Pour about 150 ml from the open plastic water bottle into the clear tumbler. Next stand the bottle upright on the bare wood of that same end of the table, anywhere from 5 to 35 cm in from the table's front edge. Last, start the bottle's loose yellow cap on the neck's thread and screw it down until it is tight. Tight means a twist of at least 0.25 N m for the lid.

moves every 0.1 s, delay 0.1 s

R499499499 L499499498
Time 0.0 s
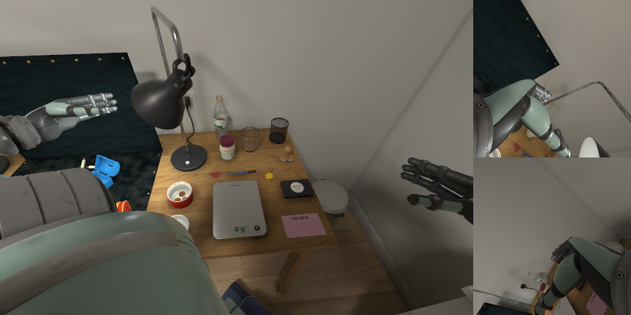C544 R573565301420509559559520578096t515488623i521606624m504606625r487607622e578618200 L424555352593502537536478409096t515512623i521394624m504394625r487393622e405611257

R499502499 L499502499
R499508499e502507505 L499509499e499509506
R499516499e503516505 L498517499e499518506
R499524499e502522504 L498524499e499523505
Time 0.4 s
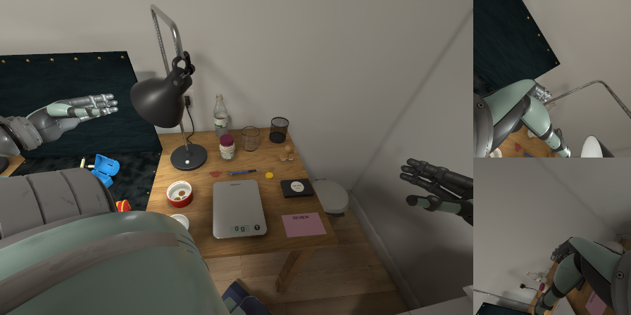C544 R573566301420508559559520578096t515488623i521606624m504606625r487607622e577617199 L424556353593502537536478409096t515512623i521394624m504394625r487393622e406610256

R499525499e501521503 L499525499e500523505
R499522499e501520504 L499523499e500522505
R499519499e503519506 L499519499e498520506
R499518499e503518506 L499519499e497520507
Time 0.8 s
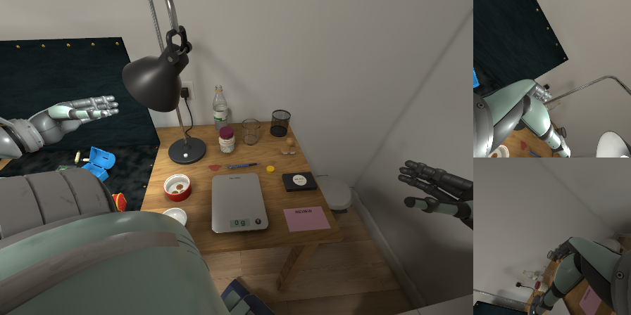C544 R573566301420508559559520578096t515488623i521606624m504606625r487607622e577617199 L424557353593502537536478409096t515512623i521394624m504394625r487393622e407610256

R499517499e504518506 L499518499e497519507
R499512499e506516509 L499513499e494517509
Re505508508
hold
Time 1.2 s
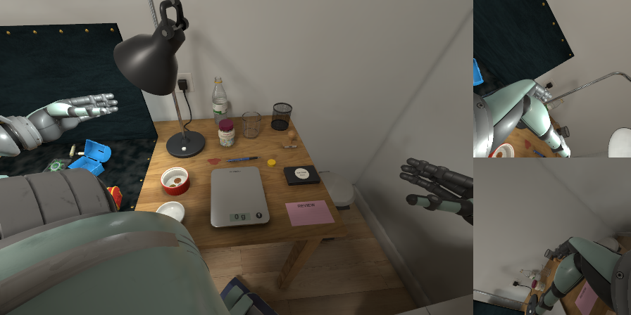C544 R573564301420508559559520578096t515488623i521606624m504606625r487607622e578618200 L424555353593502537536478409096t515512623i521394624m504394625r487393622e405611257

hold
hold
hold
L500511502500500499500t500498501i500502501m500502500r500502500
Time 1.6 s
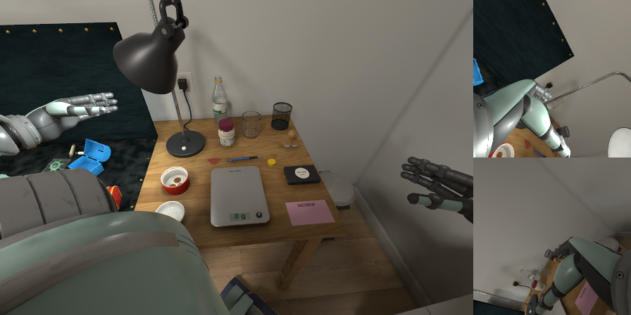C544 R573564301420508559559520578096t515488623i521606624m504606625r487607622e578618200 L424555353593502537536478409096t515512623i521394624m504394625r487393622e405610257

R500500499 L502523505499500498500t500496501i500505501m500505500r500505500
L507532509497500496500t500496501m500505500r500505500
L513536512496500496500t500496501i500504500m500505500r500505500
L521538514495498496500t500491502i500504501m500501500
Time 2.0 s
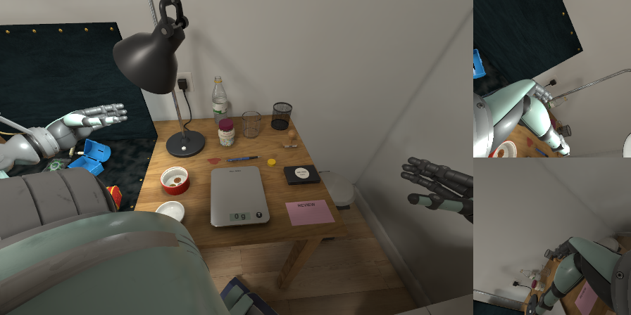C544 R574565301420509559559520578096t515488623i521606624m504606625r487607622e578618200 L429570358593499537535472411092t515507624i521401625m504400625r488399622e413615255

L527537516493496497500t500498500i500501500m500501500r500501500
L532533518493493498500m500501500
L536529519493490500500e532515510
L538524521493488502500e539516517
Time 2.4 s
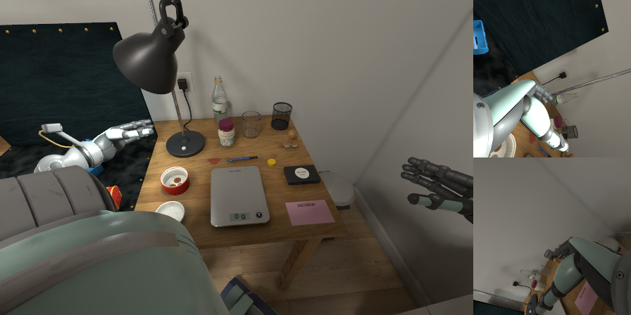C544 R574565301420509559559520578096t515488623i521606624m504606625r487607622e578618200 L441583365589500546542463417089t515505624i521401625m504400625r488400622e425620254

L539520523493486503500e546516523
L538515524494485504500e554514528
L537512525494484505500e554511530
L535508527495483506500e544506530
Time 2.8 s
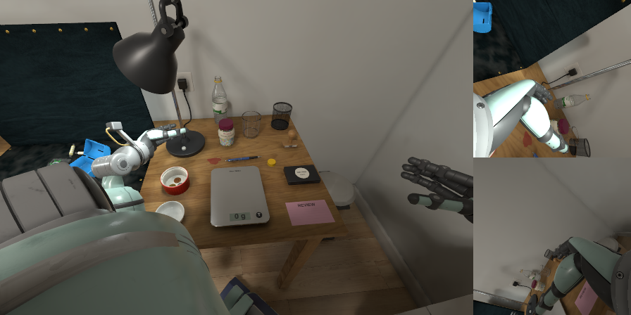C544 R574565301420509559559520578096t515488623i521606624m504606625r487607622e578618200 L458590377577509563561459432090t515506624i521401625m504401625r488400622e445626262

L533506527496483507500e536502531
L531505529497482509500e534499534
L530504532497481510500e532497539
L530502535498481511500e529493545
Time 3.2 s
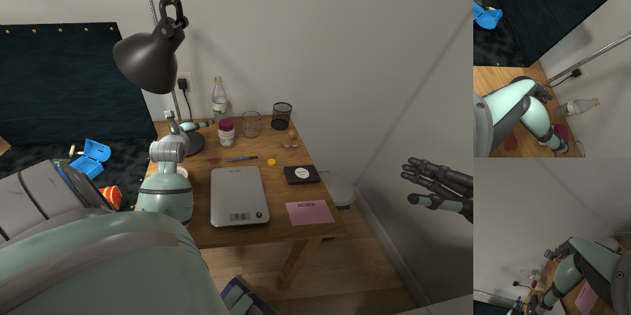C544 R574565301420509559559520578096t515488623i521606624m504606625r487607622e578618200 L473593393552522582583465456090t515506624i521401625m504401625r488400622e458626274

L528500539499480512500e523489552
L525499543500479513500e517484559
L521499545501480514500e510479564
L498500499500500500500
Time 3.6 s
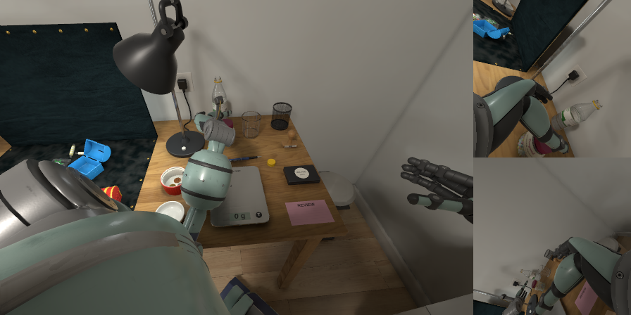C544 R574565301420508559559520578096t515488623i521606624m504606625r487607622e578618200 L480594403535527590592474472090t515506624i521401625m504401625r488400622e463623289

hold
hold
L500500500
hold
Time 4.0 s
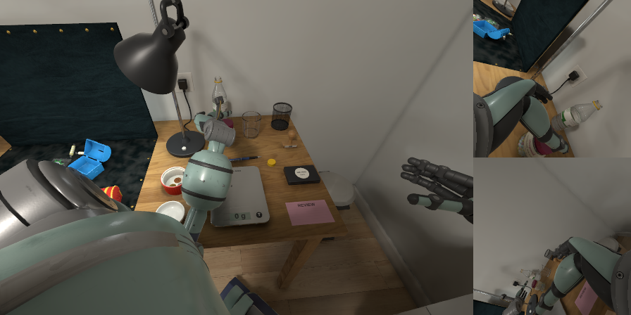C544 R574565301420508559559520578096t515488623i521606624m504606625r487607622e578618200 L480594404534528590593475472090t515506624i521401625m504401625r488400622e464623289

hold
Le514498502
Le522497499
Le524496498
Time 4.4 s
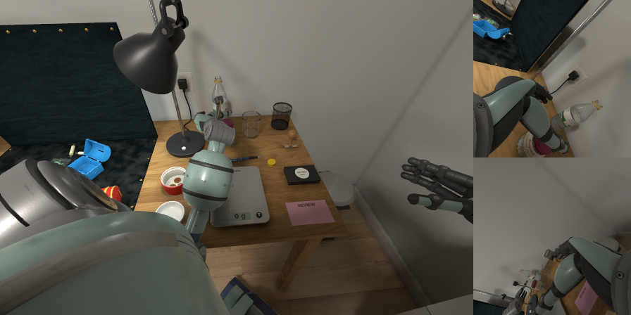C544 R574565301420509559559520578096t515488623i521606624m504606625r487607622e578618200 L480595403534528590593474472090t515506624i521401625m504401625r488400622e468623287

hold
L499499498
hold
hold
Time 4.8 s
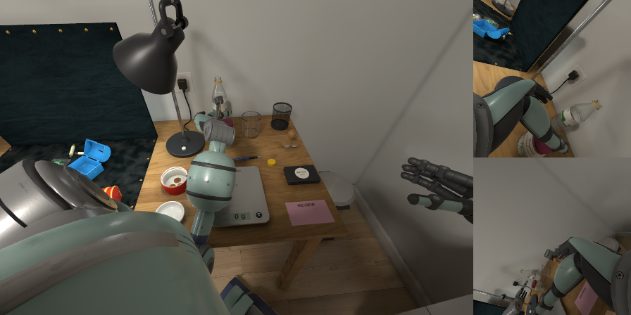C544 R574565301420509559559520578096t515488623i521606624m504606625r487607622e578618200 L480595403534528590593474472090t515506624i521401625m504401625r488400622e471623286

L500499499
R499496499e502495505 L499495499e504495505
R499488499e502488505 L499488499e504488505
R499482499e502481504 L499483499e503481505
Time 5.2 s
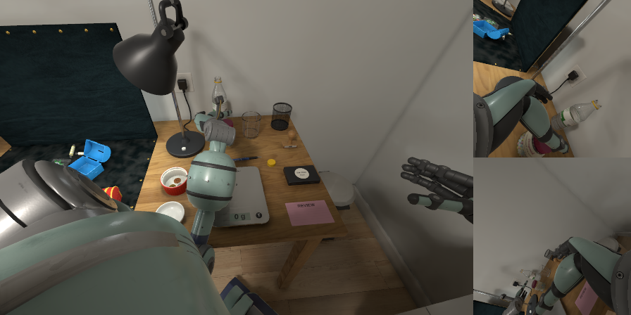C544 R573564301420508559559520578096t515488623i521606624m504606625r487607622e578618200 L480594403534528590593474472090t515506624i521401625m504401625r488400622e471622286

R499482499e501480503 L499482499e503479504
R499487498e501485503 L498487499e503484504
hold
R499499499
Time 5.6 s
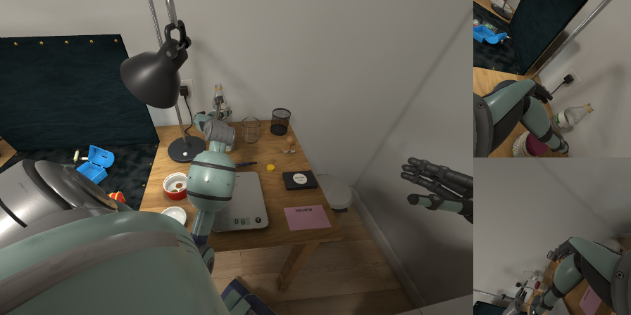C544 R573565301420509559559520578096t515488623i521606624m504606625r487607622e578618200 L480595403534528590593474472090t515506624i521401625m504401625r488400622e471622286

hold
L500498499
hold
L499499500500499501500
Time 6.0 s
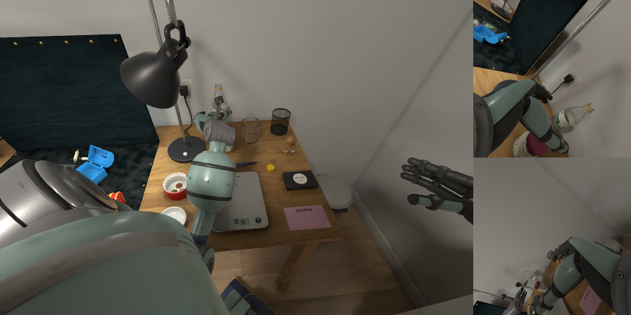C544 R573565301420509559559520578096t515488623i521606624m504606625r487607622e578618200 L480594403534528590593475473090t515506624i521401625m504401625r488400622e471623286

L500499506501496503500e498496514
L501500512501493505500e494494523
L501501519501491508500e496491531
L502501525502489510500e499487537
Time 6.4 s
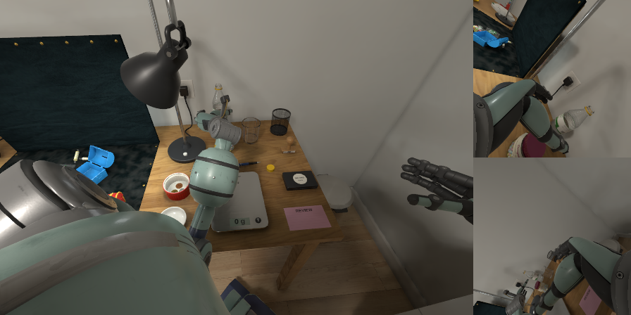C544 R573565301420509559559520578096t515488623i521606624m504606625r487607622e578618200 L481595410521529593597484483090t515506624i521401625m504401625r488400622e468621293

L503501530502488510500e498482544
L502501533502488510500e500478547
L500503535502489509500e508476543
L501504534502491507500e516474537
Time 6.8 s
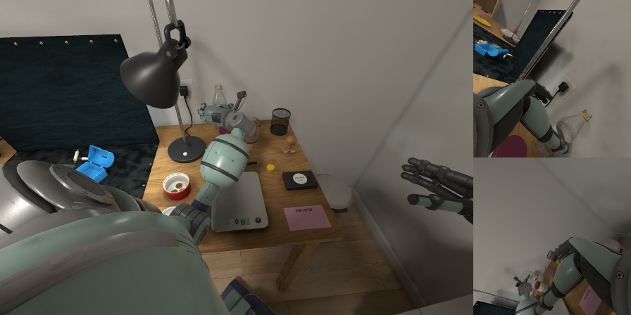C544 R573565301420509559559520578096t515488623i521606624m504606625r487607622e578618200 L481596425500527596600498500090t515506624i521401625m504401625r488400622e467613309

L501505530501494505500
L500505525500496503500
L499506520500498502500
L498504515
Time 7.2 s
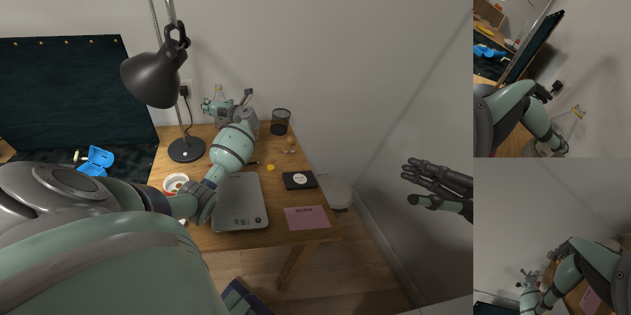C544 R573565301420509559559520578096t515488623i521606624m504606625r487607622e578618200 L481599436493527596600503506090t515506624i521401625m504401625r488400622e472606319

L498502507
hold
hold
hold
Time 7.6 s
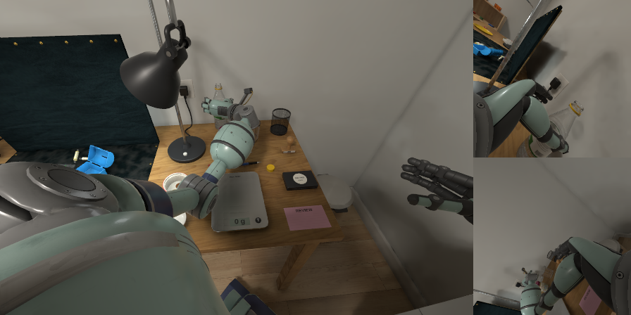C544 R573565301420509559559520578096t515488623i521606624m504606625r487607622e578618200 L481600438493527596600503506090t515506624i521401625m504401625r488400622e472605320

hold
hold
L499498497
R499499499
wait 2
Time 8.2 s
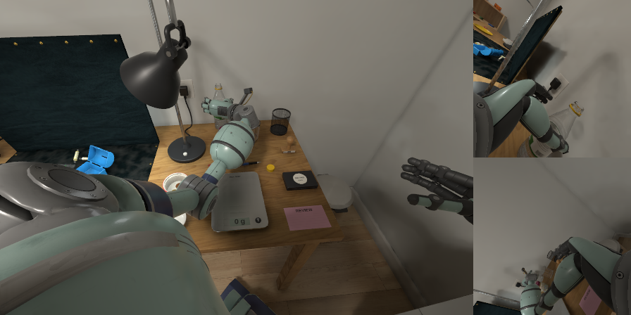C544 R573565301420509559559520578096t515488623i521606624m504606625r487607622e578618200 L481600438494527596600503506090t515506624i521401625m504401625r488400622e472605320

L498509505
L497518511
L496519517
L495516521
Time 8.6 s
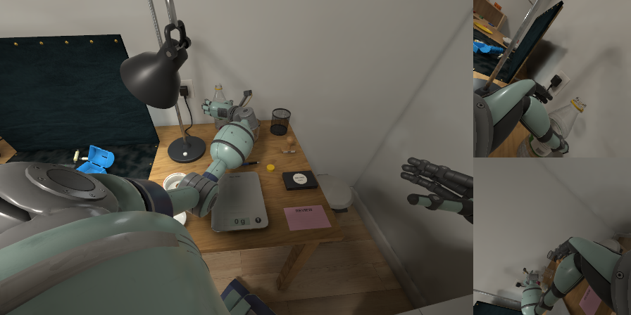C544 R573565301420509559559520578096t515488623i521606624m504606625r487607622e578618200 L480605441493527596600503506090t515506624i521401625m504401625r488400622e473602323

L495511523
L496507521
L497503513
L496500505
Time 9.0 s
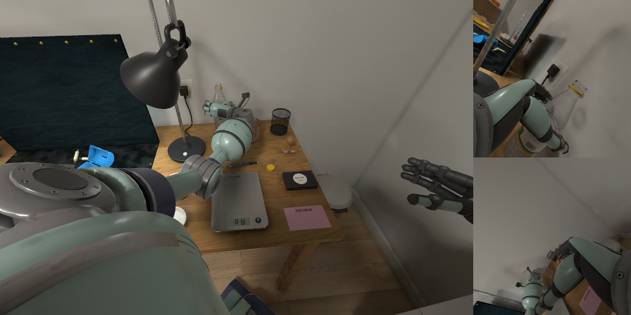C544 R573565301420509559559520578096t515488623i521606624m504606625r487607622e578618200 L479610452493526596600503506090t515506624i521401625m504401625r488400622e475592331

L495496502500499500500e518475512
L497497501e526474508
L503501498499501499500e523479506
L503501496e511484507
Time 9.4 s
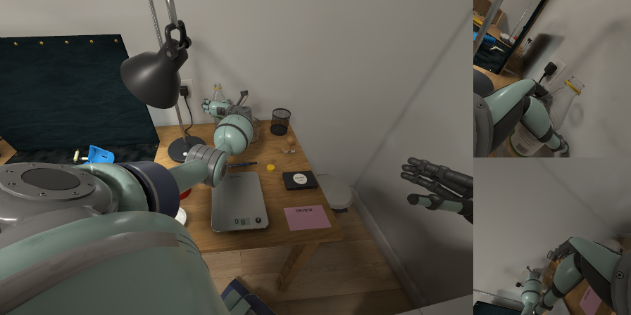C544 R573564301420508559559520578096t515488623i521606624m504606625r487607622e578618200 L478611455492527596600503507091t515506624i521399625m504401625r488400622e482588332

Le503486508
L498497496500501500500t500498500i500504501m500501500r500501500
Lt500495500i500507501m500505500r500505500
Lt500492500i500511501m500508500r500508500
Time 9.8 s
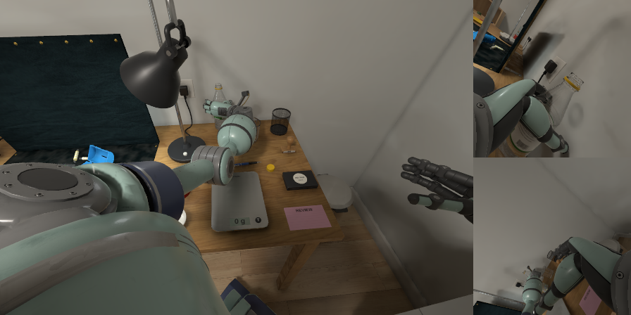C544 R573564301420509559559520578096t515488623i521606624m504606625r487607622e578618200 L479611455493527596600503507089t515504624i521399625m504401625r488400622e483588332

Lt500490500i500514501m500510500r500510500
Lt500489500i501514501m500510500r500510500
Lt500489500i501514500m500511500r500511500
Lt500499500i501514500m500511500r500511500
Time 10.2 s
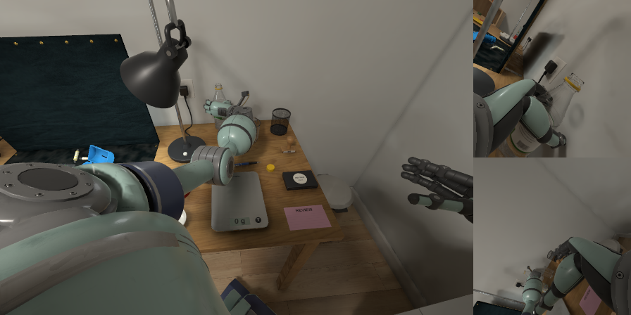C544 R573564301420508559559520578096t515488623i521606624m504606625r487607622e578618200 L479611454492527596600503507064t516491624i520408625m504415625r488415622e483588332

Lt499503500i501513500m500511500r500511500
L498497497i501514501m500511500r500511500
Li501513501m500511500r500511500
Li501512500m500507500r500507500
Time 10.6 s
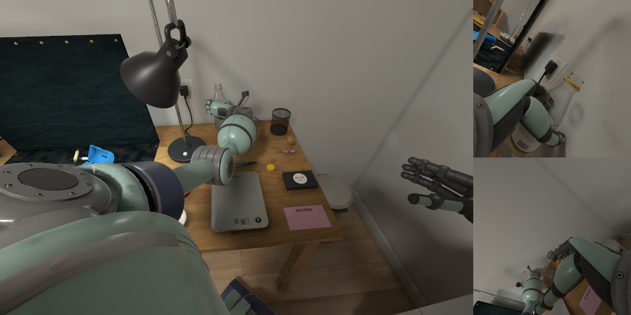C544 R573564301420508559559520578096t515488623i521606624m504606625r487607622e578618200 L479611454492527596600503508055t515494624i521418626m504429625r488429622e483589332

Li500511500m500505500r500505500
Li500512500m500504500r500499500
Li500513500
Lt500496500i501508499m500501500r500501500
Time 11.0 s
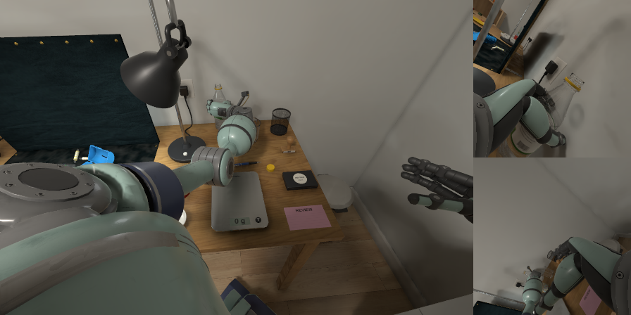C544 R573564301420508559559520578096t515488623i521606624m504606625r487607622e578618200 L479611454492527596600503508050t515495624i520424626m504435625r488430622e483589332

Lt500487500i501505498m500502499r500502499
Lt501479498i500508497m500504498r500503499
Lt501476497i500510497m500505497r500504499
Lt500484498m500506497
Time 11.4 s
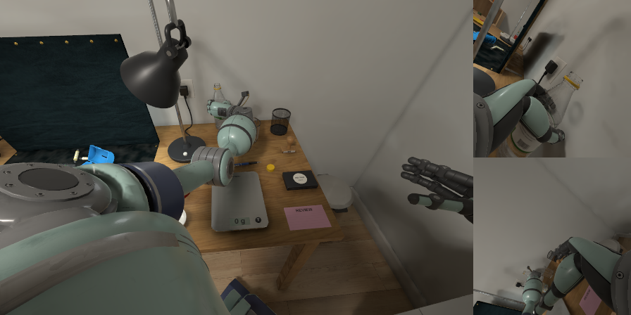C544 R573564301420508559559520578096t515488623i521606624m504606625r487607622e578618200 L479611454492527596600503507032t517481623i520431624m504436625r487430622e483588332

Lt499484498i500513498m500514497r501507498
hold
Lm501513496
Lt499485497r500506499
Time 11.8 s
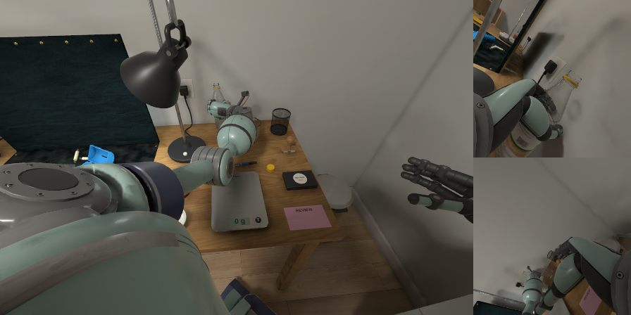C544 R573564301420508559559520578096t515488623i521606624m504606625r487607622e578618200 L479611455493527596600503507028t516480623i520435624m503440626r488432621e483589332

hold
L500491495499502502500
L502484491498504504500
L502480489498506507500t500487498i500506499m500509496r501506498
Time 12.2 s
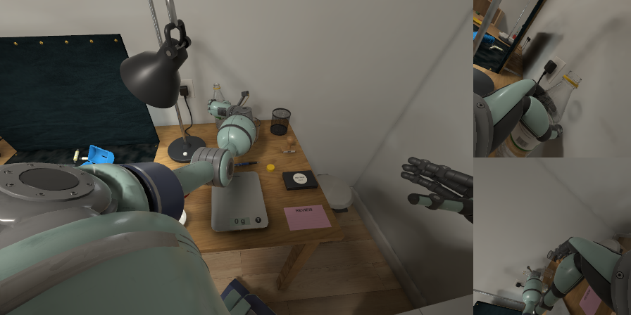C544 R573564301420509559559520578096t515488623i521606624m504606625r487607622e578618200 L479608453495528596600506504026t516480623i520436624m504440625r487433622e483592328

L502479489497508510500t499492500i500503500m500508497r501505499
L504482492496510512500t500489499i500505499m500508496
L505486494495510513500t500486498i500507498m500509496
L507489495495511513500t500482497i500508498r500506498
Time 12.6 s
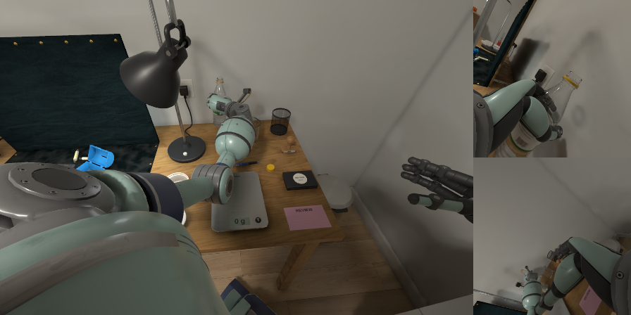C544 R573564301420509559559520578096t515488623i521606624m504606625r487607622e578618200 L481602451501532595598521492028t515481623i520436624m504440625r488433622e481599323

L507491496495511513500
L507493496495511513500m501510495e488501503
L507494496496511514500t500484497
L506496496496511514500
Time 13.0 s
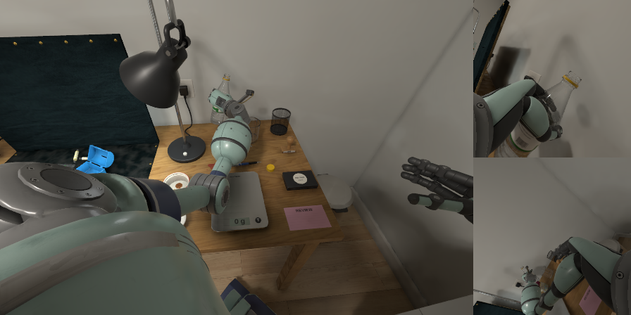C544 R573565301420509559559520578096t515488623i521606624m504606625r487607622e578618200 L486600450510541591587541472026t515480623i520436624m504441625r487434621e476604320

L508498496495511513500
L509498495495511513500
L508499495495511514500
L507500495495511514500
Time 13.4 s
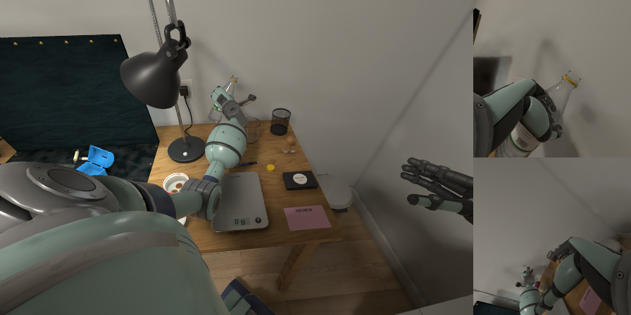C544 R573565301420509559559520578096t515488623i521606624m504606625r487607622e578618200 L490601449515549586574553457026t516480623i520436624m504441625r487434621e472606318

L506501495495512513500
L506503494496512513500
L505503493496511513500
L505504493496511513500
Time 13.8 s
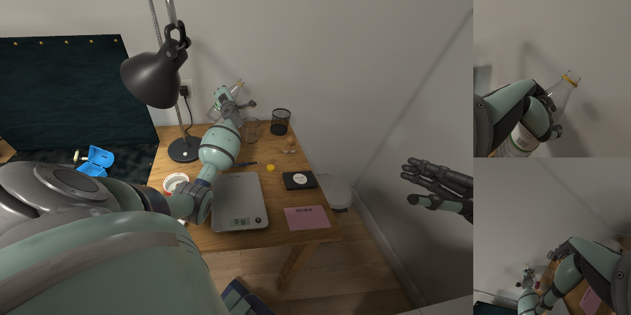C544 R573565301420509559559520578096t515488623i521606624m504606625r487607622e578618200 L493602447518557580553563443026t516480623i520436624m504441625r487434621e465608317

L503505494496512514500
L502505493496512514500
L500506492496512513500
L499505492496512513500t498485498m501510495
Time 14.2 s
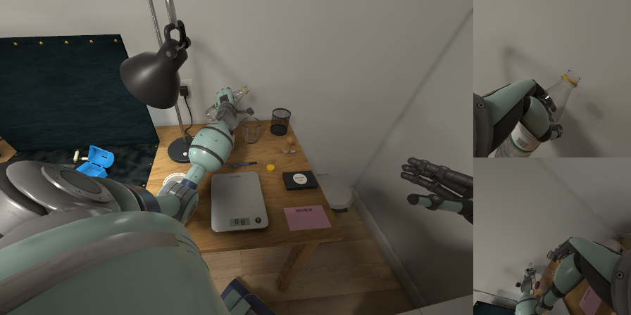C544 R573565301420509559559520578096t515488623i521606624m504606625r487607622e578618200 L495606444519566573529567432026t516480623i520436624m504441625r487434621e454608318

L498506492496512513500
L497506492496512513500
L495506492497512512500
L494505492497511511500
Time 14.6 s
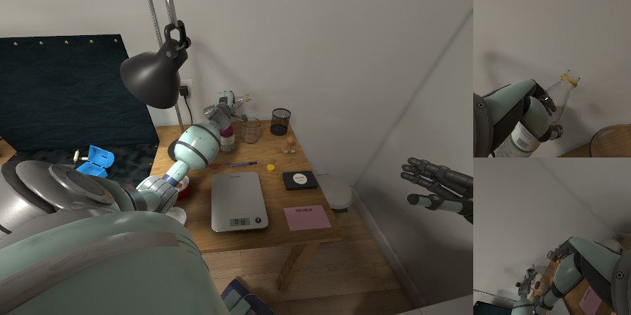C544 R573565301420509559559520578096t515488623i521606624m504606625r487607622e578618200 L495609441518573566503567425026t516480623i520437624m504441625r487434621e439604321

L494504493497510510500
L493504494498508509500
L493503495498507508500
L494504495498506506500
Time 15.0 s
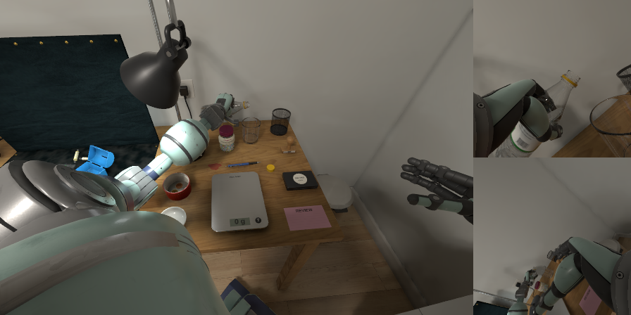C544 R573565301420509559559520578096t515488623i521606624m504606625r487607622e578618200 L492612439516578561481563424026t516480623i520437624m504441625r487434621e429598324

L495504496499504505500
L497503497
L498499498500501501500
hold
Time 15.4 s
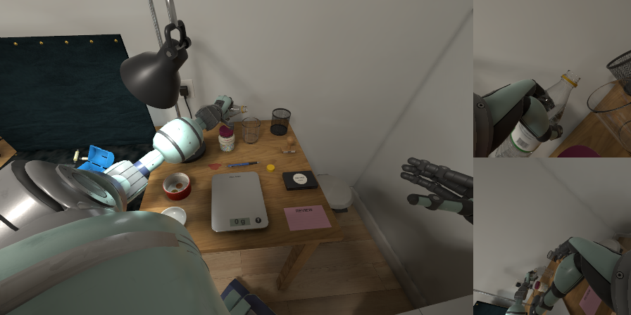C544 R573565301420509559559520578096t515488623i521606624m504606625r487607622e578618200 L491614438515579559476561425026t516480623i520437624m504441625r487434621e426596324

L499498498500500501500t497484498i500506499r501506498
L499498498
hold
L501495497502501503500
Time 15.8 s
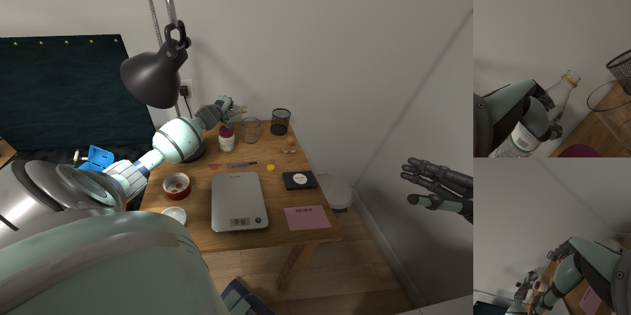C544 R573565301420509559559520578096t515488623i521606624m504606625r487607622e578618200 L491614438515579559475561425027t515481623i520436624m504441625r488434621e425596325

L502491495504502505500
L501492495504502507500
L499497497503501508500m500511494
L499499499503500507500t501478496i500511497m500510497r500503499
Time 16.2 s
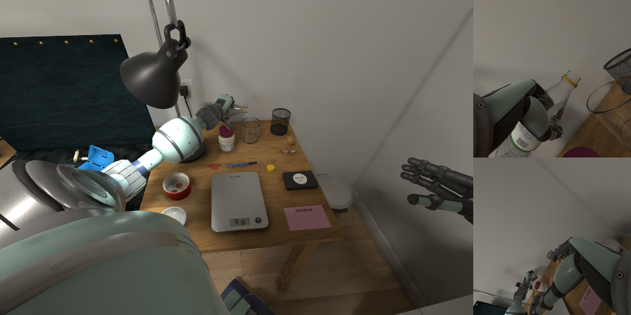C544 R573565301420509559559520578096t515488623i521606624m504606625r487607622e578618200 L492612437510577562469562428027t515481623i520436624m504441625r488434621e425595325

L499500499503500505500
L499500498502500504500
L498499498502500504500
L499497498502500505500
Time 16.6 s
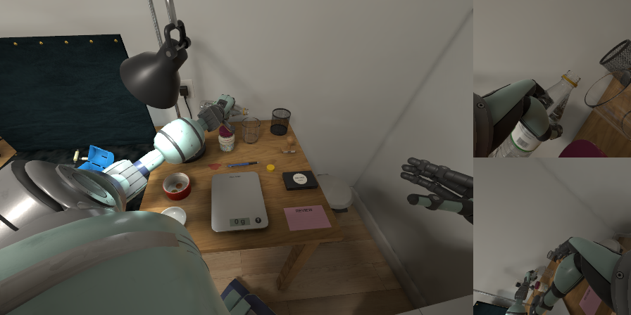C544 R573565301420509559559520578096t515488623i521606624m504606625r487607622e578618200 L492612438504575566464562431025t516479623i521437624m504441626r488434622e425596324

L499497498502500505500
L499496498501500504500
L499497498501500503500
L498497498501500502500
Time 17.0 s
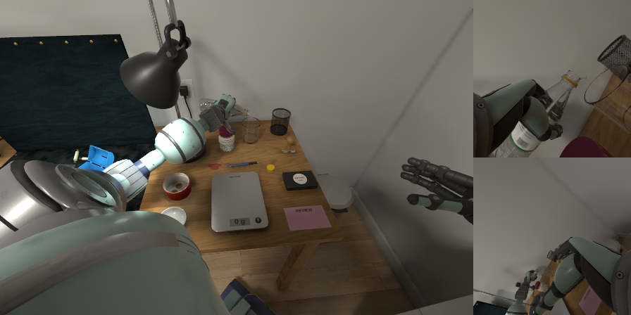C544 R573565301420509559559520578096t515488623i521606624m504606625r487607622e578618200 L492612438500574567460561432025t516479623i521437624m504441626r488434622e426596325

L498497498
hold
L499498498500500501500
hold
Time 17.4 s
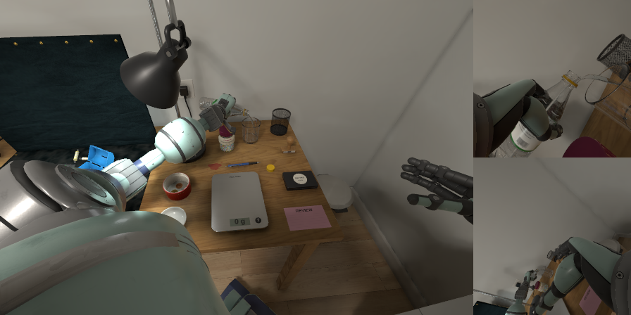C544 R573565301420509559559520578096t515488623i521606624m504606625r487607622e578618200 L491611438499574567459561432025t516479623i521437624m504441626r488434622e425595325

hold
L499498499501500501500
hold
L499498498
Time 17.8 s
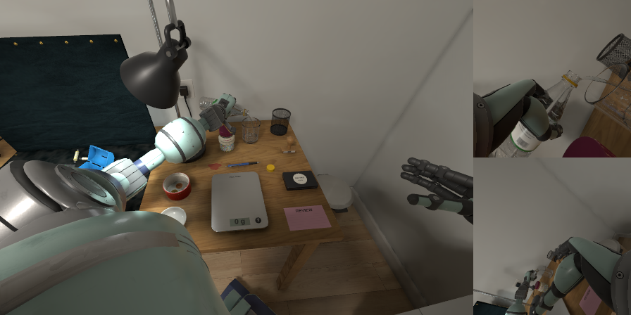C544 R573565301420509559559520578096t515488623i521606624m504606625r487607622e578618200 L492611438498573568458561433025t516479623i521437624m504441626r488434622e426595325

hold
L498497498500500501500
hold
L499497498501500501500
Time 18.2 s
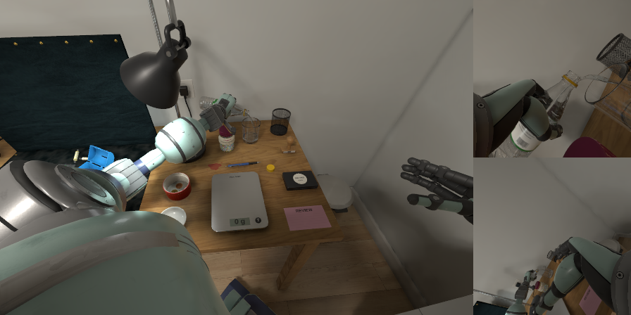C544 R573565301420509559559520578096t515488623i521606624m504606625r487607622e578618200 L491611438498573568458561433025t516479623i521436624m504441626r488434622e425595325

hold
hold
hold
L499498498500500501500
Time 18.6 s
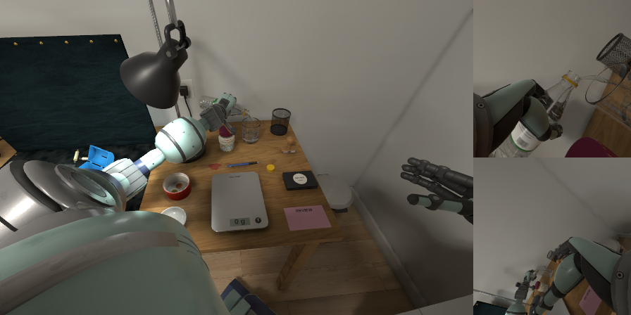C544 R573565301420509559559520578096t515488623i521606624m504606625r487607622e578618200 L492611438497573569458561433025t516479623i521436624m504441626r488434622e425595325

hold
hold
L498498499500499501500
hold
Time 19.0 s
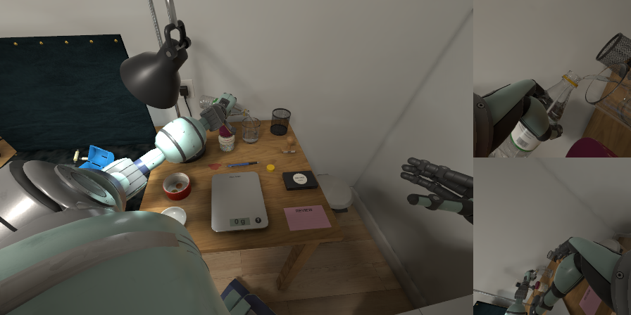C544 R573565301420509559559520578096t515488623i521606624m504606625r487607622e578618200 L491610438496573569457561433025t516479623i521436624m504441626r488434622e426595325

L499498498501500501500
hold
hold
hold
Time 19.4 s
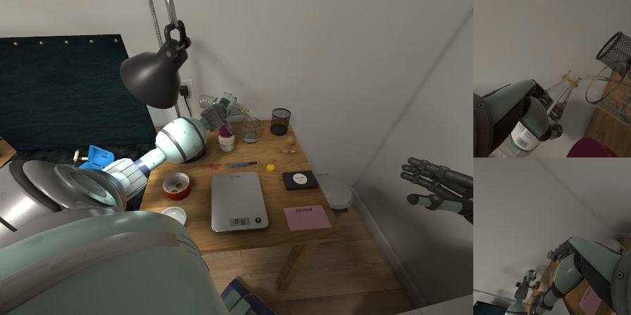C544 R573565301420509559559520578096t515488623i521606624m504606625r487607622e578618200 L492610438495572569456561434025t516479623i521436624m504441626r488434622e426595325

hold
L499498498500500501500
hold
hold
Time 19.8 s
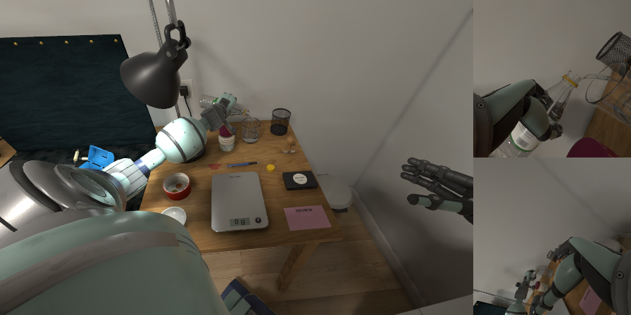C544 R573565301420509559559520578096t515488623i521606624m504606625r487607622e578618200 L492610438495572569456561434025t516479623i521436624m504441626r488434622e426595325

hold
L498498499
hold
hold
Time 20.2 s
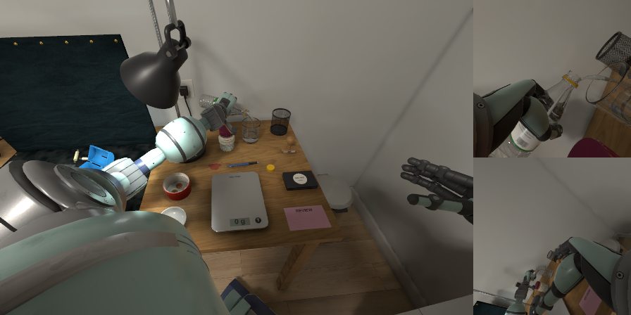C544 R573565301420509559559520578096t515488623i521606624m504606625r487607622e578618200 L491610438495572569456561434025t516479623i521436624m504441626r488434622e425595326

L499499498
hold
hold
hold
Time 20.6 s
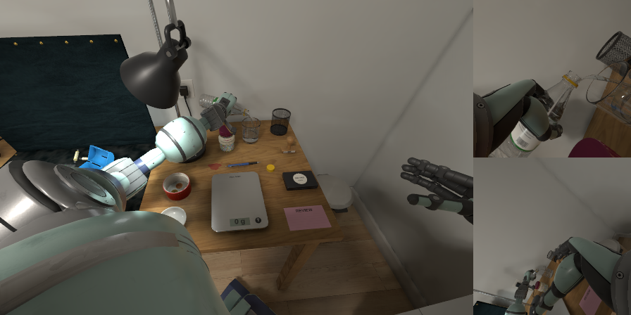C544 R573565301420509559559520578096t515488623i521606624m504606625r487607622e578618200 L491610438495572569456561434025t516479623i521436624m504441626r488434622e425595326

L498498498500500501500
L498498499501500502500
L498498499
hold
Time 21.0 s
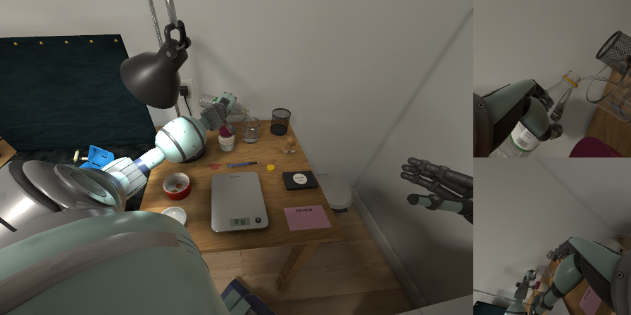C544 R573565301420509559559520578096t515488623i521606624m504606625r487607622e578618200 L491610438494571570455560434025t516479623i521436624m504441626r488434622e425595326

L499498498500500501500
hold
L499497498501500501500
hold
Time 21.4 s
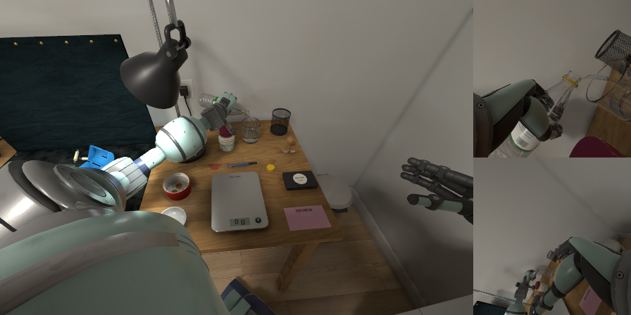C544 R573565301420509559559520578096t515488623i521606624m504606625r487607622e578618200 L491609438493571570454560435025t516479623i521436624m504441626r488434622e425595326

hold
L498500499499500499500
L498505499496500492500
L498509499494499485500
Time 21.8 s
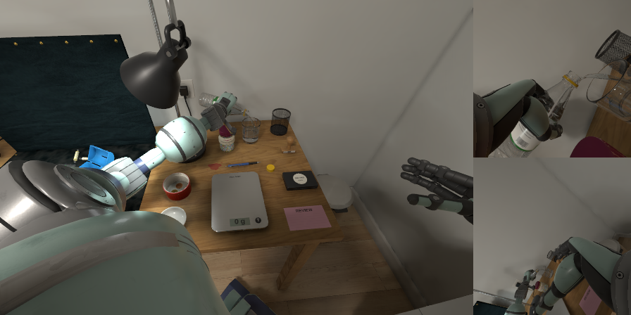C544 R573565301420509559559520578096t515488623i521606624m504606625r487607622e578618200 L491610438496572569457561434025t516479623i521436624m504441626r488434621e425595326

L499506498493499483500
L500499498493500483500
L499497498495500488500
L499498498
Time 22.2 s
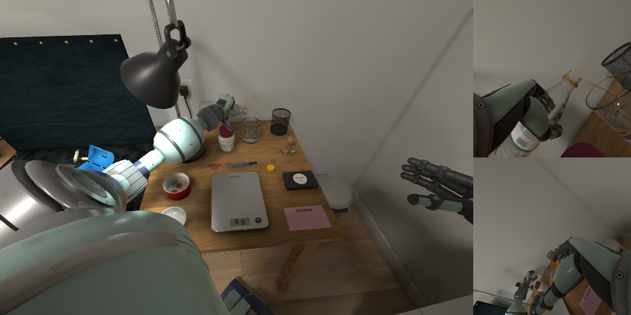C544 R573565301420509559559520578096t515488623i521606624m504606625r487607622e578618200 L492612438513578561471562427025t516479623i521436624m504441626r488434622e425596324

L499498498499500499500
hold
hold
hold
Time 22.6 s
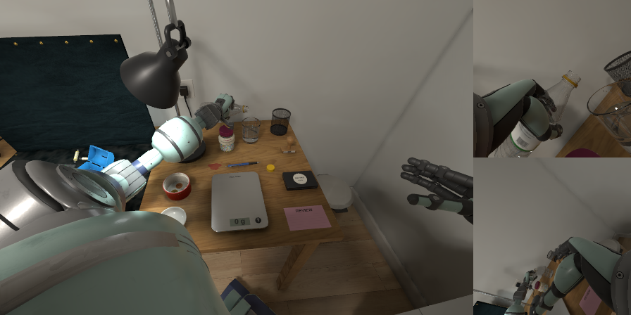C544 R573565301420509559559520578096t515488623i521606624m504606625r487607622e578618200 L492612437514578561472562427025t516479623i521436624m504441626r488434622e425596325

hold
hold
hold
hold
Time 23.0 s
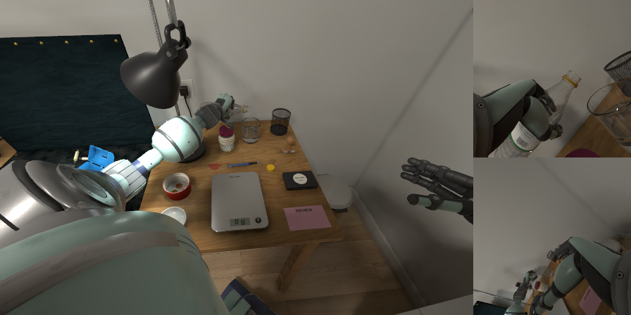C544 R573565301420509559559520578096t515488623i521606624m504606625r487607622e578618200 L492612437514578561472562427025t516479623i521436624m504441626r488434622e425596325

hold
L498499498
hold
hold
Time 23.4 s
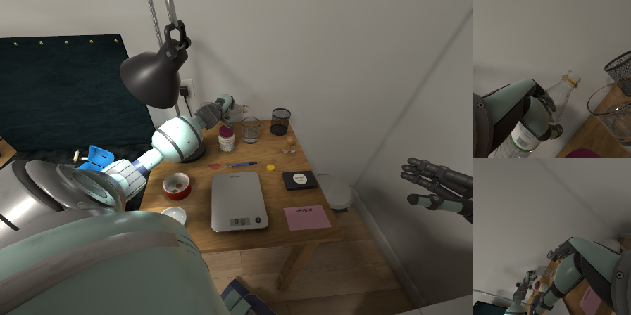C544 R573565301420509559559520578096t515488623i521606624m504606625r487607622e578618200 L492612437514578561472562427025t516479623i521436624m504441626r488434622e425596324

hold
hold
hold
hold
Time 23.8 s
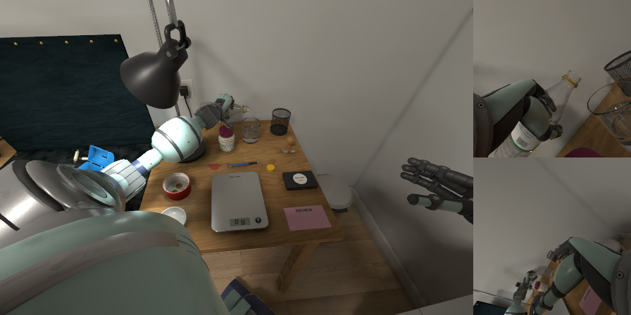C544 R573565301420509559559520578096t515488623i521606624m504606625r487607622e578618200 L492612437514578561472562427025t516479623i521436624m504441626r488434622e425596324

hold
hold
hold
hold
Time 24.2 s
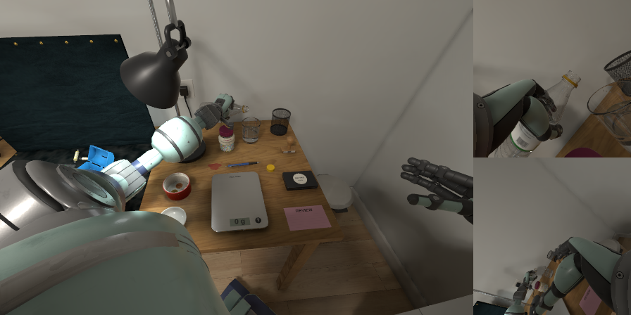C544 R573565301420509559559520578096t515488623i521606624m504606625r487607622e578618200 L492612437514578561472562427025t516479623i521436624m504441626r488434622e425596324

hold
hold
hold
hold
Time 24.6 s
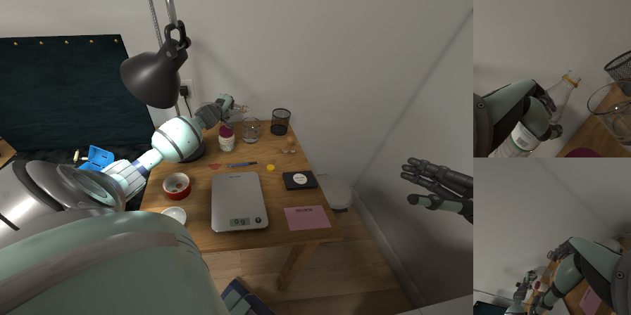C544 R573565301420509559559520578096t515488623i521606624m504606625r487607622e578618200 L492612437514578561472562427025t516479623i521436624m504441626r488434622e425596324

hold
hold
hold
hold
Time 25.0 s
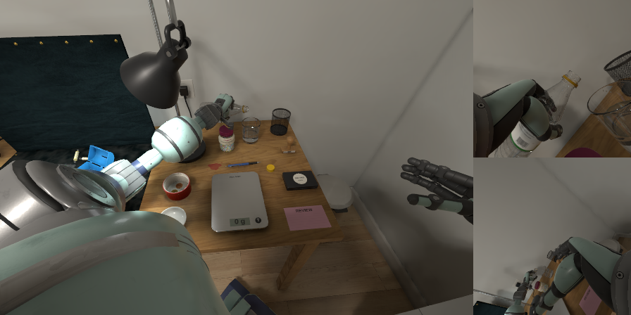C544 R573565301420509559559520578096t515488623i521606624m504606625r487607622e578618200 L492612437514578561472562427025t516479623i521436624m504441626r488434622e425596324

hold
hold
hold
hold
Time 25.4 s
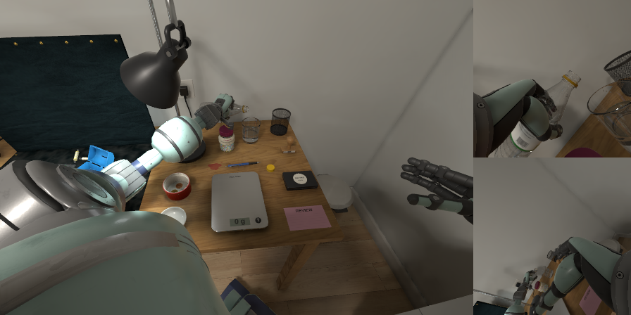C544 R573565301420509559559520578096t515488623i521606624m504606625r487607622e578618200 L492612437514578561472562427025t516479623i521436624m504441626r488434622e425596324

hold
hold
hold
hold
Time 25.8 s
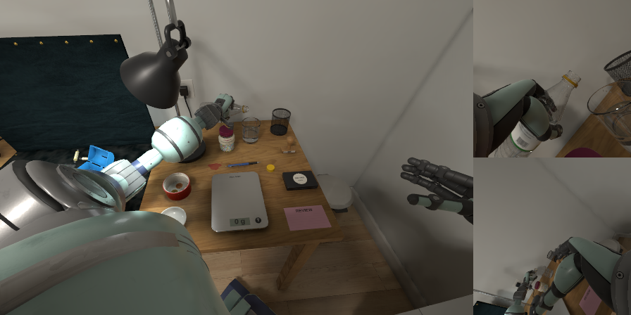C544 R573565301420509559559520578096t515488623i521606624m504606625r487607622e578618200 L492612437514578561472562427025t516479623i521436624m504441626r488434622e425596324

hold
hold
hold
hold
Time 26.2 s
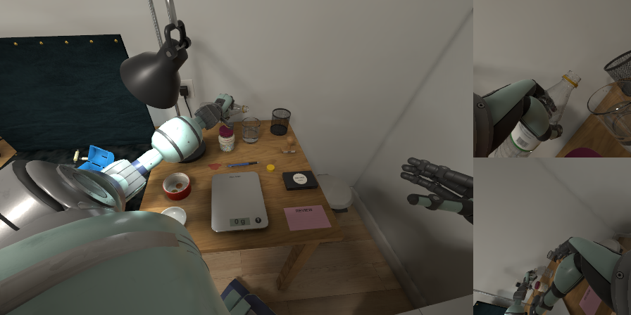C544 R573565301420509559559520578096t515488623i521606624m504606625r487607622e578618200 L492612437514578561472562427025t516479623i521436624m504441626r488434622e425596324

hold
R496496503499498496500 L499488496498500498500
R493493509498497493500 L498478492496500497500
R489491517498496490500 L497475484492501495500e490482510
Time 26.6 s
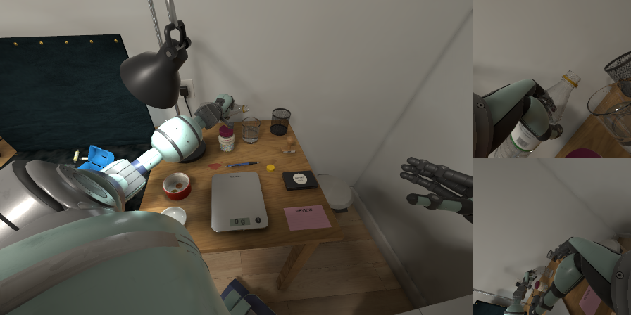C544 R572564302419512557559519579096t515488623i521606624m504606625r487607622e581616203 L492609437516579559473561426025t516479623i521436624m504441626r488434622e422593325

R485491523498495487500 L496479476488502492500e485481507
R482491528498494484500 L494482472487502491500e483482504
R481495532498494483500 L493485470486503490500
R481501534499494482500 L492488469485504490500
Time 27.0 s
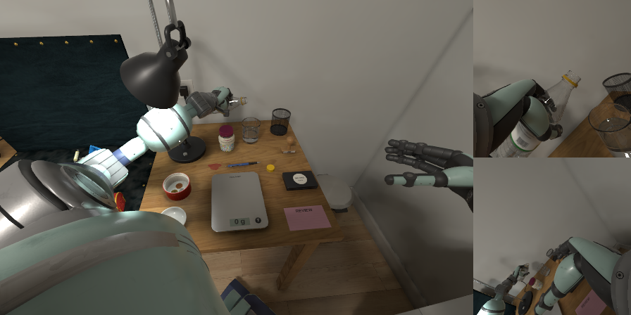C544 R566562313419530550555510583096t515488623i521606624m504606625r487607622e588608217 L491601426526586545477550417025t516479623i521436624m504441626r488433622e411584325

R481505533500494481500e512478529 L490488470486505489500
R482510531500495481500e514477523 L489490470487506489500
R483513530500495481500e511478522 L488491470487507489500
R484516529500494482500e512476521 L487491471487507489500e483484494
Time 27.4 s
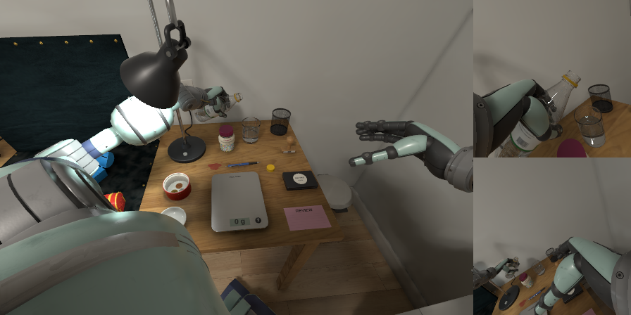C544 R559566327427553543548496587096t515488623i521606624m504606625r487607622e593599228 L489596413543587524476536410025t516479623i521436624m504441626r488433622e398574321

R483517529499493482500e511474522 L487491472488508489500
R484518529499493482500e511470523 L489492472488508488500
R483518529499493482500e510466524 L490492473489508488500
R484519528498493482500e505467526 L490493473489509488500
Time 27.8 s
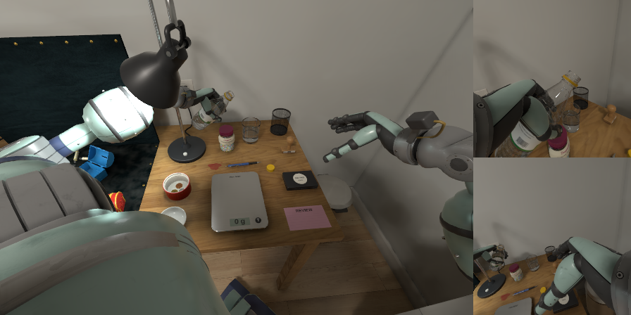C544 R552576342442574533534485593096t515488623i521606624m504606625r487607622e599586237 L485592399561580500470523407025t516479623i521436624m504441626r488433622e391573314

R483519528497492483500e495472530 L490491473490509487500
R482519528497492483500e486478532 L490492473490509487500
R482519528497492483500e480481532 L490492473490510488500
R482518528497492483500e476480533 L491492472491510488500
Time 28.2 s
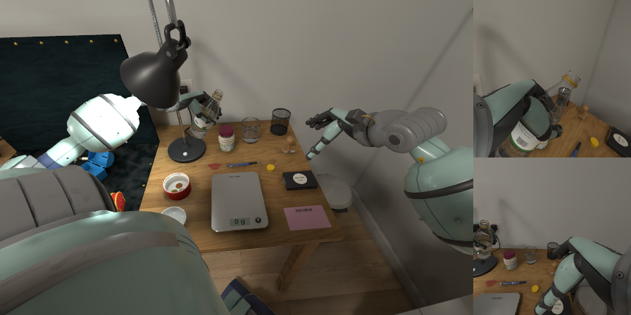C544 R547584353457587524520483597096t515488623i521606624m504606625r487607622e594576249 L482589389572568482462516409025t516479623i521436624m504441626r488433622e390580307

R482517528497492483500 L491492471491509487500
R482516526497492484500e475472531 L492492471491508487500
R482514524496493485500e475466528 L493492471491508487500
R485512521497494487500e474467526 L494493471492508488500
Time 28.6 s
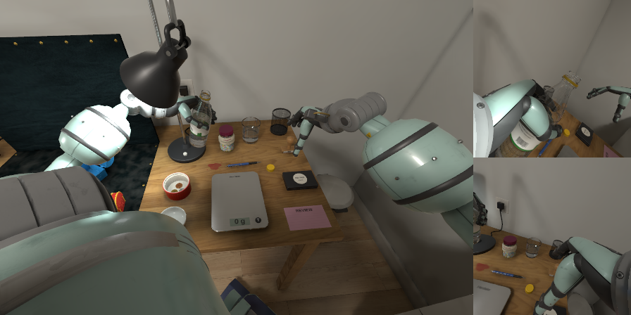C544 R539593367480597513502487599096t515488623i521606624m504606625r487607622e585564262 L478585375580547463452512413025t516479623i521436624m504441626r488433622e392589299

R486511519497495488500e469473523 L495494472493507489500
R488510516497496490500e467479520 L497496473494505491500
R489508513498496492500e468483517 L498499476495503493500t502479496i500512497m501510496r500503499
R491507509498496493500e470490512 L499505482497502495500
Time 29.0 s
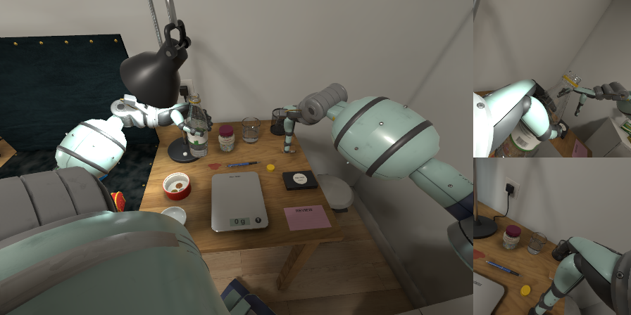C544 R535598375495600507493492599096t515488623i521606624m504606625r487607622e574553270 L477583363582532453448511416025t516479623i521436624m504441626r487433622e393595291

R493506506499497495500e473494511 L500509489498501497500
R495503502500499497500 L500507495
R498500499500500499500
hold
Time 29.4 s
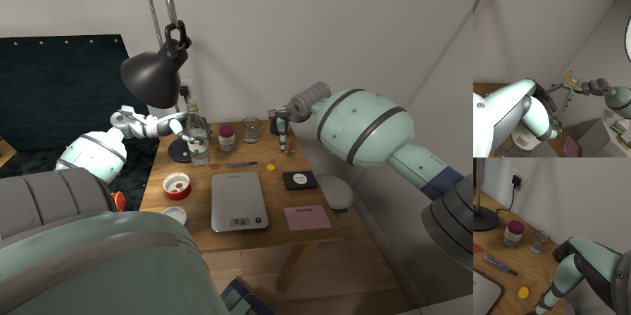C544 R533600377500600506490494599096t515488623i521606624m504606625r487607622e568551273 L477586361583529452447511416025t516479623i521436625m504442626r487433622e394597288

hold
R499499496
hold
hold
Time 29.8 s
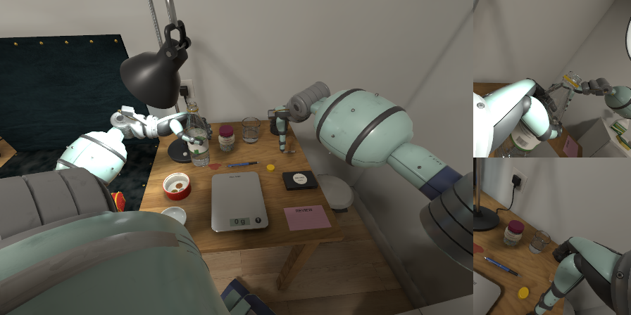C544 R534600377499600506490494599096t515488623i521606624m504606625r487607622e568551273 L477586361583529452447511416025t516479623i521436625m504442626r487433622e394597288

Ri501500500r500492501
Ri502500500m501500500r500462496
Ri502500500m502500500r502437471
Rm502500500r502447450
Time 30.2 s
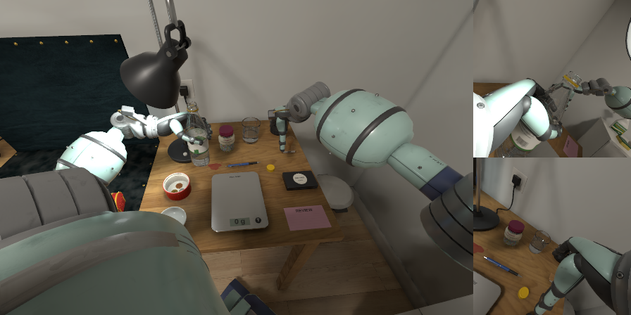C544 R534600377499600506490494599096t515488623i523605624m505606625r487566616e568551273 L477586361583529452447511416025t516479623i521436625m504442626r487433622e394597288

Rr503473454
Rr501496473
hold
Rr500501496
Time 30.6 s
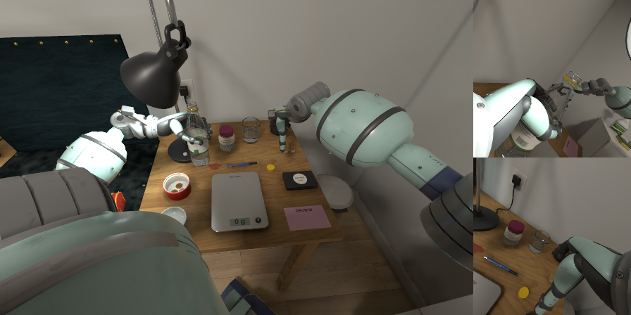C544 R534600377499600506490494599096t515488623i523606624m506606625r490540569e568551273 L477586361583529452447511416025t516479623i521436625m504442626r487433622e394597288

R499505496t500503501i500494501m500497500r500500498
R498515495t500505501i500492501m500495500e494506500
R498525494500500501500i501493501m500495500e494510500
R498531493t500504501m500495500 Lt503479496
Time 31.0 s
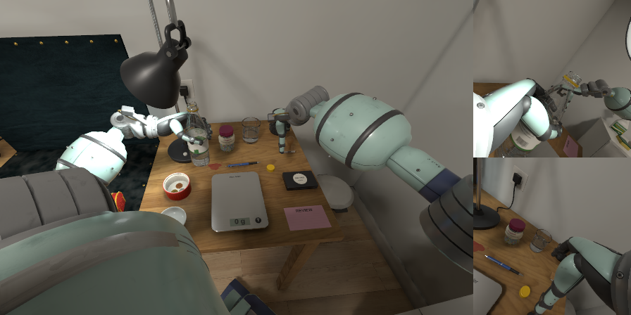C544 R533607376499600506490494599092t515492624i523598625m506602625r490540566e568552272 L477586361583529452447511416025t516479623i521436625m504442626r487433622e394597288

R498533493500500502500t500505500m500495500
R497530493t500505501i500498500m500498500
R497525493t500517502i499492501m500493500r500500498
R497520494500500501500t500501500i499500500m500498500r500500501
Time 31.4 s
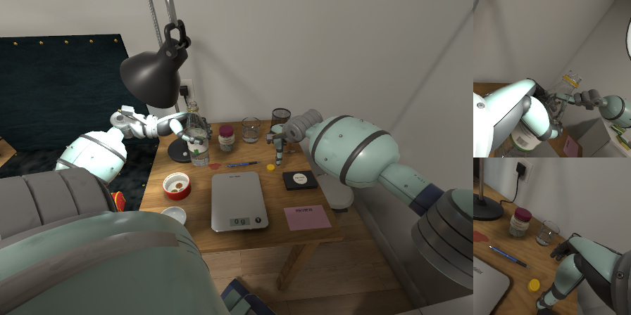C544 R532620375497600506490494599081t515500625i524594626m506597625r490540566e568560271 L477585361583529452447511416025t517479623i521436625m504442626r487433621e393597288

R499513495t500507500i500498500m500495500r500500499
R499505495t500493498i500504499m500502500r500500501
hold
Rt500494499
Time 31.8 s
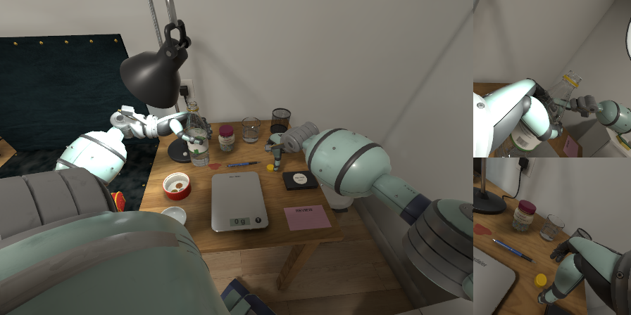C544 R532624374496600506490494599080t515500624i523595625m506595625r490540566e567562271 L477585361583529452447511416025t517479623i521436625m504442626r487433621e393597288

R499498497
hold
hold
hold
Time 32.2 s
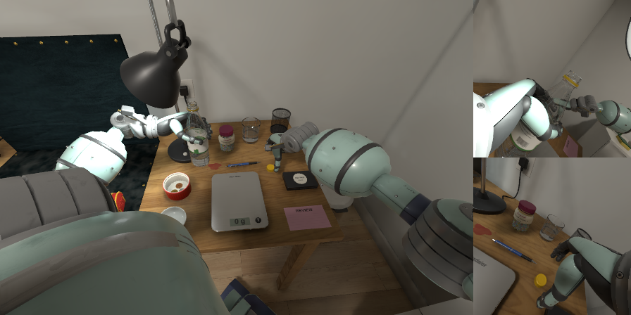C544 R532624374496600506490494599084t515497624i523596625m506596625r490540566e567562271 L477586361583529452447511416025t517479623i521436625m504442626r487433621e394597288

hold
R499498495
hold
R499498496
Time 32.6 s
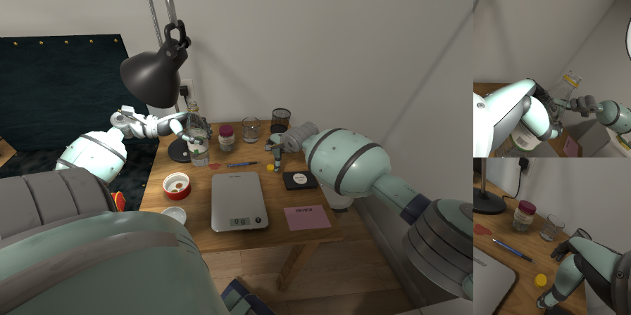C544 R532624374496600506490494599084t515497624i523596625m506596625r490540566e568562271 L477585361583529452447511416025t517479623i521436625m504442626r487433621e394597288

hold
hold
R499499497t500505500i500496500m500497500
R499502497t500508500i500493500m500493500
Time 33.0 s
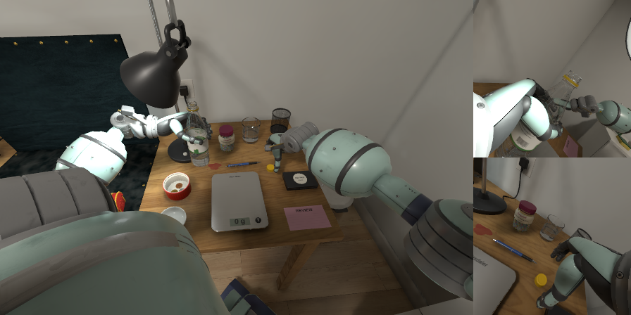C544 R532624374496600506490494599082t515498624i523595625m506596625r490540566e567562271 L477585361583529452447511416025t517479623i521436625m504442626r487433621e394597288

R499504497t500511500i500490500m500490500
R499504497t500511500i500490500m500489500 Lt501480496r501503499
R499504496t500511500i500489500m500489500
R499505496t500502500i500499500m500499500
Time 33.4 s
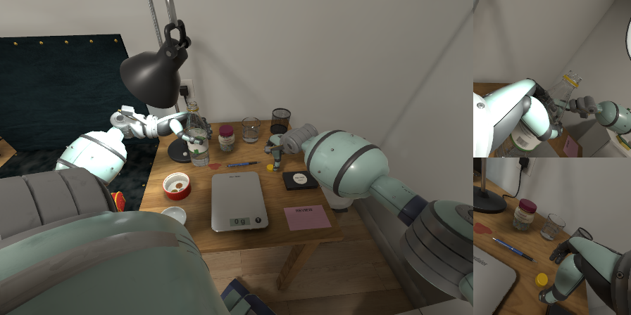C544 R532626374496600506490494599059t515510624i523584625m506584625r490540566e566563271 L477586361583529452447511416025t517479623i521436625m504442626r488433621e394597288

R499504496t500507500i500497500m500497500r500500499
R498504496t500501500i500498500m500498500r500501500
R498504497t500503500i500495500m500495500r500500501
R499504496t500504500i500497500r500499500
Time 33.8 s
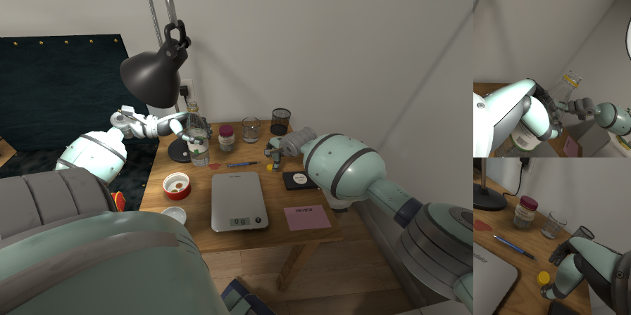C544 R532629374496600506490494599049t515515624i523580625m506580625r490541566e565564271 L477585361583529452447511416025t517479623i521436625m504442626r488433621e394597288

R499503496t500511499i500495500m500495499r500500497
R499504496t499500500i500499500m500499500r500500499
R499504496t500497500r500500501
R500504495
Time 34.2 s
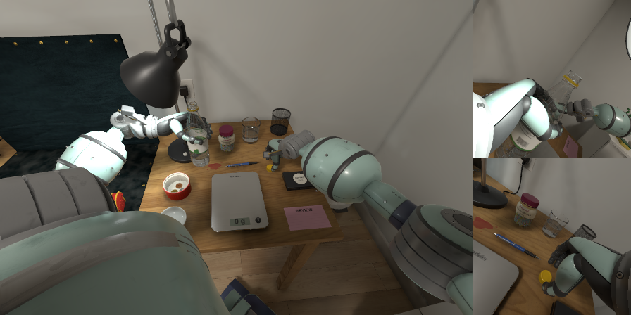C544 R532632374496600505490494599043t515519624i523576625m506577625r490540565e564565271 L477585361583529452447511416025t517479623i521436625m504442626r488433621e394597288

R499503496
R499503496
R499503495
R499504495
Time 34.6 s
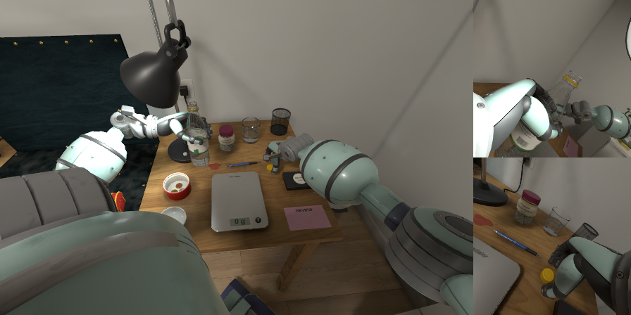C544 R532634374496600506490494599045t515517624i523577625m506577625r490540566e563567271 L477585361583529452447511416025t517479623i521436625m504442626r488433621e394597288

R499504495
R499503495
R499503495
R499503495
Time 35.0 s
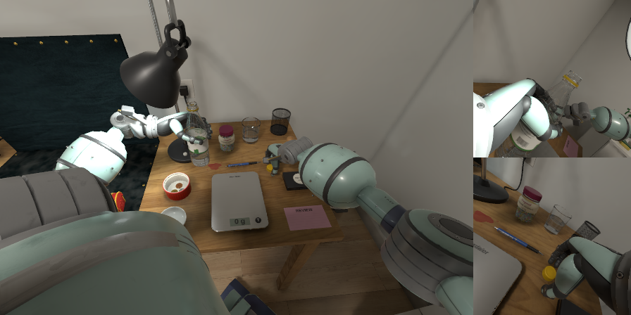C544 R532637374496600505490494599045t515517624i523577625m506577625r490540566e561568271 L477585361583529452447511416025t517479623i521436625m504442626r488433621e394597288

R499503495
R499503495e487510499
R499497495e493503501
Re495499502
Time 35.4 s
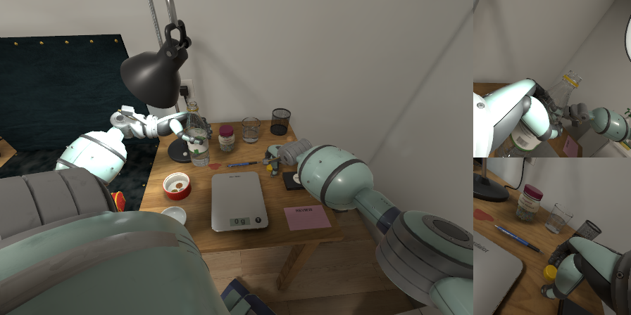C544 R532637374496600505490495599045t515517624i523577625m506577625r490540566e561569271 L477585361583529452447511416025t517479623i521436625m504442626r488433621e394597289

hold
R499498495
hold
hold
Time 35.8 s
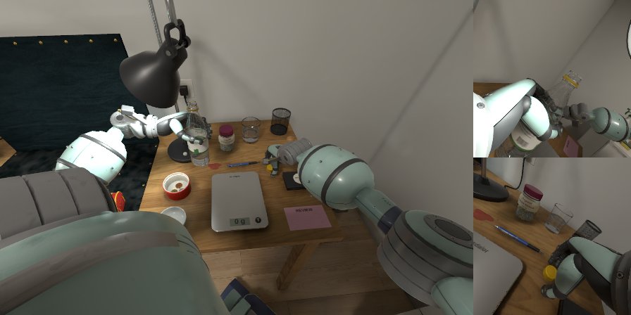C544 R532637374496600505490494599045t515517624i523577625m506577625r490540566e561568270 L477585361583529452447511416025t517479623i521436625m504442626r488433621e393597288

hold
R500497496t500502500i500498500m500498500
Rt500505500i500495500m500495500
Rt500508500i500492500m500492500
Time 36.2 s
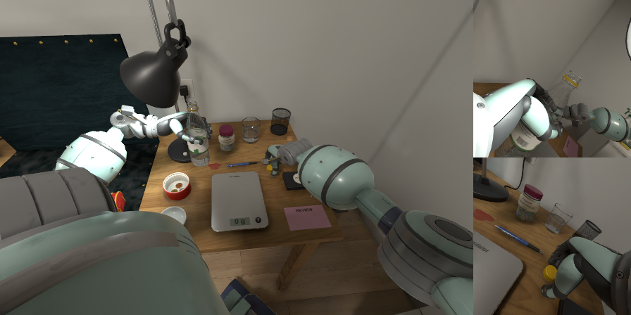C544 R532637374496600505490494599042t515518624i523575625m506575625r490540566e561568270 L477585361583529452447511416025t517479623i521436625m504442626r488433621e393597288

R498497495t500511500i500490500m500490500
Rt500510500i500489500m500489500
Rt500509500i500495500m500495500
Rt500502499i500499499m500499499
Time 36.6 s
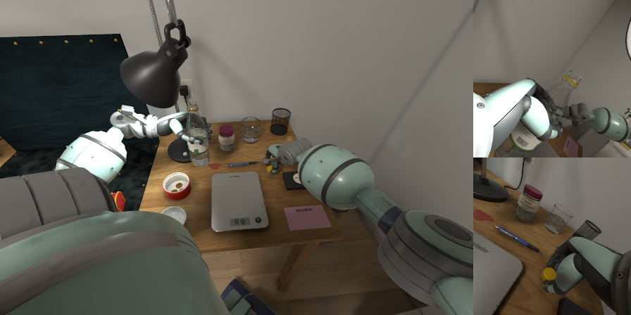C544 R532637374496600506490494599026t515525625i524566626m506566626r490540566e561568271 L477585361583529452447511416025t517479623i521436625m504442626r488433621e394597288

Rt501510497i499497498m500497497r500501498
Rt502516495i499493497m500493496r500500497
Rm500492497r500500497
Rt501516495i499491498m500491497r500500497 Li499513496m500511495
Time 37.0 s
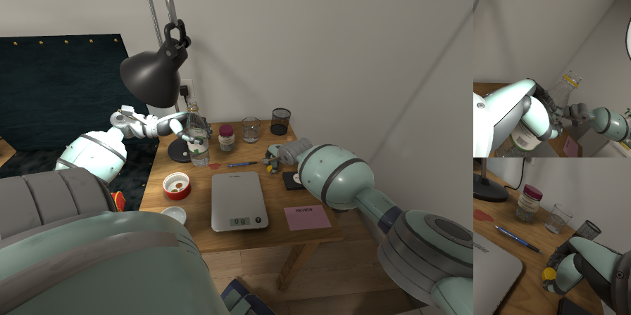C544 R532637374496600505490494599024t515527624i524566625m506567625r490540564e561568271 L477585361583529452447511416025t517479623i521436625m504442626r488433621e394597288

Rr500500497
Rr500500497
Rt501516496r500500497
hold
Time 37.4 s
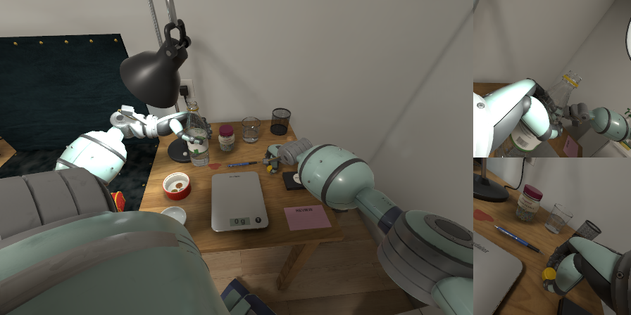C544 R532637374496600506490494599024t515527624i524565625m506566625r490540560e561568271 L477585361583529452447511416024t517479623i521437624m504442626r488433621e394597288

R499496495m500492498r500501497 L500500498
R499489495 L506504496
R500479495 L515508494
R499470495r500501499 L523511492
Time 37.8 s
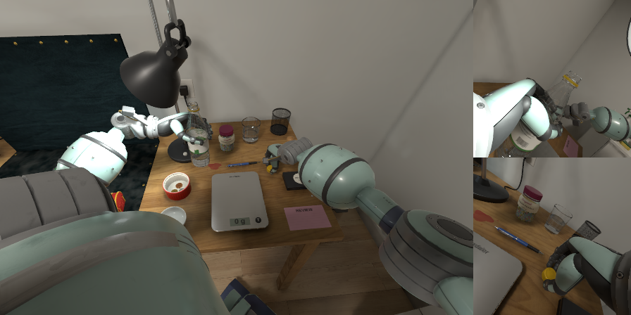C544 R532633374496600506490494599024t515527624i524565625m506566625r490541557e564566271 L480587360583529452447511416024t517479623i521437624m504442626r488433621e395598288

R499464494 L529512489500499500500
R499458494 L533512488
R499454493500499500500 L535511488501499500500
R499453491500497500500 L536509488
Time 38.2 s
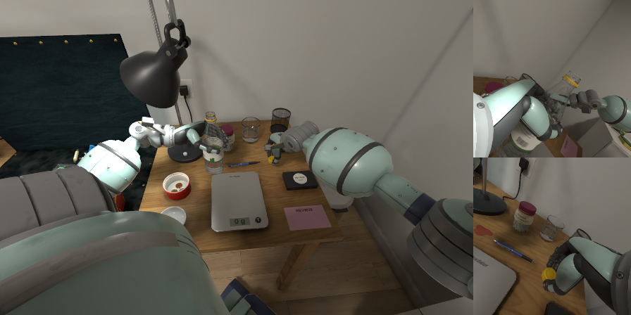C544 R532618373496600506490494599024t515527624i524565625m506566625r490542556e571557271 L492592356583529453448511415024t517479623i521437624m504442626r488434621e398601288

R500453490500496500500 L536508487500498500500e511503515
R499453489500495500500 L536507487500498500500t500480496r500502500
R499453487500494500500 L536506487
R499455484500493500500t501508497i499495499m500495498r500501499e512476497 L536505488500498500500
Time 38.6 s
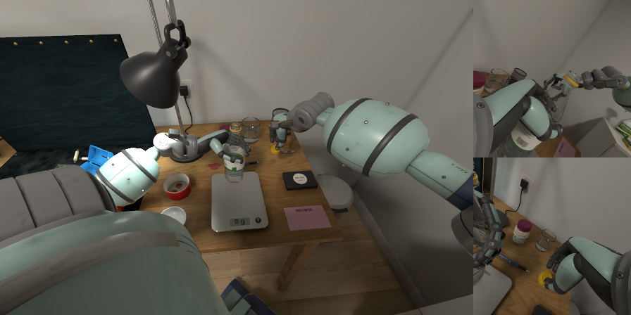C544 R532598370496600506484493598004t516539621i523558623m506560623r490542556e578547269 L509597351584529454450511414024t516479623i521437624m504442626r488433622e402603291

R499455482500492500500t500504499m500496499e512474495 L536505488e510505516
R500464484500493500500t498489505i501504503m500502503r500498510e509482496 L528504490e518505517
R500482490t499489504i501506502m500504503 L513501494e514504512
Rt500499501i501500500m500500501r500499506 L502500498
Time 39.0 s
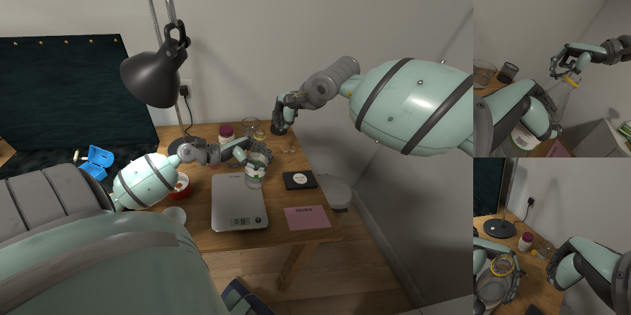C544 R532582364495600506474493596009t515536623i523560625m506559625r490540563e584537267 L523599347585529455451511414024t516479623i521437624m504442626r488433622e405605295

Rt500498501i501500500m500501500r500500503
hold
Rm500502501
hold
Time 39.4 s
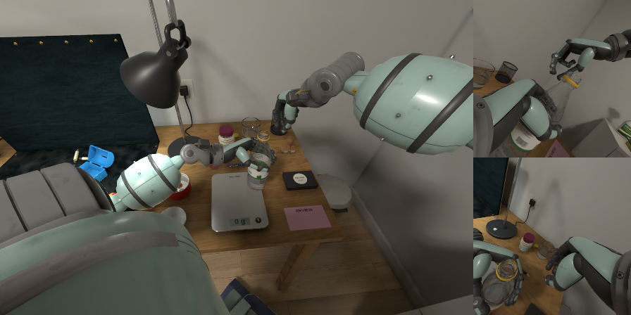C544 R532582364495600506474493596011t515534624i524560625m506560625r490540566e584537266 L523599347585529456451511414024t516479623i521437624m504442626r488433622e405605295

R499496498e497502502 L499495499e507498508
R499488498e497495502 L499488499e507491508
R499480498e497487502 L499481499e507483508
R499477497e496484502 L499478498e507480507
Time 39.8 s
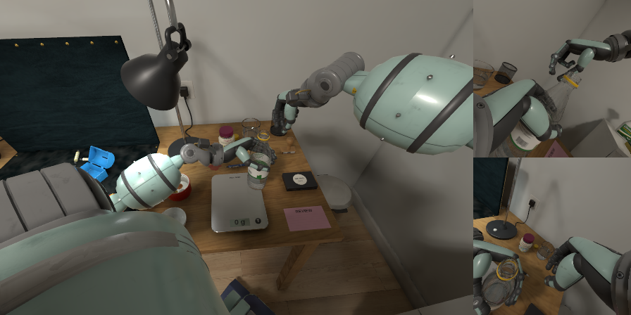C544 R532582364495600506474493596011t515534624i524560625m506560625r490540566e584537266 L523598347585529455451511414024t516479623i521437624m504442626r488433622e405604295

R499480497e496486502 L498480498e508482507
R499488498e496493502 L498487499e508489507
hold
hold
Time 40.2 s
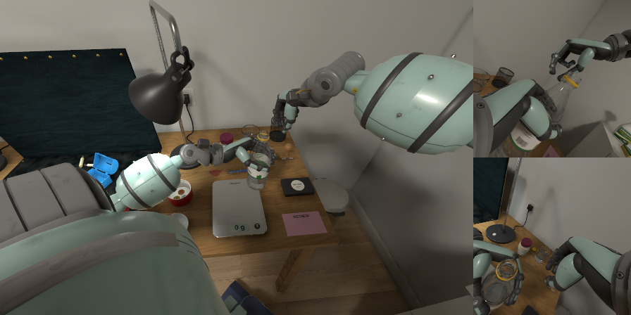C544 R532582364495600506474493596011t515534624i524560625m506560625r490540566e584537266 L523599347585529456451511414024t516479623i521437624m504442626r488433622e405605295

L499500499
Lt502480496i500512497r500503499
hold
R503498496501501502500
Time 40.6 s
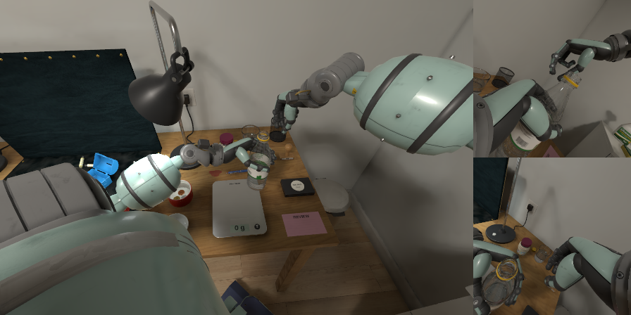C544 R532582364495600506474493596011t515534624i524560625m506560625r490540566e584537266 L523599347585529456451511414024t516479623i521437624m504442626r488433622e405605295

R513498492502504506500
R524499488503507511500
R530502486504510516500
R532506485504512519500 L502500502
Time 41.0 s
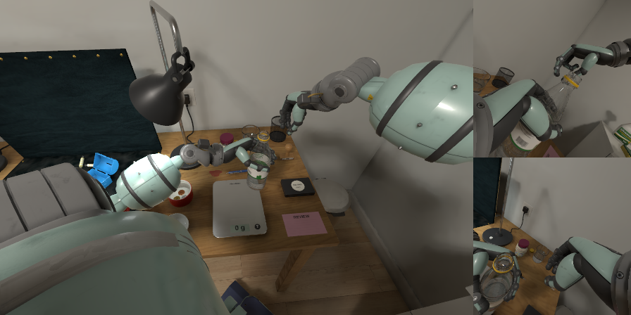C544 R539582361484598510483487598011t515534624i524560625m506560625r490540566e596542258 L523599347585529456451511414024t516479623i521437625m504442626r488434622e405605295

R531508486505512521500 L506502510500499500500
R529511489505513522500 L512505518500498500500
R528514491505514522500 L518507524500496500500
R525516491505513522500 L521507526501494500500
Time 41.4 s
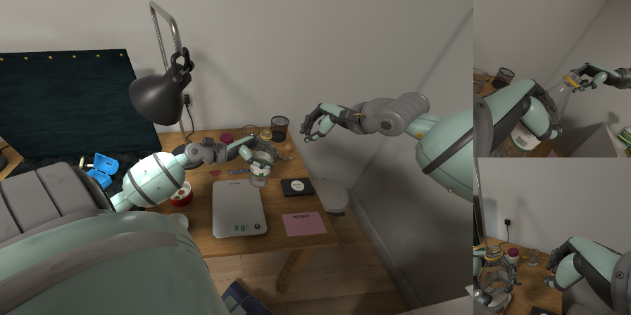C544 R552586357457587523508478597011t515534624i524560625m506560625r490540566e608556245 L527601353586529457453511413024t516479623i521437625m504442626r488434622e412607300

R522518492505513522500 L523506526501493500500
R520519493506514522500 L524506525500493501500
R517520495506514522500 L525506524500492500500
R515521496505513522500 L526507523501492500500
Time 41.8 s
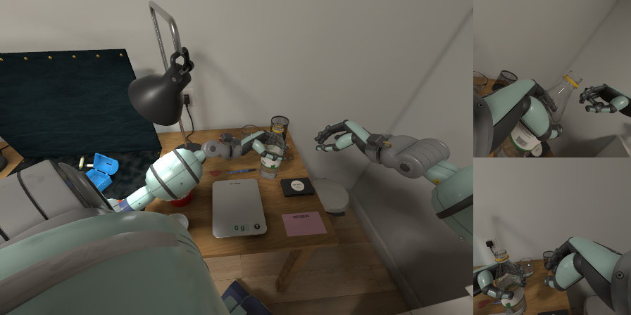C544 R562594355436564543538477590011t515534624i524560625m506560625r490540566e609574232 L539604366590529467463511408024t516479623i521437625m504442626r488434622e424610306

R513523498505513522500 L528508522501491500500
R511524499505513521500 L528509521500491501500
R507524501505512519500 L527510517500492501500
R504522502505511517500 L523512513501493500500
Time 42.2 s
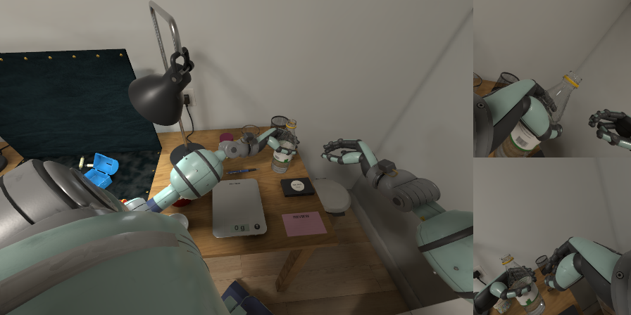C544 R568602355430542558558485580011t515534624i524560625m506560625r490540566e600594225 L550608375593529477473511404024t516479623i521437625m504442626r488434622e439614307

R501521504504510515500 L518516508
R499520505503508513500 L511517504500498500500
R495518507503506510500 L504515501
R494514506502504507500 L501510499
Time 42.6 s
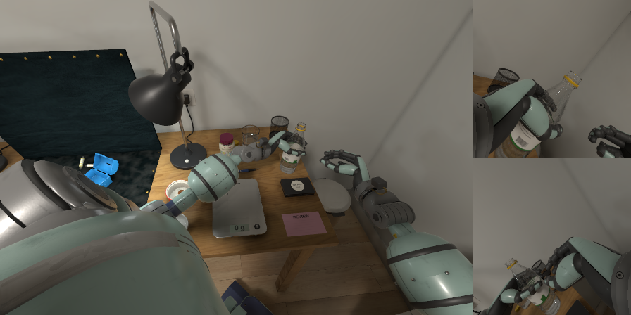C544 R569611358432523569570495571011t515534624i524560625m506560625r490540566e587605225 L558615379594529482478512403024t516479623i521437625m504442626r488434622e446615307

R495506502501502503500 L499504499
hold
L499498498
hold
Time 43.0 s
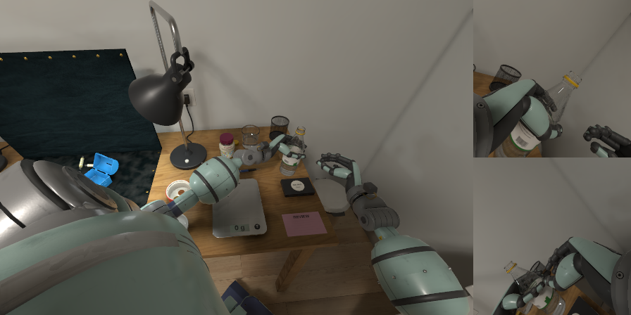C544 R569614360433519572573497569011t515534624i524560625m506560625r490540566e584607225 L558618379594529482478512403024t516479623i521437625m504442626r488434622e446615307

hold
hold
R496498499
hold
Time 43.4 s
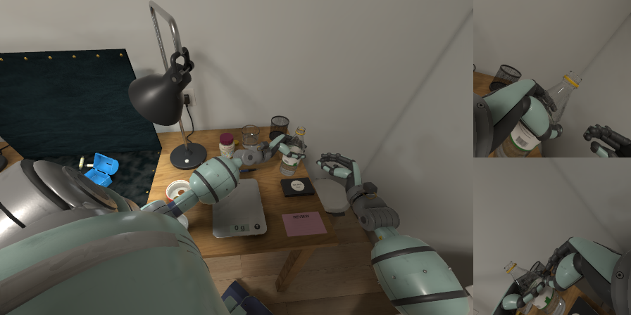C544 R569614360433519572573497569011t515534624i524560625m506560625r490540566e584607225 L558618379594529482478512403024t516479623i521437625m504442626r488434622e446615307

hold
R497498498
Lt503480496i499513496
hold
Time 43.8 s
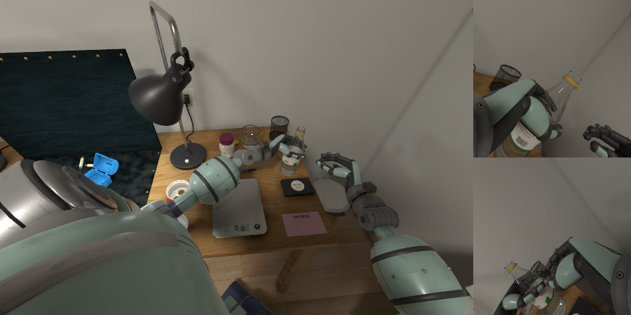C544 R568613360433519572573497569011t515534624i524560625m506560625r490540566e584607226 L558618379594529482478512403024t516479623i521437625m504442626r488434622e446615307

L498500499500500499500
L497502499499500498500
L497503499499500497500
L497502499499500497500
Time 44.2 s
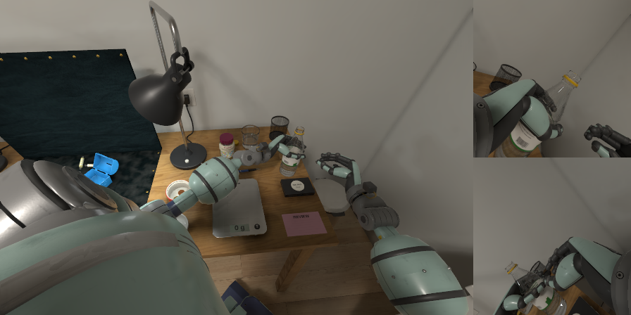C544 R568613360433519572573497569011t515534624i524560625m506560625r490540566e584607225 L557619380595527482478511403024t517479623i521437624m504442626r488434621e444615308

L497503499499500498500
L498504499
L499504498
R498498498 L499498498t500480496
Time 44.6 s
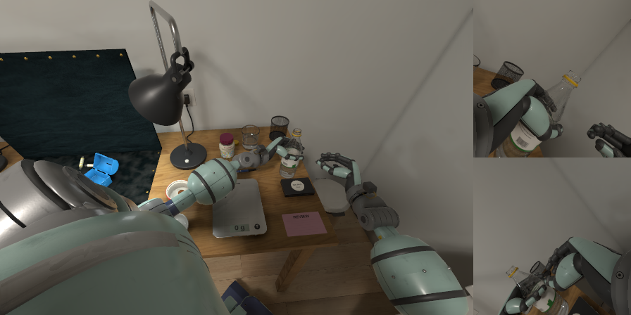C544 R568613360433519572573497569011t515534624i524560625m506560625r490540566e584607226 L557620380595524482479511403024t518479623i521437624m504442626r488434621e444614308

L499497498
hold
hold
hold
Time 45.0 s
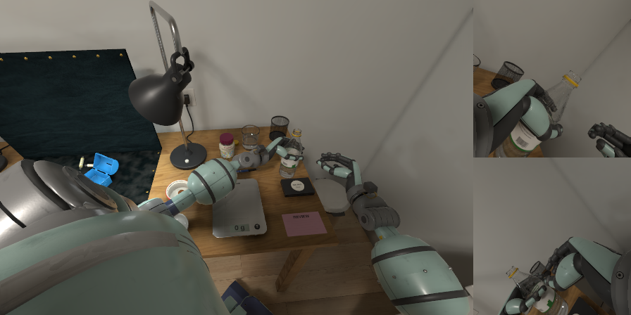C544 R569613360433519572573497569011t515534624i524560625m506560625r490540566e584607225 L557620380595524482479511403024t517479623i521437624m504442626r488434621e443614308

hold
Lt501483497i500510497m501509496
Lt500493499i500504499m500504498r500501500
Lt500501500i500500501m499500500r500499500
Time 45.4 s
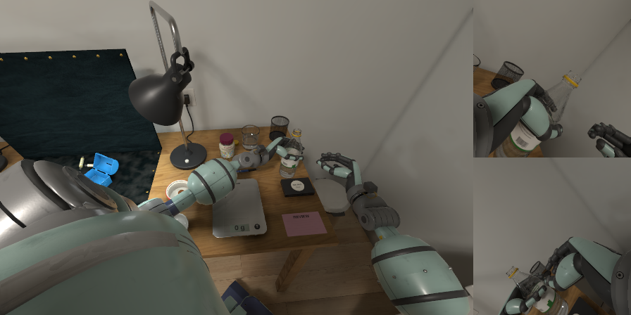C544 R569613360433519572573497569011t515534624i524560625m506560625r490540566e584607225 L557620380595524482479511403025t517479623i521437624m504442626r488434622e443614308

Li500499500m500499500
Lt500499500r500499500
Lt500498500i500500499m501499499r500499500
Lt501500500i500499500m500498499r500498500
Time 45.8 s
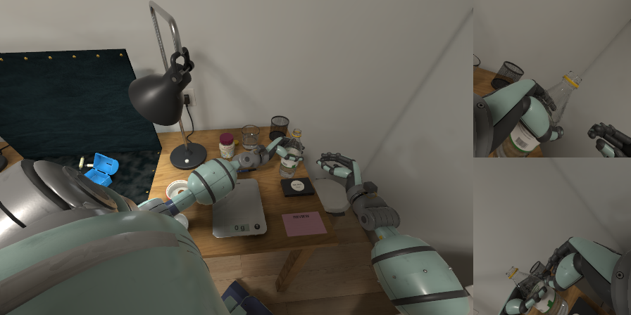C544 R569613360433519572573497569011t515534624i524560625m506560625r490540566e584607225 L557620380595524482479511403031t516483623i521433625m504440627r488432622e443614308

Lt500504500i500494500m500494499r500493500
Lt500509501i500488501m500488499r500491499
Lt499514501i500484500m500482499r500488500
Lt499512500i500487500m500480499r500488500
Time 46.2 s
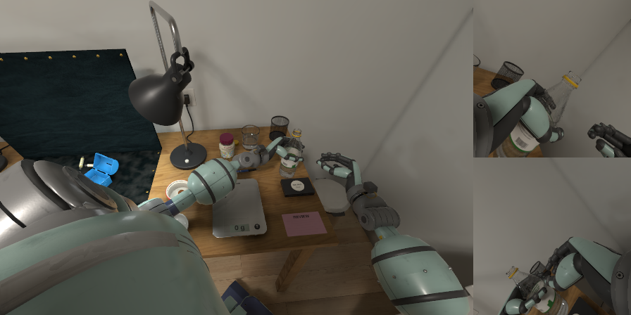C544 R569613360433519572573497569011t515534624i524560625m506560625r490540566e584607226 L557620380595524482479511403052t516491624i521421625m504427625r488422621e443614308

Lt499511500i500490500m500483500r500488500
Lt499509500i500491500m500487500r500489500
Lt500510500i500490500m500489500r500489500
Lt500510499i500489500m500490500r500489500
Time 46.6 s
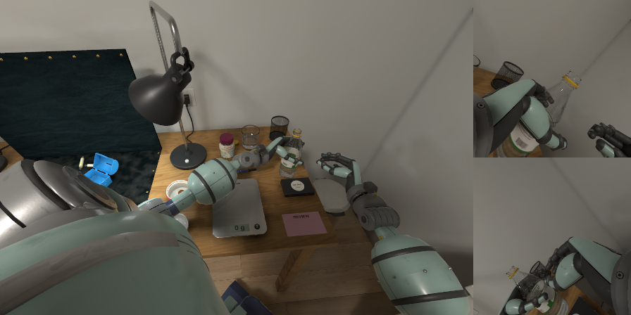C544 R569613360433519572573497569011t515534624i524560625m506560625r490540566e584607225 L557620380595524482479511403079t515503624i521410625m504410625r488409622e443614308

Li500489500m500489500r500490500
Lr500493500
Lr500496500
hold
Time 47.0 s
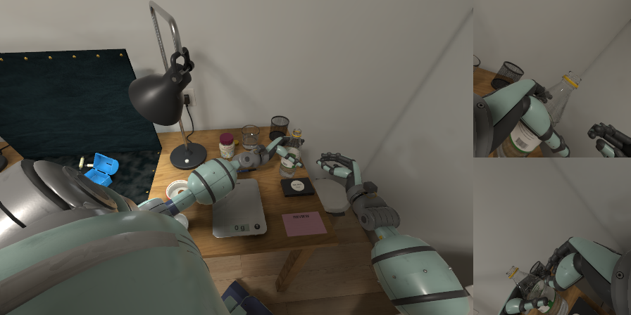C544 R569613360433519572573497569011t515534624i524560625m506560625r490540566e584607225 L557620380595524482479511403096t515512623i521397625m504398625r488397622e443614308

hold
hold
Lt500499500
L500498498t500498501
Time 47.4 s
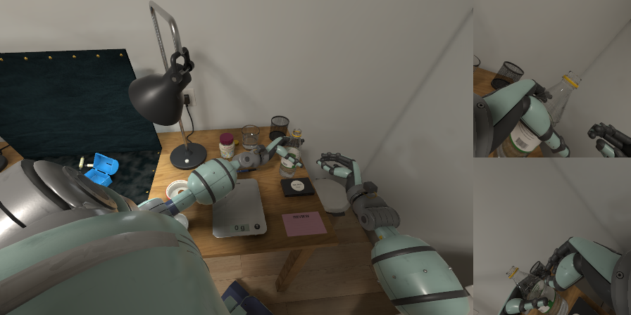C544 R569613360433519572573497569011t515534624i524560625m506560625r490540566e584607225 L557620380595524482479511403096t515512623i521397625m504397625r488396622e443614308

hold
hold
L490495500
L480492502
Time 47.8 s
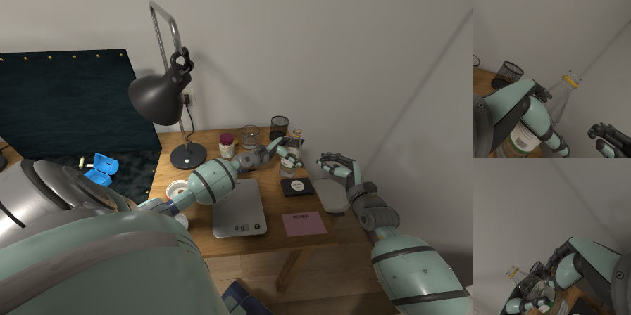C544 R569613360433519572573497569011t515534624i524560625m506560625r490540566e584607225 L556620380595524482479511403096t515510624i521397625m504397625r488396622e442614308

L472490504
L469487504
L470486504
L473486504
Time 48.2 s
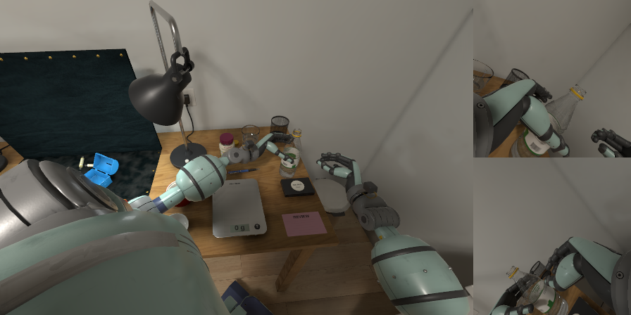C544 R569613360433519572573497569011t515534624i524560625m506560625r490540566e584607225 L543615383595524482479511403096t515510624i521397625m504397625r488396622e432611309

L477487503
L481489502
L488492501
hold
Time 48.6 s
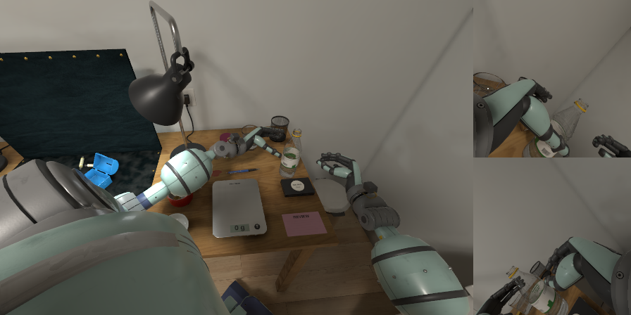C544 R569613360433519572573497569011t515534624i524560625m506560625r490540566e584607225 L536611384595524482478511403096t515510624i521397625m504397625r488396622e426609309

hold
hold
hold
Li501499500m501499500r500507501
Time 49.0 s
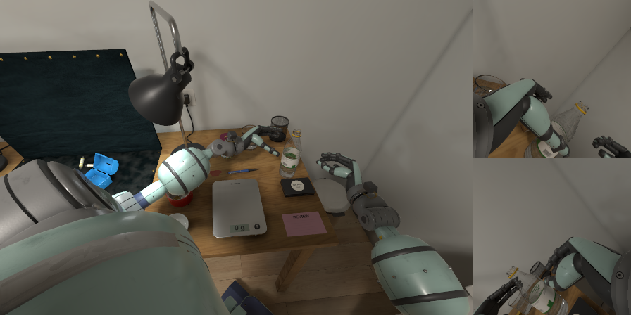C544 R569613360433519572573497569011t515534624i524560625m506560625r490540566e584607225 L535611384595524481478511403096t515510624i521397625m504397625r488396622e425609309

Lt500501499i502498499m501498500r500537494
Lt500502499i502497499m502497500r501558473
Lt500503499i502497499r503551448
Lt500502500r501526455
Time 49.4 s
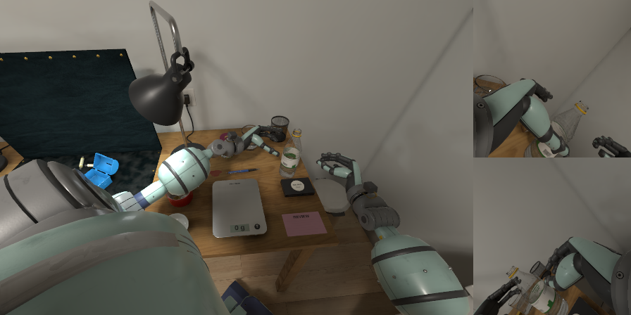C544 R569613360433519572573497569011t515534624i524560625m506560625r490540566e584607226 L536611384595524482478511403096t515511623i523397625m505395625r489446606e426609309

Lr501505473
hold
Lr500499496
Rt500498500i500503501
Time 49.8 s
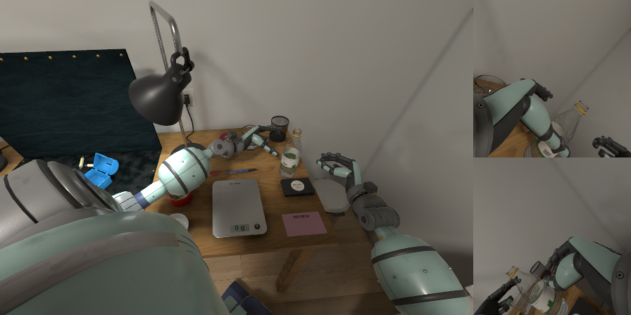C544 R569613360433519572573497569011t515534624i524560625m506560625r490540566e584607225 L536611384595524482478511403096t515512623i524396625m506394625r490460567e426609309

Rt499489502i500514503m500507502r500499505
Rt500476503i500526503m500521503r499500523
Rt500463500i499536499m499536501r498525549
Rt501469497i497530496m498537498r497561548
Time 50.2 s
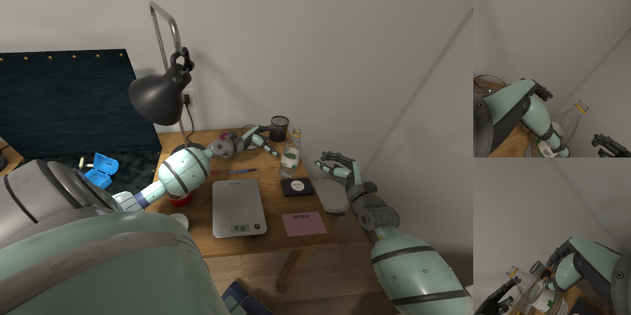C544 R569613360433519572573497569058t515511627i524586628m506581628r489541593e584607225 L536611384595524482478511403096t515512623i524396625m506394625r490459566e426609309

Rt500477496i497520496m498524497r499560529
Ri498508498m499512498
Ri499503499r500516498
Rr500508499
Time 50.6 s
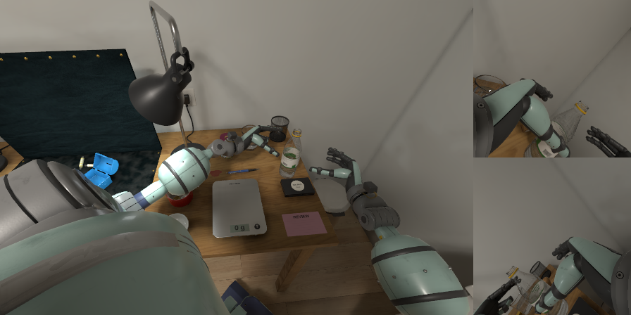C544 R569613360433519572573497569096t515489623i521606624m504605626r488600623e584607225 L536611384595524482478511403096t515512623i524396625m506394625r490459566e426609309

hold
hold
hold
hold
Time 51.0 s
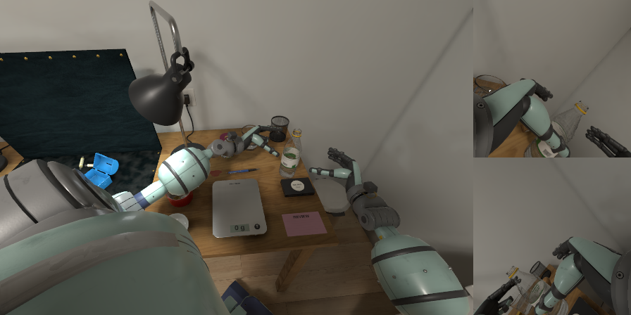C544 R569613360433519572573497569096t515488623i521606624m504606626r488607622e584607225 L536611384595524482478511403096t515512623i524396625m506394625r490459566e426609309

hold
hold
hold
hold
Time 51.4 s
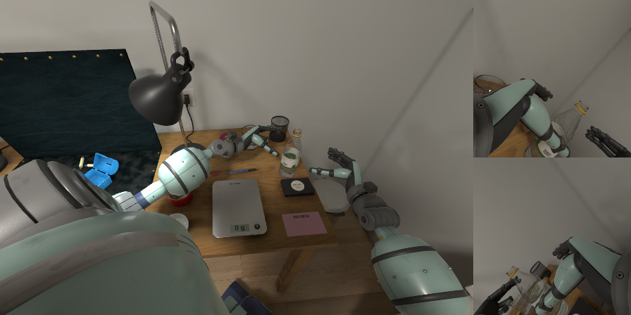C544 R569613360433519572573497569096t515488623i521606624m504606626r488607622e584607225 L536611384595524482478511403096t515512623i524396625m506394625r490459566e426609309

hold
hold
hold
hold
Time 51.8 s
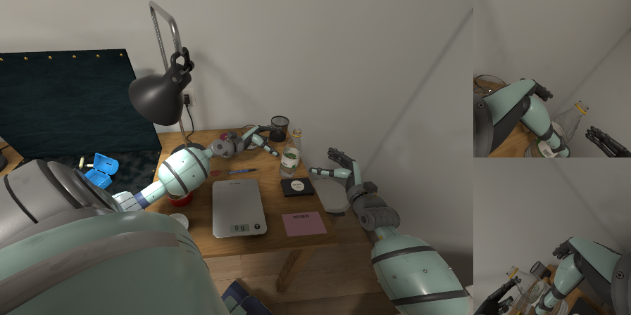C544 R569613360433519572573497569096t515488623i521606624m504606626r488607622e584607225 L536611384595524482478511403096t515512623i524396625m506394625r490459566e426609309

hold
hold
hold
hold
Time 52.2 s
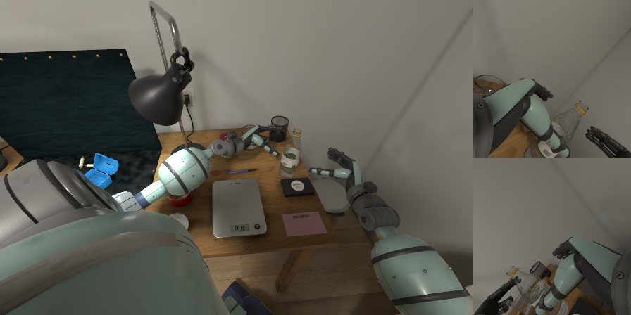C544 R569613360433519572573497569096t515488623i521606624m504606626r488607622e584607225 L536611384595524482478511403096t515512623i524396625m506394625r490459566e426609309

hold
hold
hold
hold
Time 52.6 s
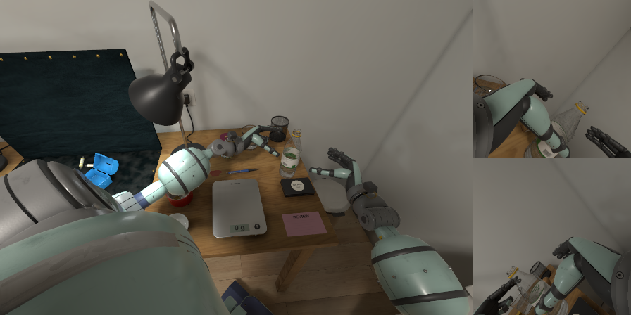C544 R569613360433519572573497569096t515488623i521606624m504606626r488607622e584607225 L536611384595524482478511403096t515512623i524396625m506394625r490459566e426609309

hold
hold
hold
hold
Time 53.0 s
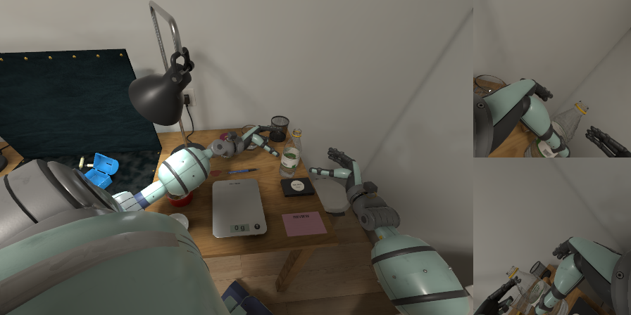C544 R569613360433519572573497569096t515488623i521606624m504606626r488607622e584607225 L536611384595524482478511403096t515512623i524396625m506394625r490459566e426609309

hold
L492497504504498502500t500498501i500502501m500502500
L485495511507496505500t500495501i500505500m500506500
L483495519512494507500t500492501i500508500m500509500
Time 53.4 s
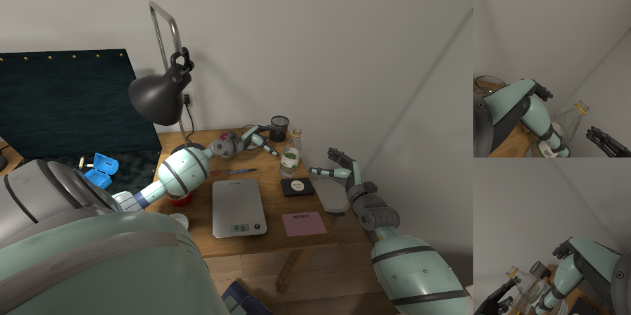C544 R569613360433519572573497569096t515488623i521606624m504606626r488607622e584607225 L533610387595529486481515403096t515510624i524399626m506396625r490459566e424607310

L485497524515492509500t500490501i500510500m500510500
L487498528517489511500t500490500i500510500m500510500
L488497531517488513500t500489500i500510500m500511500
L488496531516487514500t500489500i500510500m500511500
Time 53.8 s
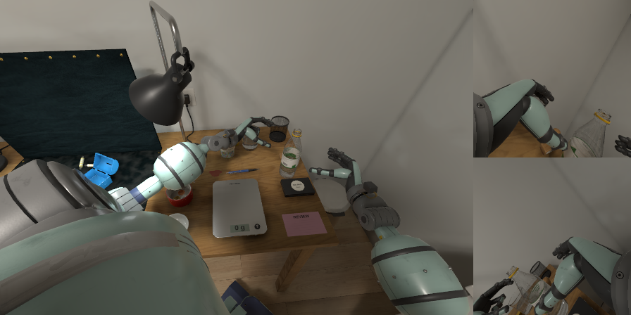C544 R569613360433519572573497569096t515488623i521606624m504606626r488607622e584607225 L527610398591542505489534406075t515499625i524410625m506408625r490459566e426608311

R497499499t500505501i500495501m500498499r500498500 L488496531514486515500t500489500i500511500m500511500
R493500502m500495499r500495500 L487496529512485516500t500489500i500505500m501510500
R488501505i500496501m500495500 L486495528509484517500t500497500i500505500m501505500
R485502506r500496500 L485496526506484518500t500497500i500503500m500504500
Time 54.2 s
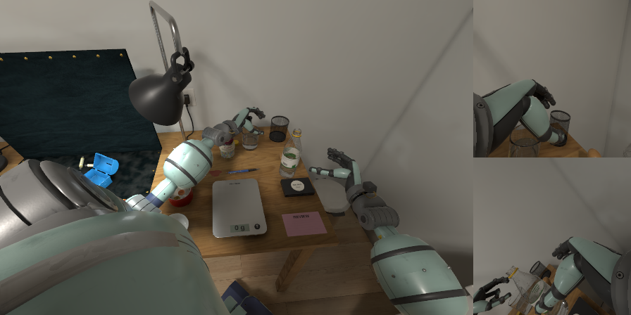C544 R568614361433519572573497569095t515492624i521601625m504603625r488603622e582607227 L521609413575558532499550414049t515485624i524421625m506421625r490459566e441614308

R484502507 L484497523503484519500t500500499i500501500m500501500
R485502507m500499500 L483498520500484520500t500491499i500504499m500505499r500500498
R485501507 L482498518497485521500t500499500i500501500m500501500r500501500
R487501506 L481500514494486520500t500496500i500503500m500502500
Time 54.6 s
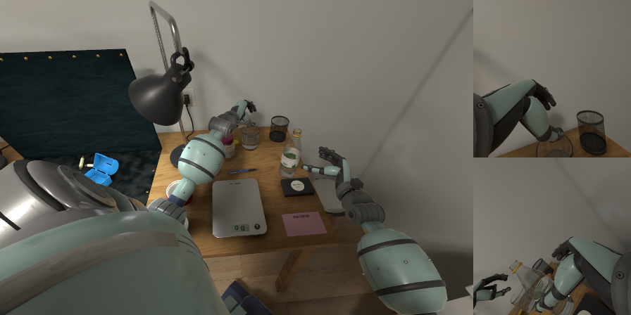C544 R562615365433519572573497569093t515493624i521600625m504601625r488601622e577608231 L514609424546574548504553415041t515481624i524424625m506425625r490459565e455614310

R488500505 L480501511492487519500t500502500i500499500m500498500r500500501
R492500502 L481503508491488518500t500501500i500499500
R495499499 L482505506491490517500
L484506503491493515500
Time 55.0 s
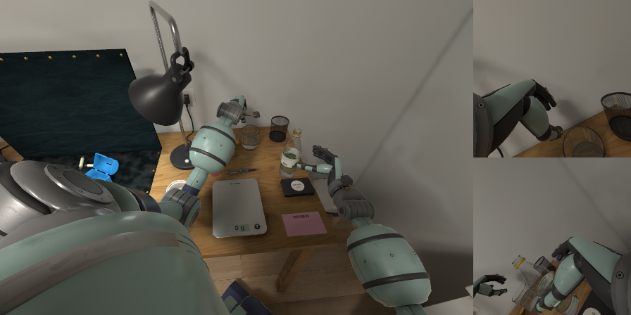C544 R559616367433519572573497569092t515493624i521600625m504600625r488601622e575608233 L504612429511590543506542409043t515482624i524424625m506424625r490460566e462609316

L485507501491494512500
L488510500492496509500
L491511499494498506500
L495507498497499503500
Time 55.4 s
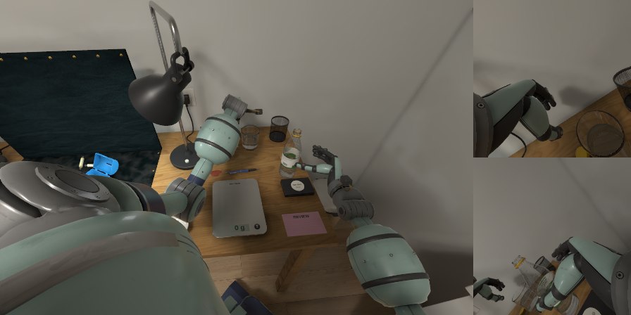C544 R559616367433519572573497569092t515493624i521600625m504600625r488601622e575608233 L498617429496595532507532406043t515482624i524424625m506423625r490460566e463607320

hold
L499499499
hold
hold
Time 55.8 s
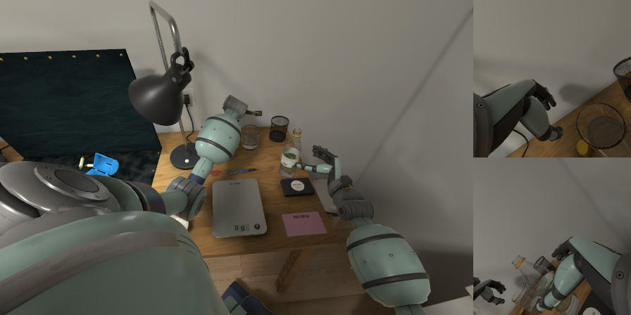C544 R559616367433519572573497569092t515493624i521600625m504600625r488601622e575608233 L498618429495595531507532405043t515482624i524424625m506423625r490460566e463606320

hold
L499503500496501500500
L499508501491503500500
L498513503488505500500
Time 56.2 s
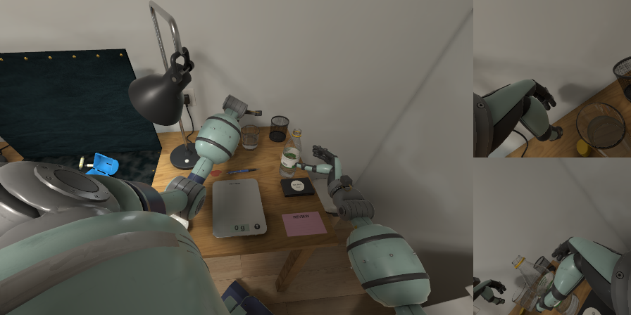C544 R559616367433519572573497569092t515493624i521600625m504600625r488601622e575608233 L498619430495596527505528404043t515482624i524424625m506423625r490460566e464605322

L498516503486506499500
L499519502485506499500
L499521501486506499500
L499523499488505499500
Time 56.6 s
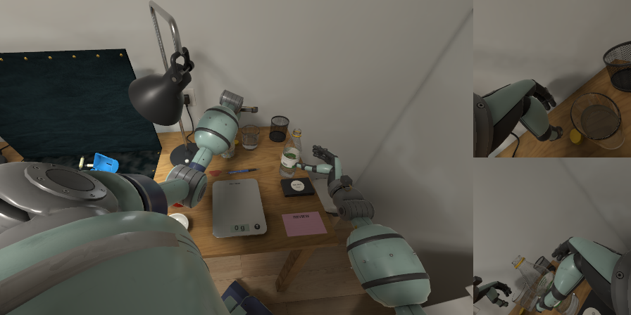C544 R559616367433519572573497569092t515493624i521600625m504600625r488601622e575608233 L498627430497600507497507400043t515482624i524424625m506423625r490460566e465599328

L498524497491504499500
L499523496
L499520496
L499516495500500500500
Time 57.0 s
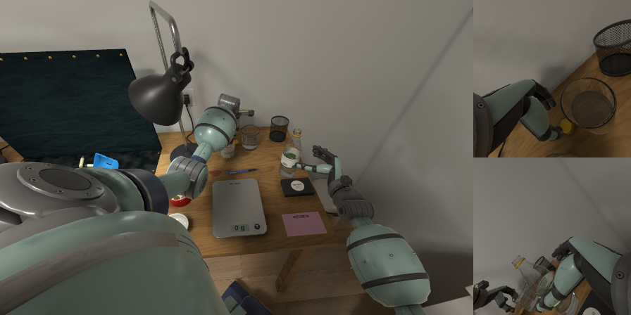C544 R559616367433519572573497569092t515493624i521600625m504600625r488601622e575608233 L498639430498600496492496400043t515482624i524424625m506423625r490460566e465598329

L499512496
L499506497
hold
hold
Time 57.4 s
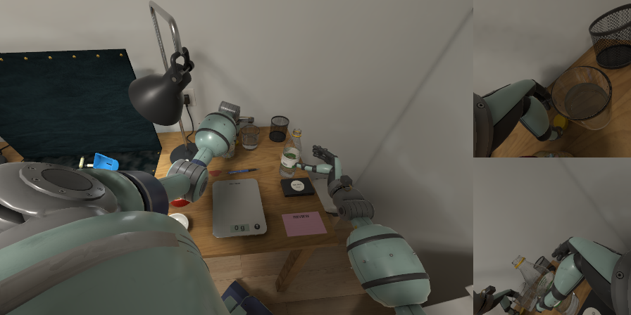C544 R559616367433519572573497569092t515493624i521600625m504600625r488601622e575608233 L497642429498600496492496400043t515482624i524424625m506423625r490460566e465599328

L499499498
L499500497
L499502495
L500503495
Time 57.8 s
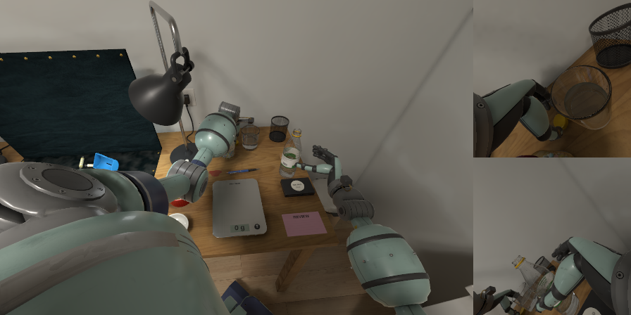C544 R559616367433519572573497569092t515493624i521600625m504600625r488601622e575608233 L497643429498600496492496400043t515482624i524424625m506423625r490460566e465599327

L500503496
L499504497
L499504497
L499504498
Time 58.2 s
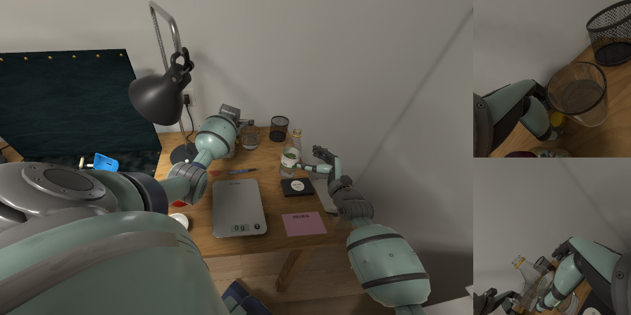C544 R559616367433519572573497569092t515493624i521600625m504600625r488601622e575608233 L498645428498600496492496400043t515482624i524424625m506423625r490460566e465600327

L499504498
L499503498
L499504497
L499505497
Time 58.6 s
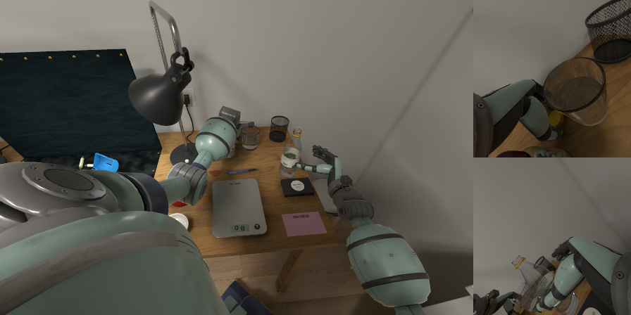C544 R559616367433519572573497569092t515493624i521600625m504600625r488601622e575608233 L498646428498600497492497400043t515482624i524424625m506423625r490460566e465600327

R498499498 L499499498
R499499499
L499499498
R497498498
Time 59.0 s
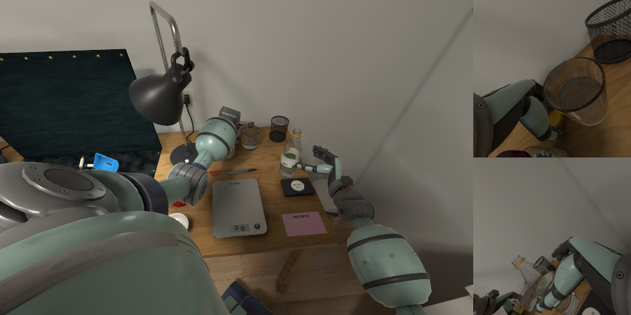C544 R560616367433519572573497569092t515493624i521600625m504600625r488601622e575608233 L498646428498600497492496400043t515482624i523424625m506423625r490460566e465600327

hold
hold
hold
L499498498t500499500i500501500m500501500
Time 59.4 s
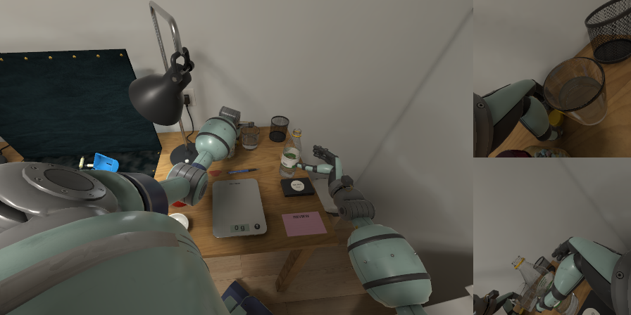C544 R559616367433519572573497569092t515493624i521600625m504600625r488601622e575608233 L498646428498600496492496400044t515482624i524424625m506423625r490460566e465600327

Lt500495500i500505500m500505500
Lt500492500i500508500m500508500
Lt500490500i500510500m500510500
Lt500490500i500511500m500511500
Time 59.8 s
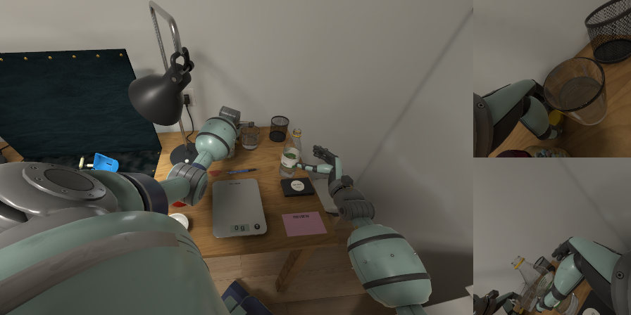C544 R559616367433519572573497569092t515493624i521600625m504600625r488601622e575608233 L498646428498600496492496400029t515475624i524431625m506431625r490460566e465600327

Lt500501500i500500499m500499500
Lt501495498i499501499m500500499r500500498
Lt501487496i499503498m499502498r500500497
Lt501484496i499507499m499506498
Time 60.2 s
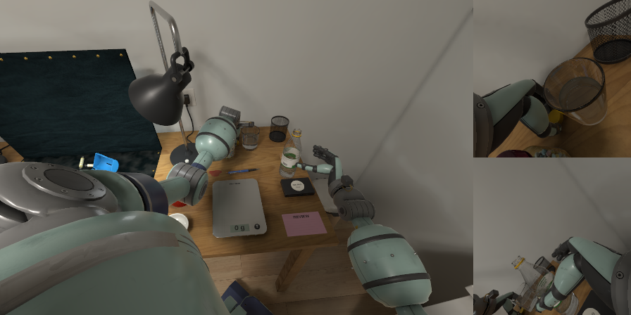C544 R559616367433519572573497569092t515493624i521600625m504600625r488601622e575608232 L498646428498600496492496400026t515473624i523432625m506432625r490460565e465600327

Lt501487497i499508498r500500497
Lt501487497i499510498m500508498r500500497
Lt501487497
Lr500499497
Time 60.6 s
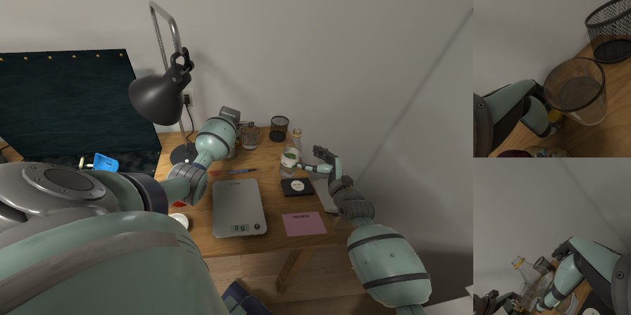C544 R559616367433519572573497569092t515493624i521600625m504600625r488601622e575608233 L498646428498600496492496400024t515472624i524433625m506434625r490460561e465600327

R496499499 L499497498t501483495i499510497m500508497
R490501504 L499490498t502481494r500499497
R483502510 L499482499t502479494i498511497m500509497r500499497
R479503513 L499473500501500500500
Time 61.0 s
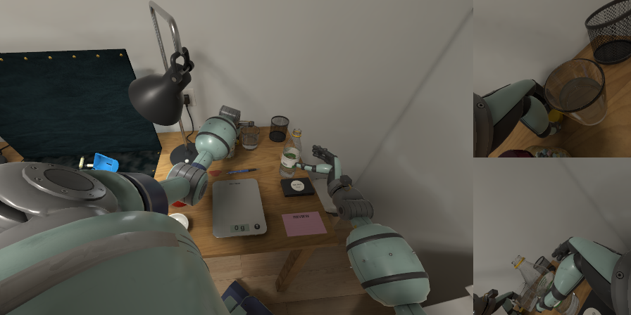C544 R557617369433519572573497569092t515493624i521600625m504600625r488601622e572608235 L498644428498600496492496400024t515473624i524433625m506434625r490458558e465600327

R478503515 L498466500503500499500r500499498
R478503515 L499460501509500499500r500499499
R478503515 L499457500515499499500
R480503513 L496455497516497500500
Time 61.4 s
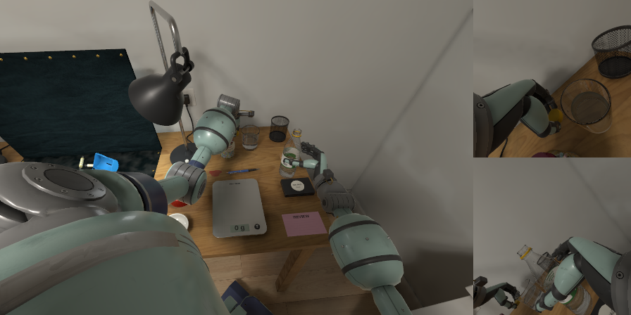C544 R549619376433519572572497569092t515493624i521600625m504600625r488601622e565605243 L498629429499600506492506400024t515472624i524433625m506434625r490457556e463602325

R482502511 L493454494516494501500
R486501508 L495457489518493501500
R488500505t500503500i500498500m500498500r500499500 L499462483519492500500
R492499501t500507500i500494500m500495500r500496500 L505465475519492499500
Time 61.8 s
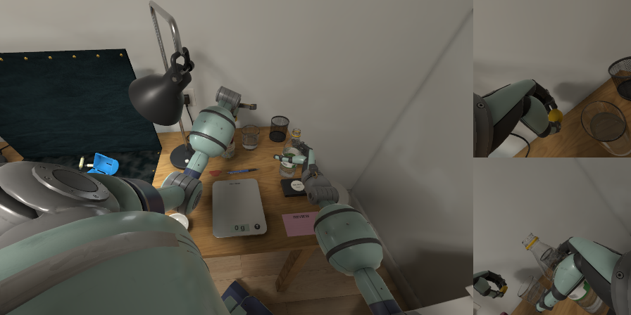C544 R544620382433519572572497569092t515493624i521600625m504600625r488601622e560601249 L496610427496595532500532405024t515472624i524433625m506434625r490457556e461607319

R495498498t500510500i500491500m500492500r500492500 L513467468517494499500
Rt500511500i500490500m500490500r500490500 L522472465512496499500
Rt500511500i500490500m500489500r500489500 L528476465506497498500e522503490
Rt500511500i500490500m500489500r499489500 L532481466501499498500e517496501
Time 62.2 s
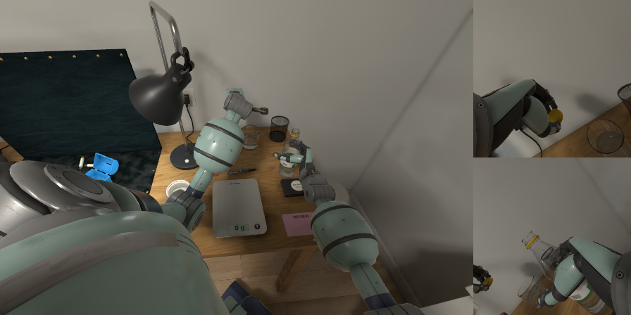C544 R543620383433519572573497569070t515505624i521590625m504590625r488591622e560601250 L503596414495586551509551414024t515472624i524433625m506434625r490457556e466613311

Rt500511500i500489500m500489500r499489500 L534483468497500498500e518492508
Rt500511500i500489500m500489500r500489500 L535486470493501499500e520487514
Rt500510500i500489500m500489500r500489500 L538488471490502499500e522482519
Rt500509500i500489500m500489500r500489500 L539490473487503499500e525477521
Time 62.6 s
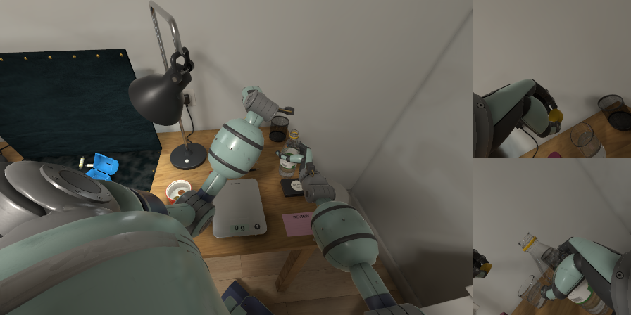C544 R543621383433519572573497569043t515518624i521576625m504576625r487578622e560601250 L518590400497589546510546412024t515472624i524433625m506434625r490457556e472609315

Rt500498500i501500500m500495500r500499500 L539492475484503499500e528474522
Rt500507499i500498499m500501499r500498499 L538493477483502499500e535473517
Rt501516497i500494498m500501499r501496499 L536494480483502500500e540474509
Rt501521496i499490498m500499499r501496499 L533495483484503500500
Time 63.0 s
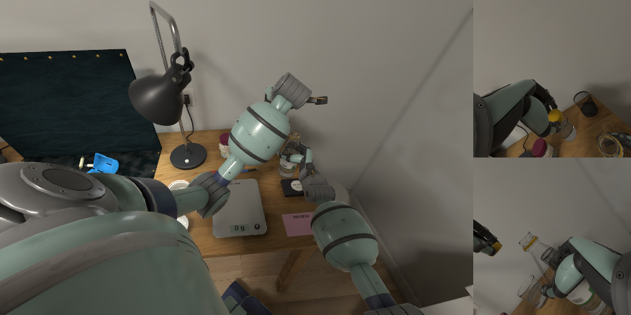C544 R543621383433519572573497569037t515520624i521573625m504570625r487575622e560601249 L535587389499597524507524403024t515472624i524433625m506434625r490457556e485599321

Rt501517496 L529497486486503500500t501480494i499512497
Rt501517496i500488498m500496499r500495499 L523499489487502501500
Rt500508499i500492499m500498500r500496499 L517500492489501501500
Rm500499500r500496499 L513502494492501500500
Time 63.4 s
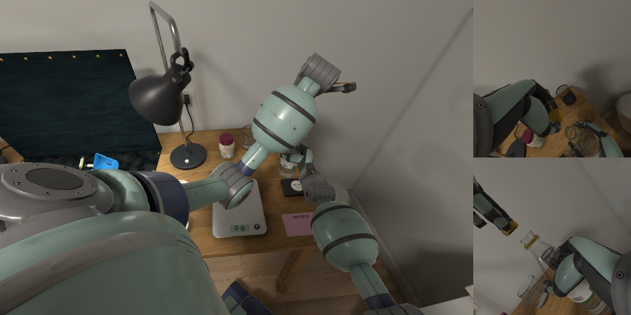C544 R543621383433519572573497569029t516525623i521570624m504568624r487574622e560601249 L548587383498600501503501400023t515472624i525433625m506434625r490457556e496592321

Rt500508499r500496499 L508504496495501500500
Ri500494500 L503503498497500500500
L500500499
hold
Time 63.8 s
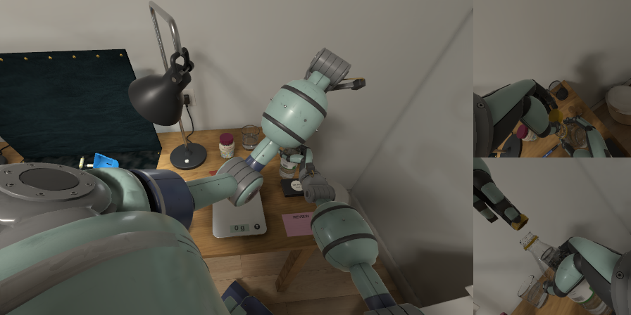C544 R543621383433519572573497569030t515524623i521570625m504568624r487574621e560601249 L551589382498600496503496400023t515472624i525433625m506434625r490457556e499590320

hold
hold
hold
R497498497
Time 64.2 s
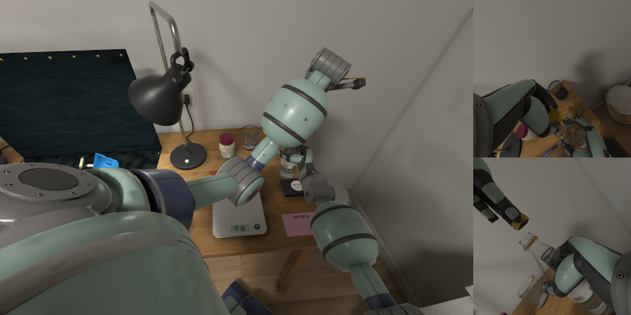C544 R543621383433519572573497569030t515524623i521570625m504568624r487574621e560601249 L551589382498600496503496400023t515472624i525433625m506434625r490457556e499590320

hold
hold
hold
R496498497498499501500 L498500498502500501500
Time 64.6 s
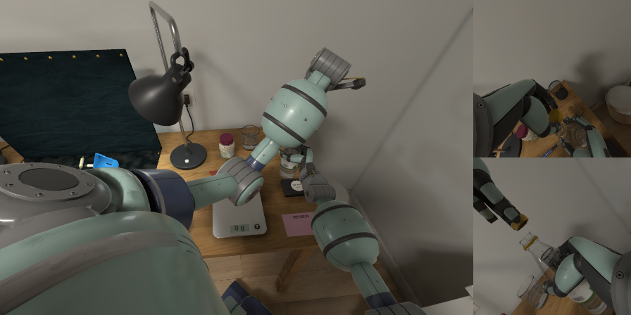C544 R543621383433519572573497569030t515524623i521570625m504568624r487574621e560601250 L551589382498600496503496400023t515472624i525433625m506434625r490457556e499590320

R497498499497499502500 L498502498503500503500
R498498499496500503500 L498502499503500504500
R497498499496500503500 L497502499502500503500
R496499499497499502500 L497502498502500503500
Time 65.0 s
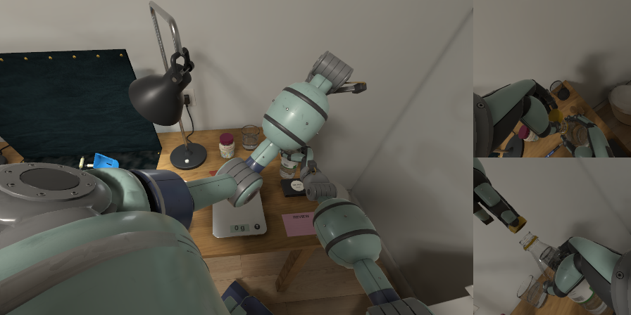C544 R544621384432520571572502569030t515524623i521570625m504568624r487574621e561599251 L550590382494600499503500400023t515472624i525433625m506434625r490457556e498591320

R497499498497499501500t500511498i500493499r501497500 L498501498502500502500
R497499497498500501500 L499500499501500501500
Rt500514497i499491498m500499500
Rt500516497i499490498r500496499
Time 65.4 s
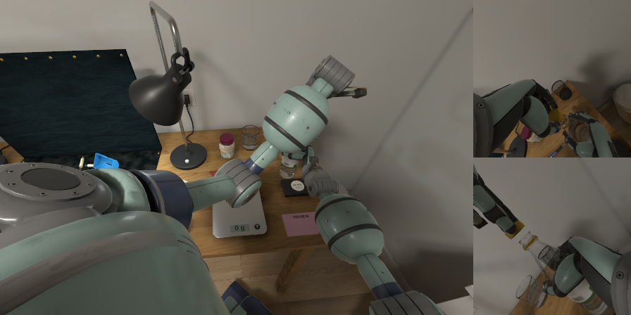C544 R545621386432521570572505569030t516524623i521570625m504568624r488573622e562597253 L550590382492600501503502400023t515472624i525433625m506434625r490457556e497591320

Rt500516496m500498499 Lt503480494i497512496
Rr500496499
L499500499
L499502499
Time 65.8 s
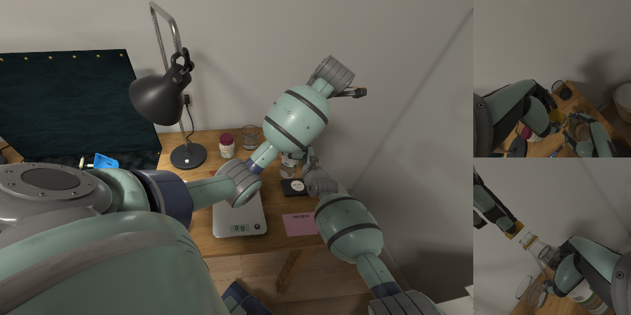C544 R545621386432521570572505569027t516526623i521569624m504567624r488572621e562597253 L550590382492600501503502400024t516472624i523433625m506434625r490457556e497591320

L499502498499500501500
L499502498
L500502499
L499503499
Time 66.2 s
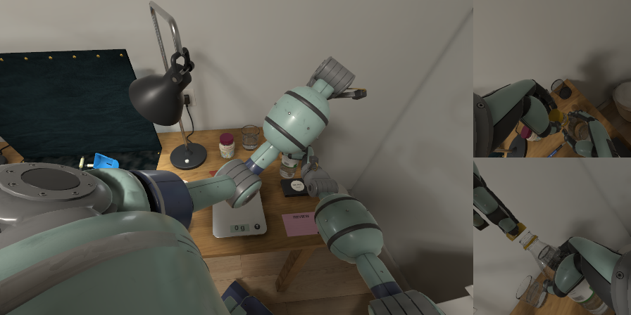C544 R545621386432521570572505569027t516526623i521569624m504567624r488572621e562597253 L550592382491600500503501400024t516472624i523433625m506434625r490457556e497592320

L499503499
L499503499
Rt499514497 L499503499t501480494
L499503499
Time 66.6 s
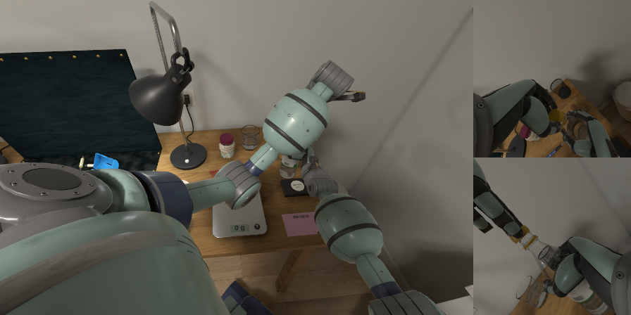C544 R545621386432521570572505569027t516526623i521569624m504567624r488572621e562597253 L550593382491600501503501400024t516473624i523433625m506434625r490457556e497593319

L499504499
L499505499
R495498496 L499499499
hold
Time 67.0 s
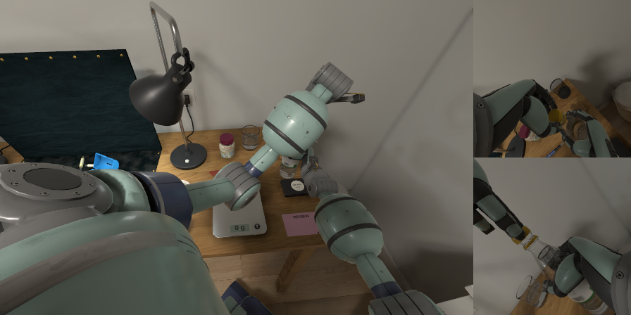C544 R545621386432521570572505569028t515525623i521570625m504567624r488573621e562597253 L550594382491600501503501400024t515473624i523434625m506435625r490457556e497593319

R495498495
hold
hold
R495498495
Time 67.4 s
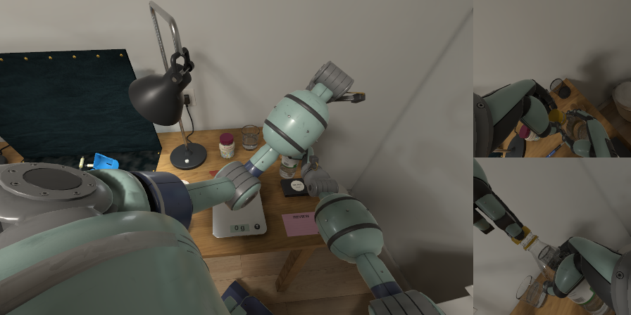C544 R545621386432521570572505569030t515523623i521571625m504567624r488573621e562597253 L550593382491600500503501400024t515473624i523434625m506435625r490457556e497593319

hold
L499498500499500500500
L499498501t500479494i499511498
L499498501499500500500
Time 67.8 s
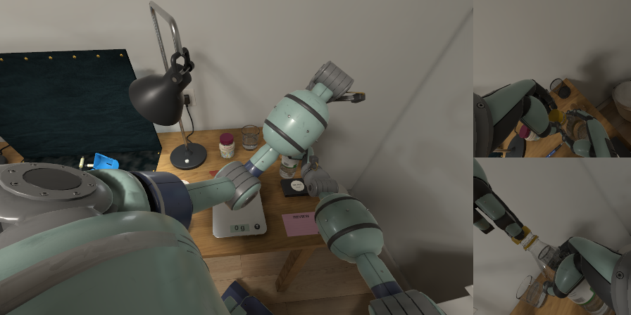C544 R545621386432521570572505569031t515523623i521571625m504567624r488573621e562597253 L550593382491600499503500400024t515473624i523433625m506435625r490457556e497592320

L499500501499500501500
L499501500
L499503499500500500500
L499504499
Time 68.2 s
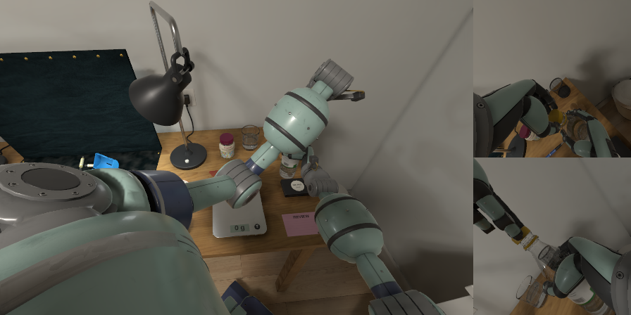C544 R545621386432521570572505569031t515523623i521571625m504567624r488573621e562597253 L550593382490599499503499400023t514473624i524434626m506434625r490457556e498592320

R495497495 L499499499
Lt503479493
hold
hold
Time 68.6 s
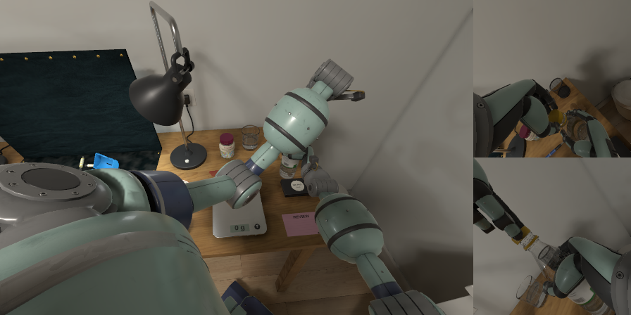C544 R545621386432521570572505569031t515523623i521571625m504567624r488573621e562597253 L550593382490600499503499400023t513473624i524434626m506434625r490457556e498592320

hold
hold
Rt500514498i499491499m500499500 Lt504480494i498512496
Rt500510499i499493499m500501500r500497499 L500499499500500501500
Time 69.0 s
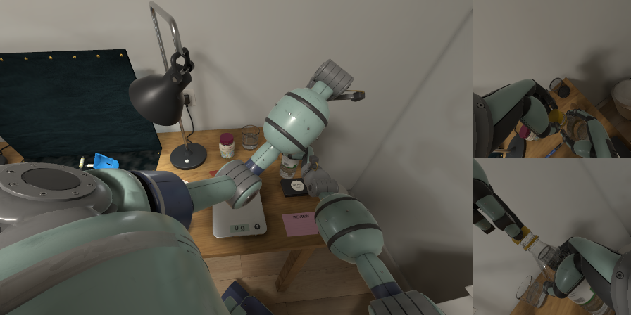C544 R545621386432521570572506569031t515523623i521571625m504567624r488573621e562597253 L550593382490600499503499400023t514473624i524434626m506434625r490457556e498592320

L500499499501500503500
Rt501513498i500492499 L500499499
Rt501512498i500493499r500498500 L500501499
L499502499
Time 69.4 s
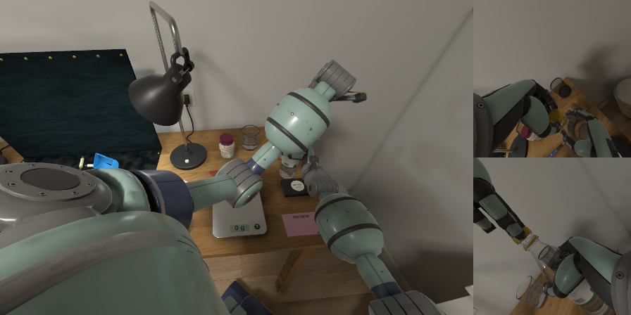C544 R545621386432521570572505569033t515522623i521571625m504568624r487573621e562597253 L550594382488599499503500400024t515473624i524434625m506435625r490457556e498591320

L499503499
L499502499
L499502499
L499502499
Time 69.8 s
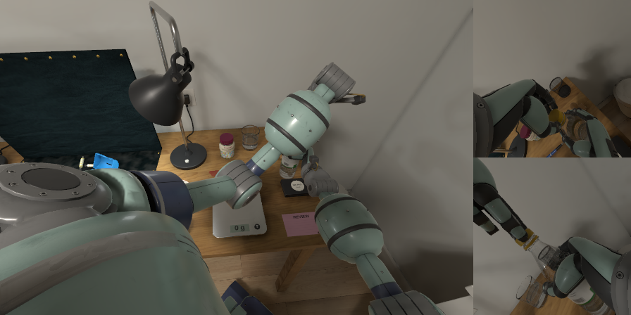C544 R545621386432521570572506569032t515522623i521571625m504568624r487574622e562597253 L550595382488599499503500400023t515473624i524434625m506435625r490457556e498592319

L499504499
L499505499
Rt501513498i499491499m500499500r501496499 L499499499
hold
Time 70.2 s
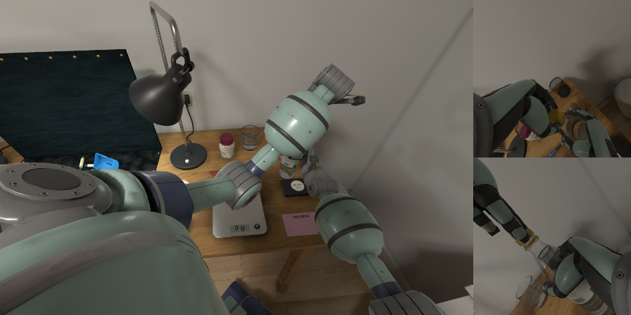C544 R545621386432521570572505569032t514522623i521571625m504568624r487574622e562597253 L550595382488599499503500400023t515473624i524434625m506435625r490457556e498592320

hold
Rr500497499
hold
hold
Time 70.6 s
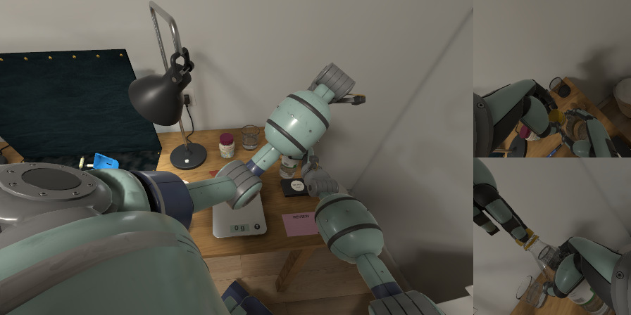C544 R545621386432521570572505569032t515522623i521571625m504568624r488573621e562597253 L550595382488599499503500400023t515473624i524434625m506435625r490457556e498592319

Rt502516497i499490498m500499500 L499500499500514500500t502479493
Rt502518497i499489498m500498500 L499500499499529500500
L498501499499539500500
Rr500496499 L498501499499546500500
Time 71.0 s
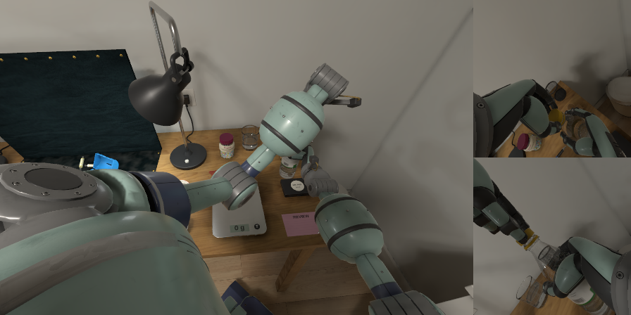C544 R545621386432521570572505569031t515523623i521571624m504567624r488574621e562597253 L551595382488599503467499406023t516473624i524434625m506435625r490457556e491595321

L498501499499549500500
L498501499499549500500
L498501499499549500500
L498501499499545499500t500478493m501509496
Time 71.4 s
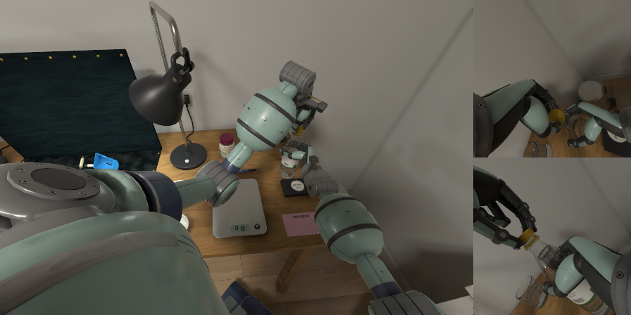C544 R545621386432521570572505569031t515523623i521571624m504567624r487573621e562597253 L551595382492599511412498452023t516473624i524434625m506435625r490457556e481595326

L498501499499528499500
hold
hold
hold
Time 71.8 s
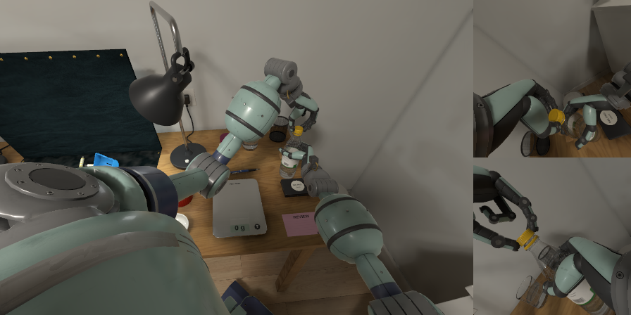C544 R545621386432521570572505569031t515523623i521571624m504567624r487573621e562597253 L551595382496599512403499475023t516473624i524434625m507435625r490457556e479594329

Lt500484496i498509498m500507498
Lt500494499i499503499m500502499
Lt500501500i500499500m500499500
hold
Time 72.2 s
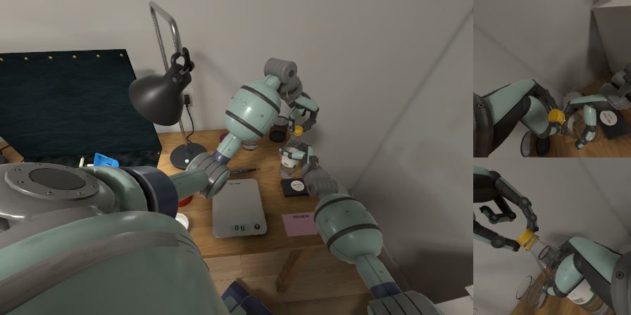C544 R545621386432521570572505569031t515523623i521571624m504567624r487573621e562597253 L551595382496599512403499475026t516474624i524433625m507433625r490457556e479594329

Li500499500m500499500
Lt500501500
Lt500503500i500497500m500497500
Lt500506500i500495500m500494500r500501503
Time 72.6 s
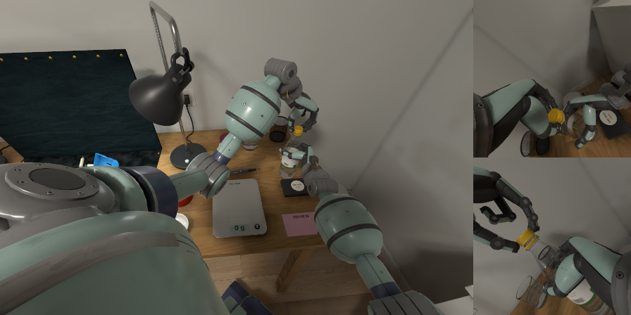C544 R545621386432521570572505569031t515523623i521571624m504567624r487573621e562597253 L550596382496599511403499474029t516476624i524431625m507432625r490457556e479594329

Lt500504500i500494500m500493500r500501505
Li500497500m499497500r500501505
L499498499500497500500r500501505
L499498499498482499500i500501500r500501505
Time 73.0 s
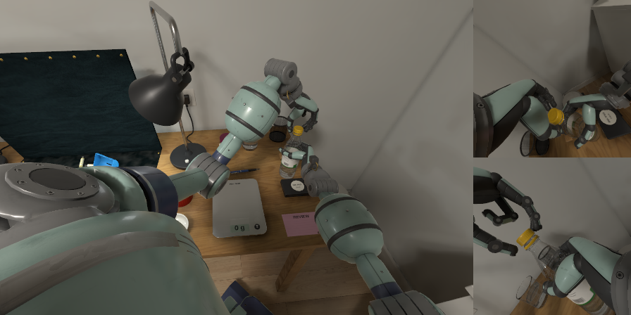C544 R545621386432521570572505569031t515523623i521571624m504567624r487573621e562597253 L550596382495599511404498474038t516479624i524426625m506426625r490458561e479594328

L500499499497465498500r500501504
L500499499497457497500r500501503e511502494
Rm500498499 L499499498497456496500t499500500e509498498
L498499500498455496500e509494501
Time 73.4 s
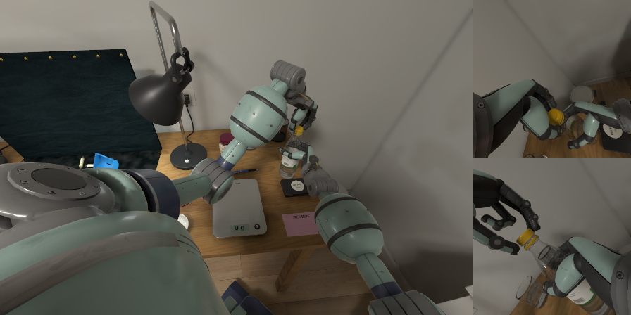C544 R545621386432521570572505569031t515523623i521571624m504567624r487573621e562597253 L550596382495600503435499424038t515480624i524427625m506427625r490460566e481596325

L499499499498455496500e512491502
L499499499500456497500e515486505
L500499498501459499500t500499500i500502500m500501500e518483506
L500498499501474499500t500496500i500505500m500504500
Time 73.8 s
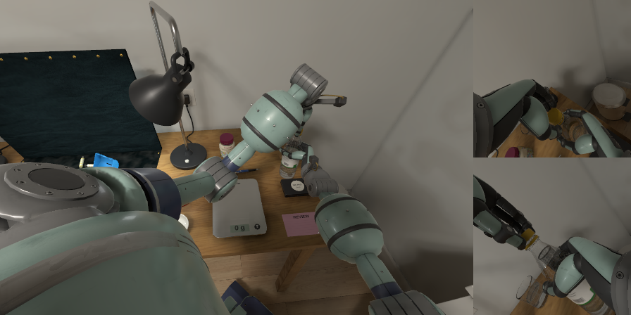C544 R545621386432521570572505569031t515523623i521571624m504566624r487573621e562597253 L550596382499600500487500401038t515480624i524427625m506427625r490460566e486593327

Lt500492500i500508500m500508500
L498499499500499500500t500490500i500510500m500510500
L498499499t500491500i500505500m500506500
Lt500498499i499502499m500500499
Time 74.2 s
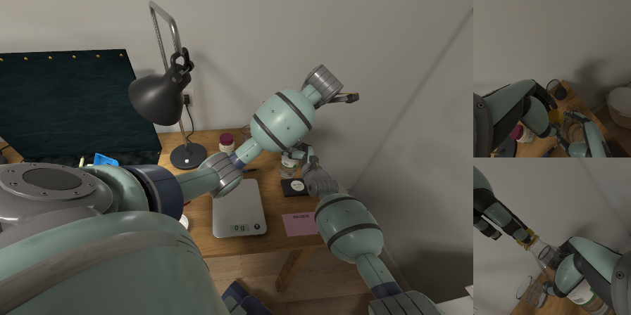C544 R545621386432521570572505569031t515523623i521571624m504566624r487573621e562597253 L550596382500600500503500400025t515474625i525434626m506434626r490460566e487592327

Lt501489497i498506498m500504498r500500498
Lt502481494i498510497m500508497r500500497
L499499499500502500500t502478493i498512496m500510496
L499499499500514500500t502478493i498513496m500511496r500500497
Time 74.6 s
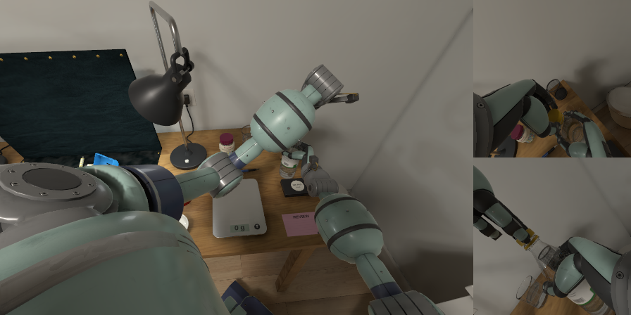C544 R545621386432521570572505569031t515523623i521571624m504566624r487573621e562597253 L551596382499600500502500400024t515473624i524434625m506434625r490460564e487592327

L499500499499527500500r500500497
L499500499499539500500
L498500499499546500500r500499497e474497512
L498500499499549500500
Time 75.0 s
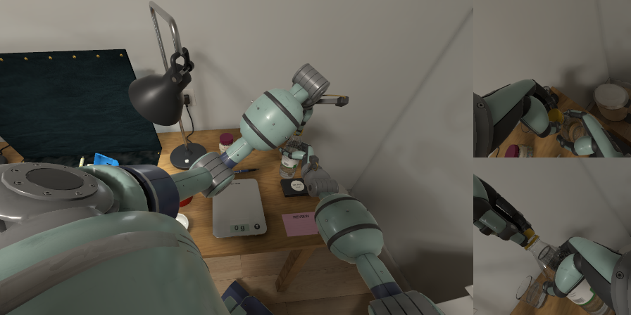C544 R545621386432521570572505569031t515523623i521571624m504566624r487573621e562597253 L551596382498600500450499413023t515473624i524434625m506435625r490460560e476593330

L499500499499549499500
L499500499499549499500r500499497
L499500499499545500500t501483495i499510497m499508497r500499498
L499500499499528499500t500494499i500503499m500503499r500501500
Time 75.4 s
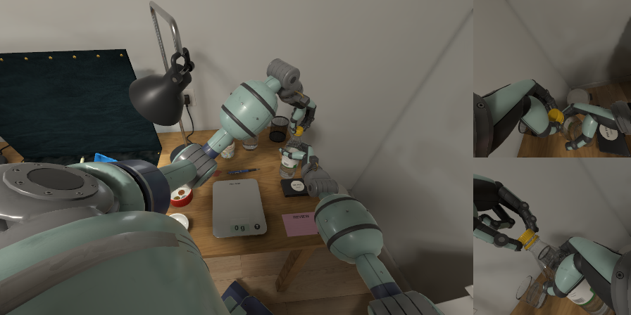C544 R545621386432521570572505569031t515523623i521571624m504566624r487573621e562597253 L551596382498600500408499460023t515472624i524434625m506435625r490458557e469589336

Lt500501500i500499500m500499500r500501502
hold
Lt500501500i500499500m500499500
hold
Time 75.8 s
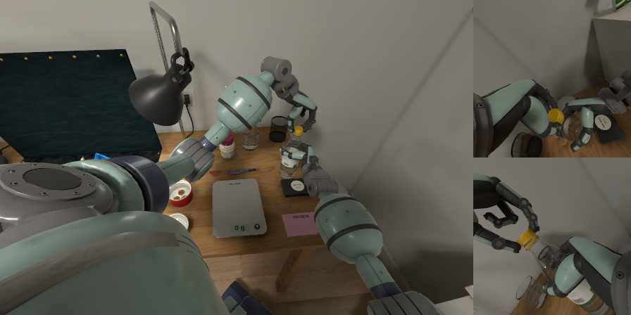C544 R545621386432521570572505569031t515523623i521571624m504566624r487573621e562597253 L551596382499600500403500475027t515474624i524432625m506433625r490459559e469588336

Lt500503500i500497500m500497500
Lt500505500i499494500m500494500r500500502
Rt501517497i500490499m500498498r501497500 Li499495500m500493500r500501504
Li500498500m500497500r500501505
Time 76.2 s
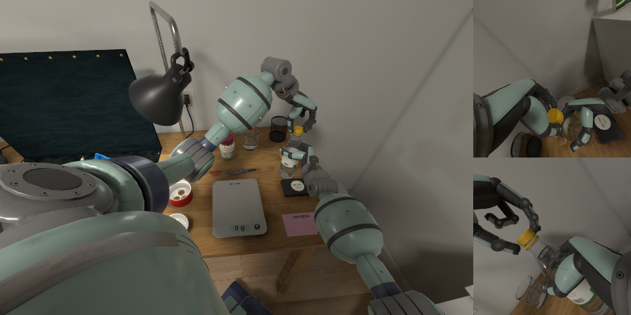C544 R545621386432521570572505569031t515523623i521571624m504566624r487573621e562597253 L551596382499600500403499475035t515478624i524428625m506428625r490459560e469588336

L499499499500497500500r500500505
Rt500514498i499491499m500498499 L499499499500482500500
Rt500510498i499493499m500499499 L499499499500465500500
Rt500512498i499492499r500497499 L499499498501457500500
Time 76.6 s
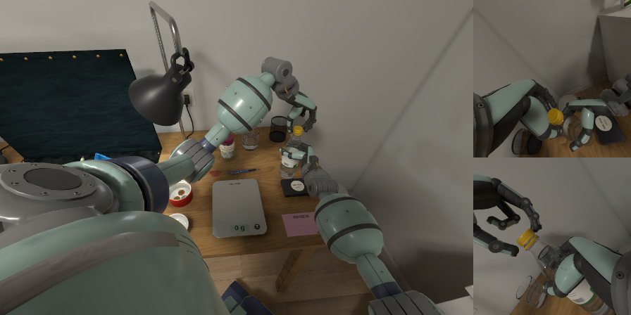C544 R545621386432521570572505569032t515522624i521572625m504567623r488573622e562597253 L550596382499600499413499450038t515479624i524427625m506427625r490459566e469590334

Rt501514498i500491499 L500498498501455500500
Rt501517497i500490498m500498499 L500498499501455500500
Ri500489498m500497499 L500498499501455500500
Rt501514498i499491499m500498500 L499498499501455501500
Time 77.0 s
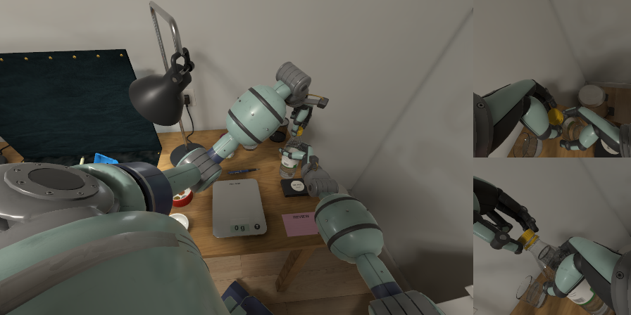C544 R545621386432521570572505569031t515523623i521571625m504567623r488573621e562597253 L550596382500600499456499410038t515480624i524427625m506427625r490459566e478593330

Rt501510499i499494500m500499500 L499499498501459501500t500498500i500502500m500501500
Rr500498500 L500498498501474500500t500495500i500505500m500505500
Rt501512498i500492499 L499499499t500492500i500508500m500508500
Rt501515497i500490498 Lt500490500i500510500m500510500
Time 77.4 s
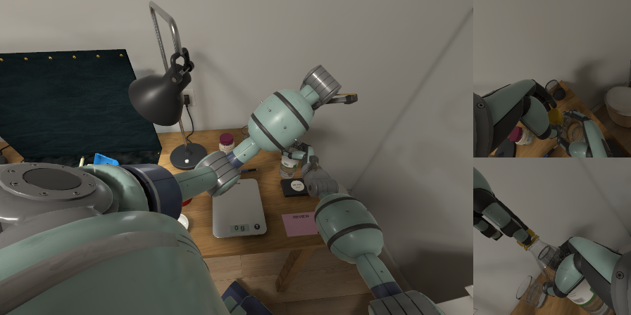C544 R545621386432521570572505569033t515522624i521572625m504567623r488574622e562597253 L550596382500600500503500400029t515475624i524432625m506431625r490459566e486592327

Rt501517497i499489498m500498499r500497499 Lt500496500i500505500m500505500
Rt501511498i499493499m500499499 Lt500497499i499502499m500501499
Rt501512498 Lt501487496i498505498m500504498r500500498
Rt501514498i500492499m500498499 Lt502479493i498510497m500508496r500500497
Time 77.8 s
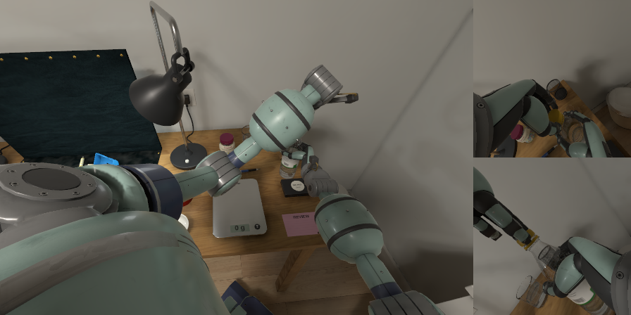C544 R545621386432521570572505569031t515522623i521571625m504567623r488573621e562597253 L550596382500600500502500400026t515475625i524434626m506434625r490459566e486591328

Rt501516497i500490499 L499499499500502500500t502477492i498511496m500509496
Rt502517497m500497499 L499499499500514500500t502478493i499513496m500511496r500500497
Rt501511498i499493499m500499499r500498500 L499499499500527500500r500500497
Rt501510499 L499499499499538500500
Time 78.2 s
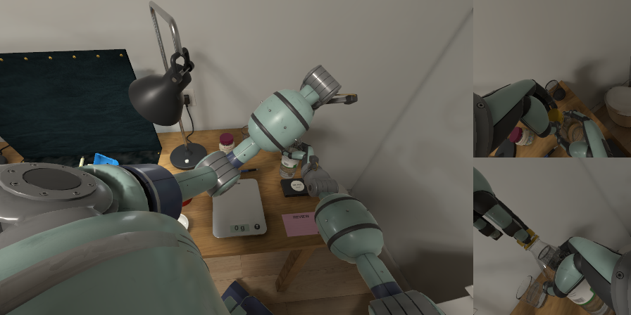C544 R545621386432521570572506569031t515523623i522571625m504567623r488573621e562597253 L551596382499600500488500401023t516472624i524434625m506434625r490459562e482593329

L499500499499546500500r500499497
Rt501513498i499492499r500497499 L499500499499549500500
Rt501516497i499491499m500498500 L498500499499549500500
Rt502518496i500490498m500497499 L499500499499548500500m499510496r500499498
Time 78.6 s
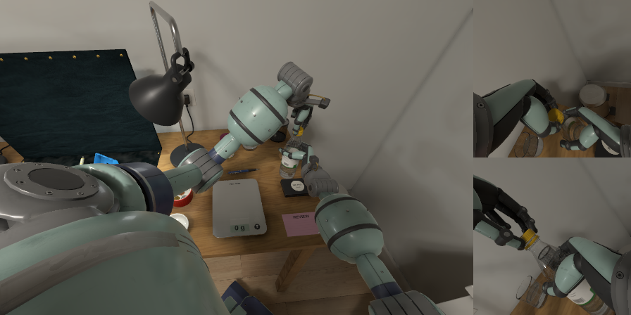C544 R545621386432521570572505569032t515522624i521571625m504567623r487573621e562597253 L551596382498600500422499437023t516472624i525434625m507435625r490458558e471591333

L499500499499544499500t501483495i498509498m499508497
L499499499499528499500t500494499i499503499m500503499r500500499
Rt501516497i499491499 Lt500501500i500499500m501500500r500501501
Lm501499500
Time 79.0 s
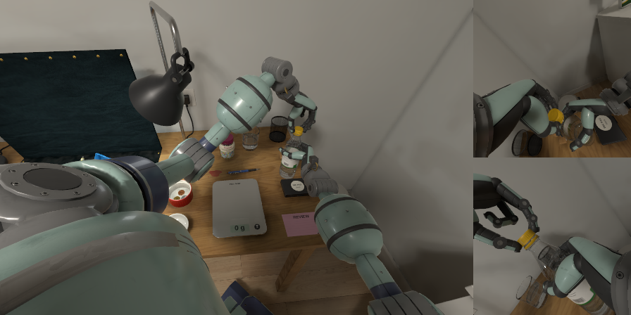C544 R545621386432521570572505569030t515523623i521570624m504566623r487573621e562597253 L551596382499600500403499475025t516474624i525433625m506434625r490458557e469587336

Lt500501500m500499500
Li500499500m500499500
L499500499t500503500i500497500m500497500
Lt500505500i500494500m500494500r500500503
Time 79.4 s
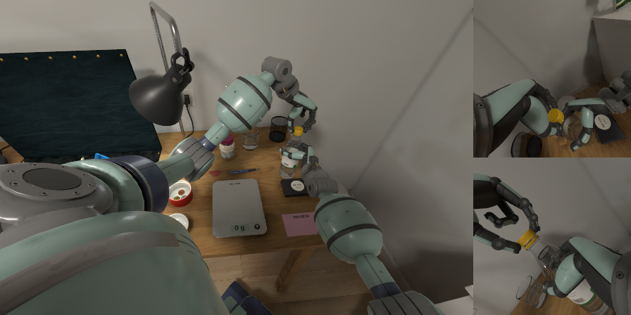C544 R545621386432521570572505569030t515523623i521571625m504566623r487573621e562597253 L551596382499600500403499475029t516475624i525431625m507431625r490459558e469588336

Li499495500m500494500r500501505
Lt499503500i499498500m500497500r500501506
L499499499500497500500
L499499499500482500500r500500503
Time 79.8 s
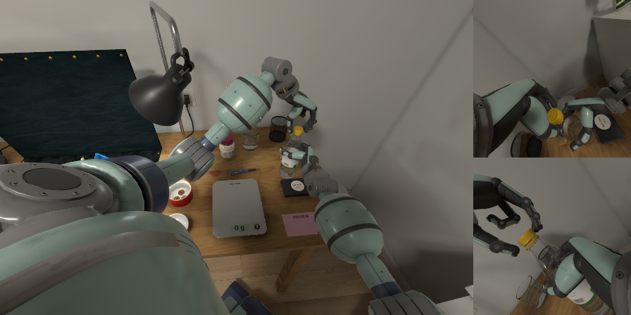C544 R545621386432521570572505569030t515523623i521571625m504566623r487573621e562597253 L551596382499600500403499474038t515480624i524427625m507426625r490460564e469588336

L499499498500465500500
L499499498501457500500
L499498499502455500500
L500499499501455500500
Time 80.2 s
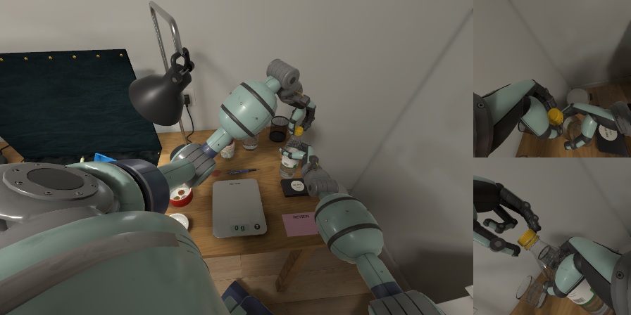C544 R545621386432521570572505569030t515523623i521571625m504566623r487573621e562597253 L550596382499600500429499430038t515480624i524427625m507426625r490460566e472592332

L500499499501456500500
L500499498501456500500
L499498498501458500500t500498500i500502500m500502500
L499498498501474501500t500495500i500505500m500505500
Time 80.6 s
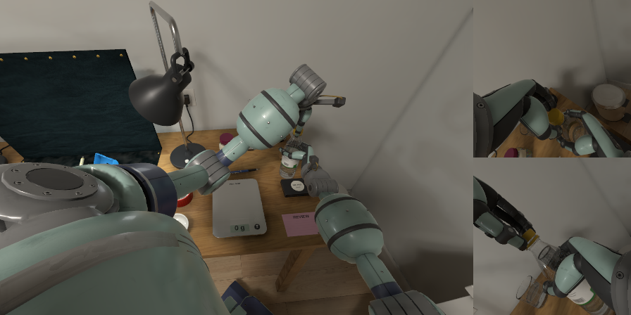C544 R545621386432521570572505569030t515523623i521571625m504566623r487573621e562597253 L551596382500600500494500400037t515480624i524427625m507427625r490460566e484592328

L499499499501491501500t500491500i500508500m500508500
Lt500489500i500510500m500510500
L499499499500500500500t500498500i500501500m500501500
L499499499t501490497i499504498m499502498r500500498
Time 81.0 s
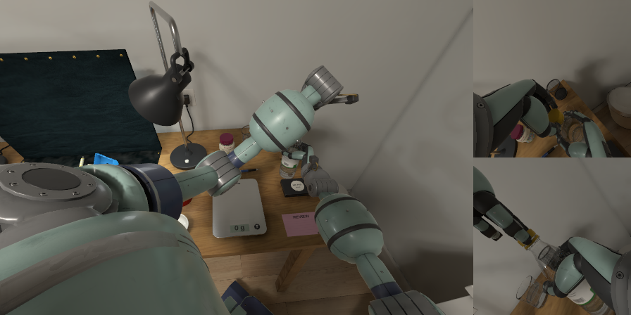C544 R545621386432521570572505569030t515523623i521571625m504566623r487573621e562597253 L551596382499600500503500400025t515474625i524434626m507434626r490460566e486591328

Lt502481494i498508497m499506496r500500497
Lt502479493i498510497m499509496
Lt502478493i498513497m500510497r500500497
Lr500500497
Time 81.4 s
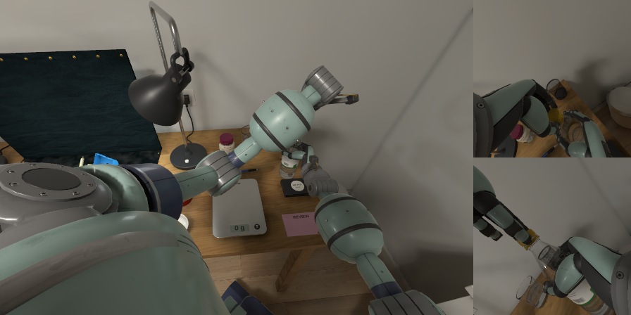C544 R545621386432521570572505569030t515523623i521571625m504566623r487573621e562597253 L550596382499600500503500400023t515472624i523433625m506434625r490460562e486591328

hold
Lr500499497
hold
L499499499500502500500t503474491i498514495m500511495r500499497
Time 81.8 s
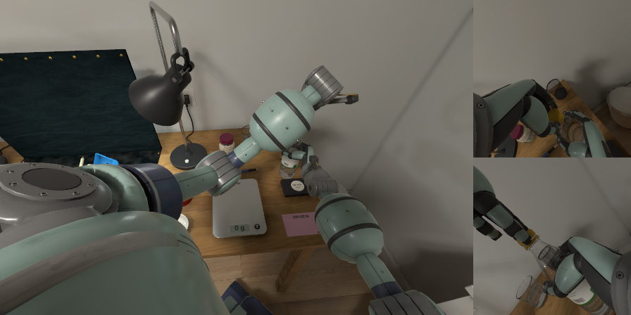C544 R545621386432521570572505569030t515523623i521571625m504566623r487573621e562597253 L550596382499600500503500400023t515472624i524433626m506435625r490459559e486591328

L499499499500511500500t504468487i498517494m499514494
L499499499500521500500t504467487i498518494m499515494r500499498
L499499499500526500500t504467486
L499499499499527500500r500499499
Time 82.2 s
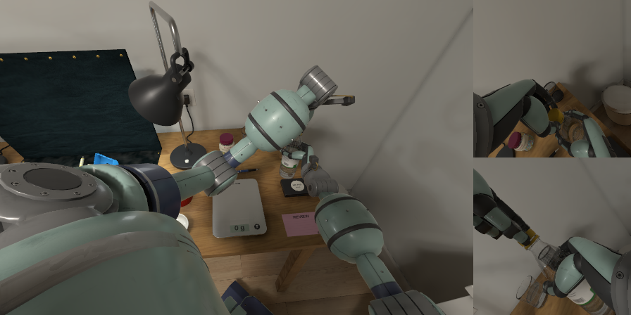C544 R545621386432521570572505569030t515523623i521571625m504566623r487573621e562597253 L551596382499600500481500402022t515472624i524434625m505435625r490458556e480593329

L499499499499527500500
L499499499500526499500
L499499499500526499500
L499499499499525500500t499468486i497520493m501513494
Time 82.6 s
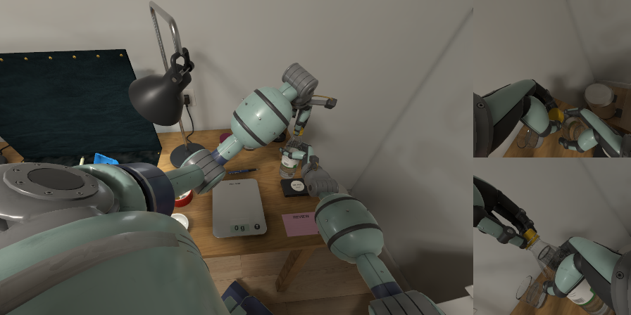C544 R545621386432521570572505569030t515523623i521571625m504566623r487573621e562597253 L551596382499600500441500419022t520471624i524432626m505436625r490457556e473593331

L499499500499519500500
L500499499500513500500
L500499498500510500500t496469487m500511495
L499499498500510500500
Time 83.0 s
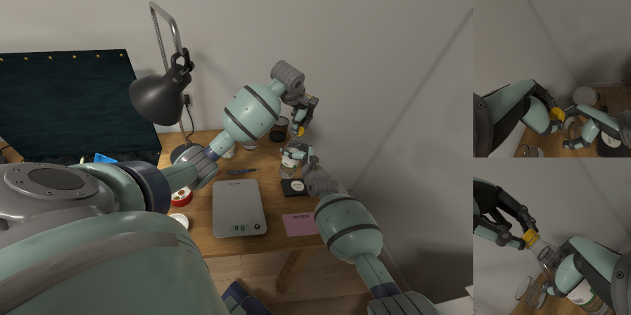C544 R545621386432521571573505568030t516523623i521570625m504566623r487573621e561597253 L551596382499600500424499434021t521471624i524432626m506437625r490457556e471592333

R495497495500500500500 L499499499500499500500t494469487
L499499499
hold
Lt494469487
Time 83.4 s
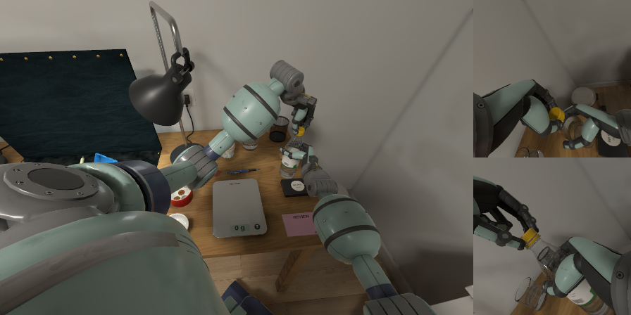C544 R545621386433521571574505568030t516523623i521570625m504566623r487573621e560598252 L551596382499600500425499433022t519471624i524432626m506436625r490457556e471592333

hold
L498499499500501500500
L499499499500504500500
Rt499516497 L499499499500508500500t493469487
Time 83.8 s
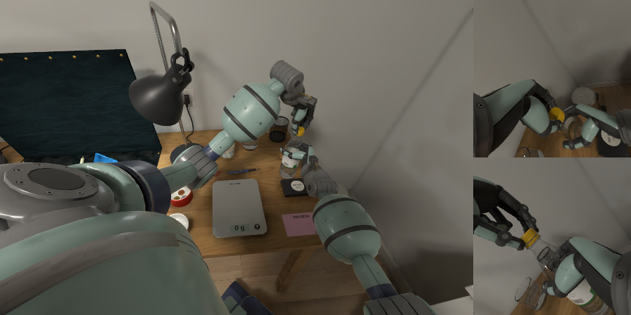C544 R545621386433521571574505567030t516523623i521570625m504566623r487573621e560598252 L551596382499600500424500435021t519471624i524432626m506436625r490457556e471592333

L499499499500511500500
L499499499500511500500
L499499499500507500500
Lt493470487
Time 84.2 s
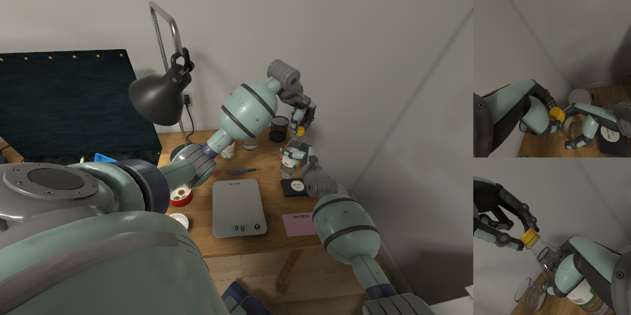C544 R546621386433521572574505567028t515524623i521569625m504566623r487572621e560598252 L551596382499600501417500444021t518470624i524431626m506437625r490457556e470591334

L499499498500502500500
hold
R495497495500500500500
Rt499513497r500497500
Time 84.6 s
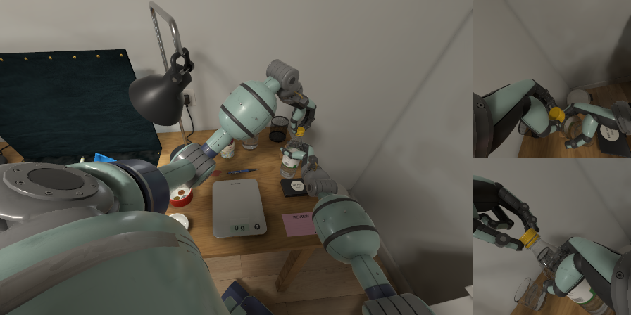C544 R546621386435521572575505566027t515525623i521568624m504566623r488572621e559599252 L551596382499600501416500445021t516470624i524432626m506437625r490457556e469591334

hold
Lt493470487
R495497496500500500500 L499499499
hold
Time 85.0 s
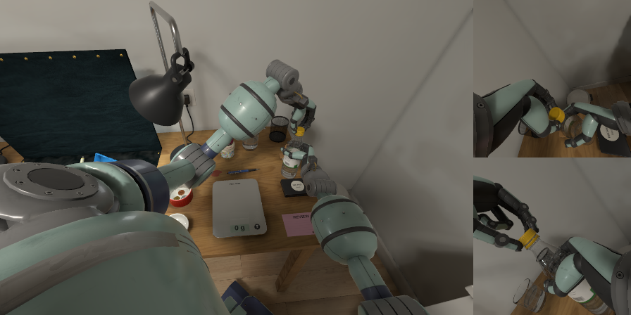C544 R546621386436522573576504565026t515526623i521568624m504566623r487571621e557599252 L551596382500600501416500445021t515470624i524432626m506436625r490457556e469591334

R494497495
Rt500512498r500497499
hold
Rt500507499i500496499r500498500 Lt496483495i499512497m500506498
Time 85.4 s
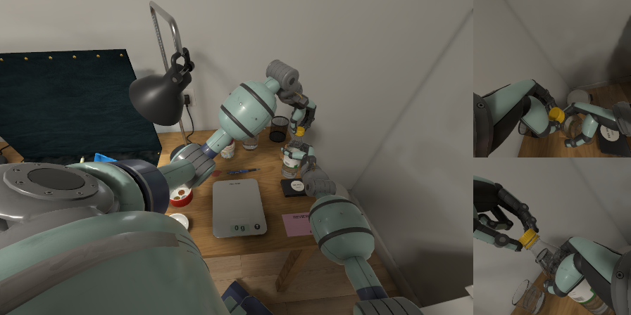C544 R546621386436522574576504565026t515526623i521568624m504566623r487571621e556599252 L551596382500600501416500445021t515470624i524432626m506436625r490457556e469591334

Rt500501500i500499500m500499500r500500501 Lt500498500i500501500m500501500
Rt500500499i500501500m500501500r500501500 Lt500501500i500499500m500499500
Rr500501500
Rt500501500i500501500m500502500r500502500 Lt499500500i500499500m500499500
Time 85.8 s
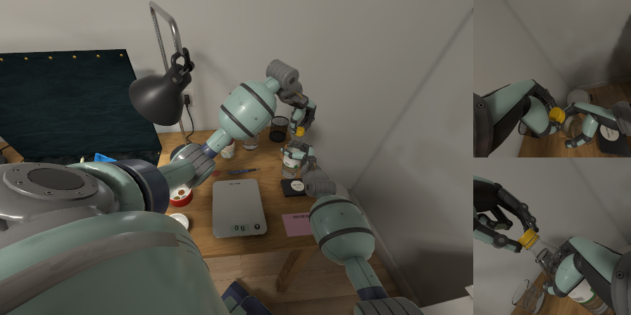C544 R546621386436522573576504565030t515523623i521570625m504567623r487572621e557599252 L551596382499600501416500446025t515473624i524430626m506435625r490457556e469591334

Rt500500501m500502500r500502500 Lt499500500m500498500
Rt500497500i500504500m500505500r500505500 Lt499504500i500496500m500495500
Rt500491501i500510501m500511502r500508500 Lt500509499i500492499m500491500r500502504
Rt501485500i500515500m500514502r500511500 Lt500511500i500490499m500489500r500503506
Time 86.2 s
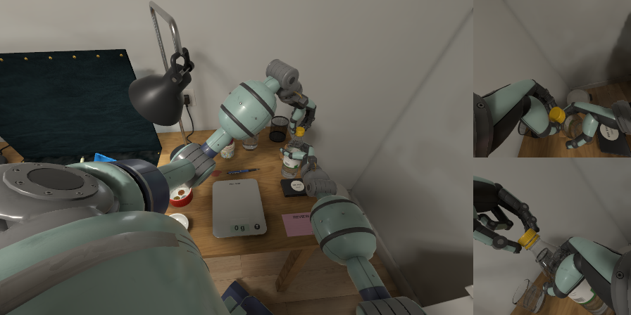C544 R546621386435522573575504566039t514519623i521575625m504572623r487577621e557599252 L551596382499600501416500446034t515477624i524426626m506430625r490458557e469591334

Rt501483501i500515500m500515502r500511500 Lt500509500m500490500r500502508
Rt500487500i500511500m500513501r500511500 Li500498500
Rt500490500i500509500m500512500r500511500 Li500501500r500500504
Rt500490500i500509500m500512500r500511500
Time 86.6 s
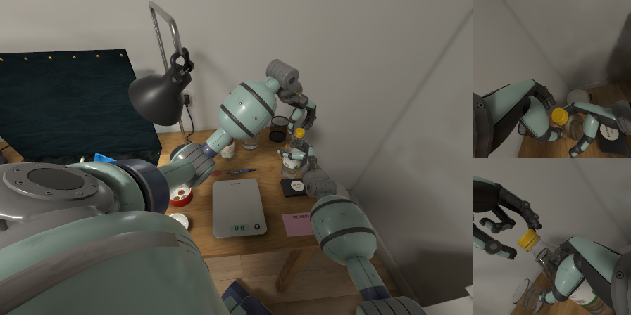C544 R546621386435522573575505566072t515503624i521591625m504589625r487590622e557599252 L551596382499600501416500446050t514485624i524419625m506421625r490460564e469591334

Rt500489500i500510500m500512500r500510500
Rt500493500i500506500r500508500
Ri500503500
hold
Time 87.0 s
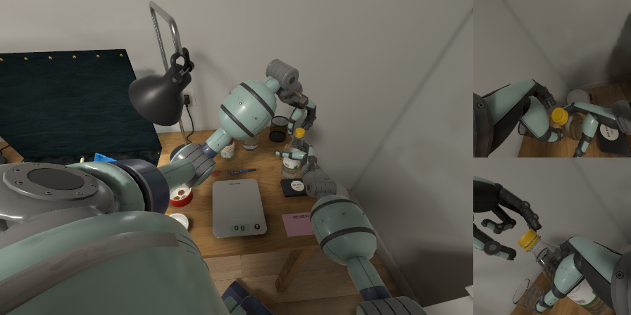C544 R546621386435522573575505566096t515491624i521601625m504602625r487602622e557599252 L551596382499600501416500446050t514486624i524420625m506420625r490460566e469591334

hold
L499497499500498500500
L499494499500494500500
L499489498500491500500
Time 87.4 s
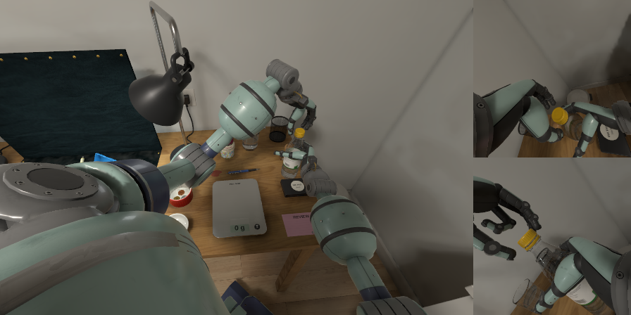C544 R546621386435522573575505566096t515491624i521602625m504602625r487603622e558599252 L551595382499600501418500443050t514486624i524420625m506420625r490460566e470590334

L499485497500488500500
R498495493500498501500 L500481495501485499500
R504494486500496501500 L500479494502483498500
R512492477 L499479492504484497500
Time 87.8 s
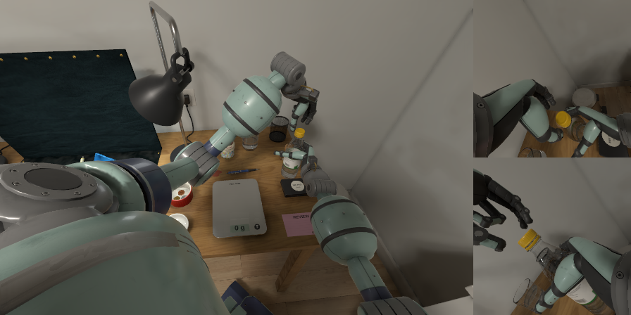C544 R548620384433521571574505567096t515491624i521602625m504602625r487603622e562600250 L551588381500600502432502426050t514486624i524420625m506420625r490460566e474589334

R518491471 L499480490507486495500
R520490469 L498482489510488493500
R522489470 L498485489512490493500
R520490473e533497483 L498487489513491493500
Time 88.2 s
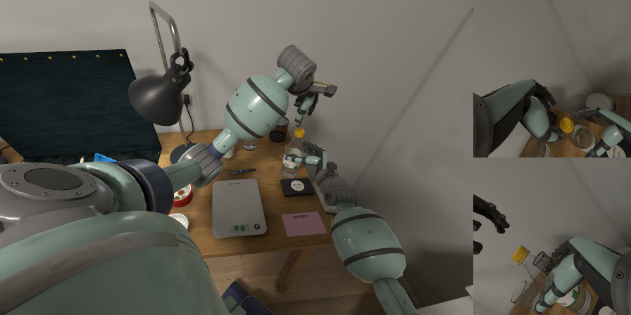C544 R557617374433521571573505568096t515491624i521602625m504602625r487603622e572606238 L551581378507599513446515417050t514486624i524420625m506420625r490460566e474592332

R518492476e530494486 L499488489513492493500
R515494479e525493489 L499490488513493493500
R511494483e521492493 L499491487513494494500
R506495488e516492498 L498493486512495495500
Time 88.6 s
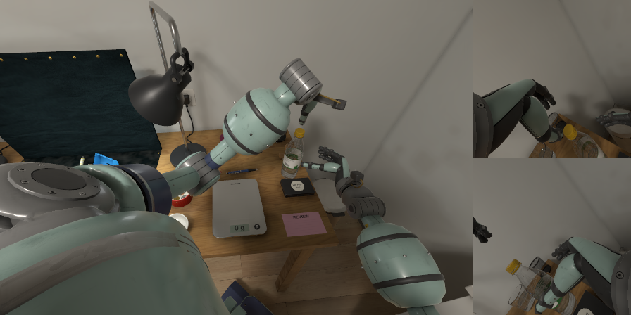C544 R565615364433521571573505568096t515491624i521602625m504602625r487603622e581607229 L551577374515593534459537416050t514486624i524420625m506420625r490460566e471596329

R502497494500500500500e510492503 L498494486510496496500
L499495486508496497500
L500497485506497498500
L500498487504498498500
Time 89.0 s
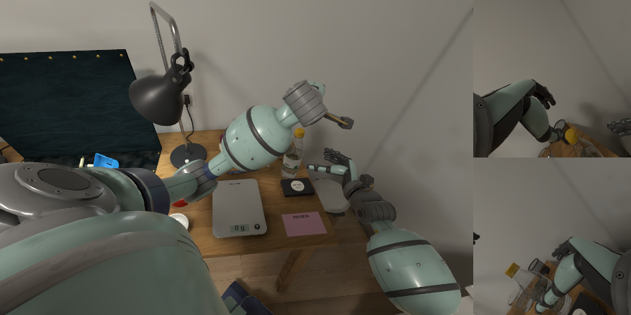C544 R567614363433521571573505568096t515491624i521602625m504602625r487603622e582607228 L551574368517586548467551421050t514486624i524420625m506420625r490460566e471599326

L499498493
L499498497500500500500
hold
hold
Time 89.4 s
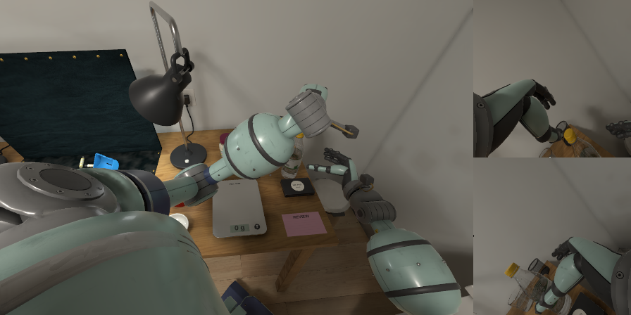C544 R567614363433521571573505568096t515491624i521602625m504602625r487603622e582607228 L551574367518585549468553421050t514486624i524420625m506420625r490460566e471600326

hold
hold
R496498497
hold
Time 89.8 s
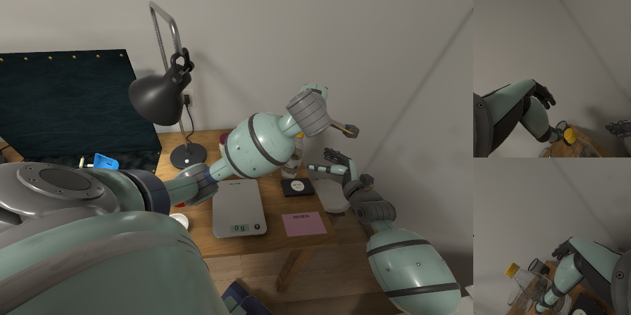C544 R567614363433521571573505568096t515491624i521602625m504602625r487603622e582607228 L551574367518585549468552421050t514486624i524420625m506420625r490460566e471600326

R497499498
hold
hold
hold
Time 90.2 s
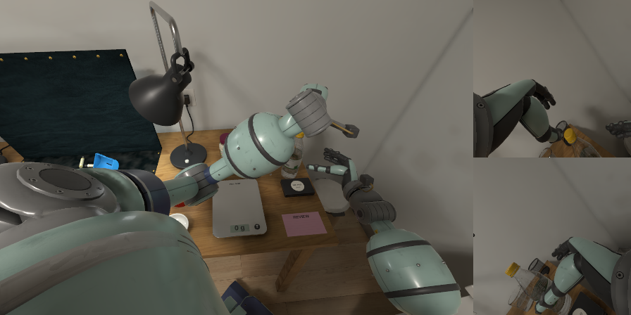C544 R567614362433521571573505568096t515491624i521602625m504602625r487603622e582607228 L551574367518585549468552421050t514486624i524420625m506420625r490460566e471600326

hold
hold
hold
hold
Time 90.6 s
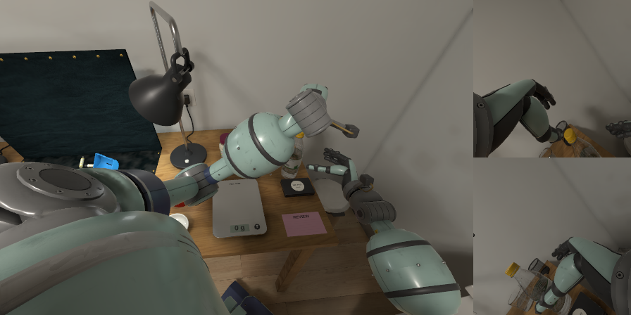C544 R567614362433521571573505568096t515491624i521602625m504602625r487603622e582607228 L551574367518585549468552421050t514486624i524420625m506420625r490460566e471600326

hold
hold
hold
hold
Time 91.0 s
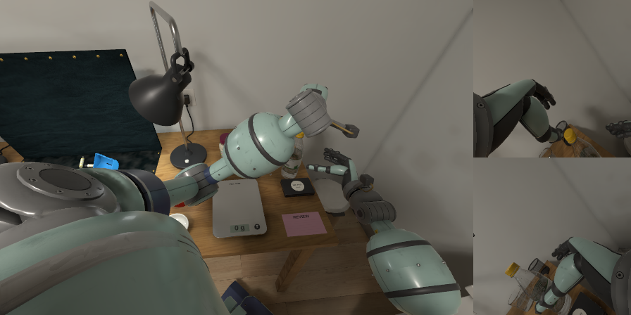C544 R567614362433521571573505568096t515491624i521602625m504602625r487603622e582607228 L551574367518585549468552421050t514486624i524420625m506420625r490460566e471600326

hold
hold
hold
hold
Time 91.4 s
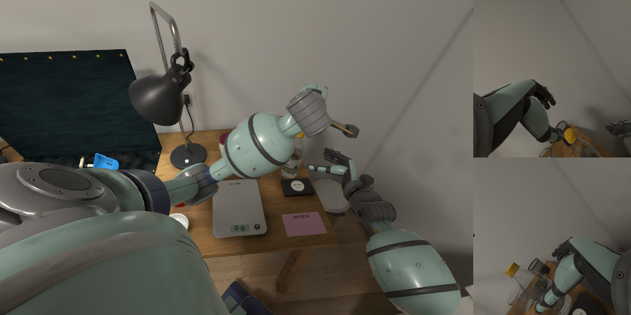C544 R567614362433521571573505568096t515491624i521602625m504602625r487603622e582607228 L551574367518585549468552421050t514486624i524420625m506420625r490460566e471600326

done
